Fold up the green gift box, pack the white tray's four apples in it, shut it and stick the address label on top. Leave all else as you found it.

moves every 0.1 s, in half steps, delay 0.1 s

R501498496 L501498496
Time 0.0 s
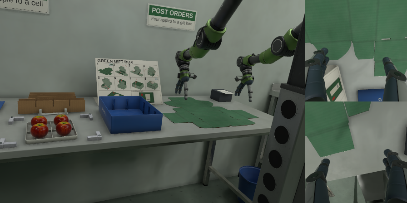C516 R661582626500600500478500598126t500425646i512574647m488574647e675496564 L553582602500600500522500402126t500575645i512426647m488426647e567496539

R501492496e499488507 L501492496e499488507
R500482497e499478507 L500482497e499478507
R500474497e499468507 L500472497e499468507
R501474496e498468509 L501474496e498468509
hold
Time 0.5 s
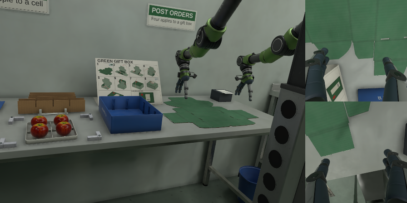C516 R661580626500600500478500598126t500425646i512574647m488574647e675493564 L553580602500600500522500402126t500575645i512426647m488426647e567493539

hold
hold
hold
hold
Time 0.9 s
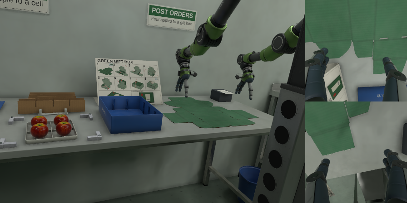C516 R661579626500600500478500598126t500425646i512574647m488574647e675492564 L553579601500600500522500402126t500575645i512426647m488426647e567492539

hold
hold
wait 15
R476510494512478511500t500507500i500493500m500493500 L506512503519520491500t500492500i500508500m500508500
R453522489524456522500t500512500i500488500m500488500 L509524508536542482500t500488500i500512500m500512500
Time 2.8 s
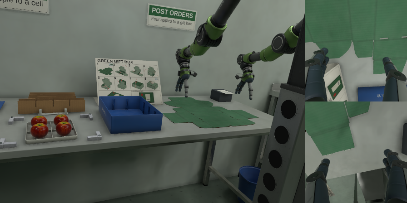C516 R661579626500600500478500598126t500425646i512574647m488574647e675493563 L553579602500600500522500402126t500575645i512426647m488426647e567493539

R434528477532436530500i500489500m500489500 L513530504549560477500t500488500i500512500m500512500
R431522469535428533500t500511499i500490499m500490499 L514520494553568478500t500489500i500511500m500511500
R433510457535426530500t500511500i500489500m500489500 L518508481553572484500t500489500i500511500m500511500
R438502449535424527500t500511500i500489500m500489500 L519498471551576489500t500489500i500511500m500511500
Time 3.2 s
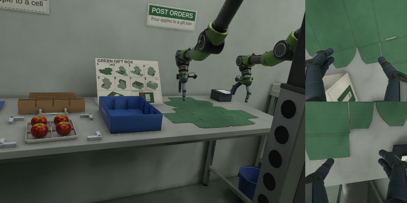C516 R651583623482597513449479583103t500439646i512559647m488559647e675505547 L556583603516596523492524403103t500561646i512441647m488441647e569505524

R445490439535422521500t500512500i500488500m500488500 L520486458548578495500t500489500i500511500m500511500
R453482430533422517500t500511498i500489498m500489498 L520478445544580500500t500489499i500511498m500511498
R463470422533420514500t500511494i500489494m500489494 L519468433541580505500t500489495i500511494m500511494
R471462413533420511500t500512488i500488488m500488488 L517460420539582511500t500489490i500512489m500512489
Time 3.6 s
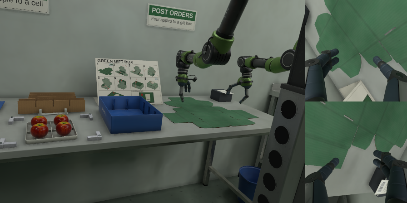C516 R642582616465592519426460554079t500451645i512547646m488547646e677512533 L559582598531588536459546421080t500549646i512452647m488452647e572512510

R479452405533420506500t500511491i500491494m500491494 L515452410536582517500t500488486i500511488m500511488
R487446399534420501500t500511498i500492499m500492499 L513446400533582523500t500493499i500504500m500504500
R497438397534420499500t500504493i500496493m500496493 L508438394531582528500t500499497i500501497m500501497
R505434401534424496500i500498493m500498493 L504438395525576532500t500497499i500502499m500502499
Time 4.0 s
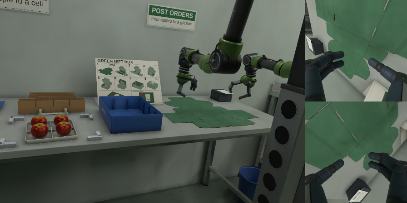C516 R637575601453587517413451508053t500465636i512535638m488535638e683518514 L561575585541583537427555458052t500535635i512466636m488466636e577518489

R507450428524446495500 L501452422518556525500t500488493i500510494m500510494
R504470457514470497500t500502499i500499500m500499500 L502472456t500498495i500501497m500501497
R502490486t500511496i500492498m500492498 L501490484t500494497i500504498m500504498
Rt500500499i500500499m500500499 Lt500505498i500497497m500497497
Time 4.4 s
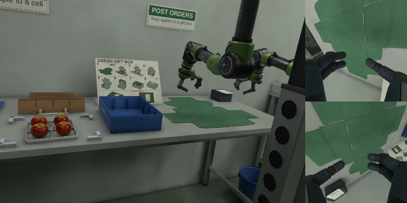C516 R638566588450585514415455471048t500467630i512532632m488532632e689519499 L561566571541585532411546493040t500528632i512471633m488471633e582519473

Ri500501498m500501498
Rt500494501
hold
hold
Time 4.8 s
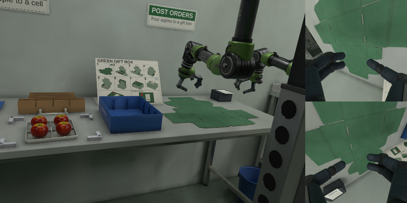C516 R638566588450585513416455470046t500468629i512531631m488531631e690519498 L561566571541585532411545494047t500533630i512468631m488468631e582519473

R501496493 L503498494
L503498494
R501498496
hold
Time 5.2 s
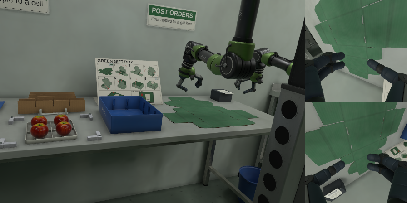C516 R638566587450585513416455470047t500467629i512532631m488532631e690519498 L562566570541585532411545494048t500533630i512468631m488468631e583519473

hold
B501498502
B503490513
B508475530
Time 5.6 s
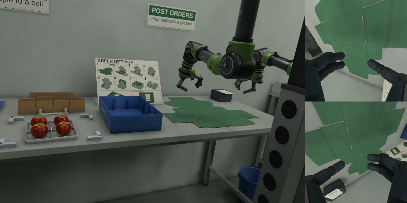C516 R638566587450585513416455470047t500467629i512532631m488532631e690519498 L562566570541585532411546494048t500533630i512468631m488468631e583519472

B514461548
B517454555
B515457552
B511468539
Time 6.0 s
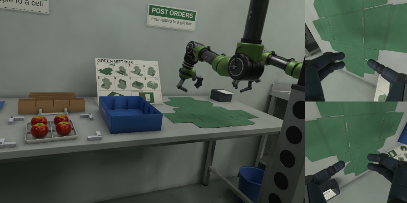C516 R635566594449585508420455461047t500467629i512532631m488532631e698519511 L562566568538585537413546484048t500533630i512468631m488468631e594519473

L494500495 B506484520
hold
hold
hold
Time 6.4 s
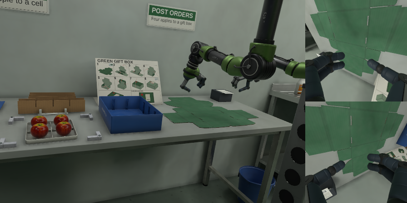C516 R636566600448585503423454455047t500467629i512532631m488532631e703519521 L564566569534585539414545477048t500533630i512468631m488468631e602519475

hold
R512502505499500501500
R510502507
hold
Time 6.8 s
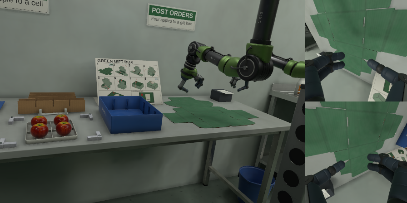C516 R634566598448585504423455455047t500467629i512532631m488532631e702519520 L562566567535585539414546478048t500533630i512468631m488468631e601519475

hold
hold
hold
hold
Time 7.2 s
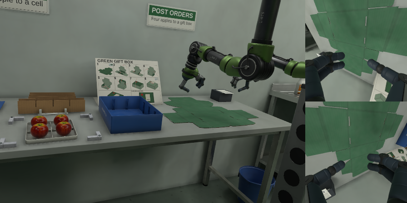C516 R635566599448585503423455455047t500467629i512532631m488532631e702519520 L563566568535585539414545478048t500533630i512468631m488468631e602519475

hold
R495538526494500497500 L487536523494500497500
R488574551490500496500 L469572545490500496500
R482606573484500494500 L452606564484500494500
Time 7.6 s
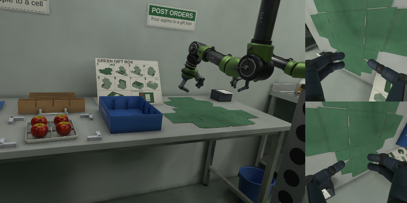C516 R634568600448586502423455456047t500467629i512532631m488532631e700519524 L562568568535585538414546477048t500533630i512468631m488468631e599519479

R478616580483500492500 L445614572484500494500
R476618582483500492500 L443618573481500494500
R479614576484500494500 L449612567483500495500
R485596557488500495500 L462596552487498496500
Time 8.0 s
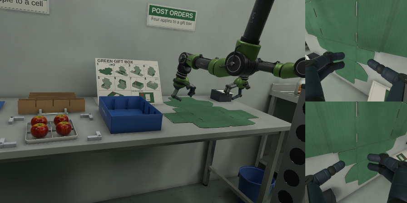C516 R631585611451587495421454459047t500467629i512532631m488532631e692518536 L554585579539587531416547473048t500533630i512468631m488468631e591518492

R490576537493500496500 L477574533491498498500
R495552517 L492554517
R496536504499500499500 L499538507497500500500
R499522499 L504522501
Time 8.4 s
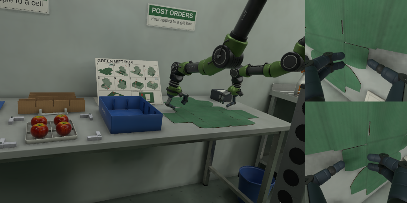C516 R628600619453588489420453462047t500467629i512532631m488532631e683513550 L549600586541588525417547470048t500533630i512468631m488468631e582512508

hold
L501502499
hold
Rt500499501
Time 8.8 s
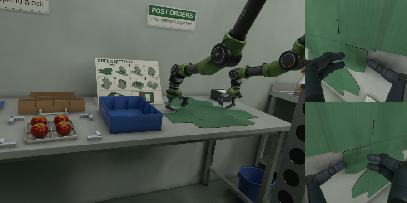C516 R628602619454588489420453462047t500468629i512532631m488532631e683512551 L549602587540588525417547470047t500532629i512468631m488468631e582512509

Lt500501500
R498500496t500498501 L506500500
R491500495 L511500502
R486500492 L517500505
R483500489t500498501 L519500506
R484494491 L519494506
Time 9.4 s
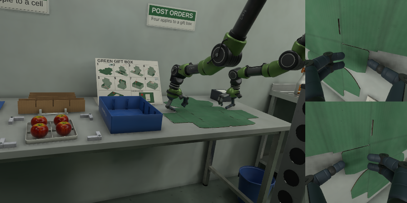C516 R627602619454588489420453462047t500467629i512532631m488532631e682512551 L550602587540588525417547470047t500533629i512468631m488468631e582512509

R488484492 L514482505
R487468491 L517466505
R483450489t500503500 L520448508
R473436486t500506499 L529438510t500495499
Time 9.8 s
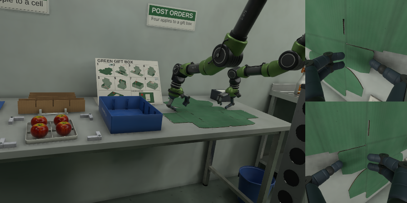C516 R625599618454588489420454462054t500461631i512532631m488532631e682513549 L552599588540588525417546470053t500538630i512468631m488468631e584513507

R461434480t500508499 L542434514t500492499
R448440477t500510498 L556442519t500491498
R437454471t500511497 L567456524t500490498
R427472468497500506500t500512497 L575474528t500490498
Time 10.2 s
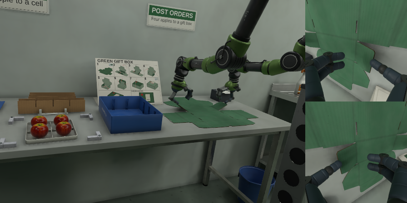C516 R621588616455589490419455462053t500461630i512532631m488532631e681513547 L557588590538589525416545470052t500537629i512468631m488468631e587514505

R421490465495500509500t500510499 L579492529501500490500t500492500
R422510464492500514500t500505501 L576510527504502484500t500497502
R429524465489498520500t500498504 L572526525508502480500t500503504
R439540468490498523500t500493506 L565540521510502477500t500508505
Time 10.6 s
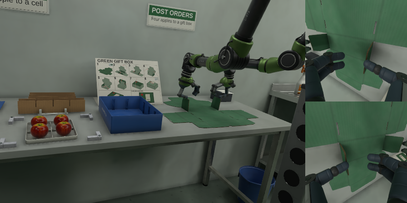C516 R610585612453588489420453462037t500478624i512532631m488532631e678512548 L567585595541588525417547470037t500523625i512468631m488468631e589514506

R452554472491498522500t500488507 L556554516510502477500t500513507
R462560479492498517500t500486506 L543560512508500480500t500514506
R473548486495498514500t500490503 L530548512507500487500t500509503
R484538491t500492501 L520540505504500493500t500506501
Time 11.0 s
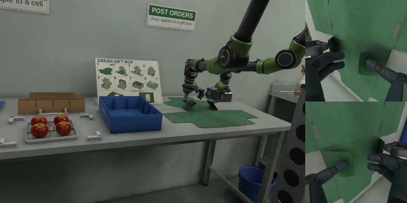C516 R600592608444581484427442464045t500470630i512532631m488532631e675511550 L577592598551581529423558474046t500531630i512468631m488468631e590514508

R493528493 L511528500t500505500
R504500498500500500500 L500498497500500500500t500503500
R517456505503502494500t500499500 L486456492497500506500t500501499
R539428514505502488500 L463428485495498512500
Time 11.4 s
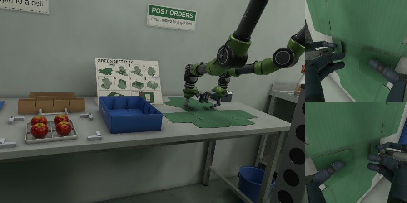C516 R598597607441579483429440464051t500463631i512532631m488532631e674510551 L579597599553579530425560474051t500537631i512468631m488468631e589513509

R563424523509502481500t500501499 L439424471492498520500t500499499
R587444518509502478500t500502499 L429444450491498522500t500498499
R606468497508502480500t500503499 L430468422492498520500t500497499
R616494463505502486500t500503499 L448494392492498514500
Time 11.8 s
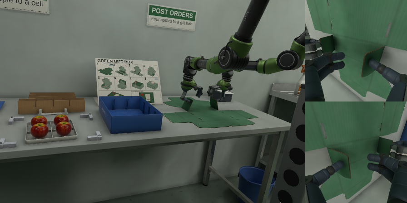C516 R607587610448584487424447463051t500464630i512532631m488532631e678513547 L571587595546584527420553472051t500536630i512468631m488468631e590514505

R620514426 L470514361t500498500
R620528396 L494528342499500504500
R612538375 L513538332
R606542367 L524542332
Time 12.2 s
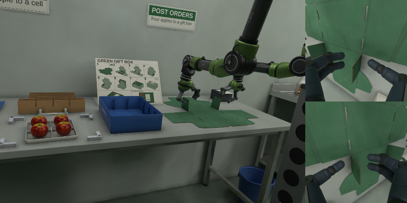C516 R628588599453588489420453463048t500467630i512532631m488532631e695519529 L564588572540588525417547470048t500533630i512468631m488468631e597519484

R602546363 L532546333
R594546372 L529546345
R580546386 L527546364
R557542414 L521542400
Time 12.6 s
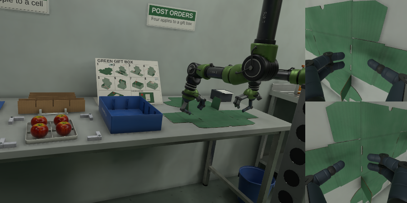C516 R644596577453588489420453462048t500467630i512532631m488532631e711518510 L568595546540588526417547470048t500533630i512468631m488468631e608518466

R532538448 L516540441
R509530473 L515530475
R494520489 L514520497
R486510492 L517508505
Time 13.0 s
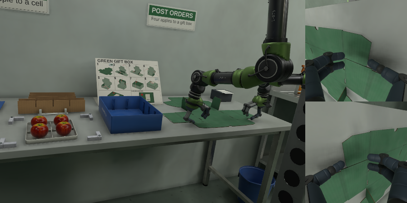C516 R649601568453588489420453463048t500467630i512532631m488532631e715517506 L571601536540588526417547470048t500533630i512468631m488468631e612517462

R483502492 L517502508
R483494492 L517494505
R487484493500500500500t500499501 L514484505
R484468494 L516470504
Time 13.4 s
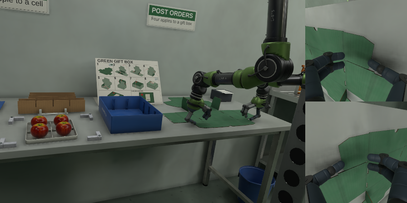C516 R647601568454588489420453462050t500465629i512532631m488532631e715517507 L573601537540588525417546470051t500536630i512468631m488468631e612517460

R480450492t500503500 L519450506t500496499
R471438490t500506500 L527438512t500493499
R461434483t500508499 L540436515t500491498
R447442478t500510498 L553444522t500490498
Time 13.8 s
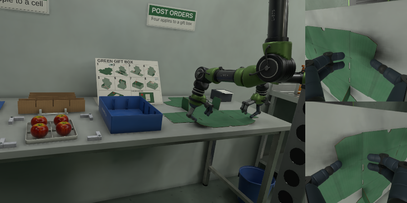C516 R645594567455589490419455462055t500460631i512532631m488532631e716517507 L575593538539589525416545470054t500539631i512468631m488468631e612516457

R435452473t500512497 L565456524t500489498
R425470469t500513497 L573472530501500493500t500489498
R419488466493498510500t500511499 L578490531502502489500
R422508466492498514500 L576508529504502484500t500497502
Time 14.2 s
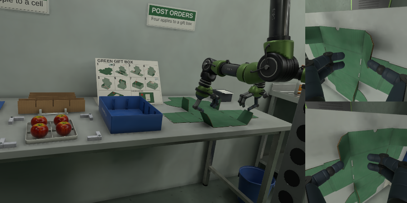C516 R638585564456589491419456462046t500469627i512532631m488532631e716517510 L582585541538589525416544470044t500529626i512468631m488468631e610516455

R429524467489498520500t500498504 L572522525506502479500t500504504
R438538470490498523500t500492506 L563538523509502476500t500508506
R449552475490498523500t500488507 L556552519509502476500t500513507
R461558480491500519500t500485506 L543560515508500480500t500515507
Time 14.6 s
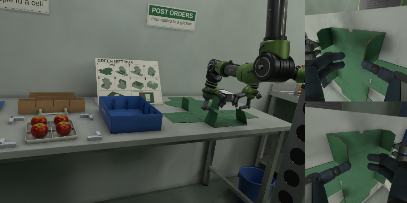C516 R625588558448584486424446463038t500476628i512532631m488532631e712519514 L595588546547584527420554472039t500525628i512468631m488468631e607517455

R470550488495500514500t500489503 L532550513507500487500t500510503
R481542491t500492501 L520542508504500493500t500507501
R491532495 L511532502t500505500
R496522496500500503500 L506522500
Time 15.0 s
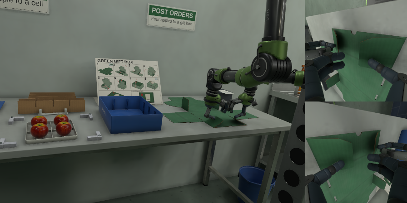C516 R620596556442579483428440465050t500465631i512532631m488532631e711519515 L600595548553580529424560474050t500535632i512468631m488468631e606517456

Rt500499499 L503512500501500499500t500501499
hold
Rt500499500 Lt500501500
Lt500500501
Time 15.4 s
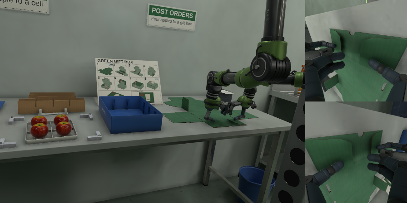C516 R619598556441579483429439464049t500465629i512532631m488532631e710519516 L600598548553579530425560474050t500535629i512468631m488468631e606517457

Rt500499501 Lt500500501
R500496497 L501496499t500500501
R504466504500500497500t500499501 L493466499499500501500t500500501
R510432509504502493500t500505501i500496500m500496500 L483428501497500506500
R520400513515504475500t500510500i500492500m500492500 L479398514492498520500t500499500
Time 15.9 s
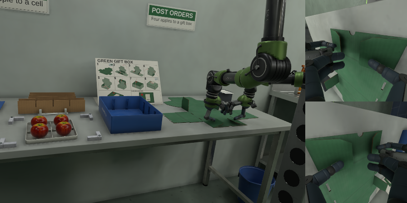C516 R620594557442580484428441464049t500465630i512531631m488531631e711519515 L599594548553580529424560474049t500535630i512468631m488468631e606517456

R536396511529508456500t500506498i500497499m500497499 L486390533488498530500
R565428506546512444500t500512494i500492497m500492497 L502420578489498517500
R589472503556514445500t500517491i500488495m500488495 L515460623496500496500
R585516502549512458500t500516492i500487496m500487496 L526506646499502477500
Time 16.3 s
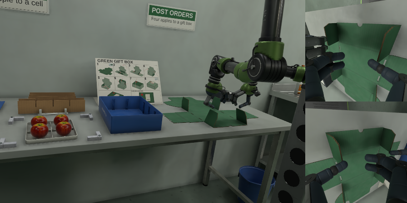C516 R629582558464593504414469459027t500479625i512523628m488523628e713519516 L598580558544586526419550471049t500534630i512468631m488468631e603518464

R564542502536508473500t500510497 L530540645502502472500
R534546501519504485500t500497507i500499504m500499504 L527572618505502474500
R517540499t500496508i500500504m500500504 L520592587505500480500
R504528498t500498507i500499504m500499504 L513588550505500488500
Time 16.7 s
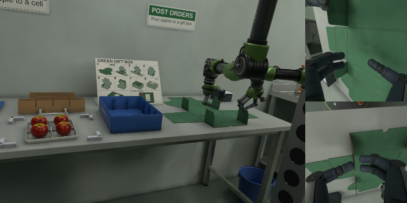C516 R637588560477595520410486459014t500485627i512516629m488516629e716518517 L603589579557578526427562472049t500534630i512468631m488468631e599519486

R501520496t500502502i500497501m500497501 L507574522
R500514497t500504501i500496501m500496501 L503558506
R501512496t500505500i500495500m500495500 L501546499
R501512499t500505500i500495500m500495500 L501530499
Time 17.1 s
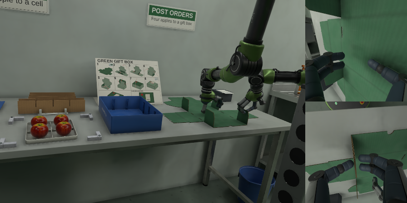C516 R637591559477595520410487459008t500488630i512512631m488512631e715518517 L604600582558577527428564473047t500532629i512468631m488468631e598518492

R501512499t500505500i500495500m500495500
R500514500t500505500i500495500m500495500
R500512503t500501500i500495500m500495500 Lt500506503
R496504510497500500500t500504497i500497498m500497498 Lt500508503
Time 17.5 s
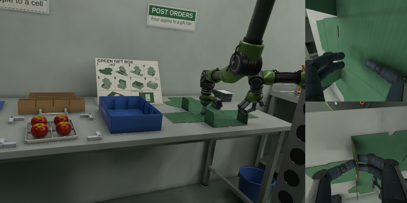C516 R637593559477595520410487459000t500492630i512508631m488508631e715518517 L603601582557577527427563473043t500528627i512468631m488468631e598518492

R494494519496500499500t500509493i500493495m500493495 Lt500509504
R490486529491500498500t500514489i500489492m500489492 Lt500510504
R486480536491500498500 Lt500511505
R482480543490500496500t500513491 Lt500512505
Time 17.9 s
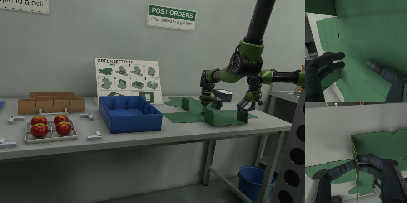C516 R636592562478596517410486459000t500493627i512507629m488508630e712519517 L603601583557577527427563473043t500528627i512468631m488468631e598518492

R478482548490500496500t500512492i500490495 Lt500513505
R474484552490500496500m500488492 Lt500514505
R472490553490500496500 Lt500514505
R473496556490500496500 Lt500515505
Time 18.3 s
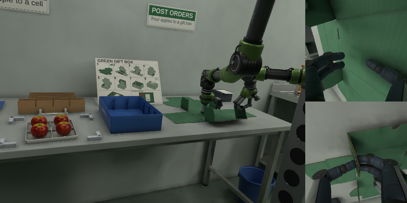C516 R634590569481598510409486460000t500494627i512506628m488509632e705519520 L603600584557577528427563474045t500530628i512468631m488468631e598518493

R473506556490500496500t500512493m500486490 Lt500515505
R474514555490500496500 Lt500515504
R475522551491500498500 Lt500516504
R479528543493502496500t500510495i500491496m500485488
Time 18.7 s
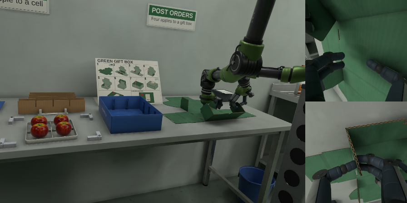C516 R631590576483598505409486461000t500494625i512507628m488509632e698519523 L603600584557577528427563474045t500531629i512468631m488468631e598518493

R483532536494502497500 Lt500517504
R486534530494502497500t500509497m500484487
R488534525
R491528516 Lt500518504
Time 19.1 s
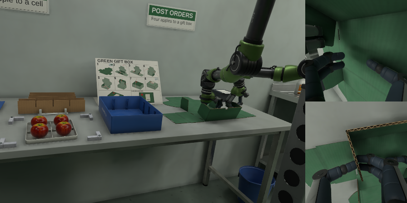C516 R628594583484599500409486461000t500495625i512507629m488510632e690518529 L603600584557578528427563474046t500531629i512468631m488468631e598518493

R496522507499500499500t500508498m500483486
Lt500519504
hold
Lt500520504
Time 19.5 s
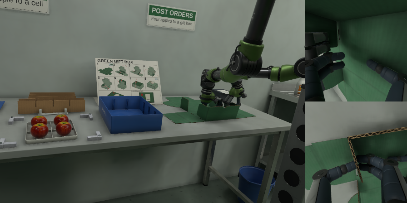C516 R627596585485599499409486461000t500495625i512507629m488510632e688518530 L603600584557578528427563473046t500531629i512468631m488468631e598518493

Rt500508499m500482485
L501500487t500521504
L498472485498498496500
L494444483
Rt500507499m500482483 L492422485501496496500
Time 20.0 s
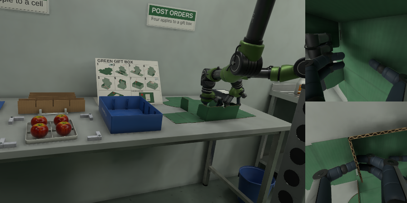C516 R627596585485599499409486461000t500495625i512507629m488510632e688518531 L603598583557578527427563473055t500540632i512468631m488468631e598518492

R501508493 L491406489t500502499
L493404490501496499500t500491496
R503502494 L472414477499486501500t500488496
R503492494 L437436450492466506500t500490497
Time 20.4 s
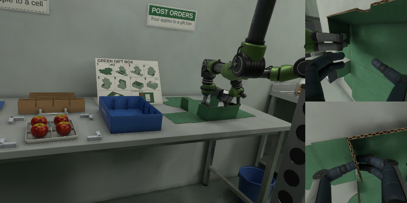C516 R627596585485599499409486461000t500495626i512507629m488510632e688518530 L601582581557577530429564471054t500539631i512468631m488468631e599519485

R501482496t500506500i500491496m500481482 L402456423486448512500
R500474497 L382466407482436513500
R499468499 L374472400481432515500
R500466497 L374478400481430515500
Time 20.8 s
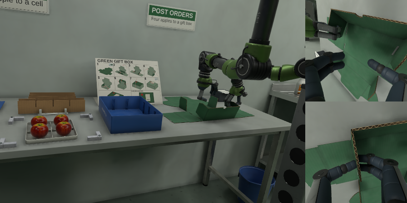C516 R627592584485599499409486461000t500494627i512508631m488507629e689518530 L584575568541583538438556445048t500533630i512468631m488468631e601519475

R500464497t500508498i500488492m500484486 L380494400482428513500
R501466499 L390518401486422509500
R501470499 L398546398492418506500
L405568399497414503500
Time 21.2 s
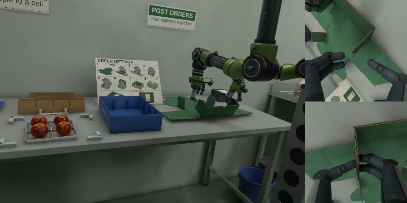C516 R627587584485599500409486461000t500493628i512508631m488507629e690518529 L566576555522588543460548422048t500533630i512468631m488468631e604519470

L411582402500414503500
L417590410500416503500
L428594434500432503500
L445594465500454500500
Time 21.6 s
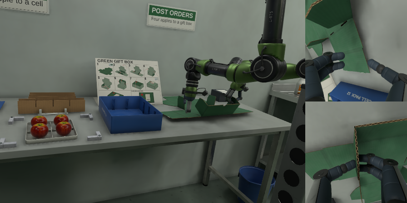C516 R627586584485599500409486461000t500493628i512508632m488507629e690518529 L550590539497588548504548412048t500533630i512468631m488468631e611518467

Ri500487490m500485487 L460578496500476500500
L474550517
L481522526500496500500
L486506530
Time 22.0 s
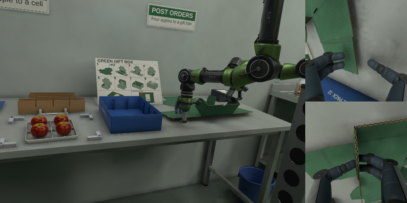C516 R627586584485599500409486461000t500493628i512508631m488507629e690518529 L544601540492588547513548413048t500533630i512468631m488468631e606519472

L487500532
L486498533
R503506500 L488500527
R503522500m500486489
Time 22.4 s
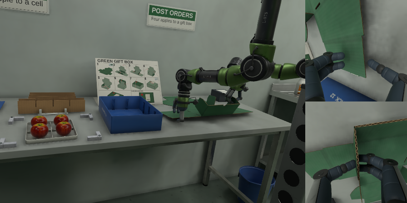C516 R627586584485599500409486461000t500493628i512508631m488507629e690518529 L541601545492588547513548413048t500533630i512468631m488468631e602519475

R501536499 L499500507
R501544499 L501498501
R501546499
R503546497
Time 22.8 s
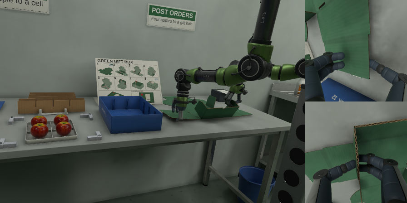C516 R627591584485599500409486461000t500493628i512508631m488507629e689518529 L541601546492588547513548413048t500533630i512468631m488468631e602519476

R503540497 L503486500500514500500t500500499
R507536493t500512491i500489493m500489495 L503466503500538500500
L507444504500562500500t500499499
L520432505501578501500
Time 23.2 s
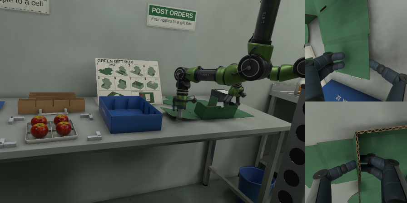C516 R626595585485599500409486462000t500495626i512509628m488508630e688518531 L541597546500588548500548412048t500534629i512468631m488468631e601519476

L531428504500582503500
L540428504500584503500
L546426507504584501500t500499500
Rt500511494m500487492 L553422511508584497500
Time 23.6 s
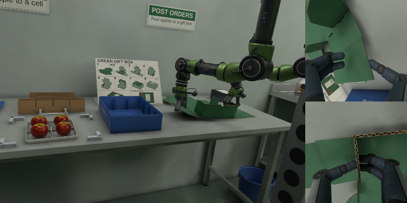C516 R626596585485599499409486462000t500495626i512509628m488509630e688518531 L547585547520588544460548422048t500534629i512468631m488468631e603519475

L560420515511580491500
L566420520512574490500
L572424523512566492500
L576428527514558494500t500498500
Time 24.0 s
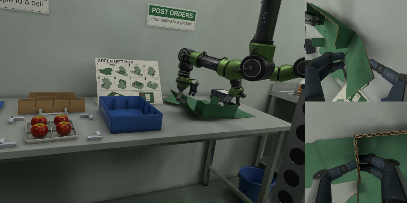C516 R626596585485599499409485461000t500495626i512509628m488509630e688518531 L557573550541584536434555449048t500534629i512468631m488468631e603519474

L583436531514548494500
L586446536512536492500
L589454539509526490500
L588460543507518490500
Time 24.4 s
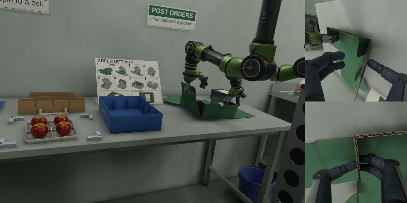C516 R626596585485599499409485462000t500495626i512509629m488509630e688518531 L571563555552580530426560469047t500533630i512468631m488468631e603519473

L567450537503512497500i500508500m500508500
L531430528498506511500t500498500i500501500m500501500
L492432541496500531500t500496498i500502499m500502499
L461462578499494551500t500494498i500501499m500501499
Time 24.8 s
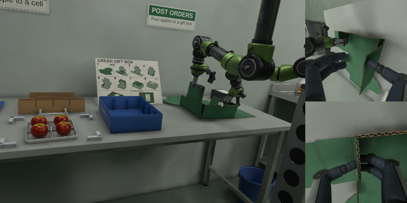C516 R626596585485599499409486462000t500495626i512509629m488508630e688518531 L578554561550582528422557473043t500531629i512471630m488471630e601519475

L446510611498494558500
Rt500510495m500487491 L440550630491494554500t500496500i500502500m500502500
L440578633480496542500t500499502i500502501m500502501
L443596630470496532500t500497502i500504501m500504501
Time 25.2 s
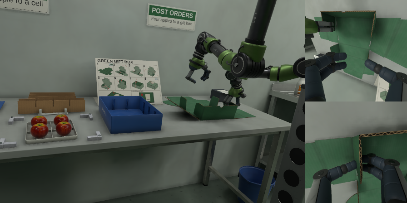C516 R626596585485599499409486462000t500495626i512509629m488508630e688518531 L568559580523594525410531468036t500526628i512473630m488473630e596518491

L453586604471496522500t500496501i500504501m500504501
L471556563i500505500m500505500
L487524526t500496498i500503499m500503499
Lt500490495i500508497m500508497
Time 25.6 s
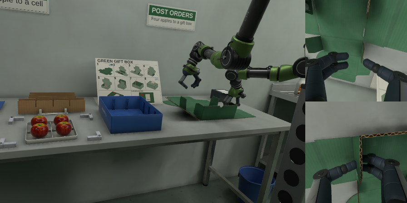C516 R626596585485599499409486462000t500495626i512509629m488508630e688518531 L562570593514598513408518464028t500522629i512477631m488477631e592514508

Lt500498499i500502499m500502499
Lt500495498i500505499m500505499
Lt500505503i500498502m500498502
hold
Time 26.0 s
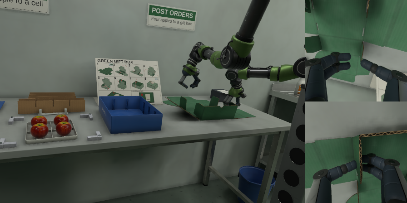C516 R626596585485599499409486462000t500495626i512509629m488508630e688518531 L562570593514598513408518464019t500518627i512482629m488482629e592514508

L501500501
L500502503
L500502503
hold
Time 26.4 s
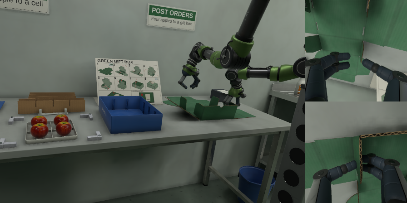C516 R626596585485599499409486462000t500495626i512509629m488508630e688518531 L562571594514598513408518464025t500522629i512479631m488479631e592513509

hold
hold
L486540527494500503500
L474578552492500503500
L471600558490502505500
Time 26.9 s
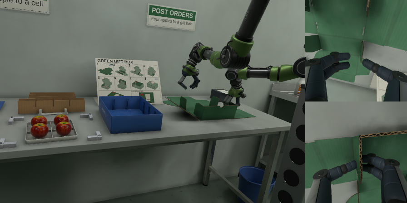C516 R626596585485599499409486462000t500495626i512509629m488508630e688518531 L561574595513598512408517463025t500522629i512479631m488479631e591511514

Rt500509496m500486490 L479592540t500496500i500504500m500504500
L491568519t500495500i500505500m500505500
Rt500507497i500490496m500489493 L499546504i500505500m500505500
Rt500502499i500496499m500496498 L501526499t500495500i500505500m500505500
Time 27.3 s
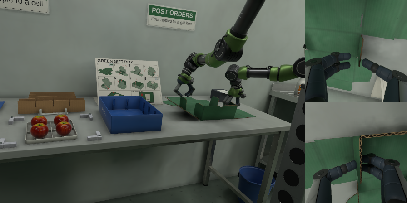C516 R626596585485599499409486462000t500495626i512509629m488508630e688518531 L557588602512599508408514464019t500518629i512483631m488483631e588506524

Rt500499500i500501500m500501500 L503518497t500495500i500505500m500505500
Rt500498500i500502500m500502500 L501514499t500495500i500505500m500505500
R506506497t500497500i500503500m500503500 L501512499t500495500i500505500m500505500
Rt500496500i500504500m500504500 L500512500t500495500i500505500m500505500
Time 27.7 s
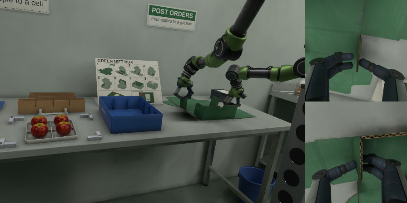C516 R627597584485599499409486462000t500493626i512511629m488510630e688518530 L557592602512599508408514464008t500513629i512488631m488488631e588505525

Rt500485502i500513501m500513500 L500510500t500495500i500505500m500505500
Rt500478503i500520502m500518500 L501510499t500495500i500505500m500505500
R500494497t500479503i500517501m500518500 L503510497t500500499i500501500m500501500
R500480497 Lt500495496i500504497m500504497
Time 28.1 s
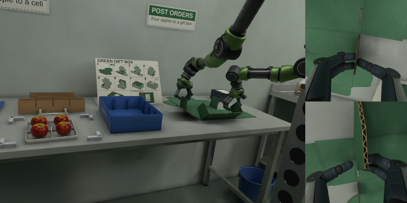C516 R627597584485599500409486462030t500477628i512524630m488523631e688518530 L557593602512599508408514464000t500508629i512492631m488492631e588505526

R500460497 Lt500490492i500508494m500509494
R499434499t500497500i500502500m500503500 Lt500486490i500511492m500511492
R491418495499498504500
R458424483495490520500 Lt500488492i500511494m500511494
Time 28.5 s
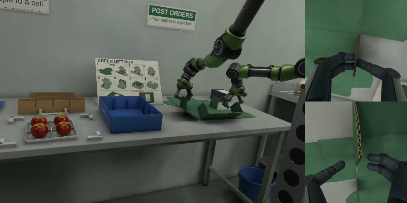C516 R627592584485599500409486461046t500468629i512531630m488531630e689518529 L557594602512599508408514464000t500507627i512493629m488493630e588504526

R421444471490478540500 Lt500489493
R385466459487468559500
R367486456486462569500
R373518467490456570500
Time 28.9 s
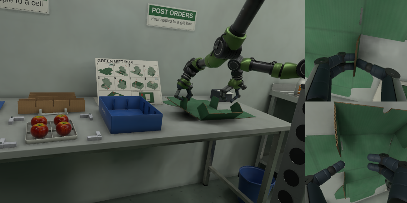C516 R613581580465593492419465452048t500467629i512532630m488532630e691518528 L557594602512599508408514464000t500507627i512493629m488493629e588504526

R390552480500452565500
R421580498509454555500
R447590508513462542500
R469582510511476526500
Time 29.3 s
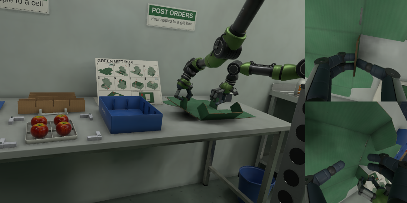C516 R595589577439577478450442435048t500467629i512532630m488532630e690518529 L557594602512599508408514464000t500507627i512493629m488493629e588504526

R486568506506488514500
R496554502
R500544500 L501500496
R501530499 L502494489
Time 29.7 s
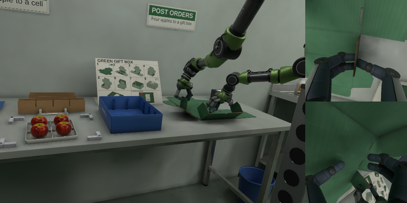C516 R592600578435572476461441430047t500467629i512532630m488532630e687517532 L557594602512599508408514464000t500507627i512493629m488493629e588505526

R503520497 L508488480499500499500
Rt500494503 L512482470496500499500
Rt500492504 L514480464
Rt500489505 L518480457494500497500
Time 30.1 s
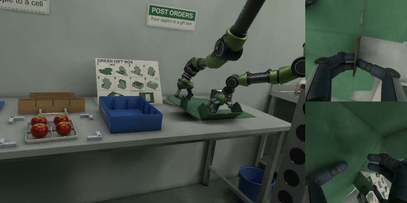C516 R592601578435572477460442429041t500474626i512532630m488532630e686517532 L558593600512599507408514464000t500507627i512493631m488493629e589507522

Rt500487506 L519480453493500496500t500489493i500512491
Rt500485506 L522484450487500493500
Rt500483507 L523490448480500492500
Rt500482507 L525498447474500490500
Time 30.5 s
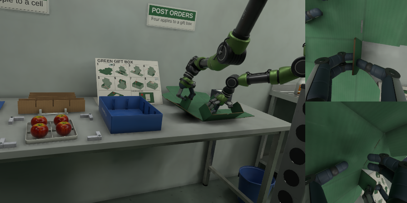C516 R592601578435573477460442429040t500475626i512532630m488532630e686517532 L560590593513599505408514463000t500507627i512492632m488494629e590510517

Rt500481507 L525506447473500488500i500513489m500508496
Rt500479506 L525516447471500487500
Rt500478506 L525524447470500486500t500490495i500515488
Rt500477506 L522530452468500487500
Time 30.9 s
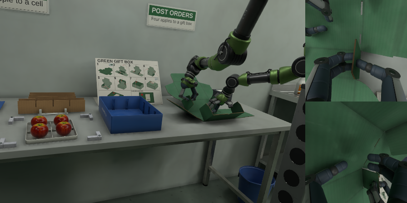C516 R592601578435573478460442429042t500473628i512532630m488532630e686517532 L564590585519598490409513461000t500506625i512491632m488494628e590510517

Rt500476506 L520536458468500487500t500492497i500516486
Rt500475505 L517540467468502487500
Rt500474505 L516542468471502487500t500490495i500514491m500510495
L512536475488502495500
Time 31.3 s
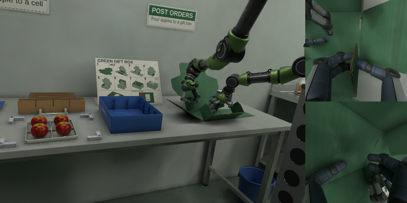C516 R592600577435573478460442429044t500471629i512532630m488532630e686517532 L566593578525594475410513458000t500505624i512490631m488493629e588506524

Rt500474504 L508532483510502504500
Rt500474504 L505524491537500515500
Rt500473504 L503520497556500525500
L500518500560500526500
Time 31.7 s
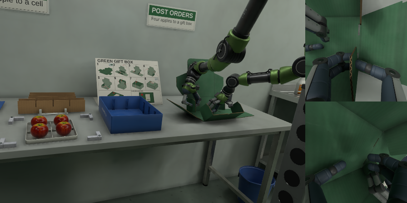C516 R592600577435573478460442429045t500469629i512532630m488532630e686517532 L568596576522596483410514459000t500505623i512490632m488493629e592512511

L499518504553502522500
Rt500474503 L498522509536502514500
L498526511
L498524511
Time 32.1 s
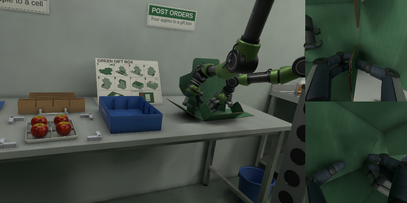C516 R591600578435572478460442429048t500467629i512532630m488532630e686517532 L568598575511599510408514463000t500504623i512490631m488492630e596517496

hold
hold
Rt500477504
Rt500478504
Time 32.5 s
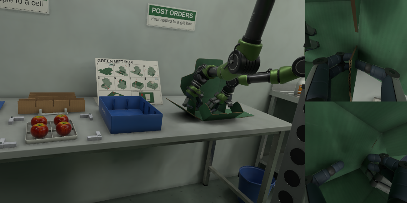C516 R591600578434572478461443428049t500466629i512532630m488532630e686517532 L567599576511599512408514464000t500504623i512490631m488492630e596517496

hold
L498514509487498496500
Rt500479504 L498512509470496488500
L499510507453494481500
Rt500480504 L499508507442492474500
L500506506444492475500
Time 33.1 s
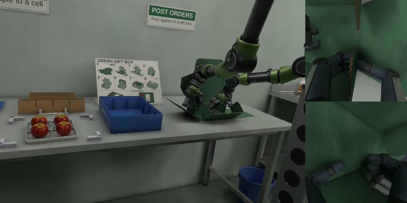C516 R591600578434572478461443428049t500466629i512532630m488532630e686517532 L568599575517599497410514460000t500504623i512490631m488492629e593514508

L499504504452492478500
Rt500480505 L500508500473494488500
L500510497497498500500
L501514496525500515500
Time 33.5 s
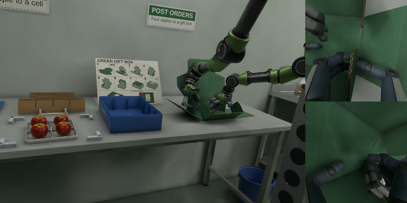C516 R592600578435572478460442428047t500467629i512532630m488532630e686517532 L568597576527594477413514453000t500504622i512490632m488491629e589508521

L503514494548500525500
L503514494555500529500
L501516499551500525500
L500516500535500518500
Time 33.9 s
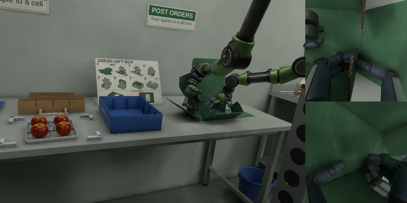C516 R592600578435573478460443428047t500468629i512532630m488532630e686517532 L568599575517598497411514456000t500504623i512490632m488491630e593515506

hold
hold
Lt500492497i500513493m500513492
Rt500478504
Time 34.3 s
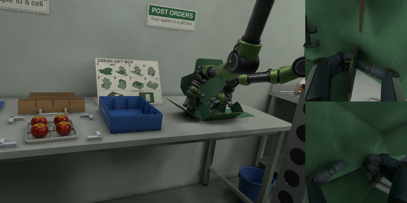C516 R592600578435572478460443428047t500467630i512532630m488532630e686517532 L568599576510599512410514458000t500504623i512490630m488491631e596517496

hold
L500514503497500500500
L501514501483500489500
L500516500464500477500i500512494m500513491
L500516500449498467500
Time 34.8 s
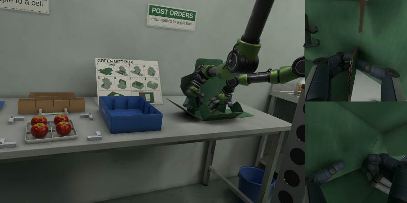C516 R592600578435572478460443428048t500467630i512532630m488532630e686517532 L568599575514599505411515457000t500504623i512490630m488491630e595516501

L500516500442498463500i500513493m500512493
L500516500446498464500
L501516499452498469500
Rt500478503 L501514499468500479500
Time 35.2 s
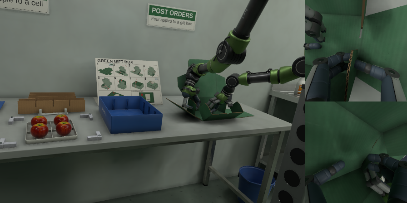C516 R592600578434572478461443428048t500467630i512532630m488532630e686517532 L568599575531593480414518452000t500503622i512490631m488491629e589509518

L501512499483500489500
L501512499500500500500
L500512497515500511500
L501512499529502521500
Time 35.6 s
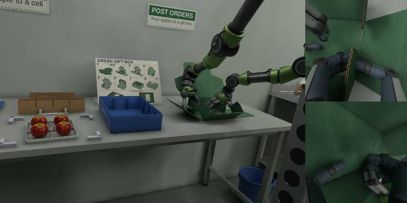C516 R592600578435572478460443428048t500467629i512532630m488532630e686517532 L568599575536589473416519450000t500503622i512490632m488491629e584502529

L500512500542502531500
L500514500550502535500
L500516500554502536500
L500518500547502532500
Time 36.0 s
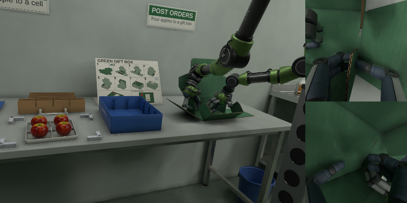C516 R592600578435572478460443428048t500467629i512532630m488532630e686517532 L568600575518598499412516455000t500504623i512490630m488491630e593515506

L501516501532502521500
hold
hold
L500516500501500501500
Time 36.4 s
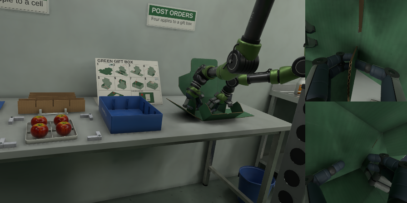C516 R591600578435572478460443428048t500467629i512532630m488532630e686517532 L568600576510599512410514458000t500504623i512490629m488491631e596517497

hold
R508518497t500473507i500504505m500503505
R514482494487510493500t500465514i500512516m500512516
R524438492477520487500t500462513i500519515m500519515
R532404489467532483500t500455507i500520510m500520510
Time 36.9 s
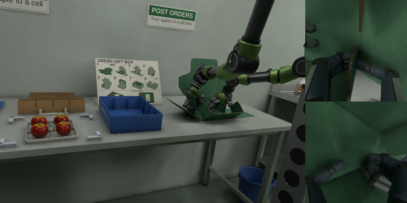C516 R592597578435573478458442431061t500462639i512540640m488540640e687518531 L568600576510599513411515458000t500504623i512490629m488491631e596517497

R541388488462540482500t500461498i500523503m500524503
R549386482460552487500t500480497i500517501
R563398473457562490500t500503502
R574414464454572493500t500511504
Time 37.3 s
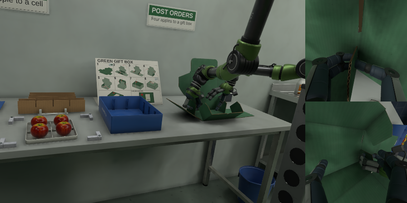C516 R597582576437574478441436451126t500420641i512563647m488563647e691518529 L567600576510599512411514458000t500504623i512490629m488491631e596517496

R579424461452576493500t500511504
R581442466450578498500t500506502
R582462470449578499500
R583486475448578504500t500502500
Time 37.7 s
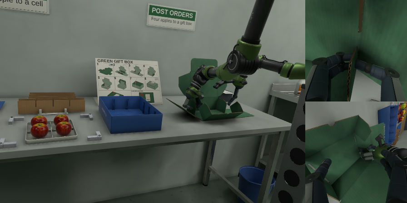C516 R611568570431571488428430501119t500431646i512567647m488567647e703519520 L567600576510599512411515458000t500504623i512490629m488491631e596517496

R581504480448576506500t500501500
R580516484449576508500
R580524487451574509500
R576530488451574509500
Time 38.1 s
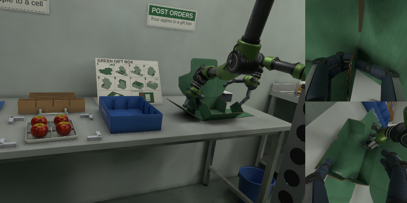C516 R622568567426567498439434544118t500432646i512567647m488567647e710519512 L567600576510599512411514458000t500504623i512490629m488491631e596517496

R570536489455570510500
R553548492471552508500
R534562496490528507500
R514564508
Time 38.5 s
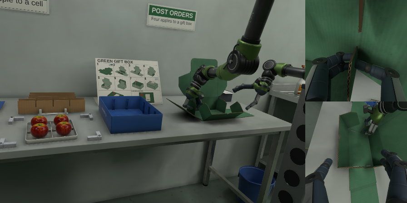C516 R635574566424564512469448579118t500432646i512567647m488567647e714516499 L567600576510599512411514458000t500504623i512490629m488491631e596517496

R498558523506502503500
R486538542503500500500
R475520556497500497500
R471508563487500493500
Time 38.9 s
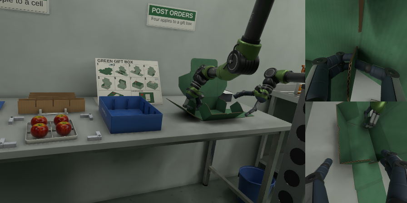C516 R635583570423562515472446579118t500432646i512567647m488567647e711517503 L567600576510599512411514458000t500504623i512490629m488491631e596517496

R470502562476500491500
R473500559466500487500
R473496556461500486500
R475496551464500486500
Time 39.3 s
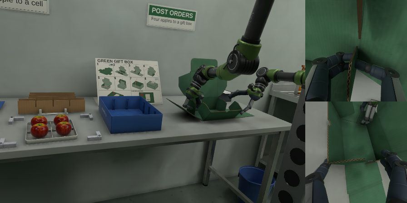C516 R631584579426567507470458586119t500431645i512567647m488567647e703519518 L567600576510599512411514458000t500504623i512490629m488491631e596517496

R476498543468500487500t500502500
R480502533476500491500
R481504526481500494500t500503501
R484510518488500495500
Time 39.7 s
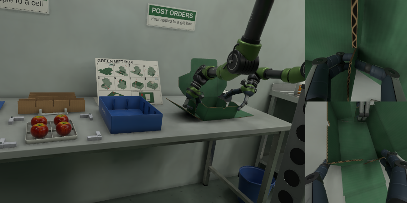C516 R628583585430572495468474591120t500430645i512567647m488567647e698519529 L567600576510599512411514458000t500504623i512490629m488491631e596517496

R485516511493500496500t500504501
R487520505
R489522500t500505502
R491522498497500500500t500505502m500498501
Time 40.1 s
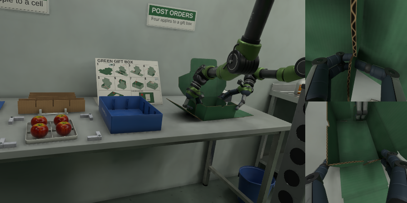C516 R626586588432573491467480592120t500431645i512567647m488569646e695518535 L567600576510599513411514458000t500504623i512490629m488491631e596517497

R491520498m500497501
R493520496496500499500m500495502
R493520496m500494502
Rm500492503
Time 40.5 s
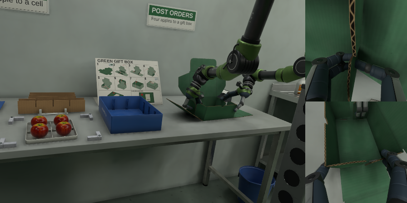C516 R625588588432573491467482593120t500433646i512567647m488572645e694518536 L567600576510599513411514457000t500504623i512490629m488492631e596517497

R496510496m500491503
Rm500490503
Rm500489503
Rt500502500m500488503
Rm500487503
R497508494500498500500m500486503 L504512496t500496498i500508497m500507496
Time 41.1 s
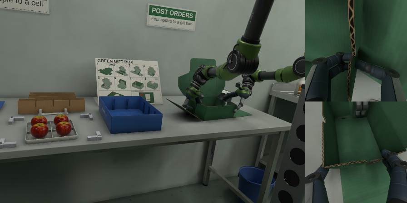C516 R625589588432573491468482593120t500433646i512567647m488572645e694518537 L567600576510599513411514457000t500504623i512490629m488492631e596517497

R497510494503498500500m500485504 L504508496t500499500i500501500m500501500
R497512494504498501500t500502501m500485504 L504504496t500501500i500499500m500499500
R497514494507498501500m500484504 L503498497t500502500i500498500m500497500
R497514494507496501500t500502501m500484504 L503488497t500504501i500497500m500496500
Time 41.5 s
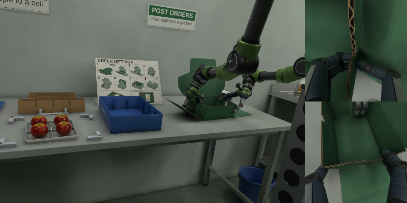C516 R625590588431572493469479593120t500432645i512567647m488571645e694518536 L567600576510599512411514458000t500505623i512489630m488491631e596517496

R498516493507496501500m500483504 L503474497503500503500t500508502i500493500m500491499
R500516494506498503500m500483504 L501450496507498501500t500519505i500484501m500484500
R500518494506498503500m500482504 L501418493514496502500t500527505i500482501m500482500
R500518494506498503500 L491398483517496502500t500520504m500485500
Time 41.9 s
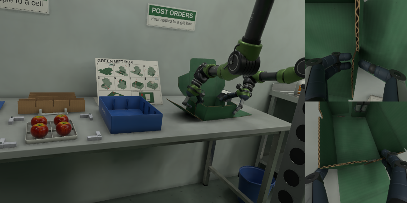C516 R624591588430571497468473591121t500431645i512567646m488570645e695518534 L568595576509599514411514458021t500517626i512479630m488480631e597518494

R500518494506498503500m500481504 L472396466516496501500t500511502
R500520494504498501500t500504502m500481505 L445408441511498497500
R500520494504498501500m500480505 L416426417507500493500
R500520494504500501500t500505502i500498501m500479505 L397446399502500491500
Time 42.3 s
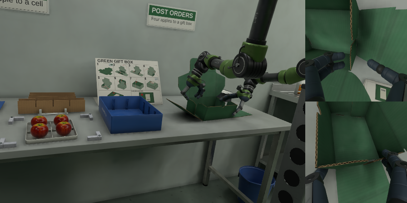C516 R624592588428570501469467589122t500430645i512569646m488570646e696518532 L561578568510597523412519457047t500533629i512468631m488468631e599519482

Ri500497501 L390464395501500490500
R500516494499498499500t500505501i500496501m500489503 L396494407498500493500
Rt500508502i500492502m500490503 L409534427497500500500
Rt500512503i500489503m500488503 L433554452496500504500
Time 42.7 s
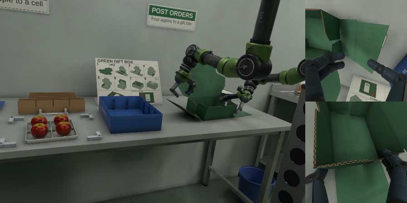C516 R624593588428569503469464588123t500430645i512570646m488571646e697519531 L546574554515596523413524458047t500533629i512468631m488468630e600519477

Rt500512503i500488503 L462546473
Rt500511503i500489503m500488503 L484524491
Rt500509502i500490503m500489503
Rt500507502m500490503
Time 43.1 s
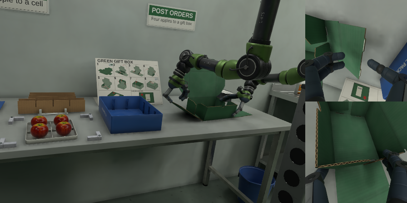C516 R624593588428569503469464588122t500432646i512570646m488571645e697519531 L539581550513597522412521457047t500533629i512468631m488468630e600519477

Rt500506502i500491503
Rt500507502i500490503 L500502500
Rt500515503i500484503m500484504 L500512500
Rt500525504i500477505m500477505 L500524500501500499500
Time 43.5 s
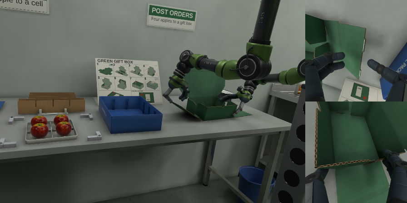C516 R624593588428569503469464588122t500432646i512570646m488571645e697519531 L539581550512597522412521457047t500533629i512468631m488468630e600519477

Rm500476505 L500536497
Rt500524503i500477504m500475505 L500540497501500496500
Rt500522502 L500542497
L501540499501498496500
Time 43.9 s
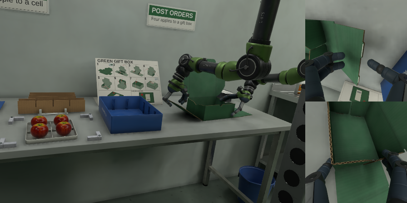C516 R624593588428569503469464588115t500437647i512568646m488571645e697519531 L539587549514596523412523457047t500533629i512468631m488468630e600519478

L501528499
L501516499
hold
Rt500520502i500479503m500477504
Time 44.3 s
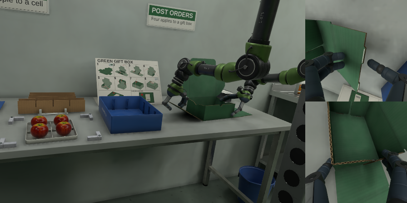C516 R624593588428569503469464588115t500437647i512568646m488571645e697519531 L539591549515596523413524457047t500533629i512468631m488468630e600519478

hold
Rt500519502i500480503m500478504
R500500500500500500500i500481504
hold
Rt500519503
Rt500520502i500481503m500478504
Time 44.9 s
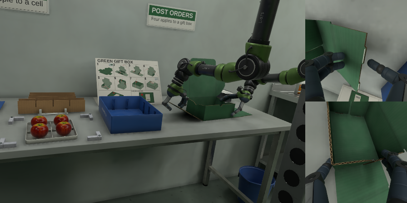C516 R624593589428569504470464588102t500443647i512559648m488564647e697519530 L539591549515596523413524457047t500533629i512468631m488468630e600519478

Rt500512499i500488500m500486501
Ri500492499m500491499
Rt500510497i500489498m500489498
Rt500507499i500493499m500494499 L506500500504502496500
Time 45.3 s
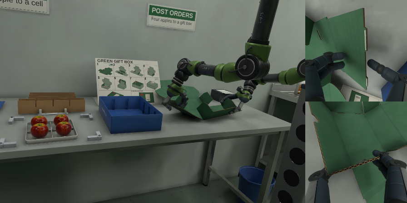C516 R624593589428569503469464588074t500456648i512547649m488547649e697519530 L539591549515596523413524457047t500533629i512468631m488468630e600519478

Rt500502501i500500501m500500501 L519504509512504481500
Rt500499501i500504501m500503501 L535498516518506465500
Rt500497501i500505501m500504501 L543472521521506460500
Rt500496501i500505501m500505501 L546444518520506458500
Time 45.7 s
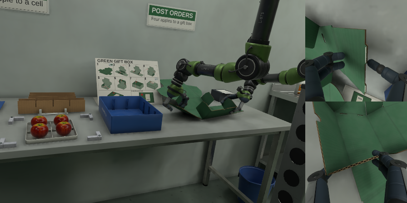C516 R624593588428569503469464588075t500456648i512547649m488547649e697519530 L541591550523593527415533459047t500533629i512468631m488468630e600519478

Rt500491501i500508501m500508501 L546422518517504461500
Rt500484500i500516499m500517499 L546414515515504460500
Rt500485498i500518497m500519497 L547412516514504461500
Rt500488497i500512496m500514496 L547414516517504458500
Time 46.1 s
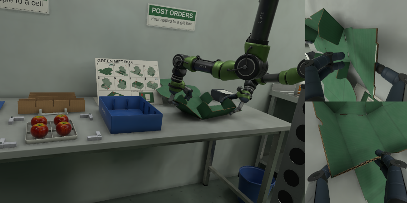C516 R624593588428569503469464588099t500444649i512560650m488560649e697519530 L550579554546581536425557466048t500533629i512468631m488468630e599519479

Rt500493498i500503498m500503498 L552424518521504448500
Rt500496498i500498499m500498499 L556434519523504437500
L560444520525504428500
L560452526527504427500
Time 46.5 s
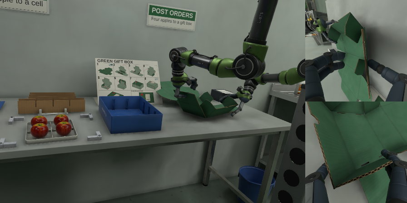C516 R624593588428569503469464588115t500435646i512566647m488567647e697519531 L559567557568560542445580475048t500533629i512468631m488468630e595519481

Rt500499500 L562464533530504427500
L561478540534504428500
L563486547535504429500
L553498543533504435500
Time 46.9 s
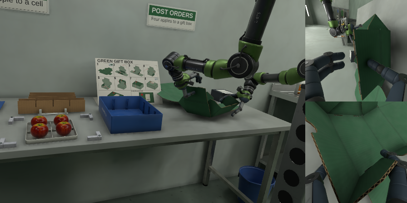C516 R624593588428569503469464588115t500433646i512565647m488566646e697519530 L568561562584526547477597488048t500533629i512468631m488468630e592519484

L524524527525502452500
L493552507514500473500
L477574492504498493500
L478584488495500509500t500500501
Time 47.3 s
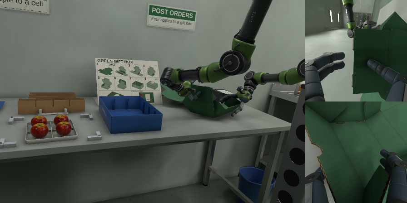C516 R624593588428569503469464588115t500433646i512565647m488566646e697519530 L574563568588492547507600504048t500533629i512468631m488468630e585517490

L490588491488500522500
L500580497486500527500
L504556498490500523500
hold
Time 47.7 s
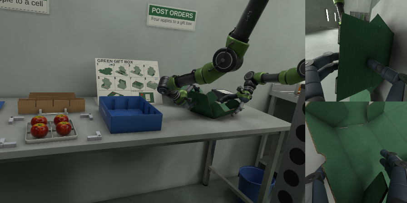C516 R624593588428569503469464588115t500433646i512565647m488566646e697519530 L571578566588502547498600499048t500533630i512468631m488468630e580516493

L503508500497500506500
hold
Lt500500499
hold
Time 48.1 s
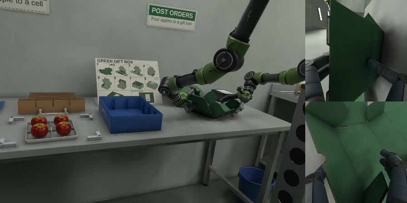C516 R624593588428569503469464588115t500433646i512565647m488566646e697519530 L571581567588507547494600497048t500533630i512468631m488468630e581516493

hold
R503498500499500499500 L503498497
R501500501496500499500 L503496497
hold
hold
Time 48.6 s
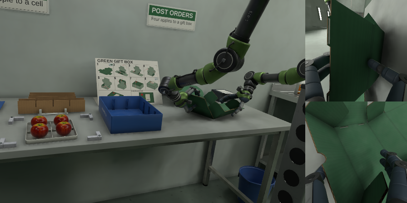C516 R624593589428570502469466589115t500433646i512565647m488566646e696519531 L571580567588507547494600497048t500533629i512468631m488468630e581516493

hold
hold
R513494477i500501500 L491480486
R524486459503500500500t500504500i500496500m500495500 L481460474
R535460459507502504500t500512500i500488500m500488500 L470444464
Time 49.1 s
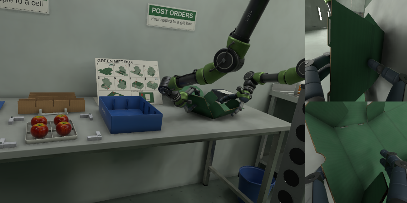C516 R624593588428570501469466589115t500433646i512565647m488566646e696519531 L571580566588507547494600497048t500533629i512468631m488468630e581516493

R540428477513506507500m500488500 L466440460
R541398503517510511500t500511500i500488500m500488500 L464438462
R538382521522510512500t500511500i500488500m500488500 L466440463t500496500i500504500m500504500
R524392539529498507500t500511498i500488497m500488496 L468440473500500500500t500491500i500508500m500508500
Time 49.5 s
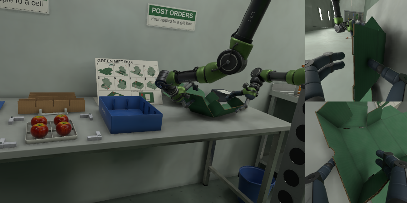C516 R631581584426567509473459587089t500446646i512552647m488552646e703519517 L565570560588507547494600497048t500533629i512468631m488468630e583517488

R509412549535480500500t500511495i500488493m500488492 L472444483499498504500t500496499i500503499m500503499
R492440558542458490500t500512489i500488487m500487486 L479448502491490522500t500491497i500507498m500507498
R479460565547442481500t500513485i500488486m500488487 L489452520485482540500t500486493i500510496m500510496
R472472566550432475500t500512488i500489490m500489491 L499456540478474556500t500486494i500511497m500511497
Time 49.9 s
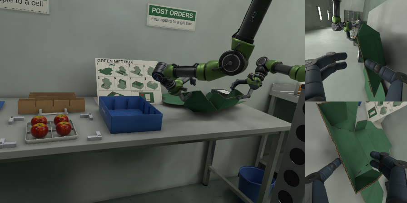C516 R632568592425565513463443573058t500461639i512536638m488535637e702519521 L560561558586513549488599494034t500525628i512475630m488475629e587518486

R467478568551430474500t500506496i500489495m500489496 L506458552476470562500t500489495i500509497m500509497
R467480568553428472500t500495505i500490499m500494499 L509464558476468565500t500493499i500507499m500507499
R466480566553428472500t500502498i500500499m500497499 L511470562476468565500t500508507i500496504m500496504
R466480566554428471500t500509494i500500498m500496498 L512480563474468566500t500510507
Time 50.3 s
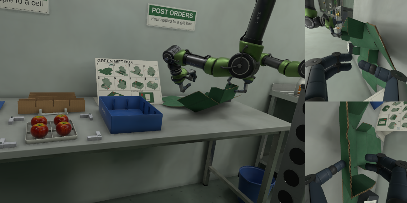C516 R627565604432573504432435534042t500466634i512524631m488525630e694518534 L560556566567548557458587476009t500512623i512485627m488485626e596519481

R464482565553428472500t500514491i500500498m500495498 L514492565473470565500i500494503
R464488565553430472500t500506496i500500499m500498499 L517514570467476562500
R463498564553430472500t500502500i500498500m500498500 L523536576460480561500m500499500
R452518570552430467500i500497500m500498501 L526556581454482558500
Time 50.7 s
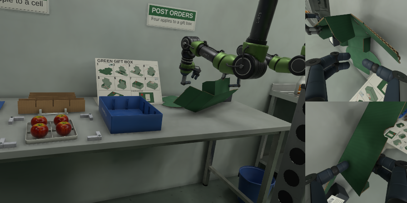C516 R622562613442581502419442491030t500476626i512525629m488521629e689516540 L561556576539573556438566458025t500522629i512479631m488479631e598519481

R441544582551430463500t500500502 L529572584451482559500
R430570591549430458500t500501501i500493499m500498500 L529580584450482557500
R428586586548434460500t500500501i500495499m500499500 L527580580453484554500
R449576559534450469500 L521556557466488540500
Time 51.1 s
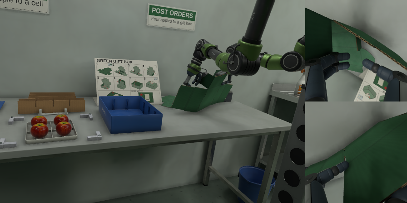C516 R612565628460591508423471444031t500478626i512533630m488520629e676511550 L566568589503594533427524436026t500522629i512479630m488479631e596516502

R475580524 L513532533481494523500
R501504501499502501500 L494494495505502491500
Rt500499502i500481501m500499500
hold
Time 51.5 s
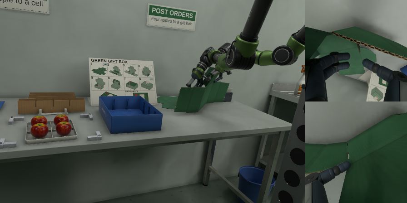C516 R607565634464593510427479434033t500479626i512539629m488519629e672508554 L568573594490597524427509432026t500522629i512479630m488479631e597514508

Rt500502500i500484498m500498500
Rt500502499i500485497m500498499
R508506494t500503498m500498499
R507504495t500504498i500485496m500498499
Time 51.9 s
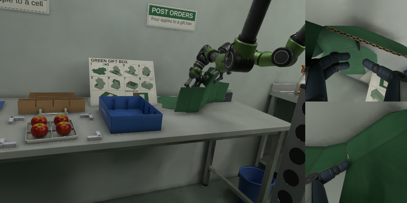C516 R607565634463592510426477437030t500478628i512533632m488517629e673509553 L566572593496596528427516434026t500522629i512479630m488479631e596516503

R504502496m500498499
R503502497
Rt500505497i500484495m500498499
R503500497
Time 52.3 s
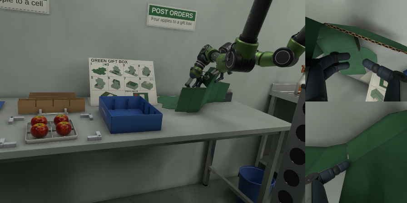C516 R608564634463592510426478437029t500478627i512532632m488516628e673509552 L566571593496596528427516434026t500522629i512479630m488479631e596515504

R503498494501504499500t500501502i500489499m500503504
R502494491500510497500t500491509i500498505m500511508
R501492490498514496500t500483513i500508510m500523514
R501492490497516497500t500483511i500510509m500520510
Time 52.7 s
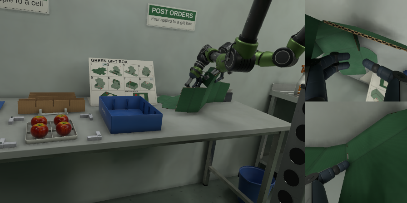C516 R608563633465593511424478439035t500474632i512531635m488521633e673509552 L566571593496596528427516434026t500522629i512479630m488479631e596515503

R501492490497518497500t500486507i500512507m500515506
R501490490496518496500t500488505i500506503m500508503
R501490490496518496500t500490503i500501500 L501498499
R501488490494518497500m500503501
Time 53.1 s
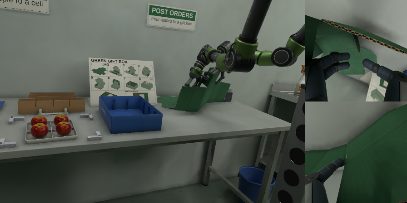C516 R608562632468594513418479447068t500456642i512543644m488539642e671508553 L566572593496596528427516434026t500522629i512479630m488479631e596515503

R507484487496522499500m500501500
R514478485496528499500t500499500
R519472482499532499500t500502499
R522470482499534499500t500503499
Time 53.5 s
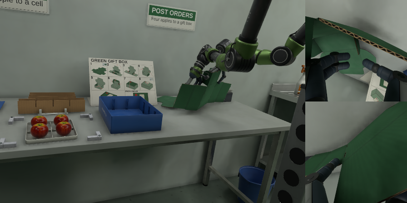C516 R609560630470594514411478459072t500451643i512541642m488541643e671508553 L566571593496596528427516434026t500522629i512479630m488479631e596515503

R529468480500530500500t500504499
R537468477501522501500t500504499
R544466476506516503500t500504499
R550464475509512502500
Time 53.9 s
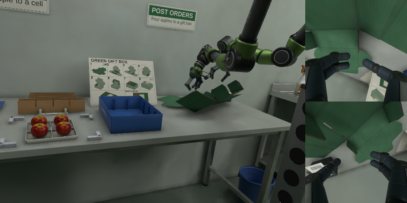C516 R614555627473594519406478474068t500456642i512541642m488541643e673510550 L566572593496596528427516434026t500522629i512479630m488479631e596515503

R549460477511508502500
R546454480514504505500
R539442484519496506500
R534434490523490508500
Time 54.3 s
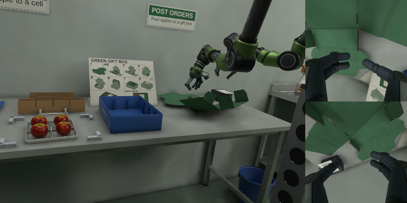C516 R621548624472592527405478476066t500458642i512541642m488541643e680514544 L566571593496596528427516434026t500522629i512479630m488479631e596515503

R524446495519490506500
R514468497
hold
hold
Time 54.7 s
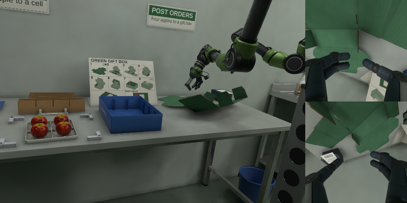C516 R625540623467588534407477470066t500458642i512541642m488541643e683515540 L566571593496596528427516434026t500522629i512479630m488479631e596515504

hold
hold
L503526506494492497500
L505552513488486495500
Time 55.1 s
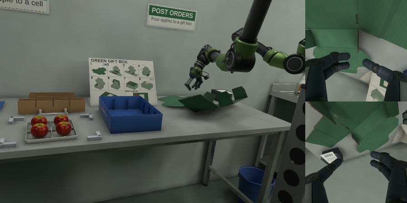C516 R625540623467588534407477470066t500458642i512541642m488541643e683515540 L566572593496596528427516434026t500522629i512479630m488479631e596515504

L505574518486484492500
L505576518488486492500t500496500i500504500m500504500
L503566511t500495500i500505500m500505500
L503552503m500505500
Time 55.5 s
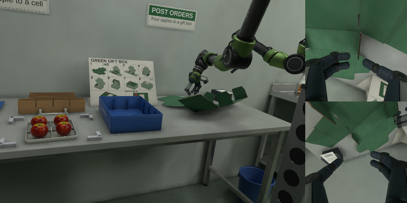C516 R625540623467588534407477470066t500458642i512541642m488541643e683515540 L567581595498598521432514428025t500522629i512480630m488480631e595513512

L503534497t500495500i500505500m500505500
L503522497t500495500i500505500m500505500
L501514499500500500500t500495500i500505500m500505500
L503512500t500495500i500505500m500505500
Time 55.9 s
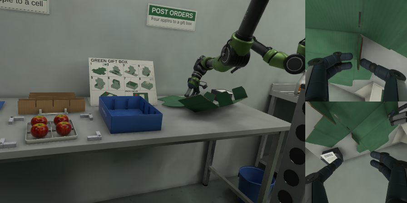C516 R625540623467588534407477470066t500458642i512541642m488541643e683515540 L567589596498598520434514426013t500516629i512485630m488486631e594511514

L501512501t500495500i500505500m500505500
L503512500t500495500i500505500m500505500
R501498499 L501512499t500495500i500505500m500505500
R498500493500498500500t500504494i500496494m500496494 L501512496t500501500i500505500m500505500
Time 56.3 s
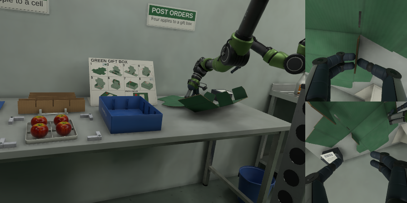C516 R625540623467588534407477470066t500458642i512541642m488541643e683515540 L567591596498598520434514426002t500510629i512491631m488491631e594511516

R487514469496490504500t500505493i500495493m500495493 L494510486499508499500t500495497i500504498m500504498
R472530444492480509500t500505493i500495493m500495493 L488508478497518497500t500490492i500507494m500508494
R462542424489474512500t500505493i500496493m500496493 L482504478496526496500t500484488i500510492m500510492
R454546414488470513500t500502499i500499500m500499500 L482502484496528496500t500486489i500510493
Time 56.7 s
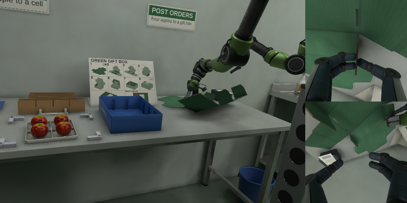C516 R623542620465588531409475466056t500463635i512536636m488536637e684516538 L566592595500598519432514428000t500509629i512493630m488494630e594511515

R454548411485470513500t500508498i500494499m500494499 L483500489494528497500t500486491i500512494m500510495
R453550413485470513500t500502499i500498499m500498499 L484500496494528497500t500487492
R454550414485470513500t500509496i500493497m500493497 L487500502494530497500i500512493m500509495
R454550414485470513500t500513494i500490496m500490496 L488500508496530496500
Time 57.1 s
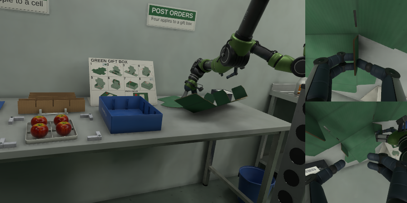C516 R615550606454587518418466454046t500469632i512531634m488531634e688518533 L564593593505599516422513439000t500507627i512492630m488494629e593512513

R454550414484470515500t500498498i500502498m500502498 L491500510496530496500
R454550411484470515500 L492500512494530497500
R454550411485470513500 L495498514494528497500
R456546415488472513500 L496498516496528499500
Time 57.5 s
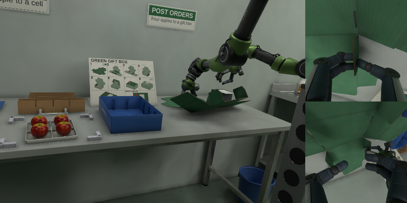C516 R606559590445584500431455444043t500470629i512530631m488530631e692519528 L562593595509599511412514454000t500507627i512492630m488494629e591510516

R469534439491480510500t500498500 L496498513496520499500
Lt500488492i500513492
hold
hold
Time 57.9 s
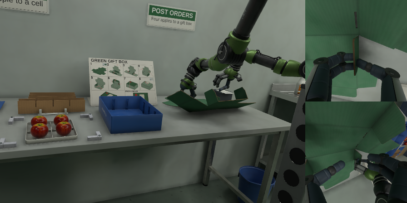C516 R601565581442581490440448439048t500467629i512532631m488532631e693519527 L561593597511599508408513464000t500507627i512492630m488494629e591509518

hold
R494522497490506499500 L501498499500506500500
R488544495480514498500 L501498499500510500500
R483562492470520497500 L501498499500516500500
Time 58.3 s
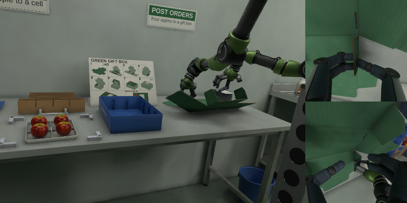C516 R600566580442580488439447441048t500467629i512532631m488532631e693519527 L561593597511599508407513465000t500507627i512492630m488494629e591509518

R481566494467524497500 L501500499500516500500
R481568494467524497500 L501500499500518500500t500488493i500514491
R483568492469524498500 L501500496500516500500
R486566492479516499500 L501500496500512500500
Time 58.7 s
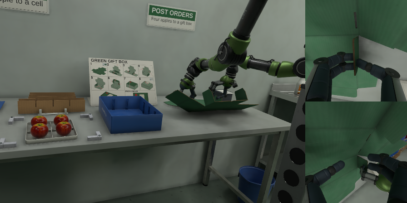C516 R596578579440578481431438462048t500467629i512532631m488532631e687517532 L561593597512599507404513474000t500507628i512492630m488494629e591510517

R488564492
R488560495
R491556495
R494550495
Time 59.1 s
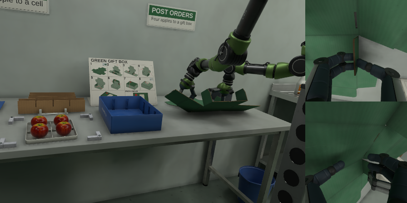C516 R594588579440577479430436468048t500467629i512532631m488532631e684517534 L561593597512599507404513477000t500507628i512492630m488494629e591510516

R498542496
R501538496
R503536497
R503536497
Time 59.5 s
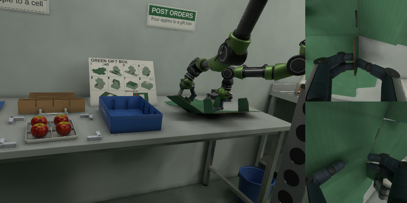C516 R594596578440577479430436468048t500467629i512532631m488532631e682516535 L561593597512599507404513477000t500507628i512492630m488494629e591510516

R503536497
R501536499 Li500514490m500509495
R501532499 Lt500491495i500511493m500507497
R501524499 L501498499t500497498i500504498m500503499
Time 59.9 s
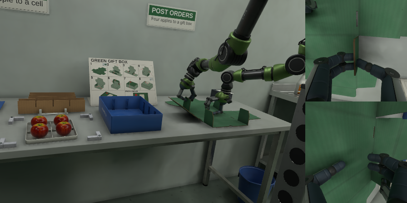C516 R594601578440577479430437468044t500471627i512532631m488532631e681516536 L561593597512599507404513477000t500507628i512492630m488494629e591510516

Rt500495504 Lt500501500i500499500m500499500
Rt500492505 L500498500t500502500i500498500m500498500
R497512494499500501500t500489506 Lt500503500i500497500m500497500
Rt500487507 Lt500504500i500496500m500496500
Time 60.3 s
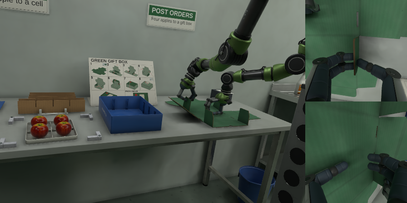C516 R595602578440578480429437468041t500474626i512532631m488532631e680515537 L562592597512599507404513477001t500509628i512490631m488492630e591510517

Rt500486507 Lt500514500i500488499m500486500
R497512494t500484507 Lt500514501i500488500m500486501
Rt500483507 Lt500511501
Rt500482507
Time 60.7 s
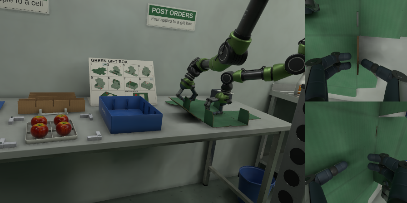C516 R595601578441578480429438468042t500473627i512532631m488532631e680515537 L562592597512599507404513477027t500523629i512479631m488479630e591510517

Rt500481507
Rt500480507
Rt500479507
Rt500478507
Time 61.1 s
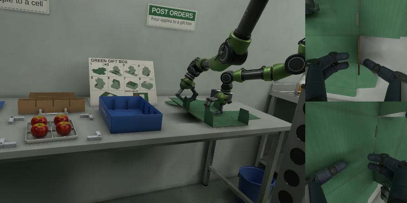C516 R594601578441578480428438468044t500471628i512532631m488532631e680515537 L562592597512599507404513477030t500524629i512477631m488477631e591510517

Rt500478506
Rt500477506
Rt500476506 L500496500
Rt500476505 L500478497503494500500t500497499i500503499m500503499
Rt500476505 L502452491506488503500t500498501i500502500m500502500
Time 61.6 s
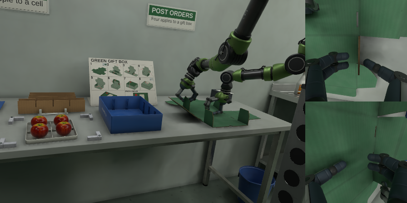C516 R594601578441579480428438468045t500470629i512532631m488532631e680515537 L562592597512599507404513477030t500524629i512477631m488477631e591510517

Rt500476505 L505428486509482502500t500496499i500504499m500503499
Rt500476505 L510414474510478504500t500500501i500501500m500500501
Rt500475505 L522426447513482504500
L536446414513488504500
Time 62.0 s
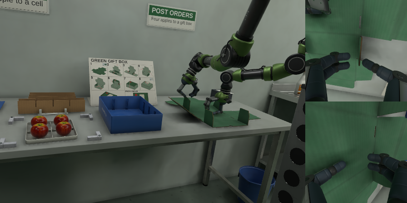C516 R594600578441579481428438468046t500469629i512532631m488532631e680515537 L563581594509599513406513468025t500521629i512480630m488479630e593514508

L550472380514494505500
L557488359514498505500
Rt500475504 L560498349514500505500
L562500345514500505500
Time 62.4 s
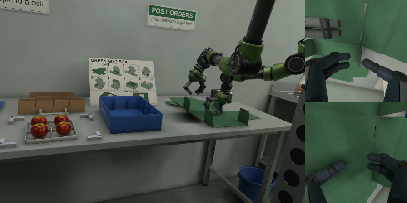C516 R594600578441579481428438468046t500469629i512532631m488532631e679515537 L570575576506597522407513466026t500522630i512480630m488479631e600519481

Rt500475504 L562504347514500505500
Rt500475504 L561510352512500505500
L555528366509500502500
L546542388
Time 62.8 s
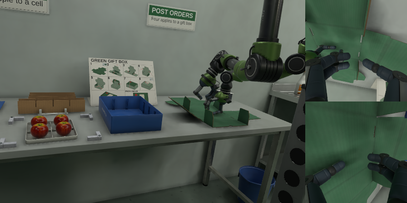C516 R594600578441578481428438468047t500468629i512532631m488532631e679515537 L579576554503596529407513467026t500522630i512480630m488479631e602517459

L531538428
L516524465500500500500
hold
hold
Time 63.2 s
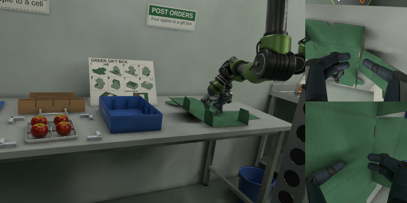C516 R594600578441578481428438468048t500467629i512532631m488532631e679515537 L585581538502595531407513467026t500522630i512480630m488479631e600513443

hold
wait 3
L497502506
Rt500477505
L497504506
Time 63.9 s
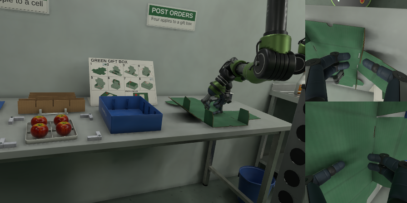C516 R594600578441578481428438468048t500467629i512532631m488532631e679515537 L585581538502595531407513467026t500522630i512480630m488479631e600513443

hold
L499502504
hold
hold
L494520497500502500500
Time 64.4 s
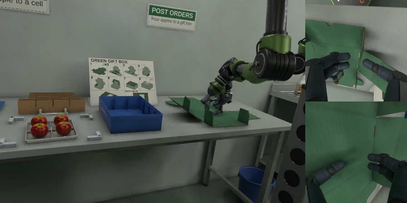C516 R594600578441578481428438468048t500468629i512532631m488532631e679515537 L585582539502595531407513467026t500522630i512480630m488479631e601513443

L490538491499504499500t500496500i500504501m500505500
L488546486499506499500t500495500
L490538491t500495500i500505500m500506500
L494526497t500495500i500506500m500506500
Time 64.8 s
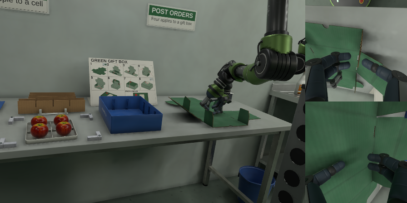C516 R594600578441578481428438468048t500468629i512532631m488532631e679515537 L583586537503595530406513468021t500520630i512482631m488482631e602513443

Rt500477505 L497520500t500495500i500506500m500506500
L500514503t500495500i500505500m500506500
L500514503t500495500i500506500m500506500
L500512503t500495500i500506500m500506500
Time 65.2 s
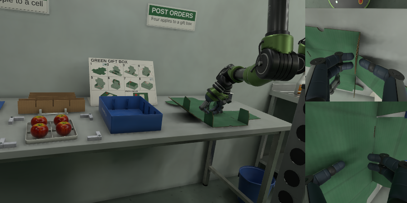C516 R594600578441578481428438468048t500468629i512532631m488532631e679515537 L583590537504595530406513469009t500514630i512488631m488488631e602513443

Rt500478505 L500512503t500495500i500506500m500506500
L500512503t500495499i500505499m500505499
L500514503t500497498i500502498m500503498
L499516504t500492493i500506495m500506495
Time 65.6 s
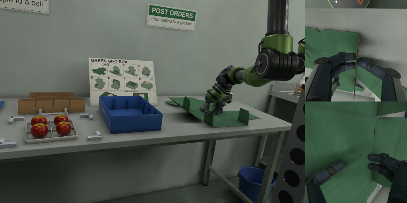C516 R594600578441578481428438468048t500468629i512532631m488532631e679515537 L583592537504595530406513469000t500509630i512493631m488493631e602513443

L499516507t500487490i500510493m500510493
L496506516496500499500t500486490i500511493m500511493
L491496527493500499500t500488492
L487488540490500496500m500511495
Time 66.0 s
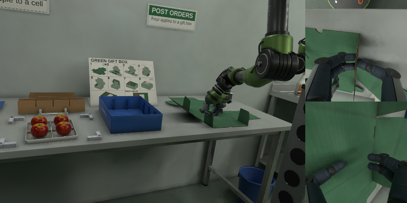C516 R594600578441578481429438468048t500468629i512532631m488532631e679515537 L583593536504595530406513469000t500508627i512494629m488494629e602513443

R504524498 L484486550490500496500i500510495
L480490557488500495500
L477494563487500496500
L474502566487500496500
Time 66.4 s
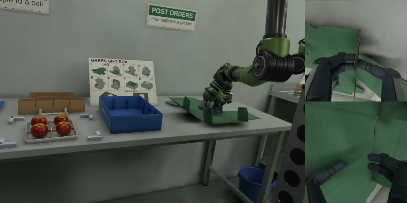C516 R594600578441578481429438467048t500468629i512532631m488532631e679515537 L581590542505597525406513469000t500507626i512493628m488494630e603515451

L474508566487500496500t500489494m500512492
L476516565488500495500
L476524562488500495500
L480530555490500496500t500490495m500513490
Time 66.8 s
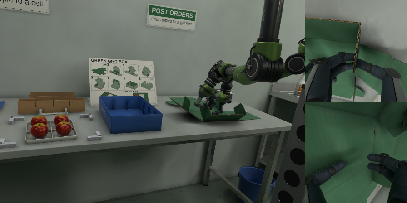C516 R594600578441578481429438468047t500468629i512532631m488532631e679515537 L578590552508598517406514467000t500507626i512493628m488493631e602519467

L482532546491500498500
Rt500478505 L486534539493500499500
L487534534493500499500
L491526524t500491496i500511496m500514489
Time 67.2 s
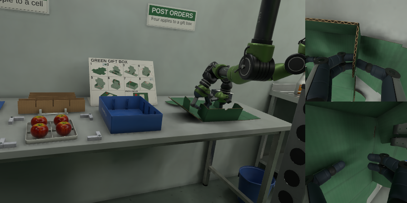C516 R594600578441578481428438468047t500468629i512532631m488532631e679515537 L575594559510599512407514467000t500507626i512493628m488493632e601519475

Lt500493497i500508497m500511492
Lt500497499i500503500m500504498
Lt500501500i500499500m500499500
L497504503t500502500i500498500m500498500
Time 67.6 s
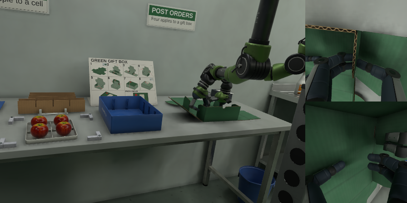C516 R594600578441578481428438468047t500468629i512532631m488532631e679515537 L574596561511599510407513466000t500507626i512493628m488493632e600519480

Lt500503499i500497499m500497499
Lt500504500i500496500m500496499
Lt500513502i500488501m500486499
Lm500488499
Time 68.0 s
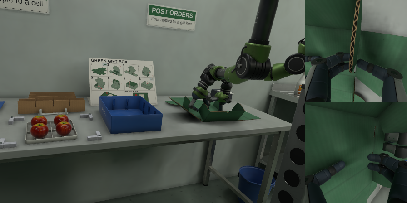C516 R594600578441578481428438468047t500468629i512532631m488532631e679515537 L574597561510599510407513466003t500510626i512490628m488490631e600519480

Lt500509503i500492502m500491500
Lm500497500
hold
hold
hold
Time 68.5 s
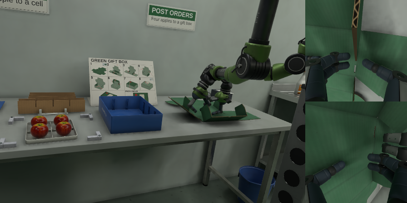C516 R594600578441578481428438468047t500468629i512532631m488532631e679515537 L574597561510599510407513466025t500522629i512479631m488479631e600519480

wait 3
L500496503
L500474503
L500446503
L498422509
L494414519
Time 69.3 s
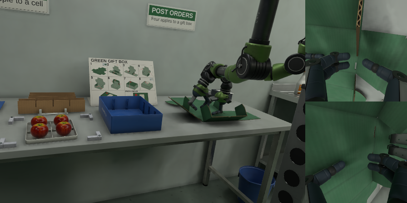C516 R594600578441578481428438468047t500468629i512532631m488532631e679515537 L574592562510599510407513467025t500522629i512479631m488479631e600519479

Rt500477505 L479430552
L467456586499500499500
L455480619
L450494634
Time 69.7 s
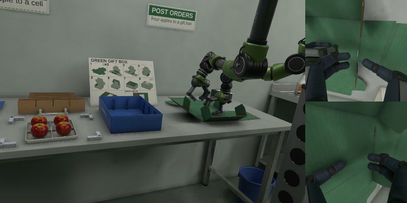C516 R594600578441578481428438468047t500468629i512532631m488532631e679515537 L570581572511599510407513466025t500522629i512479631m488479631e598519489

L448498639
L449498632
L463498596500500500500
hold
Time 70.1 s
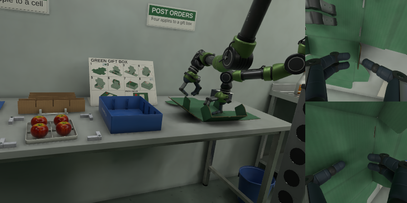C516 R594600578441578481428438468047t500468629i512532631m488532631e679515537 L563580592511599509407514466025t500522629i512479631m488479631e594514507

hold
hold
hold
hold
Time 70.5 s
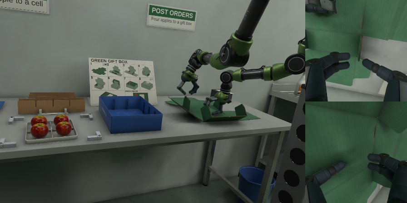C516 R594600578441578481428438468047t500468629i512532631m488532631e679515537 L561580596511599509407514466025t500522629i512479631m488479631e592512513

hold
hold
L500502500
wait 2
L497526500
L497548500500502500500t500496500i500504500m500505500
L497552500t500495500i500505500
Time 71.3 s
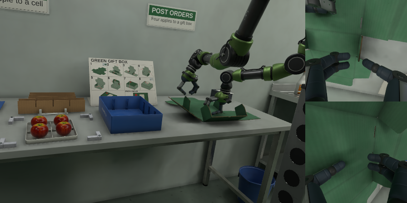C516 R594600578441578481428438468047t500468629i512532631m488532631e679515537 L561582595511599509407514467025t500522629i512479631m488479631e592511514

Rt500476505 L497540500t500495500i500505500m500505500
L499526501t500495500i500505500m500506500
L500518500t500495500i500505500m500505500
L501514501t500495500i500505500m500505500
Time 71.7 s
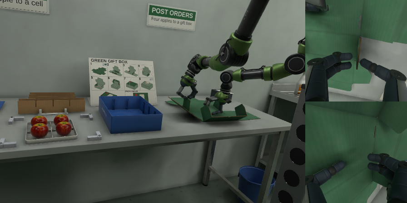C516 R594600578441578481428438468047t500468629i512532631m488532631e679515537 L561588595511599509406514467013t500516629i512485631m488485631e591511515

L501514501t500495500i500505500m500506500
L501514501t500495500i500505500m500505500
L500514503t500495500i500505500m500506500
Rt500476504 L499514501t500495500i500505500m500505500
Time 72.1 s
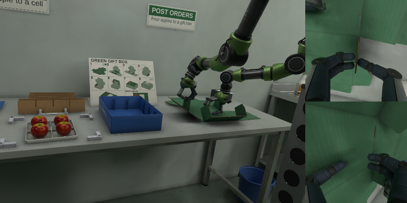C516 R594600578441578481428438468047t500468629i512532631m488532631e679515537 L561590595511599509406514467003t500511629i512490631m488491631e591511515

L500514500t500500499i500500499m500501499
L505508488t500495496i500504497m500505496
L510500477t500489491i500508494m500509493
L515492463t500486489i500511493m500512492
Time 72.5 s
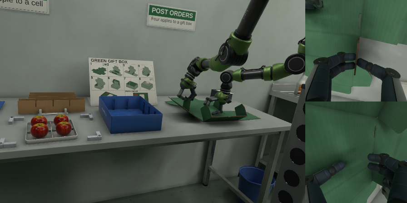C516 R594600578441578481428438468047t500468629i512532631m488532631e679515537 L561591595511599510406514467000t500508628i512492630m488493630e591511514

L519490453t500487491i500510494m500511494
L520494445
L522500441i500510494
L522508438
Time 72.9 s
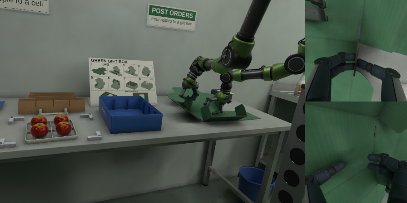C516 R594600578441578481428438468047t500468629i512532631m488532631e679515537 L564589589511599511406514468000t500507627i512493630m488493629e594515505

L522516438
Rt500475505 L520524440
L519530444t500489494i500511492
L516534450
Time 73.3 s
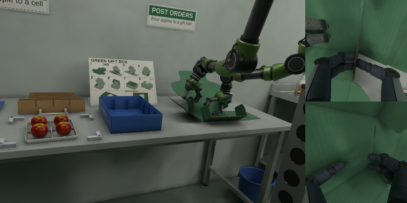C516 R594600578441578481428438468047t500468629i512532631m488532631e679515537 L567590580511599511406514468000t500506626i512493631m488492629e596517496

Rt500475504 L514538458
L510538468i500512490
L505538480
L502538486
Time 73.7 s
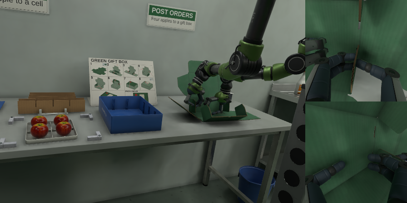C516 R594600578441578481428438468048t500468629i512532631m488532631e679515537 L569595574511599511406514468000t500506626i512492631m488492629e597518492

L500538494
L499530499t500491496i500513490
hold
Rt500477505 Lt500490495i500511493
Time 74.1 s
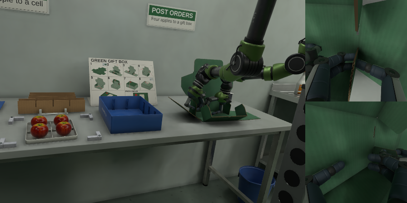C516 R593600578441578481429438467048t500467629i512532631m488532631e679515537 L570598572511599511406514468000t500505624i512492630m488491629e597518491

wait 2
R511478494494504503500t500468512i500508511m500508511
R519432488494510503500t500462515i500513515m500513515
R530396479492518503500t500460511i500519513m500519513
R544380470489528503500t500462502i500524507m500524507
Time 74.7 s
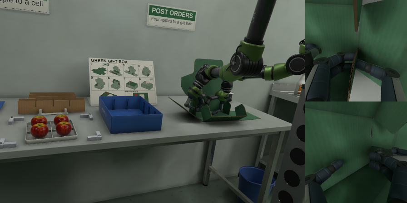C516 R594596578440578481429437469066t500456640i512540640m488540640e682516535 L570598572511599511406514468000t500504624i512492630m488491629e597518491

R562376454482544508500t500481498m500518502
R587384436475560510500t500500502i500515501m500515501
R603404426468570511500t500510503m500508500
R609426429464574513500
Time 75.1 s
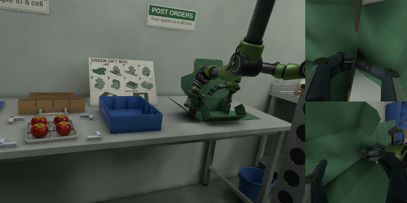C516 R605575570434574490426433495124t500423643i512564647m488565647e701519522 L569598572511599511406514468000t500504624i512492630m488491629e597518491

R604458443460576514500
R595488459455578516500
R588512470451578518500
R584524477451578518500
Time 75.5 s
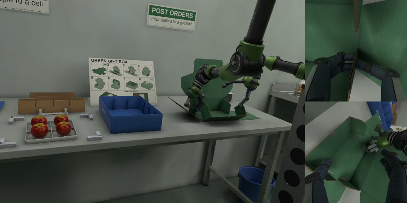C516 R621568561427568505439431540119t500431645i512567647m488568647e717517507 L570598572511599511406514468000t500504624i512492630m488491629e597518491

R580532478451576518500
R573540483454572517500
R556554486471552514500
R538564494491530510500
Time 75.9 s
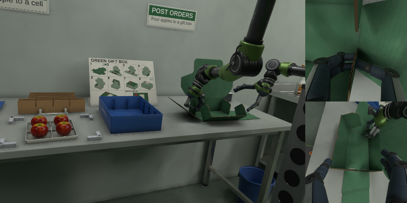C516 R633572558425564517466441573119t500431645i512567647m488568647e722513496 L570598572511599511406514468000t500504624i512492630m488491629e597518491

R517566508503512506500
R502558524
R489538544500500500500
R480518560493500496500
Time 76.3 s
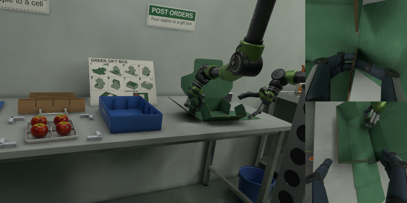C516 R637583559425561525480442579119t500431645i512567647m488568647e721513492 L570598572511599511406514468000t500504624i512492630m488491629e597518491

R476506567481500494500
R476500567468500490500
R476496565460500490500t500501501
R477494560457500488500
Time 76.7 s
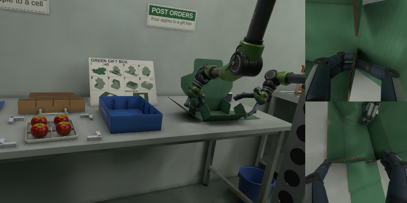C516 R634584569427566518478452585120t500430645i512567647m488568647e711517504 L570598572511599511406514468000t500504624i512492630m488491629e597518491

R479494552461500489500t500503501 L500516500
R481498545467500491500
R482502535476500494500t500504501
R483506528483500495500
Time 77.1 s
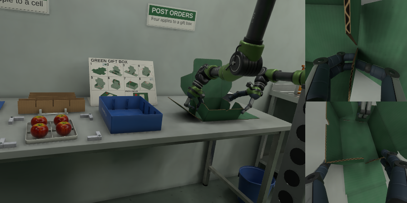C516 R631584577430572503476472593120t500430645i512567647m488567647e703519518 L569598573511599511406514468000t500504624i512491630m488491629e597518491

R484512518490500496500t500504501
R485518511493500496500
R487520505496502499500
R487520502496502499500m500499500
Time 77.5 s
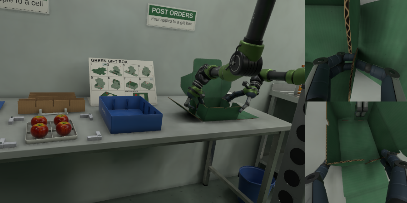C516 R630586579432573498475479595119t500432645i512567647m488568647e700519523 L570598573511599511406514467000t500504624i512491630m488491629e597518492

R489522500t500503501
R490520499
R491520498497500500500t500503501
R493518499m500495501
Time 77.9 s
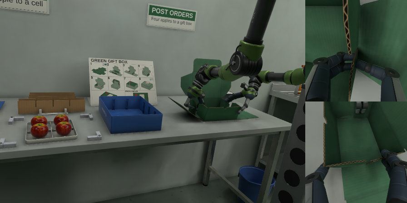C516 R629588580432573498476481595119t500432645i512567647m488570646e700519525 L570598573511599511406514467000t500504624i512491630m488491629e597518492

R493514499
R494512497499498499500m500493502
Rm500492502
Ri500499500m500491502
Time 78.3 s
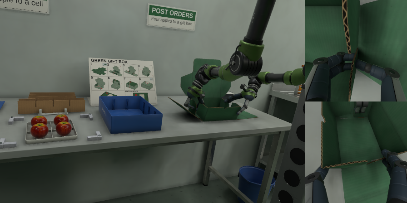C516 R628590580432573498476480595120t500432646i512568646m488571645e700519525 L569598573511599511406514467000t500504624i512491630m488491629e597518492

Rm500490503
Rm500489503
R497506497499496499500t500495501i500505501m500495504
R499502499504494501500t500494501i500506501
R499500499510492501500t500494500i500506500m500495504
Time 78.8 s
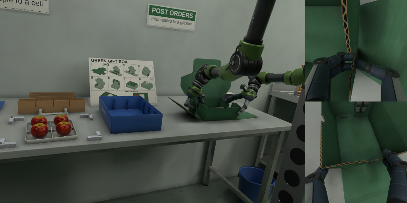C516 R628590580432573498476480595125t500429646i512571647m488573645e700519525 L569598573511599511406514467000t500504624i512491630m488491629e597518492

R499496501514492502500t500497500m500494504
R497494503513492504500i500503499
R496494507510494504500t500501501
R495498509503496503500t500503501
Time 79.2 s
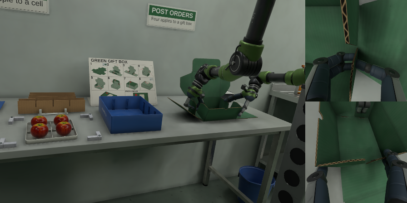C516 R629589580431572501473473592126t500422645i512573647m488572648e701519523 L569598573511599511407514467000t500504624i512491630m488491629e597518492

R493504507496498499500t500504501
R493508505489498498500m500496501
R493512502486498495500t500504501
R492514500486498495500m500496501
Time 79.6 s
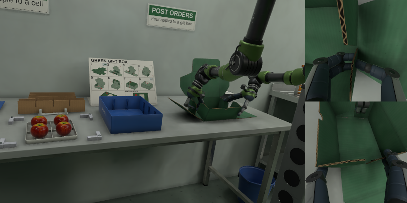C516 R629590582431572498472476593126t500425645i512574647m488573647e699519526 L569598573511599511407514467000t500504624i512491630m488492629e597518492

R493514499488500495500t500503501i500502499
R494516497i500501499m500495501
R494516497493500496500m500494502
Rt500501500i500490500m500489500
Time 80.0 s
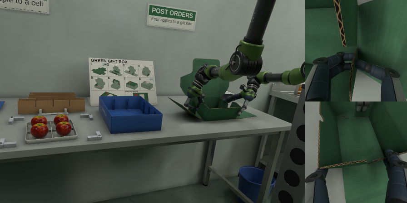C516 R628591581432573496472478593126t500426646i512576645m488575646e698519528 L569598573511599511407514467000t500504624i512491630m488492629e597518492

Rt500503501i500496502m500496502
Rt500508503i500492504m500492504
Rt500514504i500489505m500488505
Rt500515504i500486505m500486505
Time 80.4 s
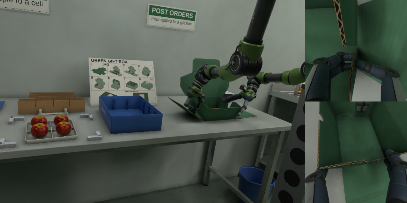C516 R628591582432573496472478593126t500428646i512576646m488575646e698519528 L569598573511599511407514467000t500504624i512491630m488492629e597518492

hold
Rt500509502i500487504m500486504
R496514496t500507501
hold
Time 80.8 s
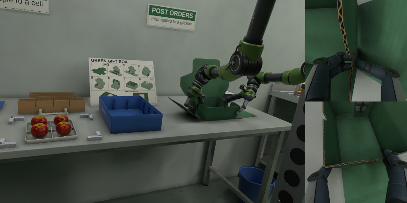C516 R628591582431573497473478594117t500439649i512572647m488573647e698519528 L569598573511599511407514467000t500504624i512491630m488492629e597518492

Ri500488503
Rt500505501i500488503m500486504
Ri500490502
Rt500505501m500485504
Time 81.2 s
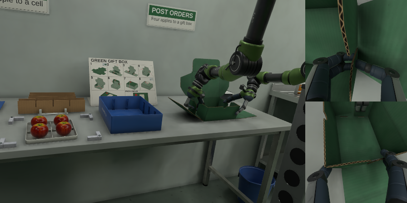C516 R628591582432573497473478594112t500440649i512565648m488573646e698519528 L569598573511599511407514467000t500504624i512491630m488492629e597518492

hold
Rt500508501i500492502m500483504
R494512495493502499500t500511501i500490502m500481504
R493512493493506499500t500511501i500490502
R488512492493510499500t500511500i500491501m500480504
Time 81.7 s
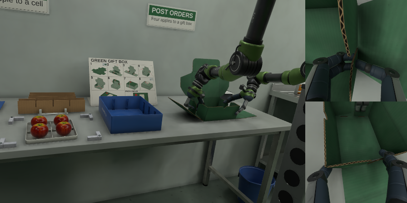C516 R628591582432573497474479594107t500443649i512560649m488572646e698519528 L569598573511599511407514467000t500504624i512491630m488492629e597518492

R487512491494512497500t500510500
R487512491494514497500t500510500i500492500m500480503
R487510491496514499500t500510500i500493500m500479503
R488510492t500510500i500493500m500479503
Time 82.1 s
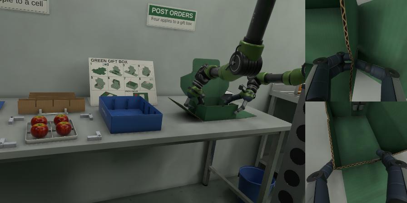C516 R627591582432573501480480596098t500447648i512555649m488570646e699519526 L569598573511599511407514467000t500504624i512491630m488492629e597518492

Rt500510500i500493500m500478503
Rt500510499i500494499
Rt500507499i500497499m500481502
Rt500502499i500503499m500485502
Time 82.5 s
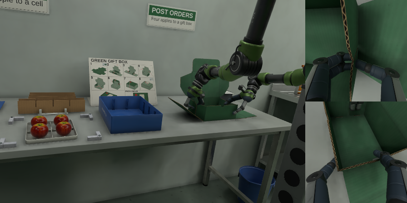C516 R627592581432573503483480597090t500450647i512548649m488566646e700519525 L569598573511599511407514467000t500504624i512491630m488492629e597518492

R493506496497500500500t500499500i500507499m500488502
R497504497500498500500t500498500i500508499m500489502 L503520494
R501498499504494501500t500493500i500512499m500494502 L503526494
R506494503510490504500t500488499i500517498m500499501 L503532494
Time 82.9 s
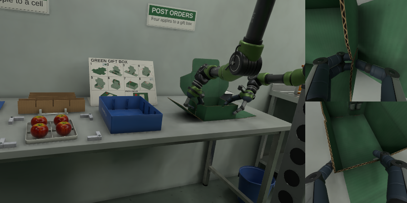C516 R626592581432573503483480597094t500446647i512549648m488566646e700519525 L569598573511599511407514467000t500504624i512491630m488492629e597518492

R509488505514486505500t500488499i500517498m500500501 L504538493
R509486508517486505500t500491499i500516498 L504544493
R512484508517486505500t500494500i500512498m500500501 L504548493
R510488507516488504500i500505499 L501542496
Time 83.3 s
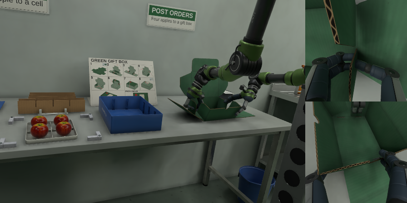C516 R628590582430572504477472593119t500431645i512567647m488567646e701519523 L569601573511599511407514467000t500504623i512490630m488492629e597518493

R509488505514490502500i500499500 L503538494
R506492503510492501500 L501538493
R502496504t500502500 L501544493
R500500506500496500500 L501548493
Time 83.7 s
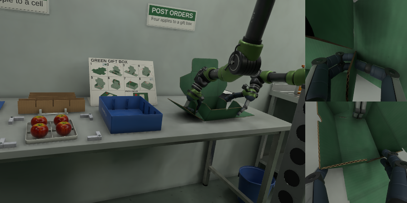C516 R629588583429570506473465590122t500428645i512568646m488567647e701519522 L569602573511599511407514467000t500503622i512489629m488491629e597518494

R499502507500496500500t500503500i500499500 Lt500493499
R496502510499496499500t500503500
R493502510497496497500t500503500
R491502513494496497500t500503500
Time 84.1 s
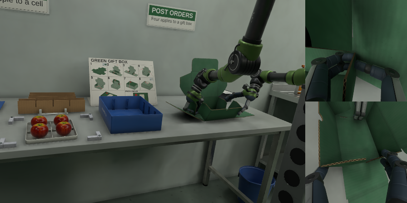C516 R630588583429570504471465589120t500430645i512567647m488567647e701519523 L569605574511599511407514467000t500503621i512489629m488491629e596518495

R489502512491498498500t500503501
R488506510487498496500t500503501
R488506510486500495500
R488510508484500494500t500503501
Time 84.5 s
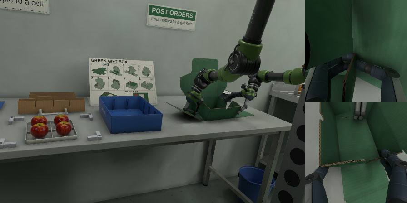C516 R629589585430571500469470590119t500431645i512567647m488567647e698519528 L569605574511599511407514467000t500503621i512489629m488491629e596518495

R489510506486500495500
R487512505486500495500
R489514503487500496500t500503502m500499500
R490512502490500496500m500498500
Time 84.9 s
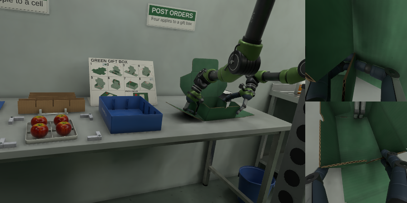C516 R628590586432573494469478592119t500432645i512567647m488569646e696518533 L569605574511599511407514467000t500503621i512489629m488491629e596517495

R492512500
Rt500503501m500495501
Rm500493502
Ri500499501
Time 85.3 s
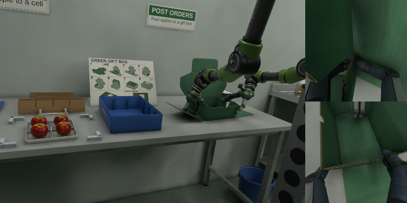C516 R627590586432573493469479593120t500433646i512568646m488572645e696518533 L569605574511599511407514467000t500503622i512489629m488491629e596517495

Rm500491503
Rt500501500i500498501m500490503
R493512499494502497500m500489503
R490514496494508497500m500488504
R488516495494512497500t500500499i500497501m500487504
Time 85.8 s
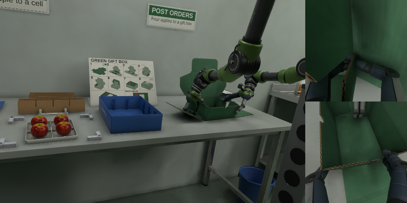C516 R627590586432573494469479593120t500433646i512568646m488571645e696518533 L569605574511599511407514467000t500503622i512489629m488491629e596517495

R487516493493516496500m500487504
R486516492493518496500m500486504
R486516492491520498500m500485504
R484514494491520498500t500500501m500484504
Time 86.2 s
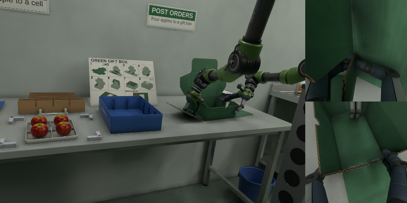C516 R625591585431573501478478595120t500432645i512567646m488571645e697519530 L569605574511599511407514467000t500503622i512489629m488491629e596517495

R484514494491520498500
R484514494491520498500i500498501m500483504
R484514494491522498500t500501501m500483505
R484512494491522498500m500482505
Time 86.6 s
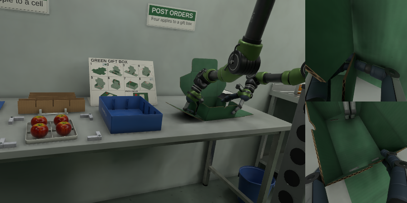C516 R623591585432573508488478597120t500431645i512565647m488570645e699519526 L569605574511599511407514467000t500503622i512489629m488491629e596517495

R486512492493520499500m500481505
R488512495492514500500t500503501i500501500
Rt500504502i500502500m500480505
Rt500505502i500501500m500490503
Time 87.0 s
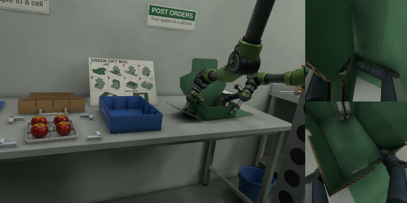C516 R622591585433573514498478598121t500429645i512564648m488571646e700519524 L569605574511599511407514467000t500503622i512489629m488491629e596517495

Rt500509503i500497501
R494512497493502499500t500514503i500493501m500488503
R496510499t500519503i500489501m500483504
Rt500517503i500492501
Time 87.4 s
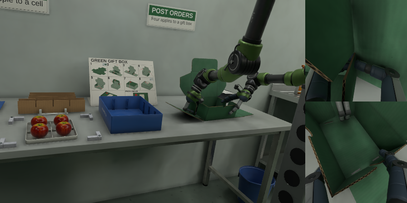C516 R622591584433573514498480598118t500431646i512562649m488572645e700519524 L569605574511599511407514467000t500503622i512489629m488491629e596517495

Rt500512502i500496500m500484504
Rt500507501i500501499m500486503
Rt500502500i500505498m500490502
Rt500501500i500506499m500491502 L505528491504502504500
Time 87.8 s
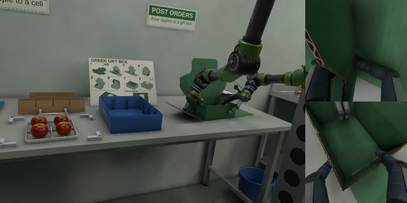C516 R622592584433573514499481598108t500438647i512555649m488571645e700519524 L569605574511599511407514467000t500503622i512489629m488491629e596518495

Rt500499500i500506499m500492502 L505526491513504509500
Ri500506499m500493502 L507524490522506515500
Rt500501500i500506499m500493502 L505522491528506517500
Rt500501500m500493502 L505522491529506519500
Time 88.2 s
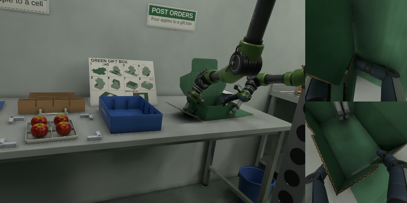C516 R622592584433573513499481598114t500434646i512557648m488572645e700519524 L569605574506598519406512469000t500504622i512489629m488492630e598519489

Rm500493502 L505520491529506519500
Ri500506498m500493502 L505518491529506519500
L504518490529506519500
Rt500502501 L504518490523504516500
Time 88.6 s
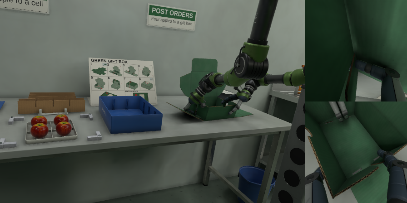C516 R622592584433573513499481598116t500432645i512558648m488572644e700519524 L569605574499594533404508473000t500505623i512489629m488493630e600519482

Ri500506499m500493502 L502518491
L502518491506502505500t500490495
hold
hold
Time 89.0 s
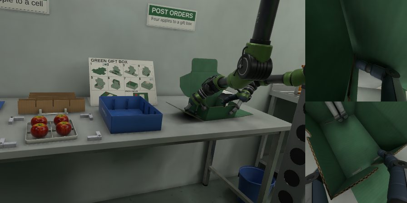C516 R622592584433573513498481598118t500431645i512559648m488573644e700519524 L569604574494590543403506474000t500506625i512489628m488494631e600519477

R498500496
R502494489
R506482484
R511470480
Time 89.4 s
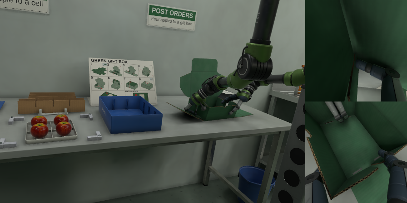C516 R622591583433573513498481598118t500432645i512562648m488573644e700519523 L569604574494590543403506475000t500506625i512489628m488494631e600519476

R513454480
R515440478t500504501i500499500m500492503
R513422482t500511502i500494501m500490503
R512410487i500493501m500490503
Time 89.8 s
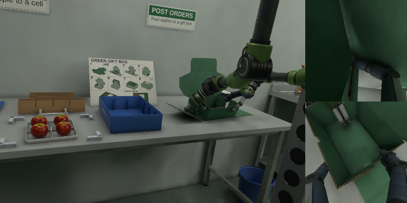C516 R624583580433573513499481598112t500434646i512562647m488565647e704519518 L569604574495590543403506475000t500505625i512489628m488494631e600519476

R508414497506494497500t500510502i500493501m500492502
R504430504511486494500t500507501i500495501m500494501
R502458507512486492500t500506500i500495500m500494500
Rt500494498i500504498m500505498
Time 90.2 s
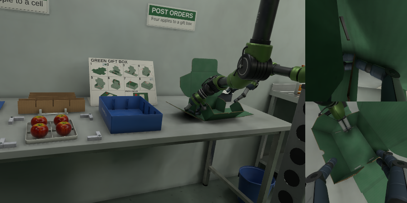C516 R625570580434574513493477597094t500445648i512555648m488556649e705519516 L569604574494590543403506475000t500505625i512489628m488494631e600519477

R499494501t500501498i500497498m500499498
R500500500500498500500t500506498i500492498m500493498
Ri500489499
R500500500t500511499i500488496m500489500
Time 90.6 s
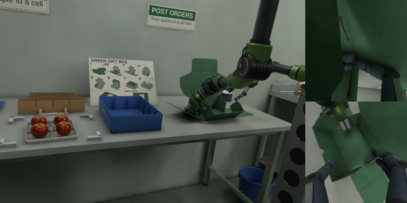C516 R625570580435575513491476597084t500449646i512549646m488551646e704519516 L569604574494590543403506475000t500505625i512489628m488494631e600519477

Rt500512492i500487490m500488494
Rt500512489i500486485m500487491 L500500500500500500500
Rt500513485i500488487m500487485
Rt500511490i500489493m500489489
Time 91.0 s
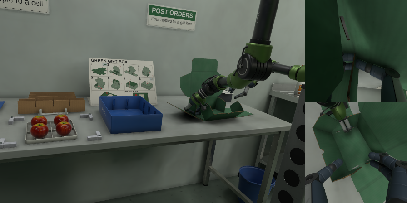C516 R625570580435575512491476597054t500463636i512532633m488536638e704519517 L569604574495591542403506475000t500505625i512490629m488494631e600519477

Rt500511494i500491498m500490493
Rt500509498i500495500m500491497
Rt500505498i500497499m500499498
R500498500506494497500t500511495i500492497m500495497
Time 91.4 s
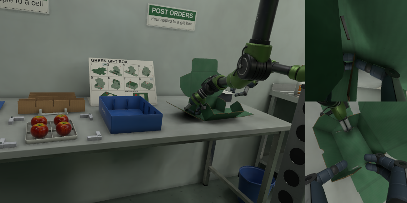C516 R625570581435575512491476597034t500474630i512525631m488526631e704519517 L569604575495590542403506475000t500505625i512490629m488493631e600519477

R497496503517480491500t500501500i500499500m500499500
R493494507529464483500t500505498i500496499m500494499
R492498512540452477500t500497502i500502501m500501501
R494502516544446476500t500497502m500499501
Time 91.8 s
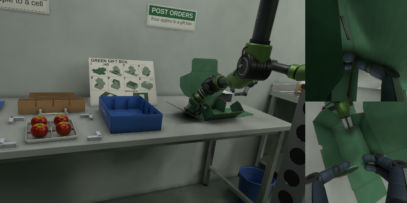C516 R625569582438578512474465590026t500479628i512521630m488523630e703519519 L569604575495590542403506475000t500505625i512490629m488493631e600519477

R495508517546446474500t500497502i500502501
R496510519547444473500
R495512517547444473500
R496512519547444473500
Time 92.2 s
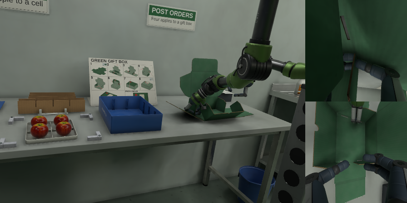C516 R624571585446583515443451566030t500476629i512523630m488523631e700519523 L569604575495590542403506475000t500505625i512490629m488493631e600519477

R496512519547444473500
R496512519547444473500
R495514517547444473500
R495514517547444473500
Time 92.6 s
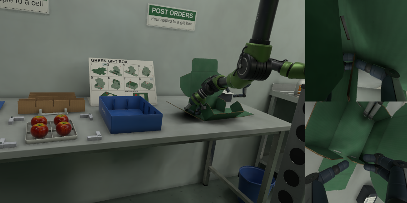C516 R624573588452586520422448536030t500476629i512523630m488523631e699519523 L569604575495590542403506475000t500505625i512490629m488493631e600519477

R496514519547444473500
R498514517547444473500
R498512517548444474500
R498514517547444475500
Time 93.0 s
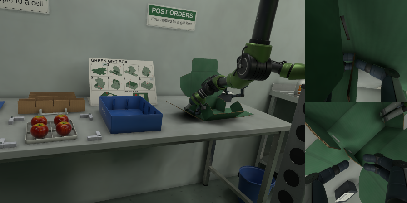C516 R623575591458586528410457496030t500476629i512523630m488523631e699519523 L569604575495590542403506475000t500505625i512490629m488493631e600519477

R496514519547444475500
R496514519546444474500
R496514519547444473500
R498514517547444473500 Li500514493m500511492
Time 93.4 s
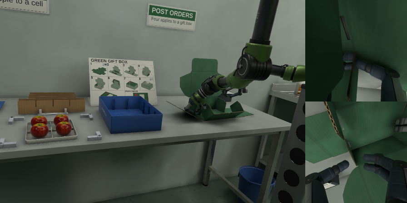C516 R622578595460583538413480454030t500476629i512523630m488523631e702519521 L569604575495590542403506475000t500505625i512490629m488493631e600519477

R498514517548444474500
R498512514542450479500
R499508507529466486500
hold
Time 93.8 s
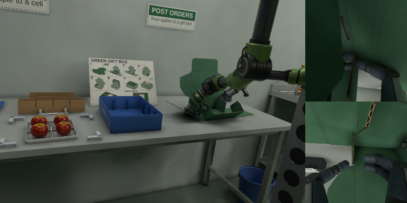C516 R622580598459579546428502431030t500476629i512523630m488523631e705519519 L569604575495590542403506475000t500505625i512490629m488493631e600519477

hold
hold
R501500499 L500502497
Rt500497500i500503500m500502500
R503494494493506505500t500489502i500511502m500510502 L501504496496500499500
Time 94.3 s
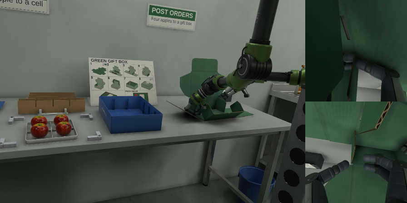C516 R622580598458578547431507428030t500476629i512523631m488523631e706519518 L569604575495590542403506475000t500505625i512490629m488493631e600519477

R505486488485512511500t500481513i500519513m500519513 L501508496491502495500
R505478483477518517500t500476516i500525516m500525516 L501510493487502493500
R505476480474520519500t500476512i500526512m500526512 L502512491483502492500
R505476480471522520500t500476506i500527505m500527505 L502516491483502492500
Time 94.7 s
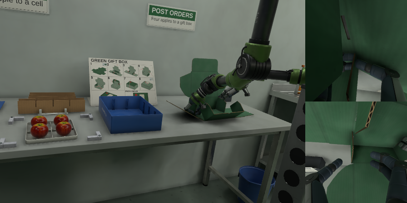C516 R622578596457579543426497433072t500455643i512545644m488545644e707519518 L569604575498592538404508475000t500505625i512490630m488493631e600519478

R505476480471522520500 L504518490481502491500
R505476480471522520500t500487500 L504520487481502491500
R505476480471520520500 L504522487480502489500t500491496i500515492
R506476481471520520500 L504522487480502489500t500490495i500514494
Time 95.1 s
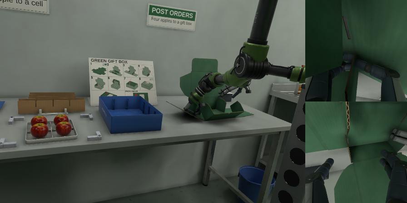C516 R623574593453580536420478444115t500434646i512566647m488567647e708519517 L569605574502595530404510475000t500505624i512489630m488493630e599519482

R505476480471520520500 L504522487480502489500
R505478480471522520500 L505522488478500491500
R505478480473522521500 L505524488478500491500
R508480480473522521500 L505524488478500491500
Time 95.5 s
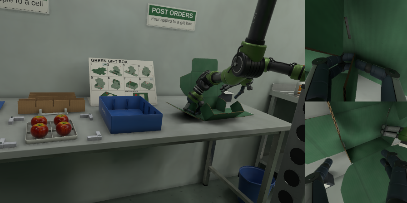C516 R624571590447580529418461459118t500432645i512567647m488567647e709519516 L569605574507598521404513474000t500505624i512489630m488493629e598519487

R508480480471520520500 L505524488480502489500
R509482478471522520500 L505524488483502492500
R509486478471522520500
R512490478468526520500
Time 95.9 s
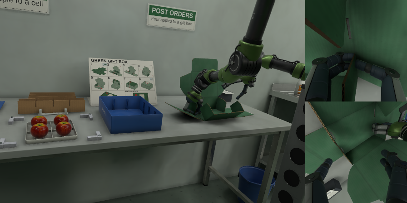C516 R625567586441577523420445479118t500432645i512567647m488567647e710519514 L569605574512599512405515473000t500504623i512489631m488492629e597518493

R515492475465528517500
R516494474462530517500
R517498472461532516500
R519500474460532517500
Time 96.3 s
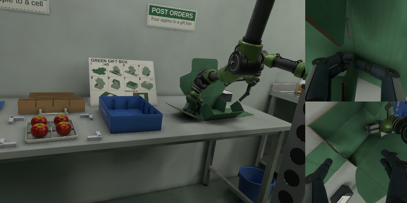C516 R628566582436575518424435504118t500432645i512567647m488567647e711518512 L569605574512599511405515472000t500504623i512489631m488492629e597518494

R520502472460532517500
R522504474460532517500
R521504471461532516500
R522504474461534516500
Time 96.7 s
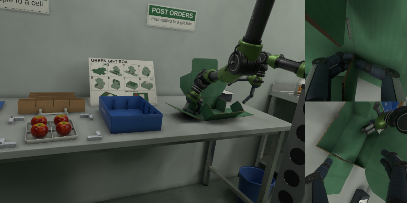C516 R631567577432572514434432532118t500432645i512567647m488567647e712518509 L569605574512599511405515472000t500504623i512489631m488492629e597518494

R520504472461534516500
R521506471460534517500
R521506471460532517500
R520508475460532517500
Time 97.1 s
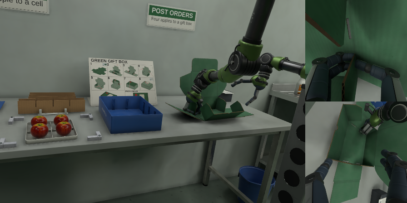C516 R634567573429569512447435555118t500432645i512567647m488567647e713517505 L569605574512599511405515472000t500504623i512489631m488492629e597518494

R519510477461532516500
R516520480468528514500 L505522488
R515532481476522511500
R511552488489512509500
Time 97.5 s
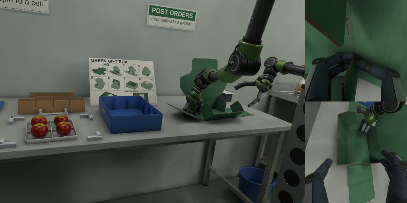C516 R637570569424564511465446576118t500432645i512567647m488567647e713516500 L569605574512599511405515472000t500504623i512489631m488492629e597518494

R508568497497506506500
R499570510
R491560524
R482540540
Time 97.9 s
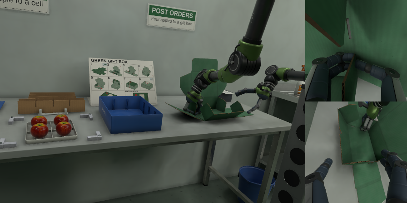C516 R638581570423562512469446578118t500432645i512567647m488567647e711517501 L569605574512599511405515472000t500504623i512489631m488492629e597518494

R474522555497500497500
R468508561488500495500
R467502562477500490500
R470498559467500486500
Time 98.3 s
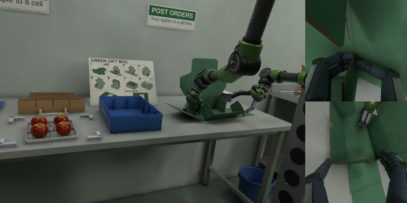C516 R634584577424564510468448580118t500432645i512567647m488567647e708518508 L569605574512599511405515472000t500504623i512489631m488492629e597518494

R471496555463500485500
R474494549463500485500
R475496542468500487500
R479500535475500488500t500502501
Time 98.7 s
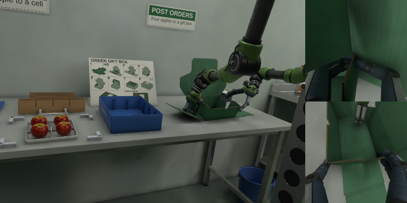C516 R630583586429570497465468588120t500430645i512567647m488567647e700519525 L569605574512599511405515472000t500504623i512489631m488492629e597518494

R481504529483500492500
R485504519t500503501
Rt500504502
R494502503t500505502
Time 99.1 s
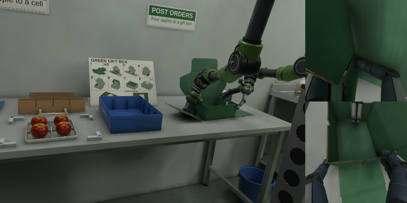C516 R627584590432573489463479591121t500429645i512567647m488567647e694518537 L569605574512599511405515472000t500504623i512489631m488492629e597518494

R497502500500500500500
Rt500505502
Rt500505502
R497502500t500505501
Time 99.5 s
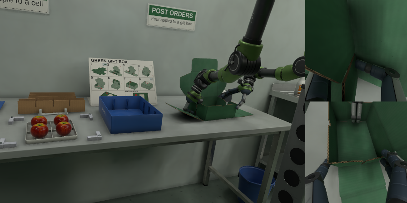C516 R627584590432573489463479591119t500431646i512567647m488567647e694518537 L569605574512599511405515472000t500504623i512489631m488492629e597518494

R493508499500502500500t500505501
R489516500499502499500t500505501
R487520499
R489520500499500499500
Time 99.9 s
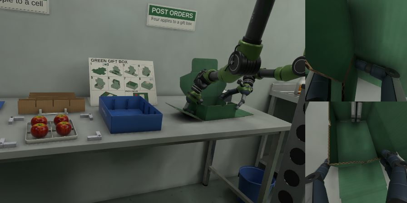C516 R626586590433573488463481591118t500432646i512567647m488568646e693517538 L569605574512599511405515472000t500504623i512489631m488492629e597518494

R490520499497500500500
R490520499m500497501
R491520498
R491518498m500494502
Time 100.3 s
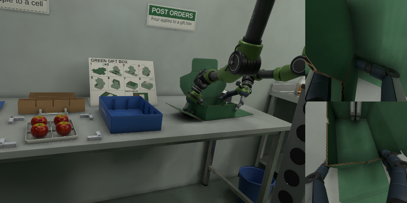C516 R626588590433573488464482592120t500432646i512567646m488571645e692517540 L569605574512599511405514472000t500504623i512489631m488492629e597518494

R493514496500498500500m500493502
Rm500492502
Rt500504501m500491503
Rm500490503
R494508497i500499501m500489504
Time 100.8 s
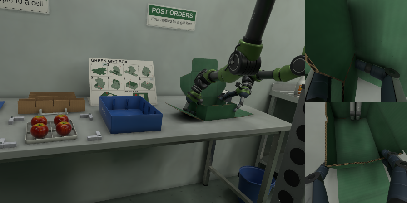C516 R625589590432573489464481592121t500432646i512568646m488572645e692517540 L569605574512599511405514472000t500504623i512489631m488492629e597518494

Rm500488504 L497500500500500500500
Rm500487504
Ri500498501m500486504
Rt500504501
Rm500485504 L500504500
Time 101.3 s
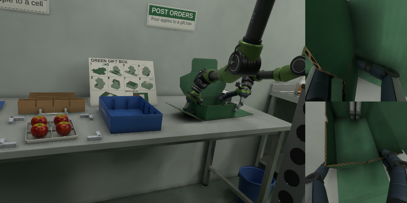C516 R625589591432573489464481591120t500432645i512567647m488571646e692517540 L569605574512599511405515472000t500505625i512489632m488493630e597518493

Rm500484504
Ri500498500 L500500500500500500500
Rm500483504
Rm500482504
Rm500481504
L500500500500500500500
Rm500480503
hold
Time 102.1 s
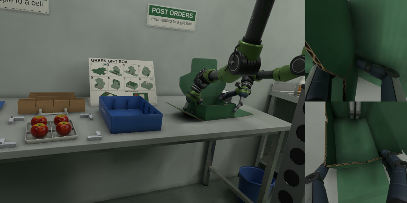C516 R625589591432573489465481592119t500431645i512566647m488569645e692517540 L569605574512599512405515471000t500505625i512490632m488493630e597518493

Rm500480503
Ri500500501m500480504
Ri500501500m500479504 L501506496t500494496i500508495m500506496
R500512492 L507518490496502499500t500499500i500501500m500501500
R501514493t500505502m500479505 L509524487494504497500t500501500i500499500m500499500
R501516493m500478505 L509520487t500503501i500498500m500498500
R501516493 L507516487t500504501i500496501m500496500
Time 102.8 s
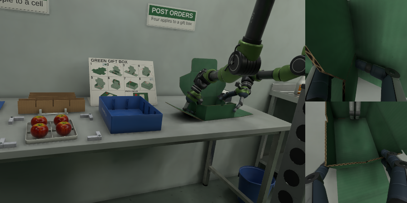C516 R625589591432573489465481591119t500432645i512567647m488569645e692517540 L569605574512599512405515472000t500506624i512489631m488492630e597518493

L505510488t500508502i500492501m500491500
Rm500477505 L504506490t500519504i500483501m500484500
L502502491t500529506i500477501m500479500
L501498496t500532506i500476500m500482500
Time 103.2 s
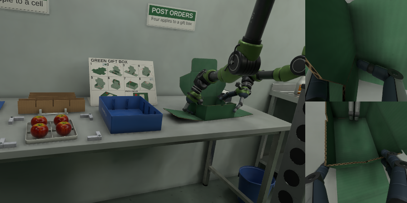C516 R625589591432572490464479591119t500432646i512567647m488569646e692517540 L570606573513599510405515473015t500513624i512481630m488482630e597518494

Rm500476504 L498498496t500533505i500487500m500489500
Rt500505501 L497482497501496501500t500529504i500497500m500496500
L496450499507488501500t500524503i500503500
Rm500475504 L494414500513480501500t500519502
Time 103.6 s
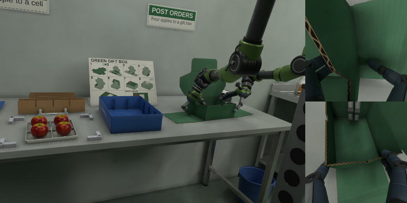C516 R625589591432572490464479591119t500432646i512567647m488569646e692517540 L570603573512599510405514472055t500538630i512465630m488468630e597518492

Ri500501500 L496384502516474501500t500507500
L488380492516474501500t500495498
Rm500475504 L469392472513478498500t500491497
L441414446510486495500
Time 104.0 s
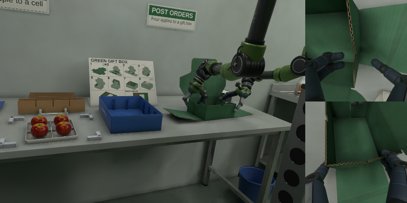C516 R625589591432572490464479591119t500432645i512567647m488568646e693517540 L569586573509598520409516461056t500540631i512467630m488468630e599519484

Rt500506501m500474504 L412434419505492491500
L396454401502498491500
L388472394500500492500t500499500
L397500405t500499500
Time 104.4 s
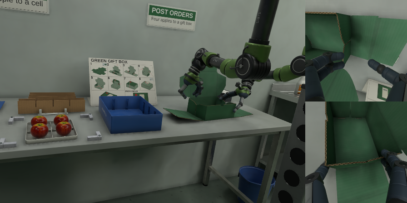C516 R625589591432572490465479591119t500432645i512567647m488568646e693517540 L555575561513596524412522457049t500534630i512467630m488468630e601519476

Ri500502499m500473504 L412538427497500500500
L434558450496500504500
Rt500505502 L461548475
hold
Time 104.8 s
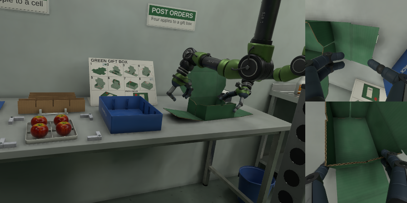C516 R625589591432572490465479591119t500432645i512567647m488568646e693517540 L541581549514596523412522457048t500533630i512467630m488468630e601519476

Rm500472504 L494508497
Rt500506502
hold
hold
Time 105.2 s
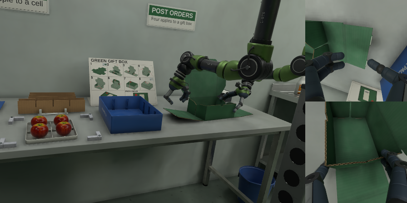C516 R625589591432573490464479591119t500432645i512567647m488568646e693517540 L540582548512597522412521457048t500533630i512467630m488468630e601519476

Rm500471504
Rt500506502 L501498499
L500498497
Ri500503499
hold
Rm500470504
hold
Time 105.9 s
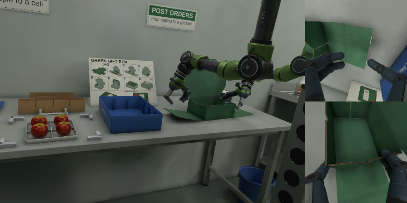C516 R625589591432573490464479591119t500432646i512567647m488568646e692517540 L540582548512597522412521457048t500533630i512467630m488468630e601519476

hold
R501514490 L497528497503500494500
Rm500469504 L493554493507500487500
R502514489 L490578491509500481500
L490582491512500481500
R504514487i500503499m500469503 L498572496511502483500
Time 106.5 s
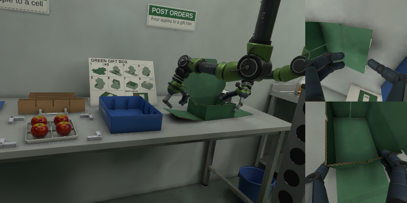C516 R625589591432573490464479591119t500432646i512567647m488568646e693517540 L539589547518595524413527458048t500533630i512467630m488468630e601519477

Rm500468503 L511556502509502484500
L526536510507502487500
R502514489 L535516516507502490500
L535480516508502486500
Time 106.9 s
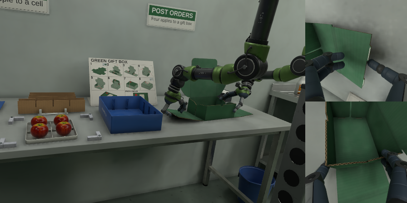C516 R625589591432573490464479591119t500432646i512567646m488568646e693517539 L541600548528591529416538461048t500533630i512467630m488468630e598519479

Rm500467504 L532444513509502481500
L526416510510502477500
Rt500505501 L524404509510504474500
Ri500502500m500466504 L532406513512504473500
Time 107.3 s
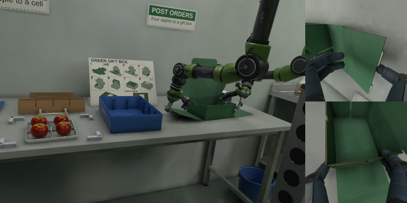C516 R625589591432573490464479591119t500432646i512567646m488568646e693517539 L546591551537587533420548464048t500533630i512467630m488468630e600519478

L540410515512504470500
L549414521512502470500
Rm500465504 L552416521513502466500
L556422522517502455500
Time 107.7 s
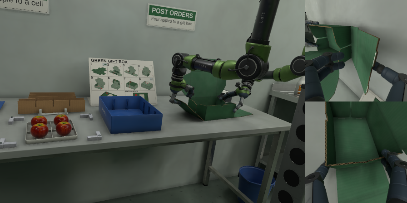C516 R625589591432573490464479591119t500432645i512568647m488568646e693517539 L553576553551578538428562468048t500533630i512467630m488468630e599519478

L559430522520502443500
L562440522524504433500
L562448524527504427500
Ri500501500m500464504 L561462532531504425500
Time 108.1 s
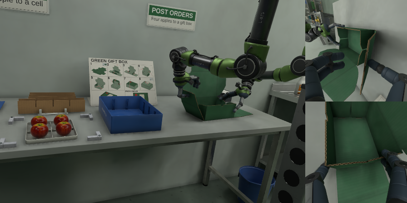C516 R625589591432573490464479591119t500432645i512568647m488568646e693517539 L562566557569558544447581475049t500533630i512467630m488468630e597519480

L561474540532504427500
L561484548537504428500
L557494547535504432500
Rt500504501i500501499 L530520533528502447500
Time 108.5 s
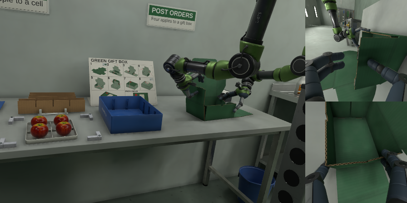C516 R625589591432573490464479591118t500432646i512567647m488568646e693517539 L573559564587512548489599495048t500533630i512467630m488468630e591519485

L498548511517500467500
Rm500464503 L479572497505500488500
L477584490497500506500
L488588492489500520500t500501500
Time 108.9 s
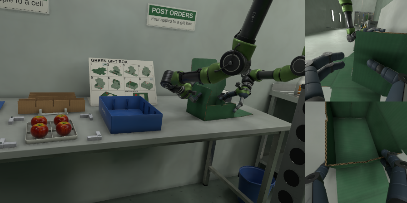C516 R625589591432573490465479591118t500432645i512567647m488567646e693517539 L574565566587490547508600504047t500532629i512467630m488468630e585517489

L498586496484500529500
L504562498485500525500
Rm500464504 L506534500
L503512500
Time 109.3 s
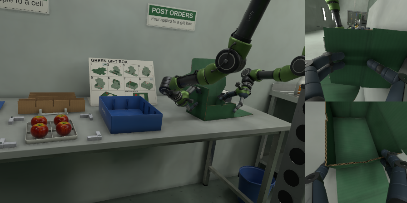C516 R625589591432573491465479591118t500432645i512567647m488567646e693517539 L573578566588504547497600498047t500532629i512467630m488468630e583516492

hold
hold
hold
L506504503491500519500
Rt500504502 L510508504480500536500
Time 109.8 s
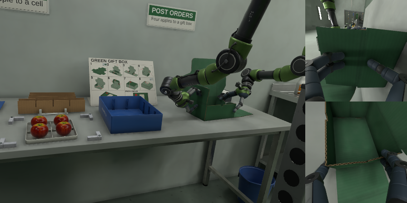C516 R625589591432573491465479591118t500432645i512567647m488567647e693517539 L573580566588507547494600496048t500533629i512467630m488468630e583517491

Rm500463503 L513512507472500551500
L516512506470500556500
L516514506467500557500
Rt500505501 L516516506467500557500i500501501m500501501
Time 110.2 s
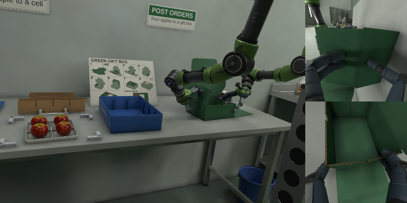C516 R625589591432573490465479591118t500432646i512567647m488567647e693517539 L574583566582536544468593483049t500533629i512467630m488467630e592519486

Ri500502499 L514518508465500555500
L513520507465502555500
L512524508464502554500m500503500
L513528509462502552500
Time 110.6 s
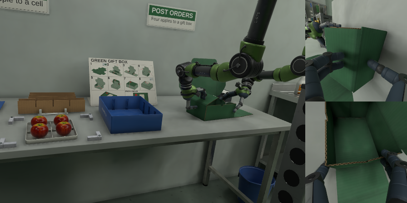C516 R625589591432573490465479591118t500432646i512567646m488567647e693517539 L576585567569563536445578469049t500533629i512467631m488466631e596519484

L513530509462502550500i500501500
L513532507464504548500m500502501
Ri500502500 L510534504464504545500i500501500
L509536502463506543500
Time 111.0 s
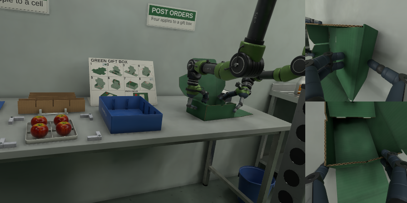C516 R625589591432573491465479591119t500431645i512567646m488567646e693517539 L577590568548585520426552457048t500533629i512468631m488467630e596519486

L507534501463506543500m500503501
Rt500506502 L507534501462506541500
L506532500462506541500i500499500
L506530500466506540500t500496500i500504500m500502500
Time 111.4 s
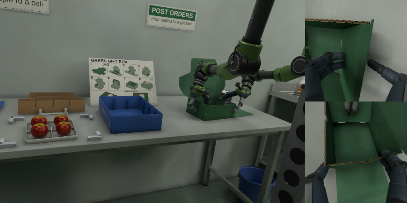C516 R625589591432573491465479591119t500431645i512567647m488567647e693517539 L578596568527596501416524452048t500533629i512469631m488467631e596518494

L501522499476506529500t500495500i500505500m500501500
L498514496m500499500
Rt500507501 L494510495t500499500i500501500m500500499
Rm500462503 L494508495497500500500t500494497i500505498m500505498
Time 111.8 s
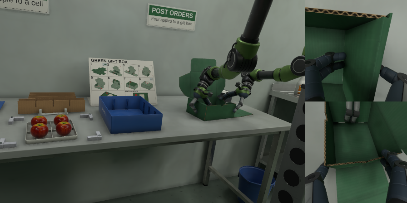C516 R625589591432573491465479591119t500431645i512567647m488567647e693517539 L578600568509599485412501452043t500530629i512471631m488468631e597515504

L494506495t500487493i500510496m500511496
Rt500507502 L494506495t500483491i500514495m500514496
Ri500501499 L493504496t500486493
L494504497t500486495i500511497m500510498
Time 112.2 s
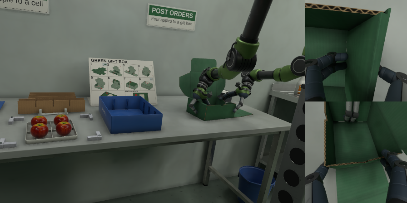C516 R625589591432573491465478591119t500431645i512568647m488567647e693517539 L576601567509598484412500452026t500522625i512479628m488478628e597515504

L496502499t500487496i500509498m500507499
L496502499i500509498m500506499
L497502500t500489497i500508498m500506499
L499504499t500489497i500508498m500506499
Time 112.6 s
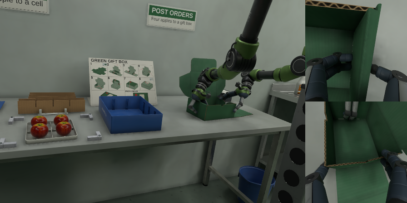C516 R625589591432573491465479591119t500432645i512567646m488567647e693517539 L575602566509598484412500452012t500515624i512486627m488485627e597515504

Ri500501500 L499504499499500499500t500490497i500507498m500506498
Rt500507503 L499504499t500490496i500507498m500506498
L499504499t500490497i500508498m500506499
Rt500508503 L497506500m500507498
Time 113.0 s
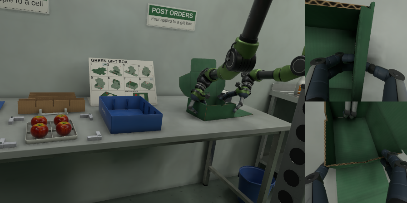C516 R625589591432573491465479591119t500431645i512567647m488567647e693517539 L574602565509598484412500452004t500511624i512489627m488489626e596515504

Rt500508502 L497510500i500509497
Ri500500499 L499514499t500490496i500510496m500509496
Rm500461503 L499518499
Ri500499500 L499520499t500489493i500511495m500508497
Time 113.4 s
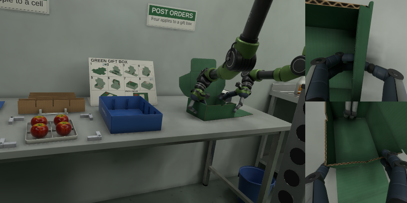C516 R625589591432573490464479591119t500432646i512568646m488567647e693517540 L574602565509598484412500452004t500510625i512489628m488489627e596515504

L499522499
L499524499t500491496i500508497m500506498
L500526500t500497499i500503499m500502499
L500526500t500501501i500500501m500500501
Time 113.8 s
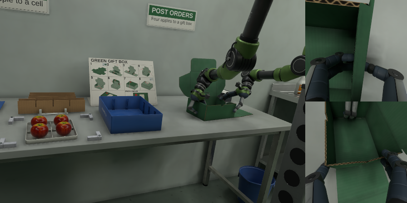C516 R625589591432573490465479591119t500432646i512568646m488567647e692517540 L574603565509598484412500452004t500510624i512489628m488489627e596515504

L501526501t500503502i500499500m500499500
R502512489t500502502i500504501m500465506 L503518500
R507500490494496497500t500499502i500507500m500468507
R510486493497496500500t500497502i500508500m500469508 L504516498
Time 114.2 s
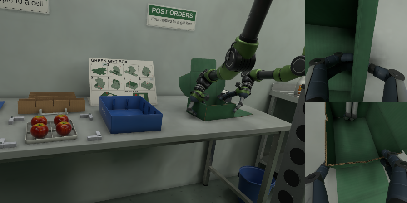C516 R625589591432573490464479591120t500432646i512569647m488568647e693517539 L574605566509599485412501452008t500512625i512487628m488487627e596515505

R514474497500496500500t500497501i500508499m500471507 L504518498
R520462499504496504500t500498499i500502498m500484502 L506518497
R545452501519496509500t500498499i500495497m500495497
R575454504533496511500m500511493
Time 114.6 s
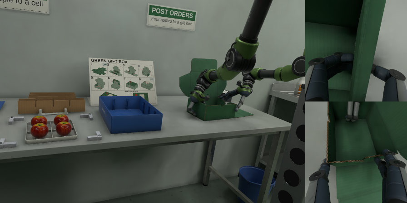C516 R627585591432573491463477590114t500428647i512571648m488547653e695518536 L574605566509599487412501452009t500513625i512487628m488487627e596515504

R599468505548492501500t500497499i500491499m500508495
R608488504560490482500i500490499m500499497 Lt500499499
R609512506565488462500i500489500m500492499
R606530508566490449500i500489499m500490499
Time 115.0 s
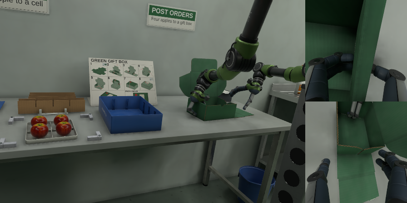C516 R643581592433574507459456580114t500425646i512558647m488554647e702519520 L574605566509599486412501452009t500513625i512487628m488487627e596515504

R602552513557498438500i500488500m500489497
R594566516548506433500i500488496m500488492
R569554514533508449500i500487491m500487487
R537532510i500487485m500490487
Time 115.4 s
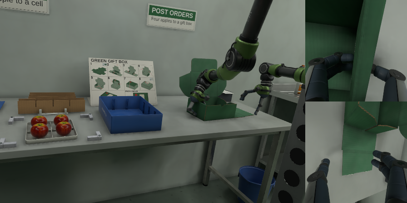C516 R660589594460586531442450564099t500425646i512543645m488540642e707519510 L574605566509599486412502452009t500513625i512487628m488487627e596515505

R514512505508502488500t500512503i500494500m500496501
Rt500503500i500500497m500500498
Rt500510499i500498495m500499497
Rt500507498i500498494 Lm500501499
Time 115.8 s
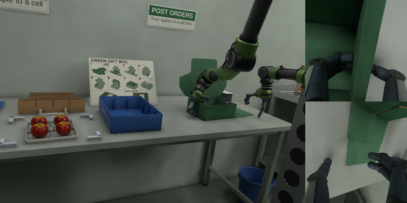C516 R663591595468588536439452562086t500431647i512535638m488533636e707518510 L574605566509599486412502452009t500513625i512487628m488487627e596515505

Rt500509499i500498494
Rt500510499 Lt500498499
R497502503t500511499
Rt500511499
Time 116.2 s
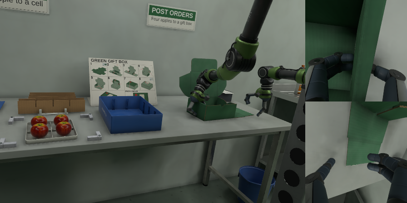C516 R663591595468588536439452562072t500442646i512532631m488531631e707518510 L574605566509599486412502452008t500513625i512487628m488487627e596515505

Rt500512499
Rt500513493
Rt500513489
Rt500513489i500498499m500499499
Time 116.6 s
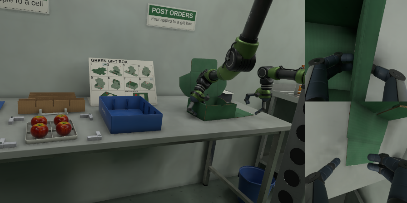C516 R663592595468588536439452562057t500457642i512532631m488531631e707519510 L574605566509599486412502452008t500512625i512487628m488487627e596515505

Rt500511500i500493498m500493497 Lm500501500
Rt500499500i500501500m500501500
Rt500500499i500499500m500499500 L504520496
Rt500507494i500497499m500498499 L504524496
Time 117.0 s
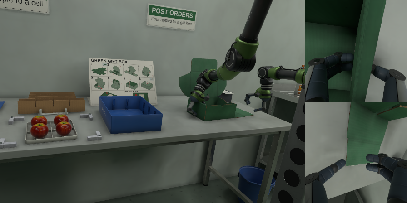C516 R663592595468588536439452562044t500468637i512528629m488528629e707519510 L574605566509599486412501452008t500512625i512487628m488487627e596515505

Rt500501494i500502501m500502501
Rt500501500i500499500m500499500
Rt500496497i500504501m500504501 L505524494
R499502501
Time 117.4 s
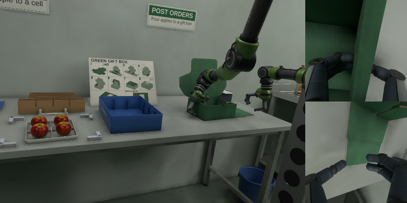C516 R663592595468587536439452562044t500468633i512529630m488529630e707518510 L574605566509599487412502452008t500512625i512487628m488487627e596515505

Lt500498500
L505524494
hold
hold
R465484473499500507500
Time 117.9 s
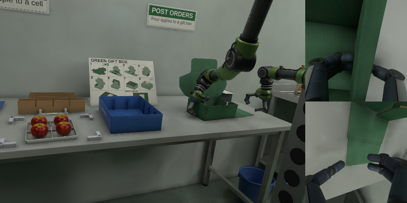C516 R663592595468588536439452562048t500467630i512532630m488532630e707518510 L574605566509599487412501452008t500512625i512487628m488487627e596515505

R430468446498502517500
R401456422498502526500 Lt500499499
R390458415498502528500
R382470418498500526500
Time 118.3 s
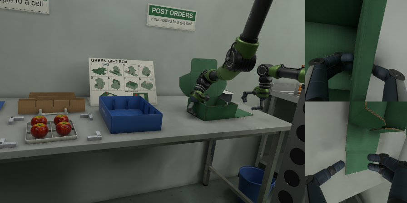C516 R650586585460584537445446563048t500467630i512532630m488532630e712518507 L574605566509599487412501452008t500512625i512487628m488487627e596515505

R374484424498500520500
R368496430496498516500
R363504433496498513500
R362508435496498510500
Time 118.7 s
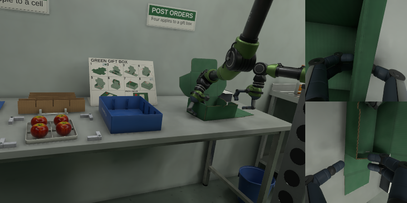C516 R629584573452580536450441564048t500467630i512532630m488532630e714518511 L574605566509599487412502452008t500512625i512487628m488487627e596515505

R365510440496498510500 Lm500500499
R391508462
R420508486497498506500
R452504508
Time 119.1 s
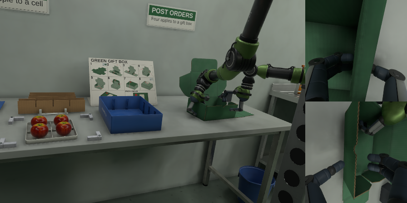C516 R612585566449578535452440564048t500467630i512532630m488532630e708519517 L574605567509599487412501452008t500512625i512487628m488487627e596515505

R471504517 Lm500501500
R482502516
R488502516
R491502516 Lm500501500
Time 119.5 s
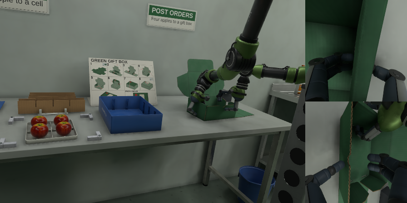C516 R607586568447578534452440564048t500467630i512532630m488532630e703519521 L574605567508599486412500452008t500512625i512487628m488487627e596515505

R492500514
hold
R495500509t500501500
Rt500502500
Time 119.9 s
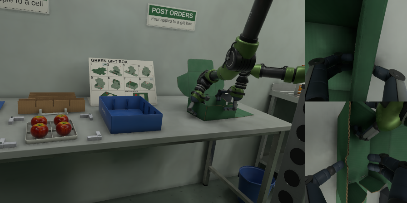C516 R606586570448578534452440564049t500466630i512532630m488532630e701519521 L574605567508599486412500452008t500512625i512487628m488487627e596515505

hold
hold
Rt500502500 Lm500500501
hold
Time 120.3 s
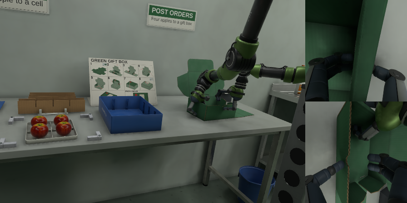C516 R606586570447578534452440564048t500466630i512532630m488532630e701519521 L574605567508599486412500452008t500512625i512487628m488487627e596515505

hold
R515498489 Lt500499500
R536494482 Lt500500501m500500499
R573492491500500497500
R601492514503500494500
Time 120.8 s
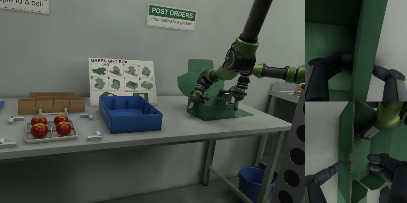C516 R609585569447578534452440564047t500468630i512532630m488532630e703519520 L574605567508599486412500452008t500512625i512487628m488487628e596515505

R623492538502502491500t500499500 Lt500499500
R631492550502502491500 Lt500499499
R632492554501502490500
R633496557501502490500
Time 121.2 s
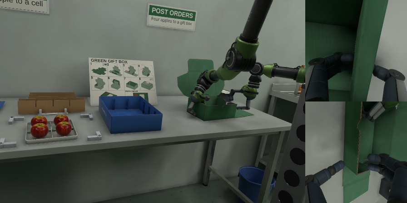C516 R631583575451580535450441564048t500467630i512532630m488532630e714518510 L574605567508599486412500452008t500512625i512487628m488487627e596515505

R630510563501502484500
R629526573502502477500
R625544583503504470500
R617554586503504467500 Lt500505504i500501503m500500504
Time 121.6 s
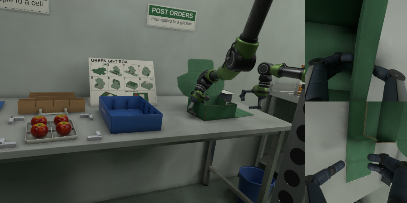C516 R653586585459584536445446564048t500467630i512532630m488532630e712517506 L574605567508599486412500452008t500512625i512487628m488487627e596515505

R585550567502504474500 L501518493493504496500i500502502m500501503
R547538543 L501512493493506496500i500503502
R517528523500502494500 L500512494i500505501m500504501
R502524513 Li500499500m500504501
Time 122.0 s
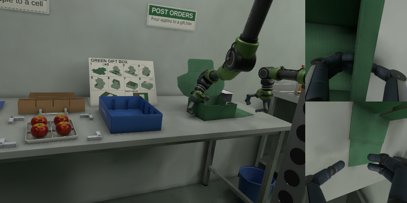C516 R664593594469588537440452564048t500467630i512532630m488532630e707518509 L574605567508599486411501454012t500517629i512489631m488488630e596515505

R499522510500504500500 L500512494497502494500m500504500
R499522510 L500512494500502489500t500499500i500502499m500500499
R500522508 L500512494502500483500t500496498i500505498m500502498
R499522507500502500500 L500510494504500481500t500494497i500507498m500503498
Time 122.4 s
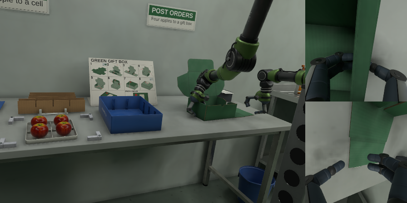C516 R664597596469588537442452565048t500467630i512532630m488532630e706519511 L574605567512598487411505455010t500516629i512489631m488489630e596515504

R499522507499502501500 L498510493504500481500
R498520509 L498510493504500481500t500496498m500504498
R494516516 L498510493501500484500i500505498
R490508523
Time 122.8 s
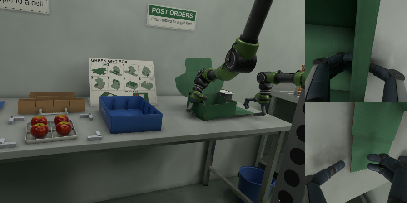C516 R664600598469588537443452566048t500467630i512532630m488532630e705519513 L574605567520598491412513455006t500513628i512491631m488490630e595516501

R484504529 Li500506497
R484500532
R483500533
R486498530 Lt500497499i500504498m500503499
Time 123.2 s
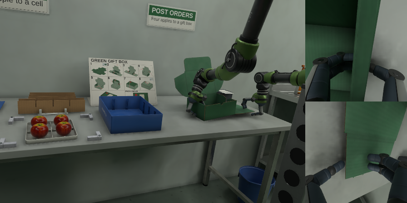C516 R662601603469588537443452566048t500467630i512532630m488532630e703519518 L574605567521597491412515455005t500513628i512491631m488490629e595516501

R488492522500492500500 L500512494494500500500t500499500i500501500m500501500
R492484512500482500500 L500512494492500506500t500501500i500499500m500499500
R493478505500474500500 L501512496491500510500t500502500i500498500m500498500
R496474502500470500500 L501512496488502513500t500504500i500497500m500497500
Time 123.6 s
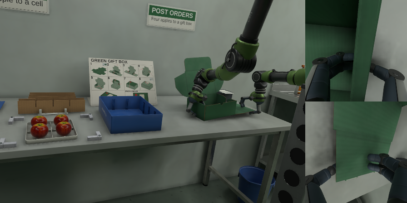C516 R660599605466588534438452562048t500466630i512532630m488532630e702519521 L574605567517598490412511454008t500514628i512489631m488489630e595516502

R496474502500470500500 L501512496488502513500t500505500i500496500m500496500
R496472499500468500500 L501512496488500513500t500513501i500485499m500485500
R488462492500456500500 L503512497489500509500t500517504i500478499m500481501
R482450484501442499500 Lt500513501i500482499
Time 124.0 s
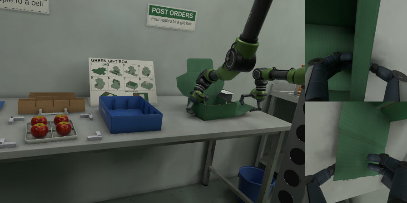C516 R659595606461587529429451551048t500466630i512532630m488532630e702519521 L574605567509599486411502454024t500522628i512481631m488481630e596515504

R475440477503430497500 Lt500508500i500490500m500488500
R472434474504424498500t500501499 Lm500491500
R466430472503424503500 Lm500493501
R461428469502426510500 Lm500494501
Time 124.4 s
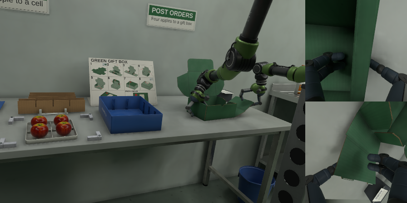C516 R655584601453587511414451516048t500466629i512532630m488532630e702519520 L574605567508599485411500454048t500533629i512468630m488468629e596515505

R453428468499428516500
R452428469497432524500 Lm500496502
R451436479493442537500 Lm500497502
R451444488486454550500t500502500 Lm500498502
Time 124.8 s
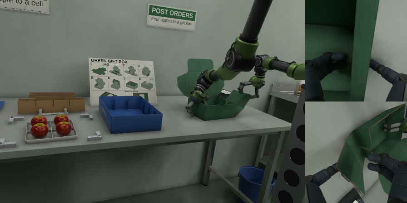C516 R647573596442581490421441484048t500466629i512532630m488532630e702519521 L574605567508599485411500454049t500533629i512468631m488466630e596515505

R452452493481464562500
R452454496477468566500 Lm500499502
R449456496476472567500
R446462494474474566500
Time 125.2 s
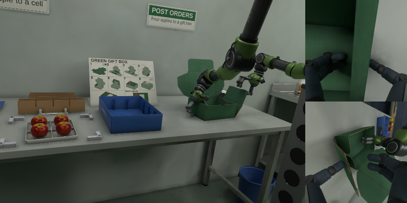C516 R639565595422555469449416479047t500468629i512532630m488532630e700519526 L574605567508599485411500454049t500533629i512468631m488467630e596515505

R440472488472482566500 Lm500499502
R433482484467488568500 Lm500499503
R428488480465494568500t500500501
R430494482464496565500
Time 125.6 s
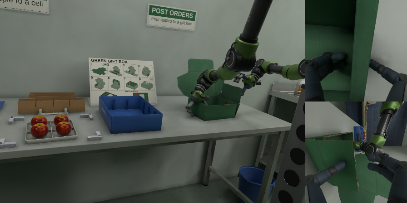C516 R628560592412516455486401492047t500468629i512532630m488532630e698518534 L574605567508599485411501454048t500533629i512468631m488467630e596515505

R460520493472500548500
R490548507483500530500t500499500 Lm500499503
R515572516493502510500
R520584513503500494500t500498500
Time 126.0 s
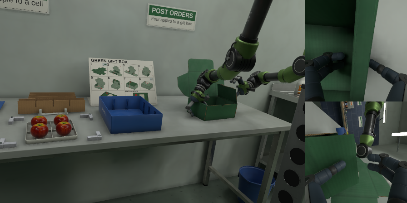C516 R624563592411491454508400504046t500469630i512532630m488532630e696517541 L574605567508599485411501454048t500533629i512468631m488467630e596515505

R513588507511500480500t500497500
R503586500516500471500
R496562496515500475500t500496501 Lm500499503
R494536495
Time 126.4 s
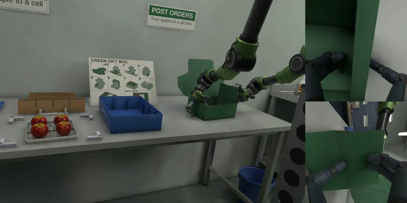C516 R626577594411502454499400499046t500468629i512532630m488532630e695515547 L574605567508599485411501454048t500533629i512468631m488468630e596515505

Rt500496501
Rt500497501
Rt500497501
hold
R494502495504500490500t500499501
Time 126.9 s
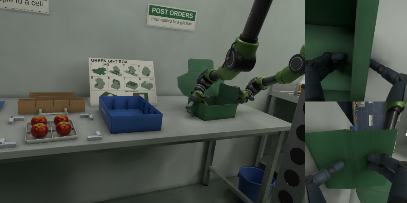C516 R626580594411507454494400496049t500466629i512532630m488532630e694515547 L574605567508599485411501454048t500533629i512468631m488468631e596515505

R490506493513500471500
R485510489522500455500i500500501
R483512489528500447500t500500501
R483514489529500442500t500501500
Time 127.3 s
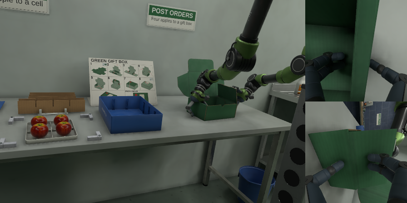C516 R624582593415527456476404487051t500465630i512533631m488532630e695517540 L574605567509599485411501454048t500533629i512468631m488468631e596515505

R486516492530500441500t500502500
R486516492529500439500t500502499
R487518493529500439500i500497500
R486520495527500438500
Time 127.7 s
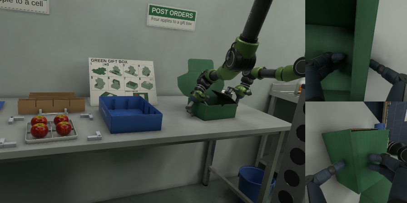C516 R623585592427556461450417475050t500467630i512534631m488533630e694518536 L574605567509599485411501454048t500533629i512468631m488468631e596515505

R484524494527500438500i500497500m500499501
R484526494523500440500m500499501 L504498496501498493500
R486528495522498441500i500498500 L513472501513496482500
R488528495519496444500 L517444502524496474500m500499502
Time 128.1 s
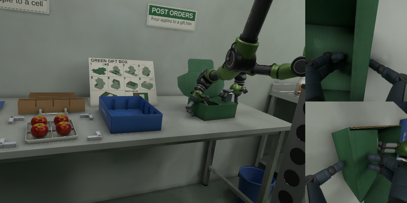C516 R621590591450581469426442465048t500467629i512531631m488533631e690517536 L574604567510599487411503454048t500533629i512468631m488468632e596515505

R491528495519496447500 L516418504534496469500m500500499
R495530493516496447500 L507406498538496467500m500501498
R497532492515496448500 L494402492538496467500m500501498
R497532494515494448500i500500499m500498500 L484402488538498470500
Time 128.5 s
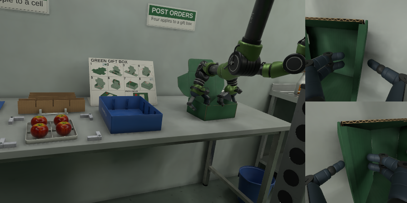C516 R620596591481596478413473459048t500467629i512531631m488533631e679514541 L576590568529595507416529455048t500533629i512468631m488468631e597519489

R496532496515492448500 L478404485538498470500
R499526499512492457500i500495500m500499500 L481420488533500476500
R501516499507496471500 L487450491521500484500
R507510498 L496476496
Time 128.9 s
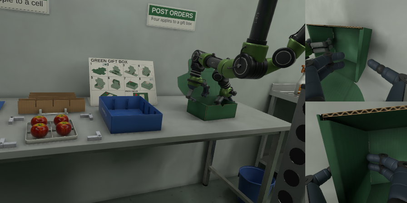C516 R620600591504599484411496455047t500466629i512529630m488532631e668510545 L574578566541588524421548461048t500533629i512468631m488468631e599519481

R510506501t500508498i500497499m500495499
R511506502t500515494i500493497m500490497
R511506502t500520491i500489495m500486495
R509504502t500515493i500489495
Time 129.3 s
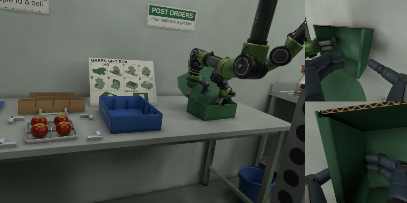C516 R622601591508598484411500455030t500477626i512524629m488525629e665508547 L573576566543586525422550462048t500533629i512468631m488468631e599519480

R507502501t500512495i500487495m500487496
R507502501t500510498i500487496m500488497
R509504502499500499500
R509504502t500510497i500488496m500489497
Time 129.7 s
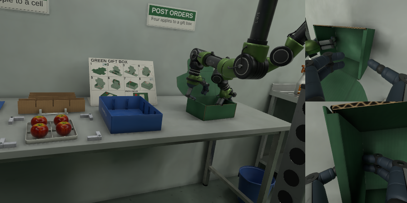C516 R623602591508598484411500455021t500482625i512519628m488520628e665508547 L573576566543586525422550462048t500533629i512468631m488468631e599519480

R509504502t500511496i500488495m500489496
R509504502t500510496i500488495m500490496
R509504502t500510497i500488496m500490497
R509504502t500509497i500489496m500491497
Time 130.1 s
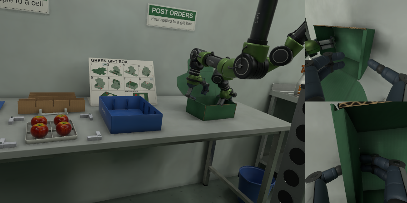C516 R624602592508598483411500455010t500487624i512514627m488514627e665508548 L573576566543587525422550462048t500533629i512468631m488468631e599519480

R509506502t500508497i500489496m500492497
R509506502t500508498i500490496m500492498
R507510501
R507512498i500489496
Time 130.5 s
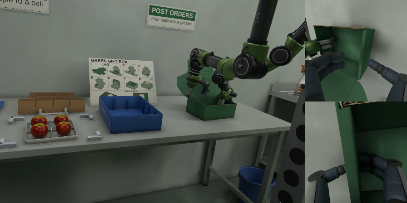C516 R624603593508598484411500455004t500490625i512511627m488511628e665508548 L573576566543586525422550462048t500533629i512468631m488468631e599519480

R507516498t500508497i500488495m500491496
R507520498
R507522498499500499500t500510494i500490496
R507524498t500505498i500494499m500495499
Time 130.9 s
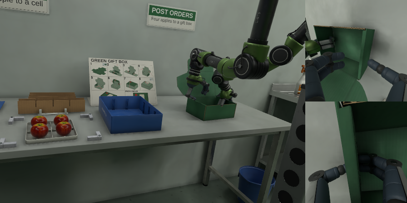C516 R624603593508598484411500455004t500490624i512511628m488511627e665507549 L573576566543586525422550462048t500533629i512468631m488468631e599519480

R507524498t500500501i500499500m500499500
R506524497t500498501i500501500m500501500
R504520496t500498501m500501500
R504516496
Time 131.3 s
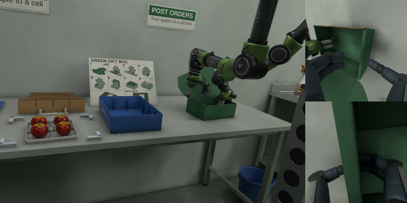C516 R624605593508598484411500455007t500489624i512512628m488513628e664507549 L573576566543586525422550462048t500533629i512468631m488468631e599519480

R504518496
hold
R505518494
hold
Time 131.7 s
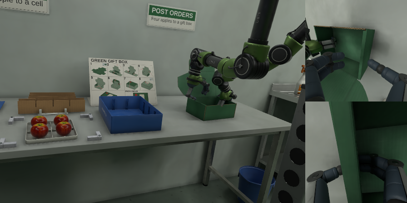C516 R624605593507599485411499455008t500488625i512513628m488513628e664507549 L574576566543587525422550462048t500533629i512468631m488468631e599519480

hold
hold
R505508491 L500498500t500505507i500495507m500495506
R505498491 Lt500510516i500489516m500488516
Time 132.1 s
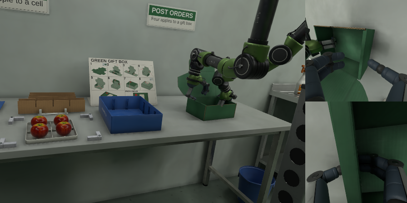C516 R624605593506599486411499455008t500488625i512513628m488513628e664507549 L573576566543587525422550462050t500534630i512467632m488467632e599519480

R504488493 L500496500
R501476493497498497500t500496500i500505500m500504500 L503494500t500505509m500494509
R501452493504498504500t500483503i500516502m500514502 L508492497502508504500t500503504i500499503m500499503
R504426493515496511500t500469512i500525510m500523510 L515490495505514507500t500502501i500500501
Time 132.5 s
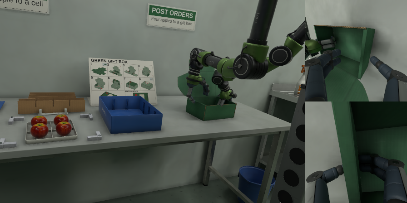C516 R624602593507598484411499454016t500484625i512517628m488517628e667509547 L573576566543587525422550463070t500543645i512456646m488456646e599519480

R507404495522496518500t500471519i500527518m500527518 L530488495509528514500
R508390494525496523500t500482516 L545486495511544521500
R510388493526490524500t500495509i500509509 L556486495512556528500
R511400485526478522500t500498504i500502503m500503503 L561486496515564531500
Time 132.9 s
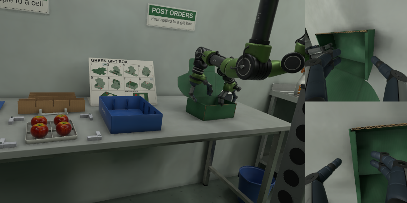C516 R624586592497600497413496452071t500456644i512544646m488543645e680516536 L579574566539590521411543482072t500545645i512456647m488456647e601519475

R513422477523460516500 L562486495517566532500
R516444468519440509500 L561484493517566532500
R518462460517424505500 L562484492517566532500
R521470457517416499500 L562484492517566532500
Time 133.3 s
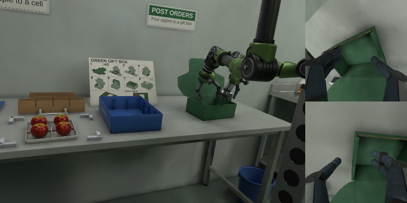C516 R626576589489599506426496433072t500455646i512544647m488544646e690518529 L587572565531594517405528515072t500545645i512456647m488456647e602519469

R522474455517414499500 L563484493517566532500
R521474454517414499500 L563484493515566531500
R521476454517416499500 L563484493515566531500
R519476455517416499500 L562486492515566531500
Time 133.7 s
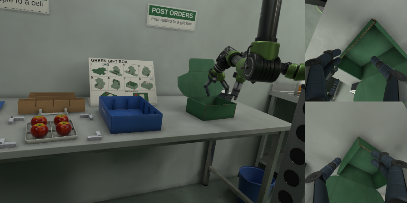C516 R629571581486599509471505404072t500455646i512544647m488544647e708519518 L598569564518597516417507555072t500545645i512456647m488456647e600518459

R519476455517416499500 L562486492518566530500
R521476454516414501500 L562486492518566530500
R517480461513428501500 L552486494515554525500
R512486475510454501500 L532492494509534517500
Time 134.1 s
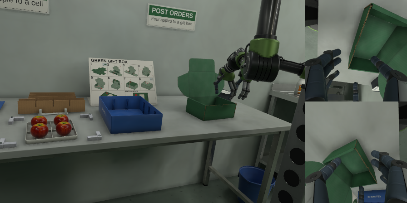C516 R632567574482598510518513402072t500455646i512544647m488544647e721517511 L608567563508598520443488581072t500545645i512456647m488456647e595516453

hold
L504500498
hold
hold
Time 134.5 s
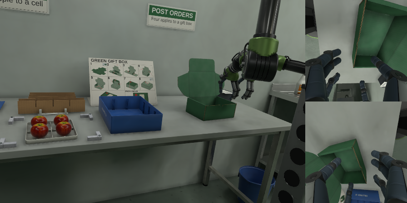C516 R632566573480597511526516405072t500455646i512544647m488544647e724516509 L609566563506597522449484584072t500545645i512456647m488456647e594516452

hold
hold
R503500497
R504500496 L503498497
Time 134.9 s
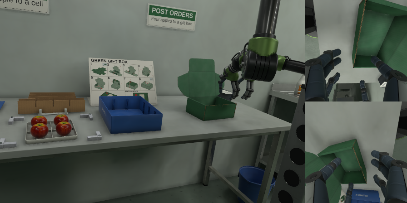C516 R633567573480597511526516405072t500455646i512544647m488544647e724516509 L609566562506597522448484584072t500545645i512456647m488456647e594516452

hold
hold
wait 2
B500502500
B500506500
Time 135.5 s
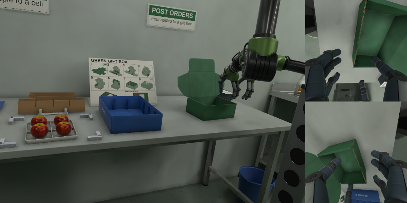C516 R633567573480597511526516405072t500455646i512544647m488544647e724516509 L610566562506597522448485584072t500545645i512456647m488456647e594516452

L499500499 B499512500
B499517500
B498521500
B498525500
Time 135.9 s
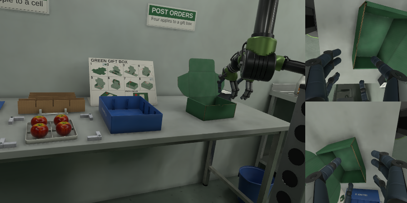C516 R630567571480597511526516405072t500455646i512544647m488544647e721516507 L607566561506598521448485584072t500545645i512456647m488456647e590516450

B498530500
B498535500
B497539500
R497500497 B497542500
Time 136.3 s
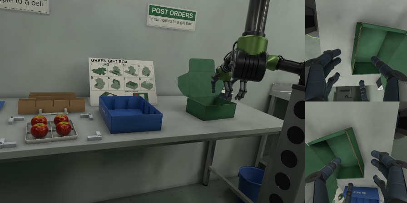C516 R617567565480597511526516405072t500455646i512544647m488544647e707516500 L594566554506598521448485584072t500545645i512456647m488456647e576516443

B497546500
B497550500
B496554500
B496558500
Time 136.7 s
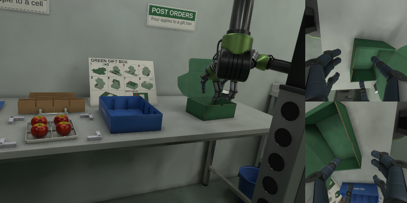C516 R600567556480597511526516405072t500455646i512544647m488544647e689516490 L577566545506598521448485584072t500545645i512456647m488456647e558516434

B496561500
B496563499
B495565499
B495568500
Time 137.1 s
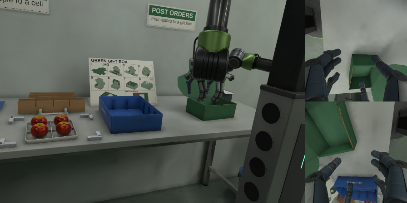C516 R577567544480597511526516405072t500455646i512544647m488544647e666516478 L554566534506597521448485584072t500545645i512456647m488456647e535516422

B495570500
B495571500
B495573500
B495574500
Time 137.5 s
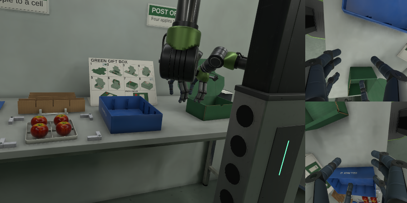C516 R552567531480597511526516405072t500455646i512544647m488544647e640516465 L529566520506597521448485584072t500545645i512456647m488456647e509516408

B495575500
B495575500
B495576500
B495576499
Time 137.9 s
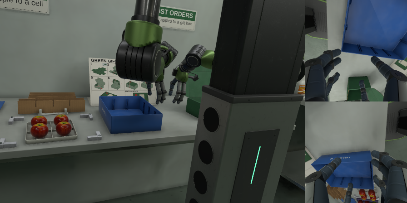C516 R528567518480597511526516405072t500455646i512544647m488544647e619516454 L504566508506597521448485584072t500545645i512456647m488456647e488516398

B495575499
B495574500
B495573500
B495572500
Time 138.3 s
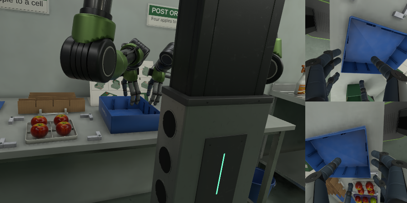C516 R497567502480597511526516405072t500455646i512544647m488544647e585516437 L473566492506597522449485584072t500545645i512456647m488456647e454516380

B495570500
B495568500
B495566500
B496563500
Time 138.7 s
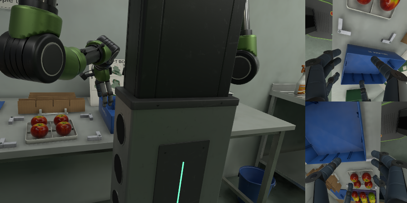C516 R471567489480597511526516405072t500455646i512544647m488544647e560516424 L448566479506597522449485584072t500545645i512456647m488456647e429516367

B496560500
B496557500
B496555500
B496551500
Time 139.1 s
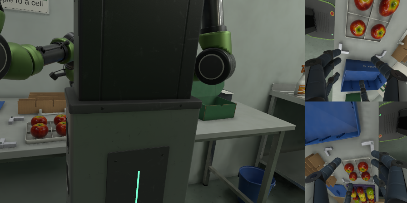C516 R452567479481597511526516405072t500455646i512544647m488544647e543516415 L428566469506597522449485584072t500545645i512456647m488456647e413516359

B497547499
B497543500
B498539500
B497535500
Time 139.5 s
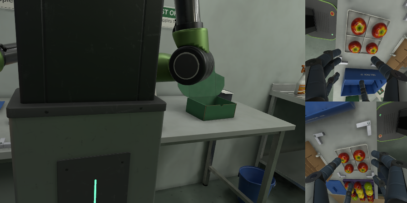C516 R432567469481597511526516405072t500455646i512544647m488544647e522516405 L409566459506597522449485584072t500545645i512456647m488456647e391516348

B498531500
B498526500
B499521500
B499517500
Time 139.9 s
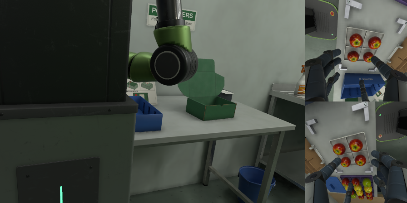C516 R422567464481597511526516405072t500455646i512544647m488544647e514516400 L399566454506597522449485584072t500545645i512456647m488456647e383516344

B499512500
B499507500
hold
hold
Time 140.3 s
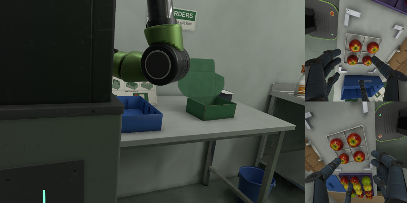C516 R417567462481597511526516405072t500455646i512544647m488544647e509516398 L394566451506597522449485584072t500545645i512456647m488456647e378516341

hold
hold
hold
hold
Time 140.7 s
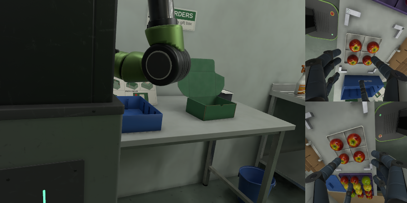C516 R418567462480597511526516405072t500455646i512544647m488544647e509516398 L395566452506597521449485584072t500545645i512456647m488456647e378516341

R499536516493496496500 L509536517494496497500
R500574533487494493500 L517574535487494493500
R500604544483492492500 L523604546483492492500
R499608543484492494500 L520610543486494492500
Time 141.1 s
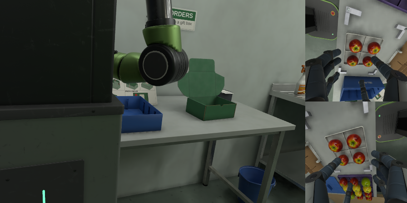C516 R418571463482598508527513405072t500455646i512544647m488544647e507516398 L396571453507598519447487584072t500545645i512456647m488456647e379517345

R500602530 L514604529490496496500
R501592514 L508594512
R501576501 L504578501
R501560496t500503496i500496495m500496495 L503562497t500496495i500504494m500504494
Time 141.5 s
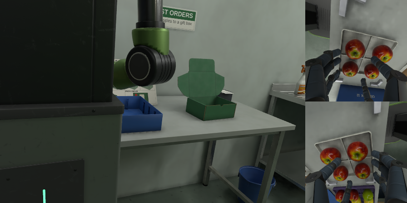C516 R418590469485599500531505405072t500455646i512544647m488544647e498518401 L398590460509599512445495583072t500545645i512456647m488456647e382519356

R501538496t500505494i500495493m500495493 L501540496t500495493i500505493
R500522497t500505493m500495493 L500522497t500495493m500504493
R501510499t500505493i500496493m500496493 L500510500t500496493i500504493m500504493
R501506499t500504493i500496493m500496493 L500506500t500495493i500504493m500504493
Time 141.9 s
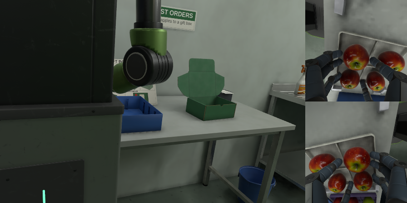C516 R418596469484599500531505405062t500459641i512539641m488539641e498518401 L398596459509599512445495583062t500540639i512461641m488461641e383519357

R501504499t500505493i500496493m500495493 L500504500t500495493i500504493m500505493
Rt500501498i500496494m500498498 L501504499t500497497i500499501m500505494
R501502499t500503501i500499501m500499501 Lt500501502i500499502m500505496
R501502499t500506501i500497503m500497502 L501502499t500497500i500504500m500501501
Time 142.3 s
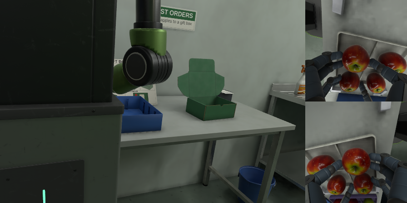C516 R418598469485599500531505405056t500462634i512535633m488536634e497518402 L398598459509599512445495583055t500536632i512463634m488466633e383519358

R501504499t500510499i500496502m500494500 L500502497t500493498i500507497m500502502
R500502497i500494500m500493499 Lt500488495i500509496m500504501
R500486497t500508498i500493498m500492498 L500484497t500490497m500505500
R500464497 L500462497m500506499
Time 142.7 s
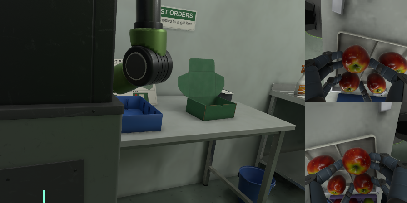C516 R418598469484599501531505405054t500464635i512536636m488536636e497518402 L399598459509599512445495583053t500535632i512464635m488466634e383519358

R499434499 L500432500
R500412497 L501410499
R500394494 L500392494
R501386490501500501500 L495384487503500500500
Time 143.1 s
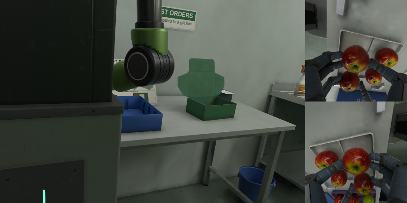C516 R418590469484599500531505405054t500464635i512535635m488535635e499518400 L398590460509599512445495583052t500535632i512464635m488466634e382519356

R500384470510506504500 L485384469510504504500
R502392453519510509500 L475394453519510509500
R501422455519510509500 L478424453517510508500
R502456472 L487458469512506505500
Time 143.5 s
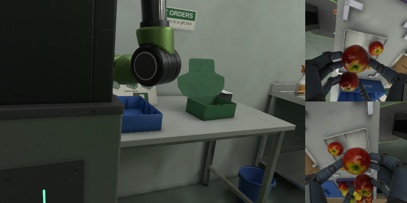C516 R418570465482598507528512405054t500464635i512535635m488535635e507516398 L396570455507598518447488584052t500535632i512464635m488466634e379517344

hold
R500496500 L499496499501500501500
hold
R500500500
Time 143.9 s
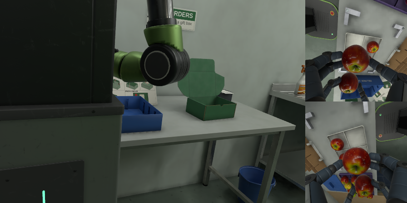C516 R418566463480597511526516405054t500464635i512535635m488535635e508516398 L395566452506597522449485584052t500535632i512464635m488466634e379516342

L501500499 B500499500
B500496500
B500491500
B501486501
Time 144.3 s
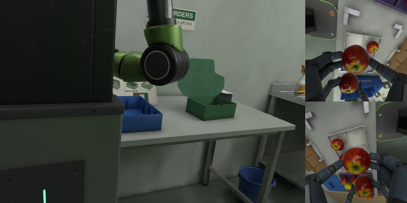C516 R418566463480597511526516405054t500464635i512535635m488535635e509516398 L395566453506597521449485584052t500535632i512464635m488466634e379516342

B501480501
B501475501
B501471501
B502467502
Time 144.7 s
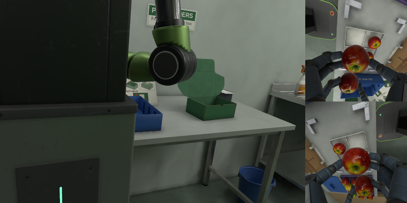C516 R424566466480597511526516405054t500464635i512535635m488535635e516516401 L401566456506597522449485584052t500535632i512464635m488466634e386516346

B502463502
B502458502
B502454502
B502450503
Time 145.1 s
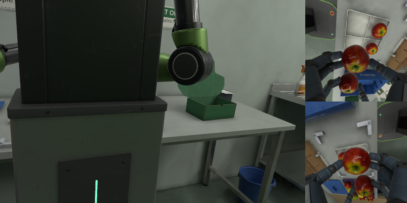C516 R439566473480597510527516405054t500464635i512535635m488535635e533516410 L416566463506597522448485584052t500535632i512464635m488466634e404516354

B503446503
B503443503
B503440502
B503437503
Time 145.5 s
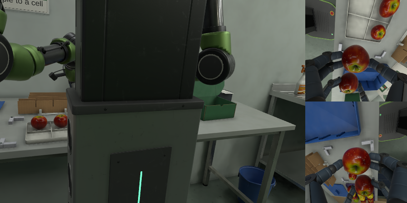C516 R459566483480597510527516405054t500464635i512535635m488535635e554516421 L436566473506597522447485584052t500535632i512464635m488466634e425516364

B503434503
Li500508499 B503432504
B503430503
B504428503
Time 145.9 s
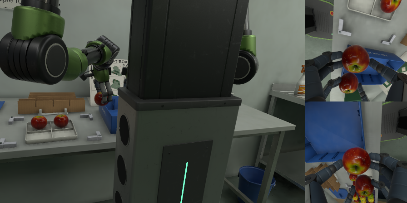C516 R479566494480597510528516405054t500464635i512535635m488535635e572516431 L456566483506597522447485583052t500535632i512464635m488466634e443516372

B504427503
B504426504
B503425504
B503425504
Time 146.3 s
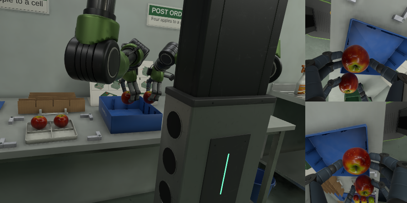C516 R505566507480597510529516406054t500464635i512535635m488535635e598516445 L482566497505597522446485583052t500535632i512464635m488466634e470516386

B503425504
B504425504
B504425503
B504427503
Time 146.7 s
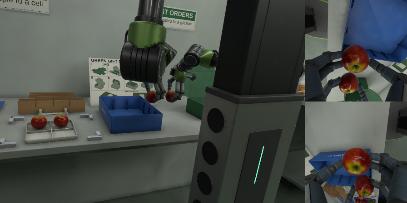C516 R535566523480597510530516406054t500464635i512535635m488535635e632516464 L512566512505597522445485582052t500535632i512464635m488466634e505516403

B504428503
B503430504
B503431504
B503434503
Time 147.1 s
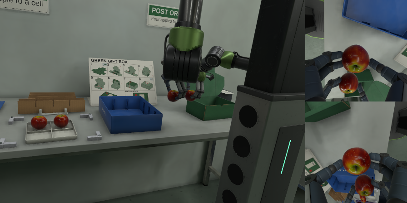C516 R557566536480597509531515406054t500464635i512535635m488535635e651516476 L534566525505598522444485582052t500535632i512464635m488466634e524516413

B503436503
B503439503
B503442503
B503445502
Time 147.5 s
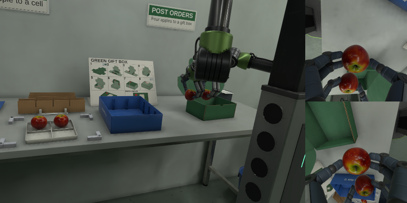C516 R582566550479597509532516406054t500464635i512535635m488535635e679516492 L559566538505597522443485581052t500535632i512464635m488466634e553516428

B502449502
B502452502
B502457502
B502461502
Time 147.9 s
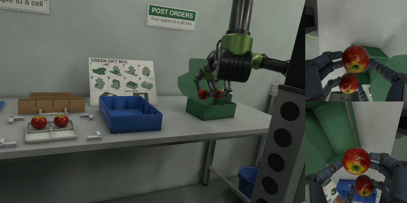C516 R599566560479597509532516407054t500464635i512535635m488535635e696516502 L577566548504598522443485581052t500535632i512464635m488466634e571516438

B502466502
B501469502
B501474501
B501479501
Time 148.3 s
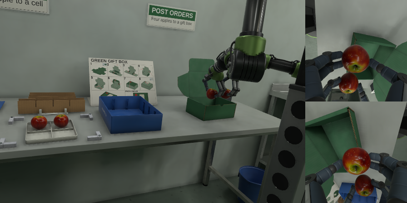C516 R610566566479597509533516407054t500464635i512535635m488535635e705516508 L587566554504598522442485580052t500535632i512464635m488466634e580516443

B501485501
B501489501
B500494500
hold
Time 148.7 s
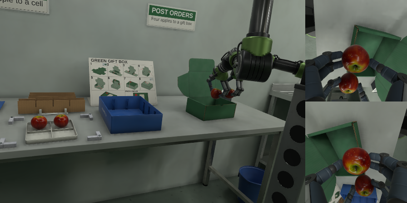C516 R616566570479597509533516407054t500464635i512535635m488535635e711516512 L594566558504598522442485580052t500535632i512464635m488466634e586516447

hold
hold
hold
hold
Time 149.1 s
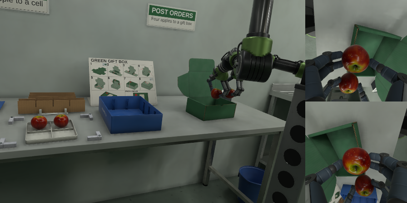C516 R616566569479597509533516407054t500464635i512535635m488535635e711516512 L593566558504597522442485580052t500535632i512464635m488466634e586516446

hold
R473508535506500503500 L475510536506500503500t500491497m500507498
R443516570512500505500 L446522570510500507500
R418522601514500508500 L423532601514498508500
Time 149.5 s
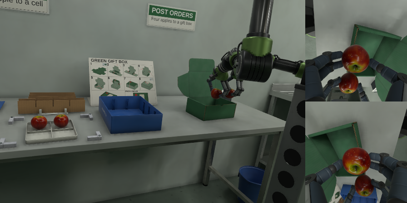C516 R614567572479597510533517407054t500464635i512535635m488535635e708517513 L592567560504597523443483580052t500535632i512464635m488466634e588517449

R415528607516498509500 L417538608516498509500
R433548588513498507500 L431558589514498508500
R457574558 L453578560
R480598528506500503500 L477600528
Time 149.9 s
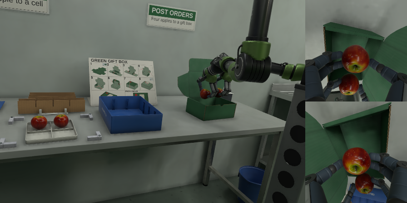C516 R601573588475595517533525409054t500464635i512535635m488535635e694519519 L580575577500595530443475578052t500535632i512464635m488466634e591519461

R493608507 L493608507503500503500
R501596499 L501596499
R501576496 L503576497
R501556499 L501556499
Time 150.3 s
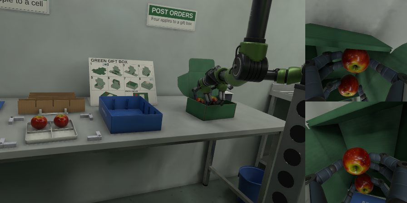C516 R600589590474595519533527409054t500464635i512535635m488535635e691519521 L578591579498595532443473578052t500535632i512464635m488466634e591519465

R500544500t500506499i500494499m500494498 L500544500t500493499i500506499m500505499
Rt500502500i500498500m500498500 Lt500498500i500502500m500502500
R501510499t500499501i500501501m500501501 Lt500501501i500499501m500499501
R503496497t500498503i500502503m500502503 L501500496t500502503i500498503m500498503
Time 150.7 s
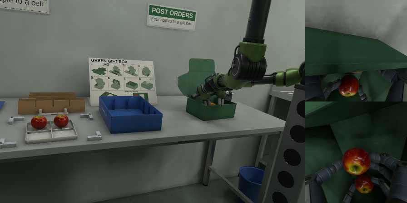C516 R599596591474595519533527409055t500464635i512535635m488535635e689519522 L578598579498595532443473577053t500535633i512464635m488466634e591519467

Rt500497505i500503505m500503505 L501498496t500503505i500497505m500497505
R501492499t500496507i500504507m500504507 L500496497t500503507i500496507m500496507
R501490499t500496505i500504506m500504506 L501490499t500503508i500496506m500496507
R501474499 L501472499t500505508i500498504m500496506
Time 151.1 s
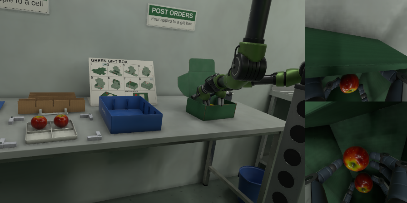C516 R600596590474595519533527409064t500459641i512540642m488540642e690519522 L578598579498595532443473577062t500540639i512459641m488462640e591519467

R501452499 L501450499t500504505m500497503
R500422497t500499500 L501422499t500502501
R503402497t500497503i500502503m500502503 L503402497t500502502i500498503m500498503
R508390488499500499500 L508390488t500501501
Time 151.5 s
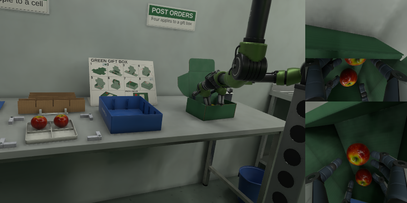C516 R600588590474595519533527409067t500457643i512542644m488542644e692519520 L578590579498595532443473577069t500544644i512458644m488458644e591519463

R517394475496500499500i500502502 L519390477497500497500i500499502m500498502
R540416447493500496500t500500501 L539410446493502496500
R562438418488500495500 L560430420487502493500
R579458396486500492500 L576448394484502491500
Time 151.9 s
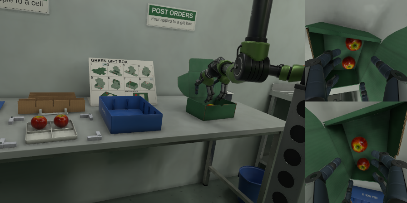C516 R602573587475595518533525409073t500454646i512544647m488544647e696519518 L580574576499595531443474578072t500545645i512456647m488456646e591519459

R583466392484502491500 L580458389484502491500
R563478420 L560470417487500493500
R535488456493500496500
hold
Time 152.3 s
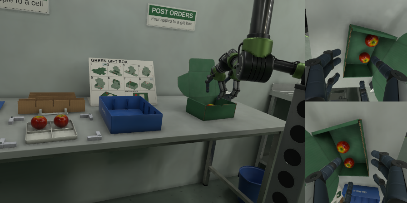C516 R614567571479597511533517407072t500455646i512544647m488544647e710516512 L592567559503597523443483580072t500545645i512456647m488456646e587516447

hold
hold
hold
hold
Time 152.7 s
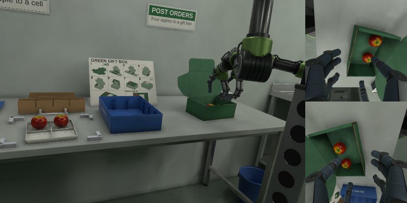C516 R616566570479597509533515407072t500455646i512544647m488544647e711516512 L593566558504598521442485580072t500545645i512456647m488456646e586516447

R501498496
B500503500
B500507500
B500512500
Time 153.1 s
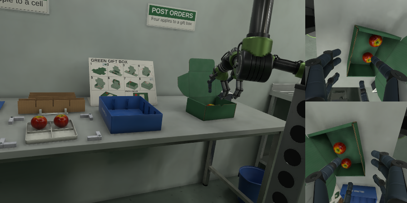C516 R616566569479597509533516407072t500455646i512544647m488544647e711516512 L593566557504598521442485580072t500545645i512456647m488456646e586516447

B499517500
B499523499
B499528499
B500532499
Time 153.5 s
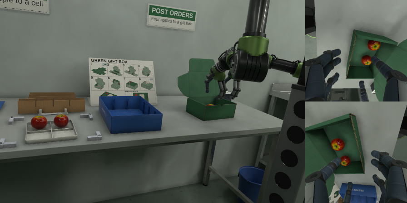C516 R610566566479597509533515407072t500455646i512544647m488544647e705516508 L588566555504598521442485580072t500545645i512456647m488456646e580516443

B499537500
B499541499
B499546499
B499549499
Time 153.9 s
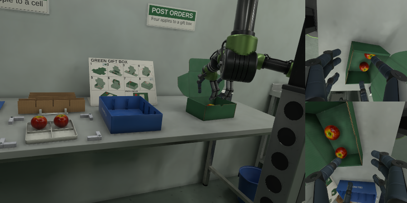C516 R597566559479597509533515407072t500455646i512544647m488544647e693516501 L575566548504598521442485580072t500545645i512456647m488456646e567516436

B499554499
B499557499
B499560499
B499563499
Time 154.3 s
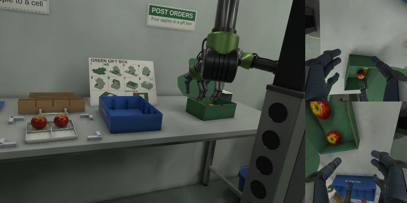C516 R579566549479597509533515407072t500455646i512544647m488544647e674516491 L556566537504598521443485581072t500545645i512456647m488456646e548516426

B499566499
L500500497 B499569498
B498570498
B498572498
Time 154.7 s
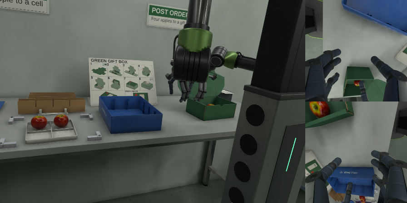C516 R552566535479597509532515407072t500455646i512544647m488544647e644516474 L530566523504598521443485581072t500545645i512456647m488456646e518516410

B498573499
B499574499
B499575499
B498575499
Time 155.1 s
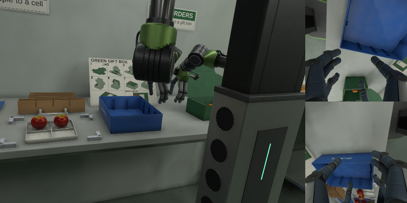C516 R526566520480597509532516407072t500455646i512544647m488544647e617516460 L503566509504598521443485581072t500545645i512456647m488456646e491516396

B498575499
B498574498
B499574498
B499573498
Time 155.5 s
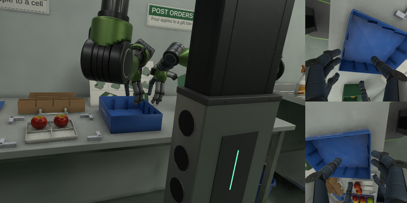C516 R499566506480597509532516406072t500455646i512544647m488544647e590516445 L476566495505598521444485581072t500545645i512456647m488456646e464516382

B499571499
B498569499
B498566499
B499564499
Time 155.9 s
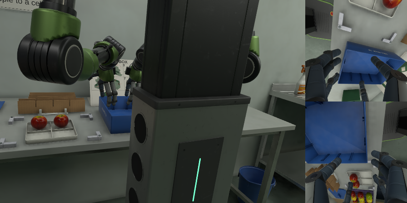C516 R473566492480597509531515406072t500455646i512544647m488544647e565516431 L451567481505598521444485581072t500545645i512456647m488456646e439516369

B499561499
B499558499
B499555499
B499551499
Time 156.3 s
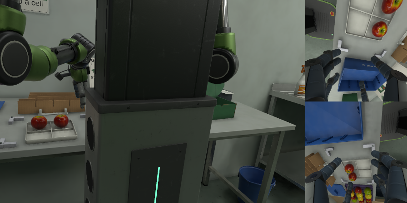C516 R452566481480597509531516406072t500455646i512544647m488544647e544516420 L429566470505598521444485582072t500545645i512456647m488456646e417516358

B499547499
B499543499
B499539499
B499534499
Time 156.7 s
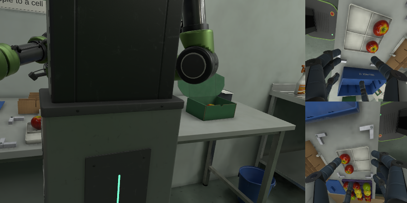C516 R435566472480597510531516406072t500455646i512544647m488544647e528516412 L412566461505598521444485582072t500545645i512456647m488456646e401516350

B499528499
B500524500
B500519500
B500514500
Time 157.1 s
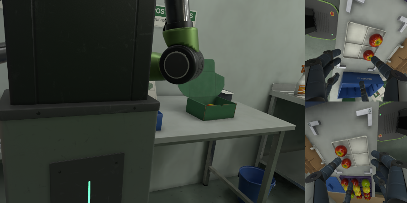C516 R426566468480597510531516406072t500455646i512544647m488544647e520516408 L403566456505598521445485582072t500545645i512456647m488456646e393516346

B499508499
hold
hold
hold
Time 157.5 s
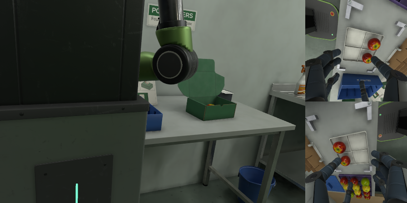C516 R422566466480598510530515406072t500455646i512544647m488544647e517516406 L400567455505598521445485582072t500545645i512456647m488456646e390516344

hold
hold
hold
R477522531491500495500 L481522532491500495500
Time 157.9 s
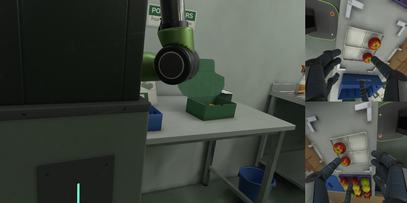C516 R423566466480597509530515406072t500455646i512544647m488544647e517516406 L400566455505598521445485582072t500545645i512456647m488456646e390516344

R457544564481500491500 L465544568483500492500
R440562594474500487500 L450562601475500488500
R433568605473500486500 L445568613473500486500
R436572599474500487500 L448572604475500485500
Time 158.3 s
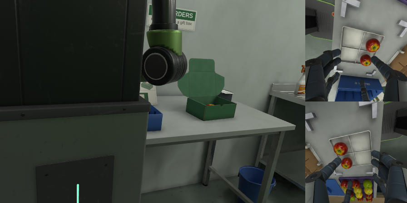C516 R418572473483599502531507405072t500455646i512544647m488544647e505518410 L396572462508599514444493583072t500545645i512456647m488456646e394518355

R445576583478500488500 L454576588478500488500
R465580552 L471580555
R485582525494500497500 L486580527494500497500
R497574506 L497574506
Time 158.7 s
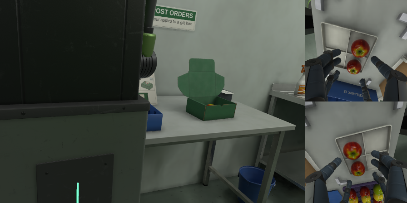C516 R409585488491599488531492405072t500455646i512544647m488544647e487519423 L389585478515599501444508583072t500545645i512456647m488456646e395519377

R501562499t500503495i500496494m500496494 L501562499t500496495i500504494m500504494
R501542499t500505493i500495493m500495493 L501542499t500495493i500505493m500505493
R500524500i500495493 L500524500i500505493m500505493
R499510501t500505493i500496493m500496493 L500510500500500500500t500496493i500504493m500504493
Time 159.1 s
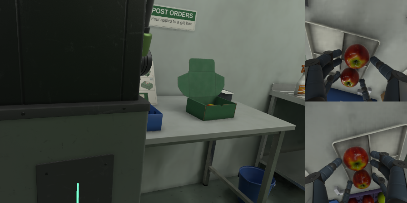C516 R408596488491599488531491405065t500458642i512540643m488540643e484518425 L388596479516599500444509583065t500542642i512460642m488460642e394519381

R500504500t500505493i500496493m500496493 L501506499t500495493i500504493m500505493
R501502499t500505493i500495493m500495493 Lt500495493i500504493m500505493
R501502496t500501500i500498498m500499500 L503502497t500495493i500505494m500505494
R501502496t500503502i500498502m500498502 L501502499t500498501i500501501m500501501
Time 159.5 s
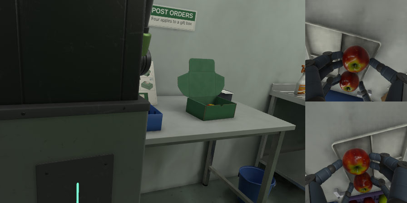C516 R408597489490599488531491405057t500462634i512536634m488536635e484518426 L388597479516599500444509583055t500537634i512465634m488465634e394518381

R500504497t500507501i500496502m500496502 L501504499t500495501i500503502m500502502
R501504499t500510499i500494501m500493500 Lt500492501i500505502m500504502
R501502499t500509498m500493499 L500500497t500491499i500507500m500507500
R501484499i500493499m500493498 L500484497t500492498i500507498m500507498
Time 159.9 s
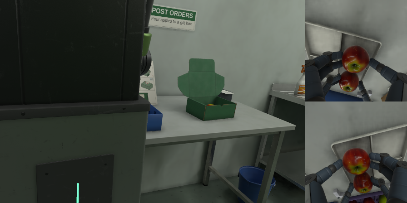C516 R408598489490599488531492405055t500464636i512536636m488536637e483518426 L388598479515599500445509583053t500535634i512465635m488465635e394518381

R501460499 L500460497i500507498m500507498
R499424499 L501424499
R501396496 L501396496
R508382486503500500500 L507382487501500501500
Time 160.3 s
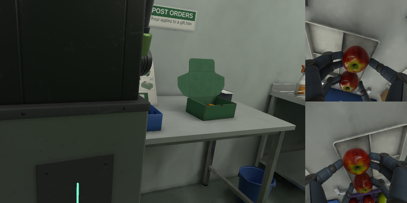C516 R408593489490599488531492405054t500464635i512535636m488536636e484518425 L388593479516599500444509583052t500535634i512466635m488466634e394519380

R519386471506500503500 L514386473506500503500
R539406440513500507500 L533406438514500508500
R561428410523500510500 L550428405525500512500
R579444385530500514500 L563444376532500516500
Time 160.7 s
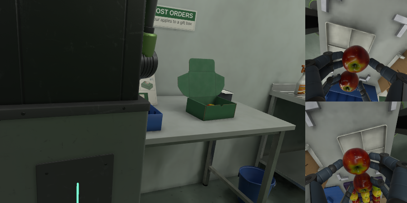C516 R410575485489599491531495405054t500464635i512535636m488536636e490519420 L390575476514599503444505583052t500535634i512466635m488466634e395519373

R581452379533500517500 L567454369532500516500
R560466411523500513500 L548466403525502512500
R533482452 L526482448
hold
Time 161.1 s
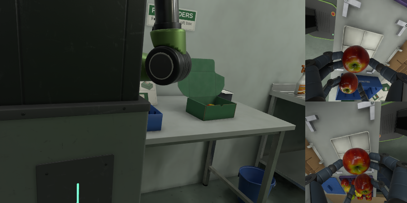C516 R422567468481598508530514406054t500464635i512535636m488536636e514517406 L400567457505598520445487582052t500535634i512466635m488466634e391517347

R499502501500500500500
L497502503
hold
hold
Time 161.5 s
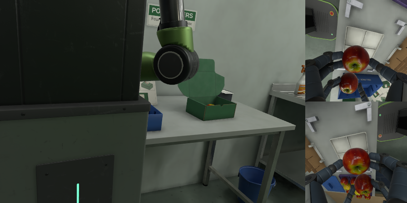C516 R423566466480598509530515406054t500464635i512535636m488536636e517516406 L400566456505597522445485582052t500535634i512466635m488466634e390516344

hold
hold
R501498496 L504500496
hold
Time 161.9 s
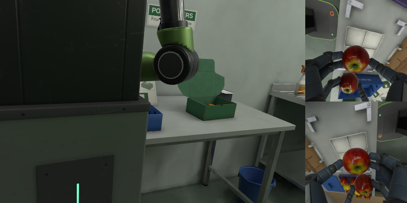C516 R423566466480598509530515406054t500464635i512535636m488536636e517516406 L400566455505598522445485582052t500535634i512466635m488466634e390516344

hold
hold
hold
B500497500
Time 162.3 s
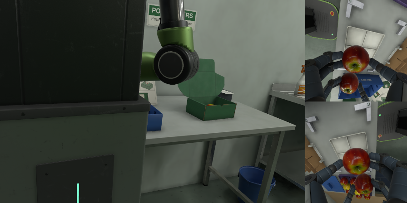C516 R423566466480598509530515406054t500464635i512535636m488536636e517516406 L401566455505598522445485582052t500535634i512466635m488466634e390516344

B500493500
B500488500
B501483501
B501478501
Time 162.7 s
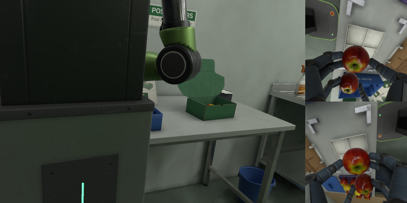C516 R426566467480598509530515406054t500464635i512535636m488536636e521516408 L404566456505597522445485582052t500535634i512466635m488466634e393516346

B501473501
B500468500
B501463501
B501459501
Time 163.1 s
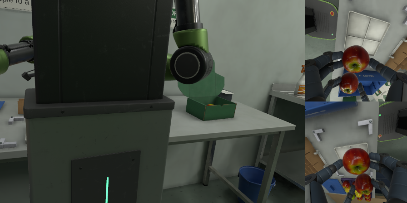C516 R438566473480598509531515406054t500464635i512535636m488536636e532516413 L415566462505597522445485582052t500535634i512466635m488466634e405516351

B501455501
B501451501
B501447502
B501443502
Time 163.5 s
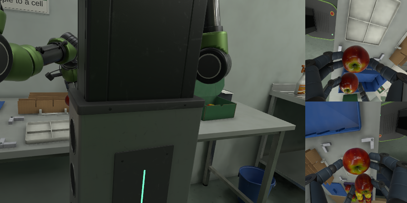C516 R452566481480598509531515406054t500464635i512535636m488536636e544516420 L430566470505597522445485582052t500535634i512466635m488466634e417516358

B501440501
B502437501
B502435502
B502432502
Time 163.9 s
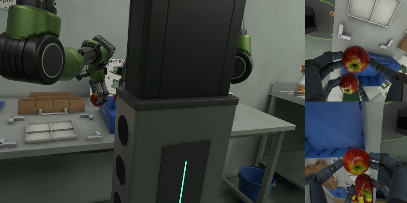C516 R474566492480598509531515406054t500464635i512535636m488536636e566516432 L452566481505597522444485582052t500535634i512466635m488466634e439516369

B502430502
B502429502
B502428502
B501426502
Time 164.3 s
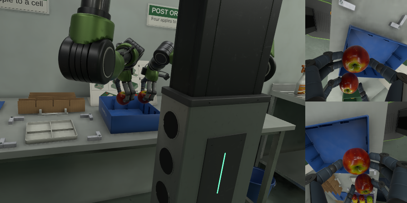C516 R502566508480598509532515406054t500464635i512535636m488536636e597516449 L480566496505598522444485581052t500535634i512466635m488466634e471516385

B501425502
B502425502
B502425502
B502425502
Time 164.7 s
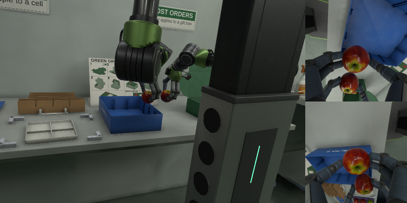C516 R526566520480598509532515407054t500464635i512535636m488536636e617516460 L504566509505598522443485581052t500535634i512466635m488466634e491516396

B502426502
B502427502
B502429502
B501431502
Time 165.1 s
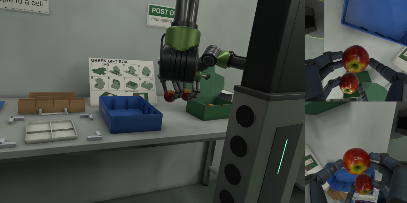C516 R552566535480598509533515407054t500464635i512535636m488536636e644516475 L530566523504598522443485581052t500535634i512466635m488466634e518516410

B501433501
B501435501
B502437501
B502441502
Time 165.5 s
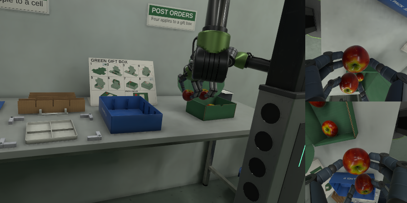C516 R579566549480598509533515407054t500464635i512535636m488536636e674516492 L557566537504598522443485580052t500535634i512466635m488466634e549516426

B502444502
B501448502
B501451501
B501456501
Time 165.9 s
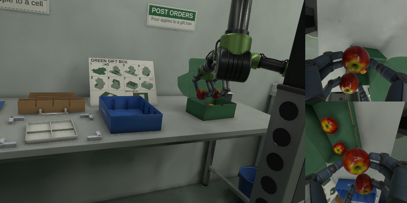C516 R595566559480598508534515407054t500464635i512535636m488536636e689516501 L573566547504598522442485580052t500535634i512466635m488466634e564516434

B501460501
B501464501
B501469501
B501474501
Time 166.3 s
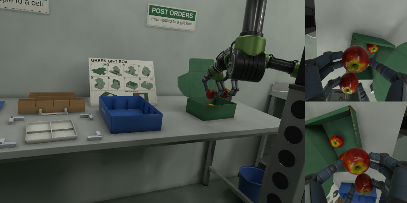C516 R610566567480598508534515407054t500464635i512535636m488536636e706516511 L588566555504598522442485580052t500535634i512466635m488466634e581516444

B500479500
B500484500
R498498496 B500489500
B500494501
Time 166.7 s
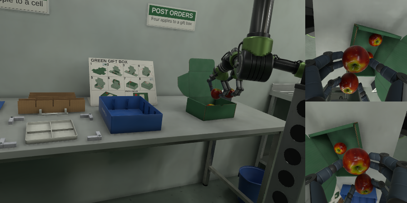C516 R617566571479598508534515407054t500464635i512535636m488536636e712516514 L595566559504598522442485580052t500535634i512466635m488466634e587516447

hold
hold
hold
hold
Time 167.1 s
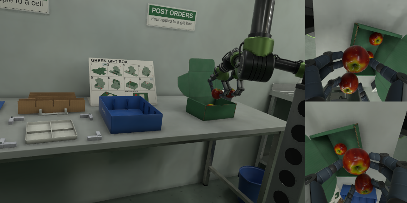C516 R617566571480598508534515407054t500464635i512535636m488536636e713516514 L595566559504598522442485580052t500535634i512466635m488466634e588516448

hold
hold
R499510534483500489500i500492497 L499512534481500491500
R493522567464502480500 L493526567464500480500
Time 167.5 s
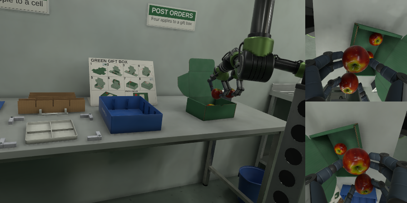C516 R617567571481598507534514407054t500464635i512535636m488536636e712516514 L595567559505598520442486580052t500535634i512466635m488466634e588516449

R487530597449502472500 L487536600449500472500
R486538601445500471500 L486544604446500470500i500507497
R489556580458498478500 L488560581458500478500
R495578550 L493580548
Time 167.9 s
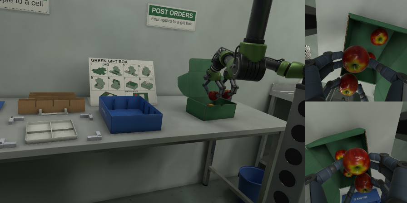C516 R615573586495598479534482408054t500464636i512535635m488535636e689519525 L593574574520598493442518579052t500535634i512466634m488466634e592519478

R502598518491500495500 L498598517490500496500
R504604498 L503604500499500499500
R504590493 L503590494
R500570497 L501568496
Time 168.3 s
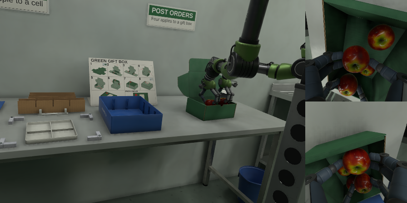C516 R615589588498597475533477408054t500464636i512535635m488535636e686519528 L593591576522597488442523578052t500535634i512466634m488466634e592519484

R499550501 L499550501
R499540501t500507498i500495499m500495499 L499540501t500494498i500505499m500505498
Rt500502500i500498500m500498500 Lt500498500i500502500m500502500
Rt500499501i500501501m500501501 Lt500501501i500499501m500499501
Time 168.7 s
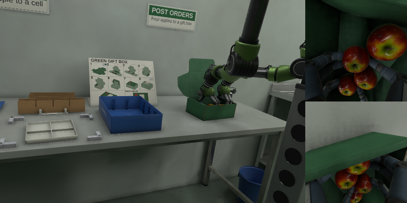C516 R615597588498597475533477408055t500463636i512535635m488535636e685519529 L593598577522597488442523578052t500535633i512466634m488466634e592518486

R501496496t500498503i500502503m500502503 L501500496t500503504i500498504m500498504
Rt500497505i500503505m500503505 L501498496t500504505i500498505m500498505
R500492500t500498506i500504506m500504506 L500496497t500503506i500497506m500500505
R500490500t500498505i500503505m500503505 L500490500t500504506i500496507m500496507
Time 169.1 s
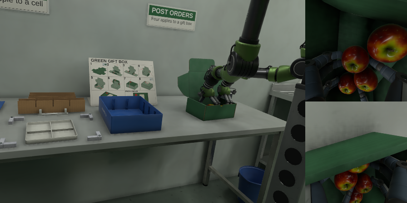C516 R615597588497597476533478408061t500460639i512538639m488539640e685519529 L593598576522597488442523578059t500539637i512462638m488463638e592518486

R500474500 L501474499i500496505m500496505
R501456499t500499501 L501454499t500503503m500496504
R503430497 L501430496m500498501
R503410497t500499500i500501501 L501410496
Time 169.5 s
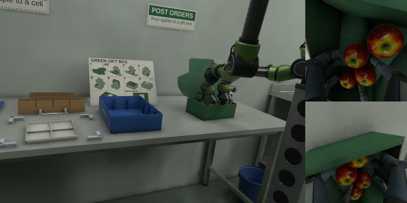C516 R615592588498597475533478408065t500459643i512541643m488541644e685519529 L593594577522597488442523578067t500543643i512458643m488458644e592519485

R500394497m500501500 L500394497
R497384500501500501500t500502494i500496494m500497494 L497384500501502501500t500496494i500505494m500504494
R489372509516498506500t500511486i500488487m500489486 L483372506513502509500t500488486i500512487m500512486
R481362521532498513500t500511487m500489488 L468362511526504522500t500488487i500512488m500512487
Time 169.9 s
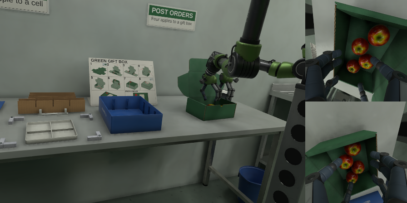C516 R615573589496597478533480408058t500462638i512536638m488537639e687519527 L592574577521597490442520579058t500539638i512464638m488463639e592519482

R476356526545496517500t500511491i500490492m500489492 L455354513537502528500t500489491i500511492m500511492
R473352529552496518500t500505499i500496499m500496499 L450352516541504532500t500494498i500504498m500504498
R469352534553496519500t500503499i500497499m500497499 L447352519544504532500t500496498i500503499m500503499
R468356541553496519500t500503500i500497500m500496500 L446356526544504532500t500497500i500503500m500503500
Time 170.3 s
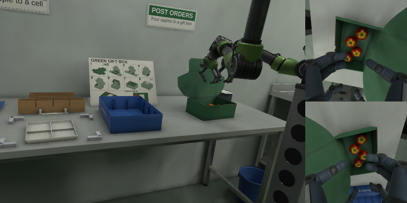C516 R610549594487599504536508407039t500472630i512527631m488527632e689519525 L584551580505599511443493582038t500528630i512473631m488473631e592519476

R463366555542498517500t500503498i500497499m500497499 L444364540538502527500t500498499i500502499m500502499
R458376570532498513500t500506497i500496498m500495498 L444372557531502523500t500495498i500504499m500504499
R455384584523500510500t500502499i500499499m500499499 L444378579523500516500t500499500i500501500m500501500
R453394592517500508500t500504499i500497499m500497499 L444390590519500512500t500497499i500503499m500503499
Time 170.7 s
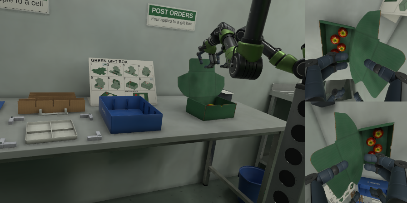C516 R603528605479595524535530411030t500476628i512524630m488523630e683519530 L575529589492595530446471579031t500524628i512476630m488476630e592519481

R454424591513500507500t500500501i500500501m500499500 L446420591513500507500t500500501i500501500m500501500
R455460587509500505500t500503500i500498500m500497500 L450454587509500505500t500498500i500502500m500502500
R459496579t500499501i500500501m500500501 L455492581t500501501i500499501m500499501
R462518571t500499501m500501501 L460516572t500500501i500500501m500500501
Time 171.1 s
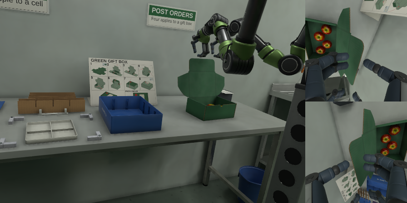C516 R596520620477593529535536413027t500478628i512523630m488522630e672517539 L566520604489593535447465577029t500524629i512477630m488477630e590516496

R474520549 L472520551
R487514526
hold
L501500499
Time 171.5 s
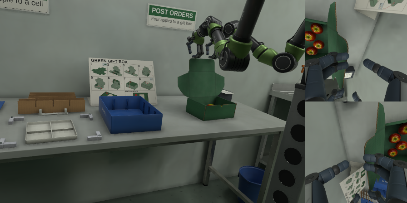C516 R592523627476593529534536413030t500476629i512523631m488523631e669515543 L562522611489593536447464577030t500524630i512477631m488477631e589515500

R501498496
hold
hold
hold
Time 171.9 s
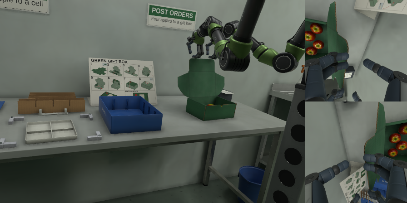C516 R592522627476593529534536413030t500476629i512523631m488523631e669515543 L563522611489593536447464577030t500524630i512477631m488477631e589515500

R499500501 L499500501
R499498501 L499498501
R499498501 L499498501
hold
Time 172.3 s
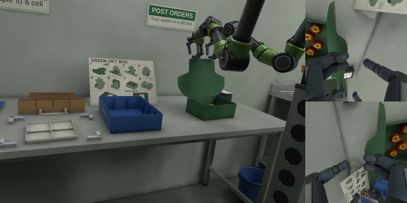C516 R592523627476593529534536413030t500476629i512523631m488523631e669515543 L562523612489593536447464577030t500524630i512477631m488477631e589515501

hold
hold
R505514488499500499500 L507514490499500499500
R511532483494500497500 L511532483494500497500
R512548478491500495500 L512548478493500496500
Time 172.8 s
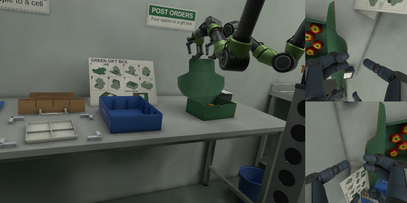C516 R592524627476593529534536413030t500476629i512523631m488523631e669515543 L563524611489593535447464577030t500524630i512477631m488477631e589515501

R511554480491500495500t500504500i500496500m500496500 L511552480491500495500t500496500i500504500m500504500
R508544486493500496500t500505500i500495500m500495500 L509544484493500496500t500495500i500505500m500505500
R505530488i500495500m500495500 L507530490t500495500i500505500m500505500
R504518493t500505500i500495500m500495500 L504518493t500495500i500505500m500505500
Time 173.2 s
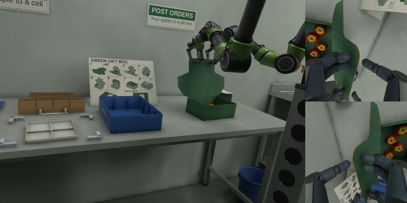C516 R594532624479595525535531412023t500480629i512520631m488520631e671516541 L564531608491595531446469579023t500520630i512480631m488480631e589516497

R504510496499500499500t500505500i500495500m500495500 L501510496t500495500i500505500m500505500
R503508497t500505500i500495500m500495500 L501508496t500495500i500505500m500505500
R503506497t500505500i500495500m500495500 L501506496t500495500i500505500m500505500
R501506496t500505500i500495500m500495500 L501506496t500495500i500505500m500505500
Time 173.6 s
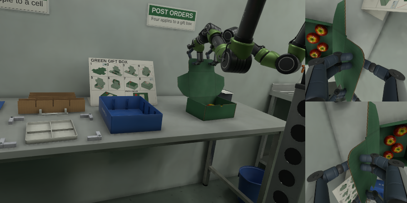C516 R594534624479595524535530411012t500485629i512514631m488514631e672516540 L564534608491595531446470579012t500515630i512486631m488485631e589516496

R501506496t500505500i500495500m500495500 L503506497t500495500i500505500m500505500
R501506496t500499500i500495500m500501500 L504506496t500500499i500505500m500505500
R504508493501500501500t500499500i500495500m500501500 L504508493t500500499i500505500m500500499
R512506478510502507500t500503498i500499499m500499499 L513506477512500505500t500496498i500501499m500501499
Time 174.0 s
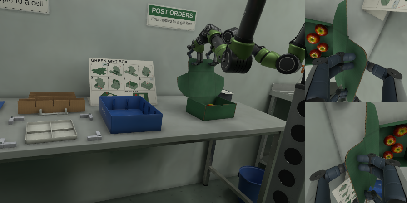C516 R594535623479595524536530411007t500486630i512509630m488512631e673516540 L565535607491595531446470579006t500514630i512491631m488490631e589516496

R522502461522502512500t500510494i500497498m500494497 L521504460522500512500t500490495i500503498m500504498
R530500444530500517500t500515491i500495497m500491496 L530500444530500517500t500485491i500505496m500507496
R536498435535500518500t500514491i500494497m500491496 L534498436535500518500t500485491i500507497m500508496
R537500433536500520500t500512493 L534500434536500520500t500487492
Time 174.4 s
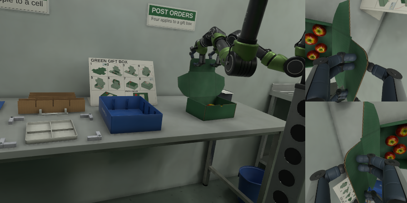C516 R598534616473589536532544416002t500490628i512508629m488510629e683519530 L568534601485589543449456574002t500510628i512492629m488490630e592519481

R533502441539500520500t500510494 L532502439536500520500t500489493
R527506456542500522500i500494497m500491495 L522506455542500522500t500491494m500509495
R519510471548500525500t500508495 L514510470545500525500
R512516481549500526500 L509516478549500526500
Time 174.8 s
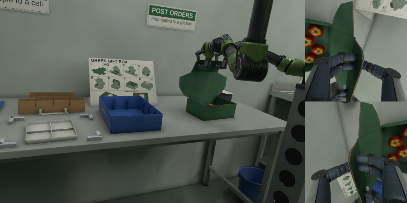C516 R602535609463575555525565428000t500492628i512508629m488510630e698519519 L572535593475575561455435561000t500509628i512492630m488490630e592519463

R509522484549500526500 L506522484549500526500
R508526488548500525500 L507526487548502528500
R507532490548500525500 L504532490548502528500
R504540496552500526500 L501540493551502528500t500492495i500507496m500510494
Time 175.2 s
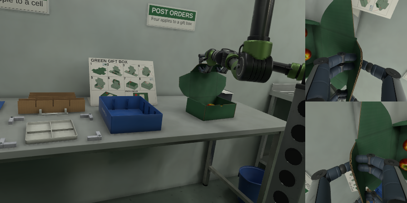C516 R603538607455553572515584448000t500492627i512507629m488510629e705518516 L573538592465553578466416542000t500508627i512493630m488490630e591518455

R500550500555498529500 L499550499555502529500
R496556507555496529500t500507497i500494498m500490495 L496556507555502529500
R491562513551496528500 L494560516551502528500
R487562520543496524500 L490560523543504524500t500493497
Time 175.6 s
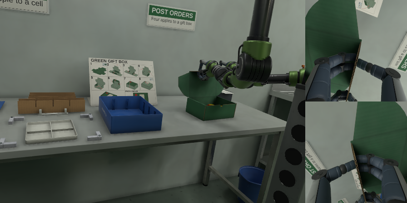C516 R603544608450526583503596472000t500493627i512507629m488509629e703518517 L572544592460526588478404518000t500507627i512494629m488491629e591518458

R484558523536496520500t500505498i500496498m500493495 L488558525536504520500t500494498i500505497m500508495
R491536513t500502499i500498499m500497498 L495536514t500498499i500502499m500503498
R498514496507498504500t500500499i500500499m500500499 L503514497507502504500t500500499i500500499m500500499
R508494480496498499500t500499499i500502498m500501498 L512492481496502496500t500501499i500499498m500499498
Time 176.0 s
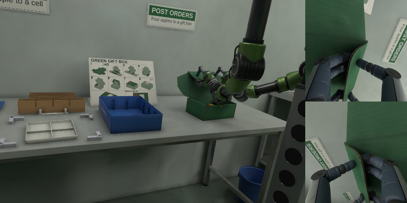C516 R601551612448505585493599490000t500491628i512507631m488510631e691519524 L570551596459505591489401500000t500509627i512493631m488490631e592519472

R513482471490500496500t500498499i500503498m500503498 L517482472491500495500t500502499i500497498m500498498
R514476470490500496500t500497500i500504499m500504499 L517476470491500495500t500503500i500496499m500496499
R514474473490500493500t500488501i500513501m500511500 L514474473491500495500t500512501i500487500m500488500
R513474477490500493500t500482502i500515502m500513501 L512474475490500493500t500518502i500485501m500487501
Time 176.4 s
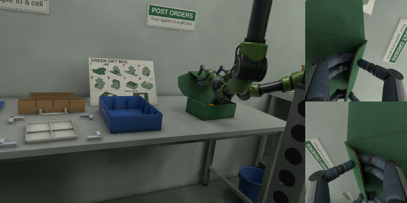C516 R603549607448510585496599485010t500486628i512512629m488514630e697519521 L573549591460510591486401505010t500514628i512488629m488486630e592519465

R512472478487500493500t500482501i500513501 L512472478487500493500t500519501i500487501
R512470478486500492500t500486501 L512470478484500491500t500515501
R513466477481500491500t500493500 L513466477481500491500t500506500
R512464475480498489500t500501500 L513464477480500489500t500497500
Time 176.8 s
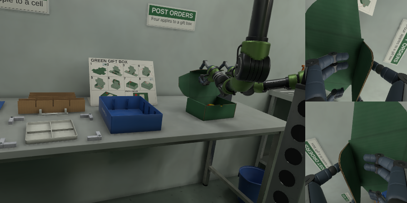C516 R604545605448518584499598478039t500468629i512524630m488524631e702518518 L574545589460518590482402512039t500532629i512476630m488476630e591518459

R513462474480498489500t500503500i500499500m500499500 L515462475480500489500t500497500i500501500m500501500
R518458462480498489500t500504500 L520458464480502489500t500496500
R526452451478500488500t500504500 L526452451478502488500t500496500
R533448438478500488500t500504500m500499500 L536448438478500488500t500496500
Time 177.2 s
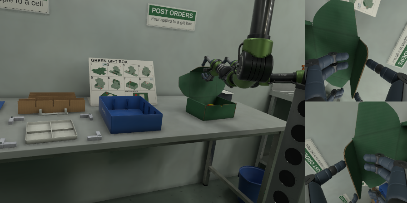C516 R607538599450533580506594465036t500471629i512524630m488524630e713516514 L577538583462533586475406525035t500529629i512476630m488476630e588516448

R538448432475502488500t500504500 L535448432478498485500t500496500
R545468454463510501500t500501500i500499500m500499500 L513468439482488467500i500502500m500502500
R552492488447524519500t500504498i500496499m500496499 L481492450485476445500i500500501m500501500
R556514516433534531500t500501500i500499500m500499500 L457514461489466427500t500497499i500502499m500502499
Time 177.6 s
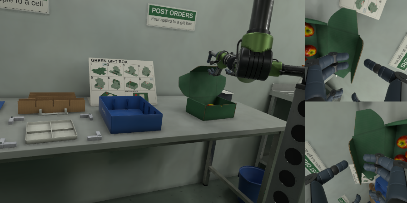C516 R613532591453545575507587452032t500474629i512523630m488523630e722513515 L581532574464545581464413533031t500525629i512477630m488477630e583513441

R558524529426540536500t500505499i500497499m500497499 L445524465490460420500t500499500i500500501m500499500
R558526532425542537500t500500502i500502501m500502501 L441526470491458418500
R555528535425542537500t500500501 L441528473491458418500i500499501m500499501
R551534542428536537500i500502501 L436532481491466418500
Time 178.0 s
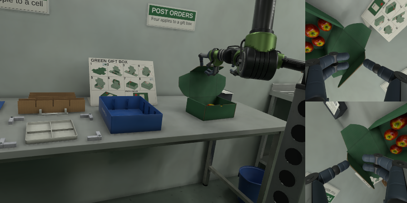C516 R624537596457566561474556421029t500477629i512522630m488522631e720513509 L571537568474566570421444523029t500524629i512477631m488477630e588513439

R547540552432524535500m500501500 L430538490493476422500t500500501
R535546568445504531500 L422546507496496436500
R525550583459484527500 L417550525501516452500
R515552593471470525500 L414554537506528462500
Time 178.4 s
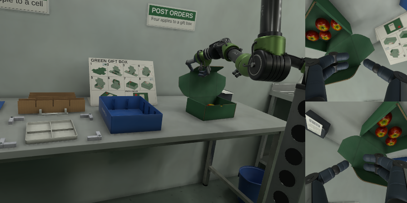C516 R629544603450575542461524411030t500476629i512523631m488523631e713514504 L561544567494575566405476518030t500524630i512477631m488477631e596514442

R513552601478466526500 L408552546509534467500
R510554604480464528500 L407554550510536468500
R508554606481464526500 L407552550512536470500
R506538579487472520500 L429538538510528477500
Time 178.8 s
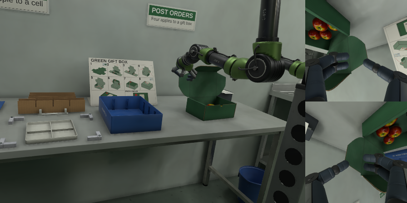C516 R631554621431570518479504402030t500476629i512523631m488523631e694518512 L546554576524571567407496537030t500524630i512477631m488477631e600518462

R503518547
R503504514 L487506505
L501498496
hold
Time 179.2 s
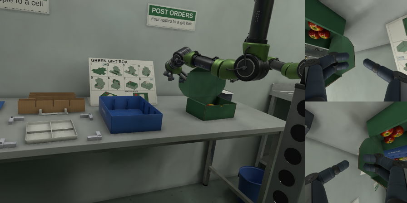C516 R631557627427567510486500401030t500476629i512523631m488523631e691519519 L540557579533567567410500544030t500524630i512477631m488477631e596519469

hold
hold
hold
R499502501 L500500503
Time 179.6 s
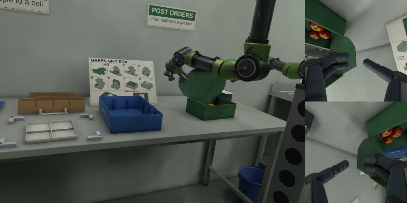C516 R631557627427567511486500401030t500476629i512523631m488523631e691519520 L541557579533567567410500544030t500524630i512477631m488477631e595519469

R499500499
L501498499
hold
hold
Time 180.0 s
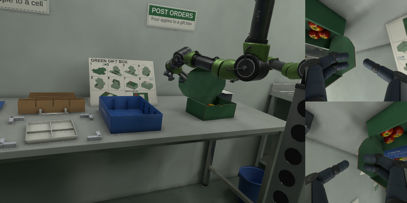C516 R631557627427567511486500401030t500476629i512523631m488523631e691519520 L541557579533567567410500544030t500524630i512477631m488477631e595519469

hold
hold
R484502499500498500500 L510502512500502500500
R469504498500496500500 L521502525500504500500
R455504496 L530504536
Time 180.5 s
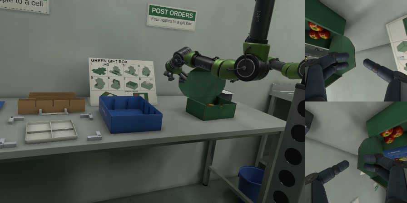C516 R631557627427567510486500401030t500476629i512523631m488523631e691519520 L541557579533567567410500544030t500524630i512477631m488477631e595519469

R452504496500496500500t500504500i500496500m500496500 L533504538500504500500t500495500i500505500m500504500
R459504495500496500500t500505500i500495500m500495500 L530506533500504500500m500505500
R467504494i500495500m500495500 L524504525t500495500i500505500m500505500
R479502494t500505500i500495500m500495500 L516502515t500495500i500506500m500505500
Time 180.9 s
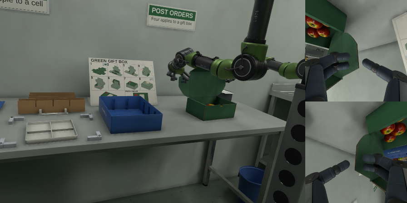C516 R623558627427567508489500401023t500480629i512520631m488520631e690519523 L546558586534567566411500546022t500520630i512481631m488480631e593519471

R487500493t500505500i500495500m500495500 L512500508t500495500i500505500m500505500
R494500495t500505500i500495500m500495500 L510500504t500495500i500506500m500505500
R494500495t500505500i500495500m500495500 L509500502t500495500i500506500m500505500
R494500495t500505500i500495500m500500499 L507500501t500495500i500506500m500505500
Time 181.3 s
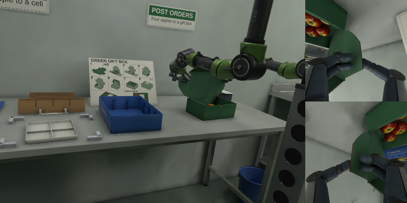C516 R620558626426567508489500401014t500484629i512515631m488515631e690519523 L548558588535567566412500547013t500515630i512486631m488485631e593519471

R494500495t500499500i500495500m500501500 L507500501t500500499i500506500m500500499
R494500495i500495500 L507500501i500506499m500499500
R497500492500502500500t500498500i500495500 L511500500500498500500t500498499i500501500m500501500
R503498476500516500500i500495500 L521498486500484500500t500491495i500503497m500505498
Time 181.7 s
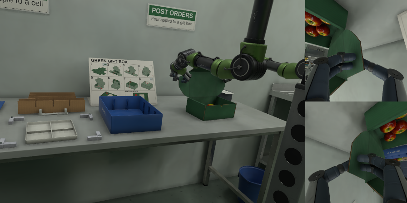C516 R619558625426567508489500401010t500485630i512509631m488515630e690519523 L549558588535567566412500547008t500515630i512492631m488487630e593519471

R510494460500532500500t500504498i500498499m500498499 L531496472500468500500t500485491i500506495m500510495
R509492443500544500500t500511494i500496497m500493497 L544492461500456500500t500482488i500510494m500512494
R505490436501550501500t500517489i500493494m500489494 L552492461500450500500m500512494
R493490437501552501500t500516489i500492494m500490494 L557492471501448501500t500486491
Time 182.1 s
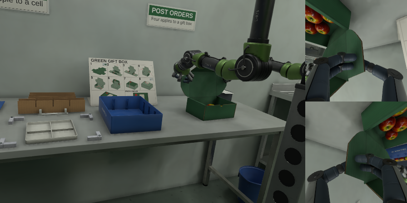C516 R620558621429568517476499403007t500486629i512506630m488513630e694519516 L552558585526567569406501535003t500511628i512493629m488489630e597519465

R481490441501552501500t500514491i500490494m500492496 L557494485501446501500m500509495
R470492450501554501500t500512493i500488494m500494498 L558496499501446501500t500489493
R462492459501554501500 L557496509501446501500t500489494i500511494
R457494463503552500500t500510494i500487493 L556496516503448503500
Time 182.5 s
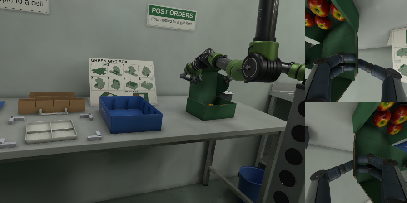C516 R619557611436568536450499414000t500491626i512507629m488506627e702517511 L561557581506568573400501507000t500508626i512492629m488493628e597518456

R459498465503546500500 L553500513503452503500
R477504460504532501500 L547506497504466504500
R497514453507518504500 L539516476507482504500t500491495i500513492m500504497
R513524447512508511500t500510494i500485490 L534526460514492505500
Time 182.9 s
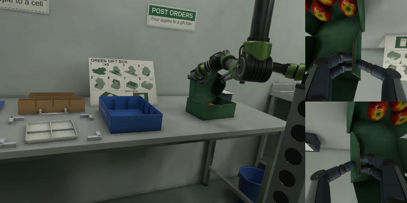C516 R613557606448567553428499430000t500491626i512508631m488505627e702518517 L569557583485567573402500480000t500508626i512491630m488494628e592518459

R520532445518502516500 L531534452524496506500i500515490
R522540447522502520500 L529542454530498509500
R519546453524502522500 L528546455533498509500
R518550457525502523500t500509496i500484488 L525550461533500509500t500491496i500515488
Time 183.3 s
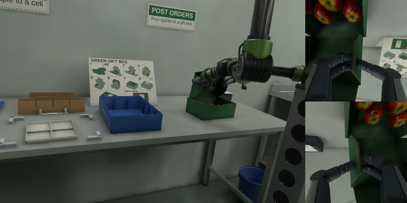C516 R616561599446558561425500434000t500491626i512508632m488505627e709517515 L573561576479558579403500475000t500508626i512491631m488494628e589517452

R517554461526502522500 L521554462533498509500
R519558468525500520500 L514558467533498509500
R520558475523500519500 L510556468530498509500
R515544484515500514500 L505542477521500506500t500492497i500515487
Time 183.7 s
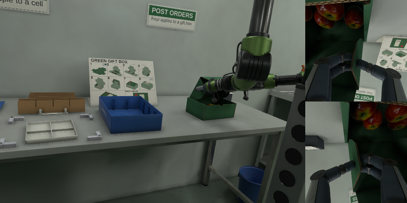C516 R619568592441540570423500436000t500491626i512507632m488505627e715515516 L576568570475541588404500473000t500507626i512491631m488494627e585516448

hold
R501512496501500501500
Rt500508497i500485487m500496498
R500504500
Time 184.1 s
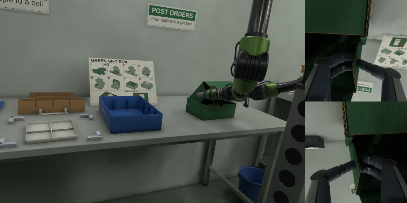C516 R621573591439531573423500436000t500492626i512506632m488506627e715515517 L577573567474531591404500473000t500507626i512492631m488494627e584516448

hold
Lt500496498i500508494m500502499
Lt500500499i500501500m500501500
Rt500507498i500485486 L501500499t500502500i500498500m500499500
Lt500503500i500497500m500497500
L503500494t500503500i500496499m500496500
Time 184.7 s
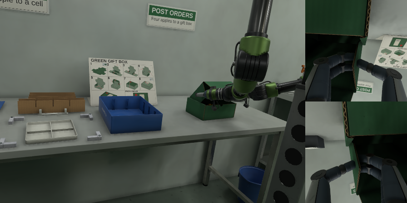C516 R621573591439531573423500436000t500492626i512506631m488506626e715515517 L577573567474532591404500473001t500510626i512491631m488492627e584516448

L504500490t500508501i500490499m500491501
L512500475t500514502i500488499m500488502
L524498451t500515502i500490500m500490502
Ri500484485 L528496428t500509502m500493502
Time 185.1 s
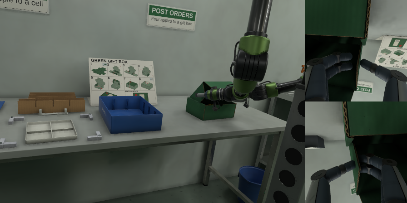C516 R622573591439531573423500436000t500492627i512506631m488506626e715515517 L578573563474532591404500473024t500522628i512480630m488482629e582515447

L522492414497502500500t500502501
L494486415491502498500t500498501m500498501
L454478423484504496500
Rt500506499 L421470432479506494500t500502500i500497500m500496500
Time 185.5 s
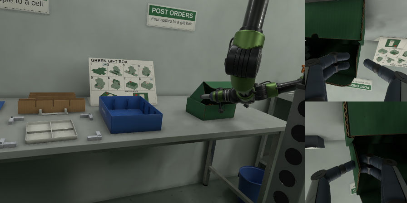C516 R621573591439531573424500436000t500492627i512506631m488506626e715515517 L580572552475534591404500474029t500524629i512478631m488479630e575512442

L411454446469510496500t500511503i500488503m500487503
L421432459460516499500t500519513i500480514m500480514
R500504500 L443408482452522505500t500516515i500481516m500481516
L465392506448528509500
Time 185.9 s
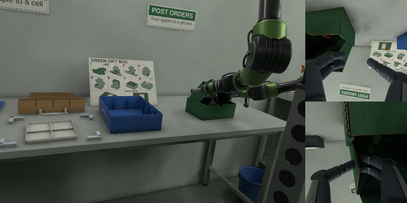C516 R621573590439531573424500436000t500491627i512506631m488506627e715515517 L566563543483554582402497481062t500540640i512460642m488461642e591503420

L483382525444532514500t500505506
L497382538436536517500t500503502i500500501
L513388548430542517500
L543414559431554518500
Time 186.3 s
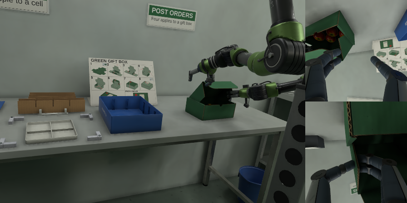C516 R622573590439531573423500436000t500491627i512505630m488506627e715515517 L564547546489574566401487499071t500545645i512456647m488456647e599505423

Ri500485484 L574444571440566518500
L601476582447574519500
L617498592451578520500
L627510595454578520500
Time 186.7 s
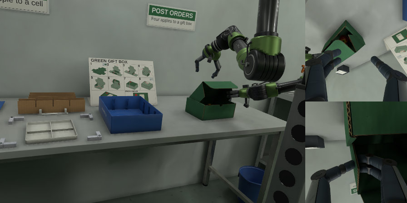C516 R621573590439531573423500436000t500491627i512505630m488506627e715515517 L576538557499592540409483538072t500545645i512456647m488456647e593515443

L630516598455578519500
L630516598454578517500
Rt500504499i500488491m500497498 L624518593457574517500
R499504499t500501500i500495497m500499500 L589526566469554513500
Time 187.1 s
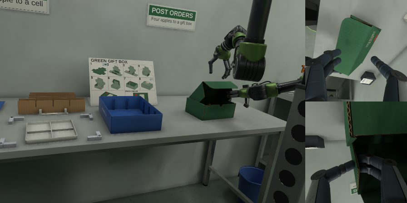C516 R621573590439531573423500436000t500491627i512505630m488506627e715515517 L600542574499599511441490580072t500545645i512456647m488456647e593519476

Rt500499500i500501500m500501500 L550538535483530506500
R500504497t500498500i500502499m500502500 L516548509
Rt500497500i500503499m500503500 L501552499
R500502494t500496500i500504499m500504500 L498552496
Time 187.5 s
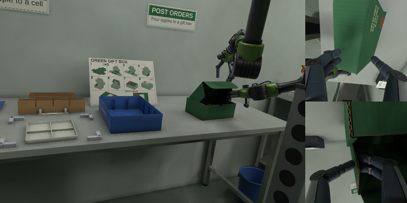C516 R622573590439531573424500436001t500489627i512508631m488508627e715515517 L606547579497600504452495588072t500545645i512456647m488456647e595519482

R502500491t500487501i500515500m500512502 L498550496
R519498468t500485502i500513501m500512503 L498538496
R534498442t500490502
R551496427499500499500t500497501 L500508497
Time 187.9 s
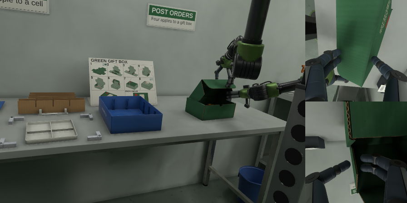C516 R623573587439532573423500436027t500475629i512520631m488519629e718515519 L606555579498600504452495587073t500546645i512456647m488456647e594519480

R562494432496498496500t500501500m500503501
R575488469488496489500t500502500i500501500 Lt500499500
R585484505481494482500
R591482535475494477500
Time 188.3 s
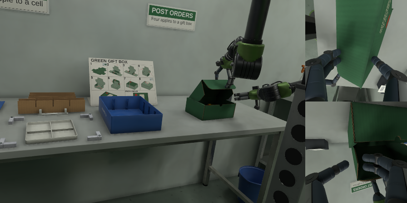C516 R635572580440539570424500434028t500477629i512522631m488522630e730510520 L606555579498600504452495587073t500546645i512456647m488456647e594519479

R576486551474490476500
R552490559478488477500
R532494565479484478500
R513500577482480478500 Lt500498501
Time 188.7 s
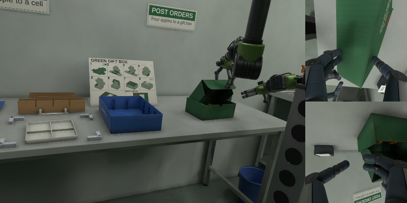C516 R645571587442554561428500431028t500477629i512522631m488522630e732506502 L606555579497600504452495587073t500546645i512456647m488456647e594519479

R487506602482474475500
R464512627482466472500
R445518648480460468500 Lt500497500
R434522657480456468500 Lt500499500i500501500m500501500
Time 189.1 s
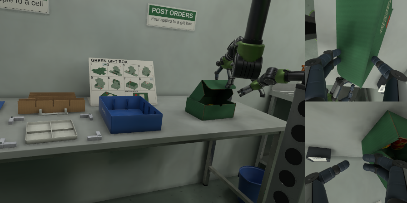C516 R641574606443570543441501419028t500477629i512522631m488522630e707514497 L606555579498600505452495587073t500546646i512456647m488456647e594519479

R418532645482454472500 Lt500495500i500504500m500505500
R402540627486456479500
R384552605492460485500 Lt500495499i500505499
R370560587497464492500 Lt500495499i500504498m500504498
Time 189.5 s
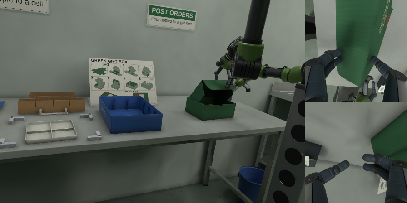C516 R627581628444580522462500407028t500477629i512522631m488522630e690519524 L606555579497600504452495587068t500544646i512459647m488458647e594519479

R364564568500466497500
R362564547500468500500 Lt500498500i500500499m500502499
R374562509500474500500 Lt500499500i500499499m500500499
R391556473500480500500 Li500498499m500499499
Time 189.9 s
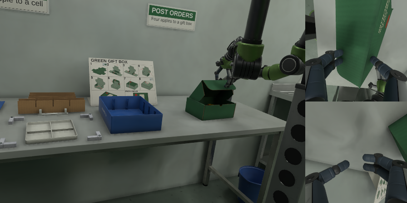C516 R605591638442581512480500402028t500477629i512522631m488522630e677516545 L606555579498600504452495587065t500543645i512461645m488461645e594519479

R420544451500486500500 Lt500501500
R447530446 Lm500499500
R476516456 Li500499500m500499500
R494506465
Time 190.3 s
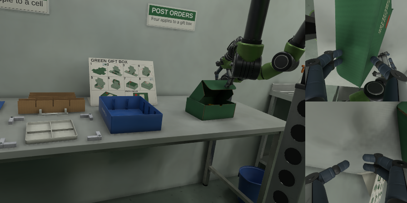C516 R594597631442581508486500401028t500477629i512522631m488522630e672515547 L606555579498600504452495587067t500544645i512460644m488460644e594519479

hold
R504498490
hold
hold
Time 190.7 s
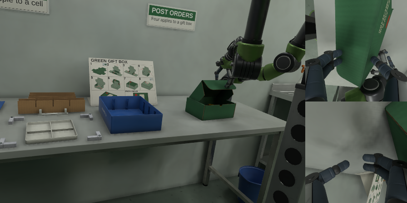C516 R594597629442581508486500401028t500477629i512522631m488522630e673515546 L606555579498600504452495587068t500544645i512460644m488459644e594519479

hold
hold
hold
R501498496 L501498496
R503498494
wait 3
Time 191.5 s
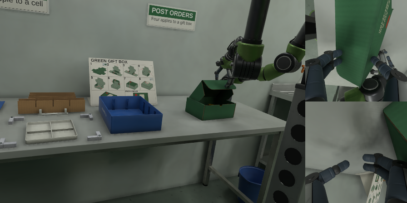C516 R595598628442581508486499401028t500477629i512522631m488522630e673516545 L606555579498600504452495587068t500544645i512460644m488459644e594519479

L497510497507500504500
L493522499513500507500
L491532498514500508500
L492536500513502507500
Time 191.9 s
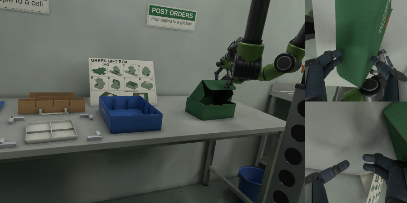C516 R595598628442581508486499401028t500477629i512522631m488522630e673516545 L605557579496600508452491587068t500544645i512460644m488459644e593519476

L493538502
L495540506
L496540507
L496538507
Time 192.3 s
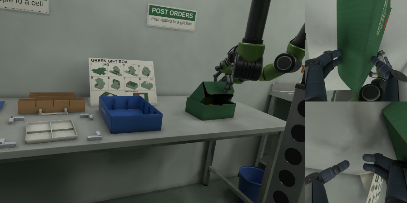C516 R595597628442581508486499401028t500477629i512522631m488522630e673516545 L604563579494599513453486587069t500545645i512459644m488458644e593519475

L495538506501500501500
L496538504
L497540503504500501500
L500540497506500503500
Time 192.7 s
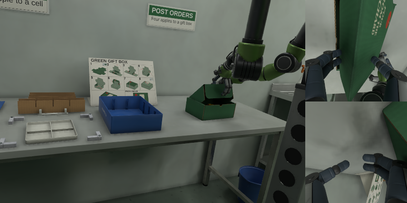C516 R595597628442581508486499401028t500477629i512522631m488522630e673516545 L604568581493599513453485587070t500545645i512458644m488458644e593519475

L502540491507500504500
L507540487507500504500
L508540483501500501500
R499498501 L509538481491500495500
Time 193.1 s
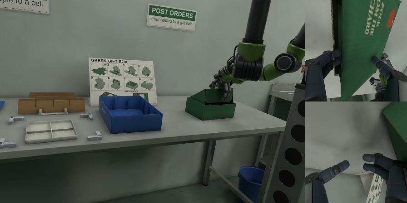C516 R595597628442581508486500401028t500477629i512522631m488522630e673516545 L604574580491598518453480586071t500545645i512457644m488457644e592519472

R493498510 L508534486474500487500
R492494520 L508530491458498478500
R518476536500504500500 L507524498454500476500
R551454547500508500500 L506520500460500479500
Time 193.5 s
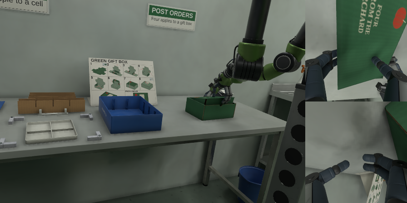C516 R594597629442581508486500401028t500477629i512522631m488522630e672515546 L605578578495599509452489587074t500547645i512456644m488455645e593519474

R586434552500512500500 L503516500471502484500
R604424541500516500500 L503504500t500497500i500499502m500500502
R622414518500520500500 L504494493496500499500t500499501m500498502
R633404497501526499500 L505480491506500503500
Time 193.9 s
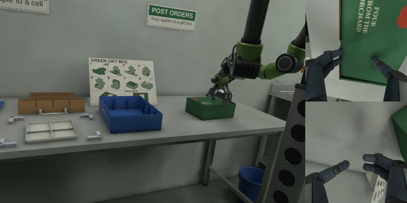C516 R604589637442581511480499402028t500477629i512522631m488522630e677516544 L605579578503600493452508587070t500545645i512458644m488458645e594519482

R635400480501528499500 L504450493516500509500
R623402470500532503500 L504420496526500513500
R588422464489538517500t500503499i500497499m500498500 L498406496532500516500
R551444460476548535500t500502500i500498499 L493408496533496514500t500497495i500505494m500505494
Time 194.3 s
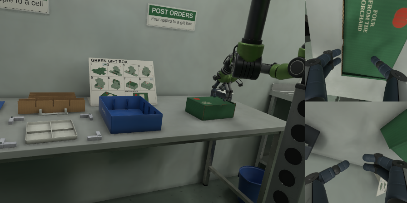C516 R626573636445581520466500406028t500477629i512522631m488522630e687519530 L606573577500600500452500588072t500545646i512456646m488456646e594519478

R520464461465554550500t500504498i500496498m500497499 L477432501520476499500t500488484i500512484m500512484
R506474462461560557500t500500501i500500501m500500501 L462458506504454481500i500512485m500512485
R500476465460562558500i500500501m500500501 L448482509489436465500t500489489i500510490m500510490
R501478466461566557500 L441492511484428458500t500490495i500510496m500510496
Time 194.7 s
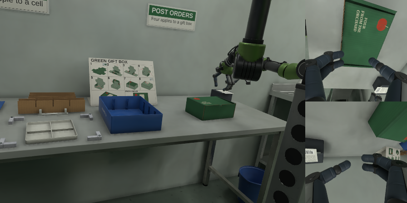C516 R631565629432568527442471424023t500480629i512520630m488520630e691519520 L602561578499599512439490579048t500534632i512468632m488468632e593519476

R506476470461568554500 L438498511483424457500t500490498i500510499m500510499
R512478470460568553500 L437500510483424457500t500489499i500511499m500511499
R519480471460570550500 L437500507481424455500t500496498i500503499m500503499
R526484472459572547500 L435500508481424455500t500498500i500502500m500502500
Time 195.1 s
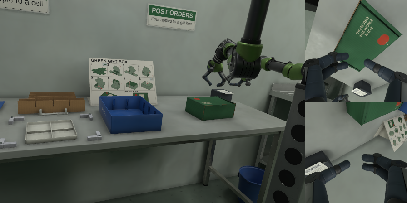C516 R632562625426555539433442454024t500479630i512520631m488520631e693519515 L594561580517598506415512552029t500524629i512478630m488478630e593519482

R533488473459574544500 L435500508481424455500t500497498i500502499m500502499
R539492473459576541500 L435502508483424457500t500490496i500507498m500507498
R547496470461578540500 L437502507483426457500t500499500i500501500m500501500
R552498467460578537500 L437502507483426457500t500495498i500505499m500505499
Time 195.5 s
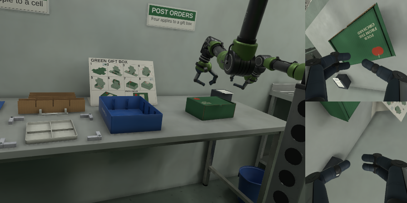C516 R638559621434547559443418502024t500479630i512520631m488520631e697517507 L583561582541591509409541505017t500517627i512483629m488483629e589517492

R558504461459580533500 L437500507483426457500t500503503i500499501m500499501
R559506459460576528500 L438500505481424455500i500499501m500499501
R545506468471556520500 L437500507483424457500
L441502505483428457500
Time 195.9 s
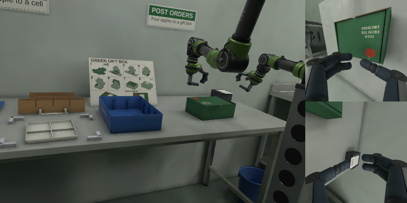C516 R647560616455551573469414541024t500479630i512520631m488520631e699516501 L573561584556580522429560465018t500518629i512483630m488483630e583515497

L456502503487448469500
hold
hold
hold
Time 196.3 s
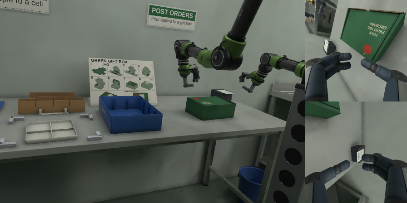C516 R649560615459553574475415547024t500479630i512520631m488520631e699516501 L567561585561572533452567443019t500519629i512482630m488482630e579515499

hold
hold
hold
B496499496
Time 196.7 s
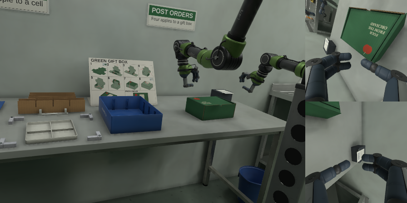C516 R649560614459553574475415547024t500479630i512520631m488520631e699516501 L567561585561572533452567443019t500519629i512482630m488482630e579515499

B484495485
B470491472
B461488464
R514494488 B464489467
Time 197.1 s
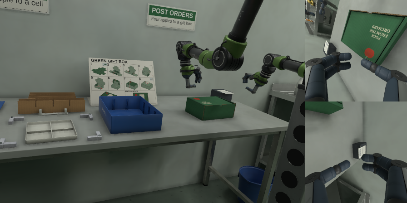C516 R660561610464554576477416548024t500479630i512520631m488520631e708515489 L576562584563572529450567445019t500519629i512482630m488482630e588515495

B476492478
hold
hold
hold
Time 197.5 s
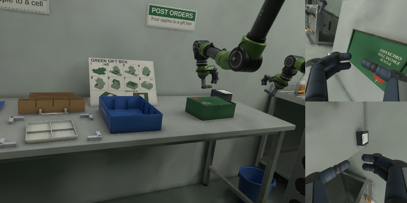C516 R678559599467552579481415548024t500479630i512520631m488520631e713516483 L592560578564572527446567449019t500519629i512482630m488482630e593514494

hold
hold
hold
hold
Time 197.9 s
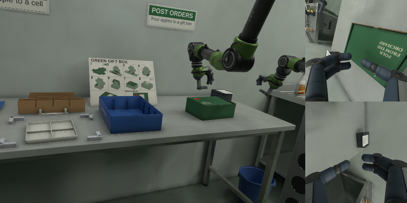C516 R673561603467553578479415549024t500479630i512520631m488520631e712516483 L588562582565572526447567448019t500519629i512482630m488482630e593515494

hold
hold
hold
hold
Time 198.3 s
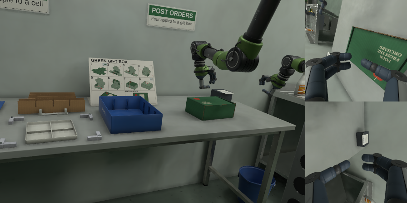C516 R675560601467553578480415549024t500479630i512520631m488520631e712516484 L590561581564572527446567448019t500519629i512482630m488482630e593514494

hold
hold
R490512526504500501500
R474528563506500503500
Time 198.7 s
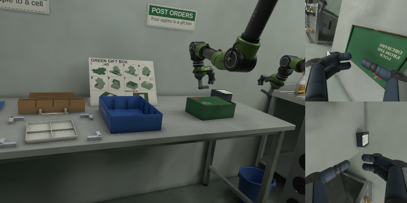C516 R674560602467553578480415549024t500479630i512520631m488520631e712516484 L589561581564572526447567448019t500519629i512482630m488482630e593515494

R459540595507500504500
R453544607507500504500
R453544607509500502500
R456542604509500502500
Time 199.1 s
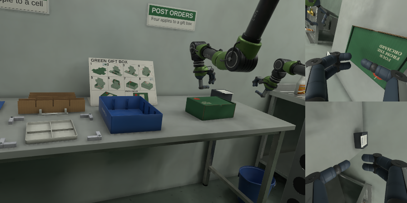C516 R668567617466549580481413546024t500479630i512520631m488520631e708519499 L589561581564572526447567448019t500519629i512482630m488482630e593515494

R457542599510500504500
R457542599509500505500
R456542601509500505500
R456542604507500504500
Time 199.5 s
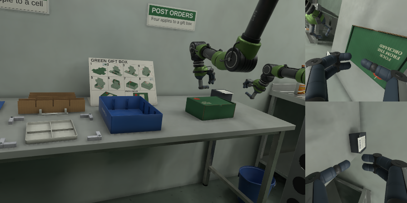C516 R662573631466545583483411541024t500479630i512520631m488520631e705519511 L590561581564572527447567448019t500519629i512482630m488482630e593515494

R456544604509500502500
R459542598509500502500
R470528568
R484514535
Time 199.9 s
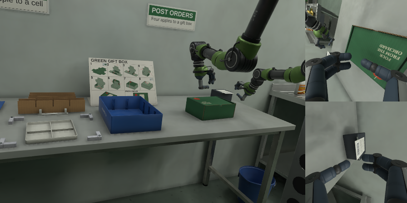C516 R654581651465539585485408536024t500479630i512520631m488520631e697516533 L589561581564572526447567448019t500519629i512482630m488482630e593515494

R495502509
hold
hold
hold
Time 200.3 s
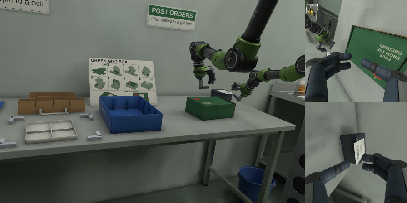C516 R653582654465539585485408536024t500479630i512520631m488520631e696515535 L590561581564572526447567448019t500519629i512482630m488482630e593515494

R495514517503500503500
R490526532506500503500
R488530543509500502500
R486526542509500502500
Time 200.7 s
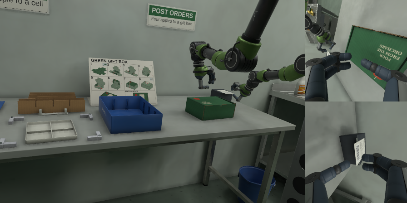C516 R652585657464537586486407534024t500479630i512520631m488520631e695513541 L590561581564572527447567448019t500519629i512482630m488482630e593515494

R486516536
R487506532
R488502527
R490498526t500505500i500496500m500495500
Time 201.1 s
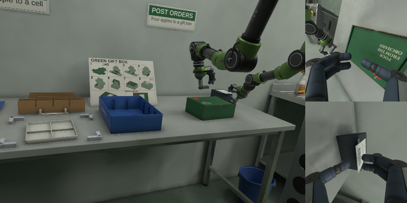C516 R650587663464534587487406531024t500479630i512520631m488520631e692509549 L590561581564572526447567448019t500519629i512482630m488482630e593515494

R492498517i500495500
Rt500505500i500495500m500494500
R499498501t500505500i500495500m500494500
Rt500505500i500495500m500494500
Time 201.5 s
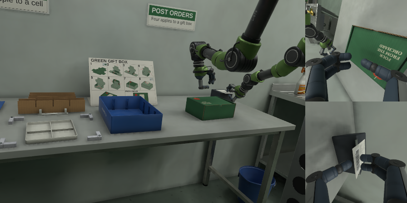C516 R649588666464534587487406531016t500483630i512516631m488516631e690507553 L590561581564572526447567448019t500519629i512482630m488482630e593515494

Rt500505500i500495500m500494500
Rt500505500i500495500m500494500
Rt500505500i500495500m500494500
Rt500505500i500495500m500495500
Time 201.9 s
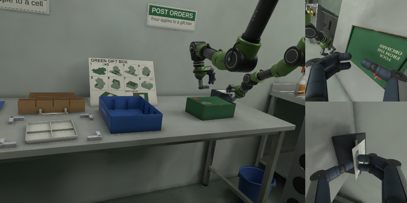C516 R648588666464534587487406531004t500489630i512511631m488509631e690507553 L590561581564572526447567448019t500519629i512482630m488482630e593515494

Rt500505500i500495500m500499500
Rt500503497i500499498m500497497
Rt500506495i500497497m500495496
Rt500507493i500495496m500492495
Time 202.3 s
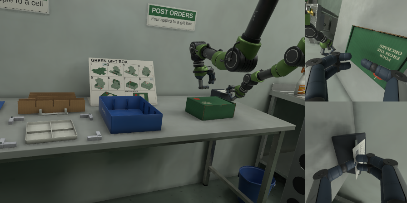C516 R649587666464534587487406531000t500492631i512508631m488508632e690507553 L590561581564572527447567448019t500519629i512482630m488482630e593515494

hold
Rt500506495
Rt500506496
hold
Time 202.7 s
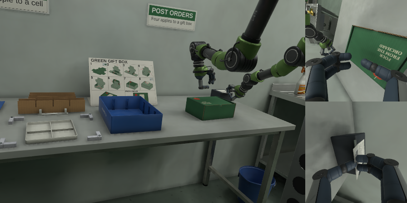C516 R648587667464533587487406531000t500492628i512508630m488508630e690506553 L590561581564572527447567448019t500519629i512482630m488482630e593515494

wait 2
R500502497
R500500497497500500500
R500494500493500499500
R497484503490500496500
R497474506484500494500
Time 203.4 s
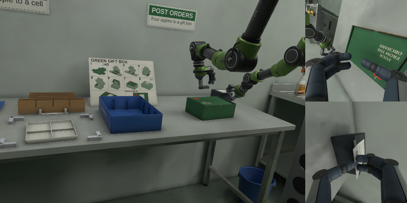C516 R648586667464536586486407533000t500493628i512507630m488507630e690506553 L590561581564572526447567448019t500519629i512482630m488482630e593515494

R496466510481500491500
R495458512478500491500
R493450513477500490500
R494440516476500491500
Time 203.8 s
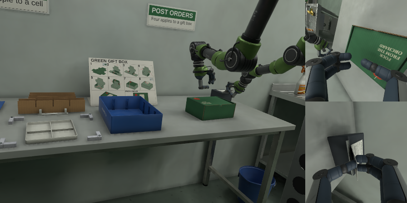C516 R648582668466545582482411542000t500494627i512506629m488506630e690506554 L589561581564572526447567448019t500519629i512482630m488482630e593515494

R491432519477500490500
R491426522478500491500
R492422517483500492500
R493414507497500500500t500503499i500497499m500496498
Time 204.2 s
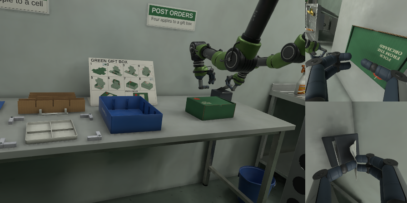C516 R646570672469558575478419554000t500493628i512507630m488505630e687502560 L590561581564572526447567448019t500519629i512482630m488482630e593515494

R494412486512500505500
R482428446517500508500
R468448408516498506500i500496497
R451472376513498507500t500505498i500495497m500495497
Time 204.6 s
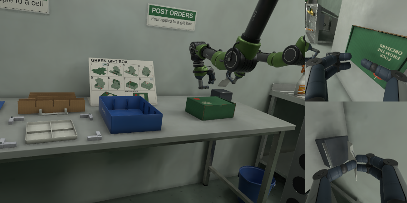C516 R644559669467554578479416550000t500493628i512507630m488505630e689505555 L590561581564572526447567448019t500519629i512482630m488482630e593515494

R442488359512496505500t500505497
R437498352510496504500
R437502352510496504500t500506497i500494497m500494496
R437502352509496505500
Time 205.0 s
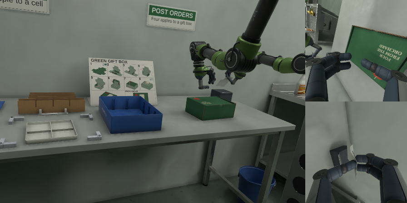C516 R635557647465548580481413544000t500493628i512507630m488505630e692514536 L589561581564572526447567448019t500519629i512482630m488482630e593515494

R437502352509496505500
R439500351509496505500
R439500351509496505500
R437500352509496505500t500503499i500496498m500496498
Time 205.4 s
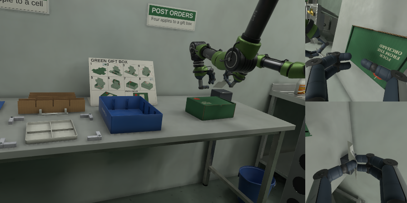C516 R623557620462543582482410539000t500494628i512507630m488505630e698519516 L590561581564572526447567448019t500519629i512482630m488482630e593515494

R437502352509494505500i500495497m500495497
R439502354510494504500t500504498
R439502354510494504500t500506497i500494496m500494496
R439500354509496505500
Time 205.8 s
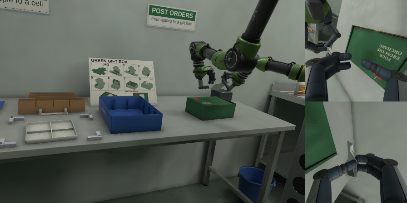C516 R613557597459538583483407534000t500493629i512507630m488505630e705519509 L589561581564572526447567448019t500519629i512482630m488482630e593515494

R441500361507496504500t500505498m500494497
R459500397t500505497m500494496
hold
R494500480501498501500
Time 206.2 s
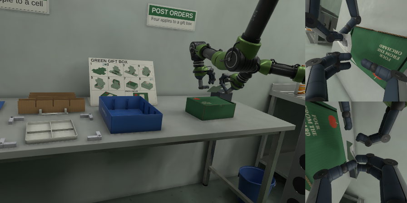C516 R605557579458534584484406531000t500494628i512507630m488505630e707519508 L589561581564572526447567448019t500519629i512482630m488482630e593515494

Rt500503499i500496498m500496498
R501500499
hold
R499508501i500495497m500495497 L500500503
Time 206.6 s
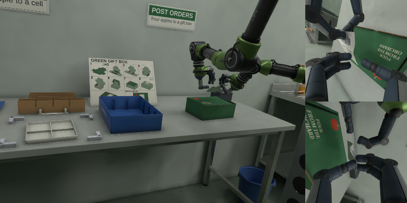C516 R604557578457534584484406530000t500493629i512507630m488505631e707519508 L589561581564572526447567448019t500519629i512482630m488482630e593515494

R495526509501500501500 L495506512
R491546516503500503500 L492510520
R489556520506502503500 L490514526
R492556517499502499500 L490514529
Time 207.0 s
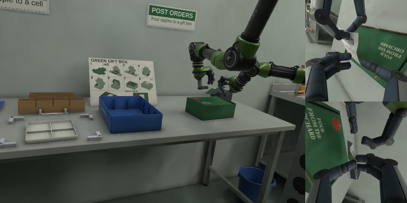C516 R603563580457532584485405529000t500493629i512507630m488505631e705519509 L588563584564572526447567448019t500519629i512482630m488482630e592514497

R498548509487500493500 L490514529
R501540499474500487500 L490514526
R505534491467500483500 L490514526
R507532487462500482500 L490514526
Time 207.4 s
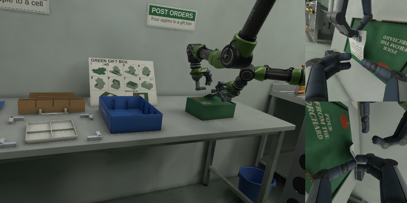C516 R603571581459543581481410538000t500493629i512507630m488505631e701519510 L586565588565572526447567448019t500519629i512482630m488482630e590512502

R507530487462500482500 L488514527
R505528488464500483500 L490514529
R507526490465500482500 L490514529
R505520491471500484500 L492512523
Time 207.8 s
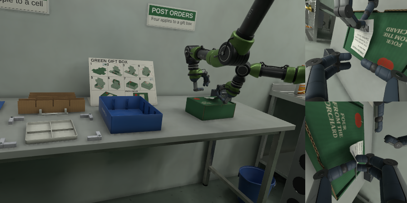C516 R603576580464560571473420554000t500493629i512507630m488505631e697519512 L585568593565572526447567448019t500519629i512482630m488482630e589510505

R504512493
hold
hold
hold
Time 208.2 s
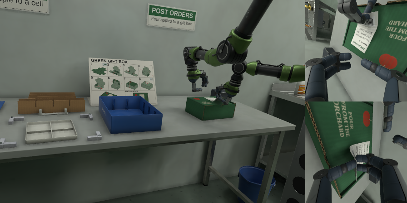C516 R604578579467569565469428562000t500493629i512507630m488505631e694518514 L584569595565572526447567448019t500519629i512482630m488482630e588508509

hold
hold
hold
R503500500
R503500500 L503498500
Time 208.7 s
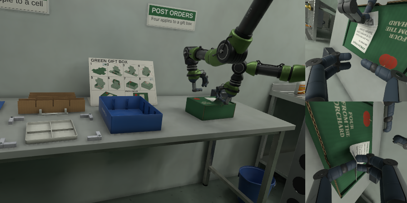C516 R604578579468569565469428562000t500493629i512507630m488505631e693518514 L584569595564572526447567448019t500519629i512482630m488482630e588508509

R503500500 L503498500
hold
hold
Rt500502499i500496498m500497498 L516506504499500499500
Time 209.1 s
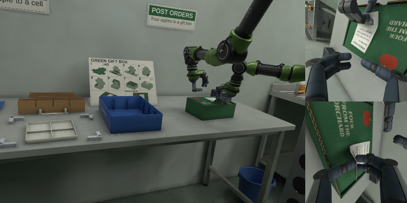C516 R604578579468569565469428562000t500493629i512507630m488505631e694518514 L584569595564572526447567448019t500519629i512482630m488482630e588508509

Rt500501499i500499499m500499499 L530512509496500499500
R500500500t500499500i500501500m500501500 L544518514493500496500
Rt500498500i500502500m500502500 L549520515493500496500
R501500501t500496500i500504500m500504500 L550520514491500495500
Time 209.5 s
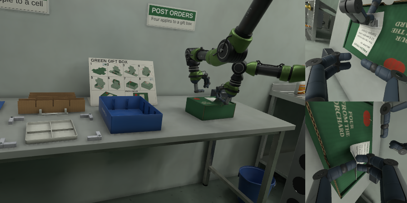C516 R604579579468569565469428562000t500492629i512508631m488506631e693518515 L589572597566571524448566446019t500519629i512482630m488482630e589507512

Rt500495500i500505500m500505500 L549520515491500495500
Rt500487500i500511500m500512500 L550518514490500496500
R501500501t500487500i500509500 L550520514490500496500
Rt500487500 L550518514491500498500
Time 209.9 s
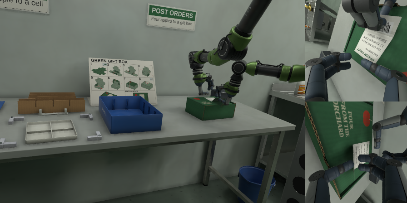C516 R604579579468569565469428562017t500482629i512516630m488515631e693518515 L597575600567571520449565443019t500519629i512482630m488482630e590504517

Rt500491500 L546520512493500496500
L534518510
Rt500497501 L519520504
Rt500499501 L507518501
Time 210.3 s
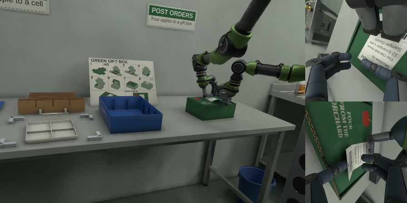C516 R604578580468569564469428562027t500475628i512519631m488519631e693518515 L603578602569570518450564441019t500519629i512482630m488482630e591501521

R503500497t500500502 L503516497
R504496496t500501502 L501510496
R505490491t500501502
R507488487t500502501 L503506497
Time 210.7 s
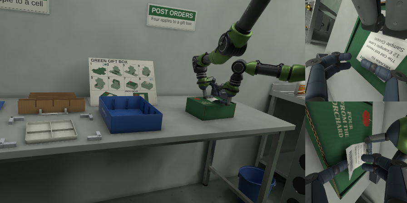C516 R604578579468569564469428562026t500476630i512519631m488519631e693518515 L603580601568571518450563441018t500518629i512482630m488482630e591500522

R508488486t500503500 Lt500502501
R511492483
R512496478t500502499 Lt500503502
R511496480t500502498
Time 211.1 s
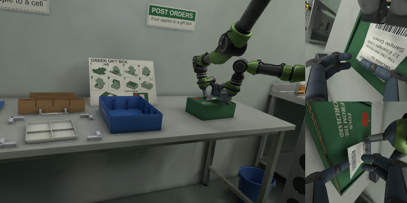C516 R605577578467569565469427561024t500478631i512519631m488519631e694518514 L603580601568571517450562440018t500517628i512482630m488482630e591500523

L503504497503500497500t500504502
hold
Rt500502497 Lt500505502
R504498496 Lt500505503
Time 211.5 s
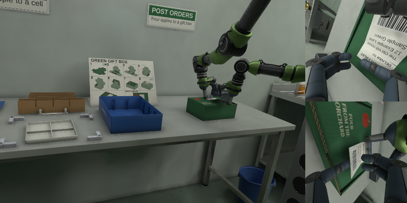C516 R605577576467569565469427561022t500480630i512519631m488519631e696519513 L604580601568571518450562440018t500517628i512482630m488482630e591500522

hold
Rt500500498 Lt500506503
Rt500499501
Lt500506503
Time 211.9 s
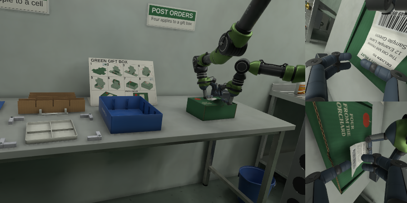C516 R606576575467569565469428562021t500481628i512519631m488519631e696519513 L604580601568571518450563440019t500518629i512482630m488482630e591500522

L500506497
hold
Lt500507503
Lt500507504
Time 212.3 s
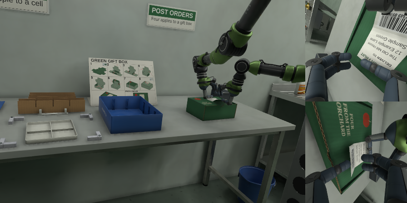C516 R606576576467569565469428562022t500480629i512519631m488519631e696519513 L604580601568571518451563440019t500518629i512482630m488482630e591500522

hold
R501500496
R502498491 Lt500508504
R505498488
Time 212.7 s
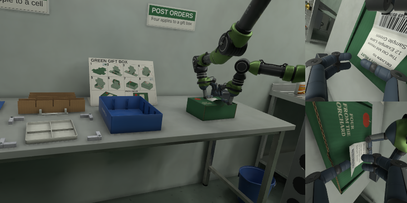C516 R606576575467569565469428562022t500480629i512519631m488519631e696519513 L604580601568571518451563440019t500518629i512482630m488482630e591500522

R507498487
R508498488
R507500490 Lt500509504
R504500493
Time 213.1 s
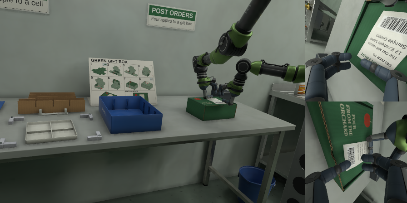C516 R607576573467569565469428562022t500480629i512519631m488519631e698519512 L604580601568571518451563440019t500518629i512482630m488482630e591500522

hold
hold
Lt500509504
hold
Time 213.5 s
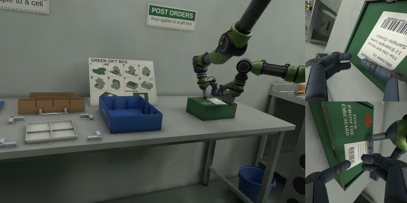C516 R607576573467569565469428562022t500480629i512519631m488519631e698519512 L604580601568571518451563440019t500518629i512482630m488482630e591500523

Lt500510504
R505496488 L502506491
R516492471t500499500i500501500m500501500 L508508480
R527486456t500491500i500509500m500509500 L512508470
R536480449t500487500i500513500m500513500 L515508460
R548470454503500503500 L518508454t500510504
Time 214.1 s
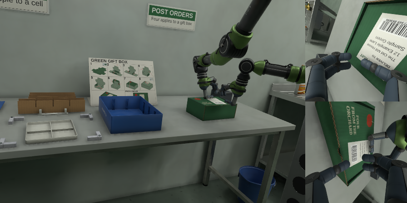C516 R610575569468569564469428562030t500476630i512523631m488523631e701519510 L604580600568571518450563440019t500519629i512482630m488482630e592502520

R561462464506500503500 L518508454
R570454475509500505500 L518508457
R574450481510500504500 L520508458
R562460486507500504500 L518508457
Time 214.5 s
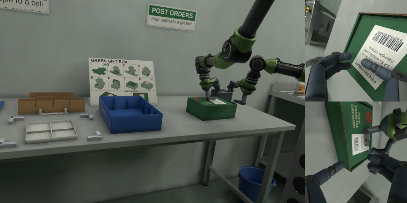C516 R619569563466567567470425559048t500467629i512532631m488532631e711519506 L606580594568571518450563441020t500520629i512482630m488482630e594507513

R538474491506500503500 L521508454
L519508453
L519508450
L519508450t500508504
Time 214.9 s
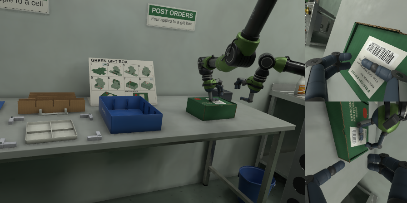C516 R625565562465564568471423557048t500467629i512532631m488532631e720518503 L609580587568571519450563441021t500520630i512482630m488482630e596511504

L519510450
L521508451
L522508450t500507504
L521508448
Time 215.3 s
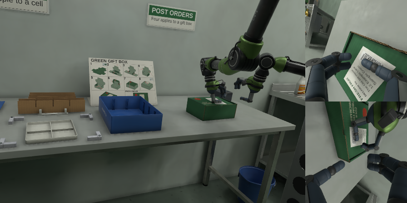C516 R625565562465564569471423557048t500467629i512532631m488532631e720518503 L612580581568571519450563441021t500520630i512482630m488482630e597514498

L521508448
R507492501 L518498457
R520480505501500501500 L513484468t500508503i500499500m500499500
R533470509504500501500 L491464478503502503500t500517502i500491501m500491501
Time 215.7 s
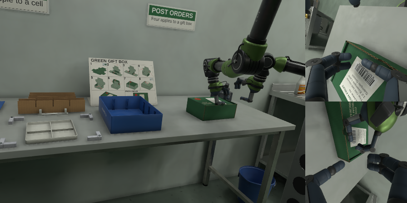C516 R626564562465564569471423557048t500467629i512532631m488532631e721518503 L615580573568571518450563440023t500523632i512482630m488482630e599516489

R539466511506500503500 L461448480508502512500t500518500i500489501m500489501
R541464511506500503500 L425436478512504522500t500508498
R540462510506500503500 L401432471518504530500t500498497i500495500m500495500
R540462510506500503500 L384428469520506535500t500493498
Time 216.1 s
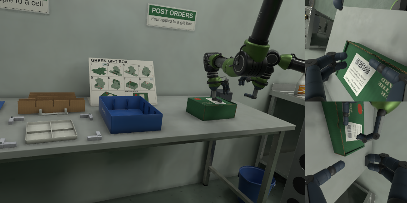C516 R632558564464561570472421555048t500467629i512532631m488532631e726517499 L605571570562576521443561445047t500536631i512472631m488472631e600518484

R539462511507500504500 L378428467523506537500
R539462511 L376428467523506537500
R539462511506500503500 L376428467521506539500
R533470509506502503500 L400442473517506532500
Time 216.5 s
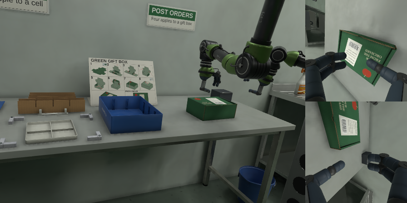C516 R638552566463559572473419553048t500467629i512532631m488532631e729515496 L587561566548583529432556453042t500531630i512471631m488471631e600519478

L437464483511504521500
R510492501
L493496496
hold
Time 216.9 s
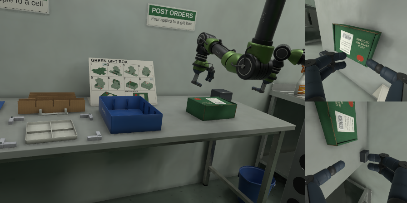C516 R641549567463557573475418551048t500467629i512532631m488532631e732514494 L577556564539586533425551458042t500531630i512471631m488471631e600519475

hold
hold
hold
hold
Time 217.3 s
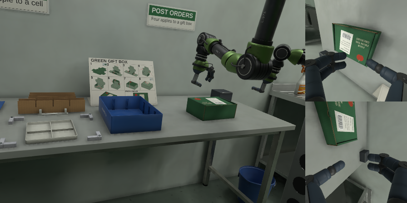C516 R641549567463557573475418551048t500467629i512532631m488532631e732514494 L577555564539586533424551458042t500531630i512471631m488471631e600519475

R501500496
hold
hold
hold
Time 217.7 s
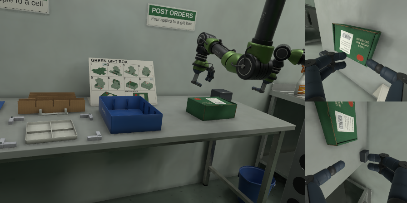C516 R641550567463557573475418551048t500467629i512532631m488532631e732514494 L577556564539586533424551458042t500531630i512471631m488471631e600519475

done
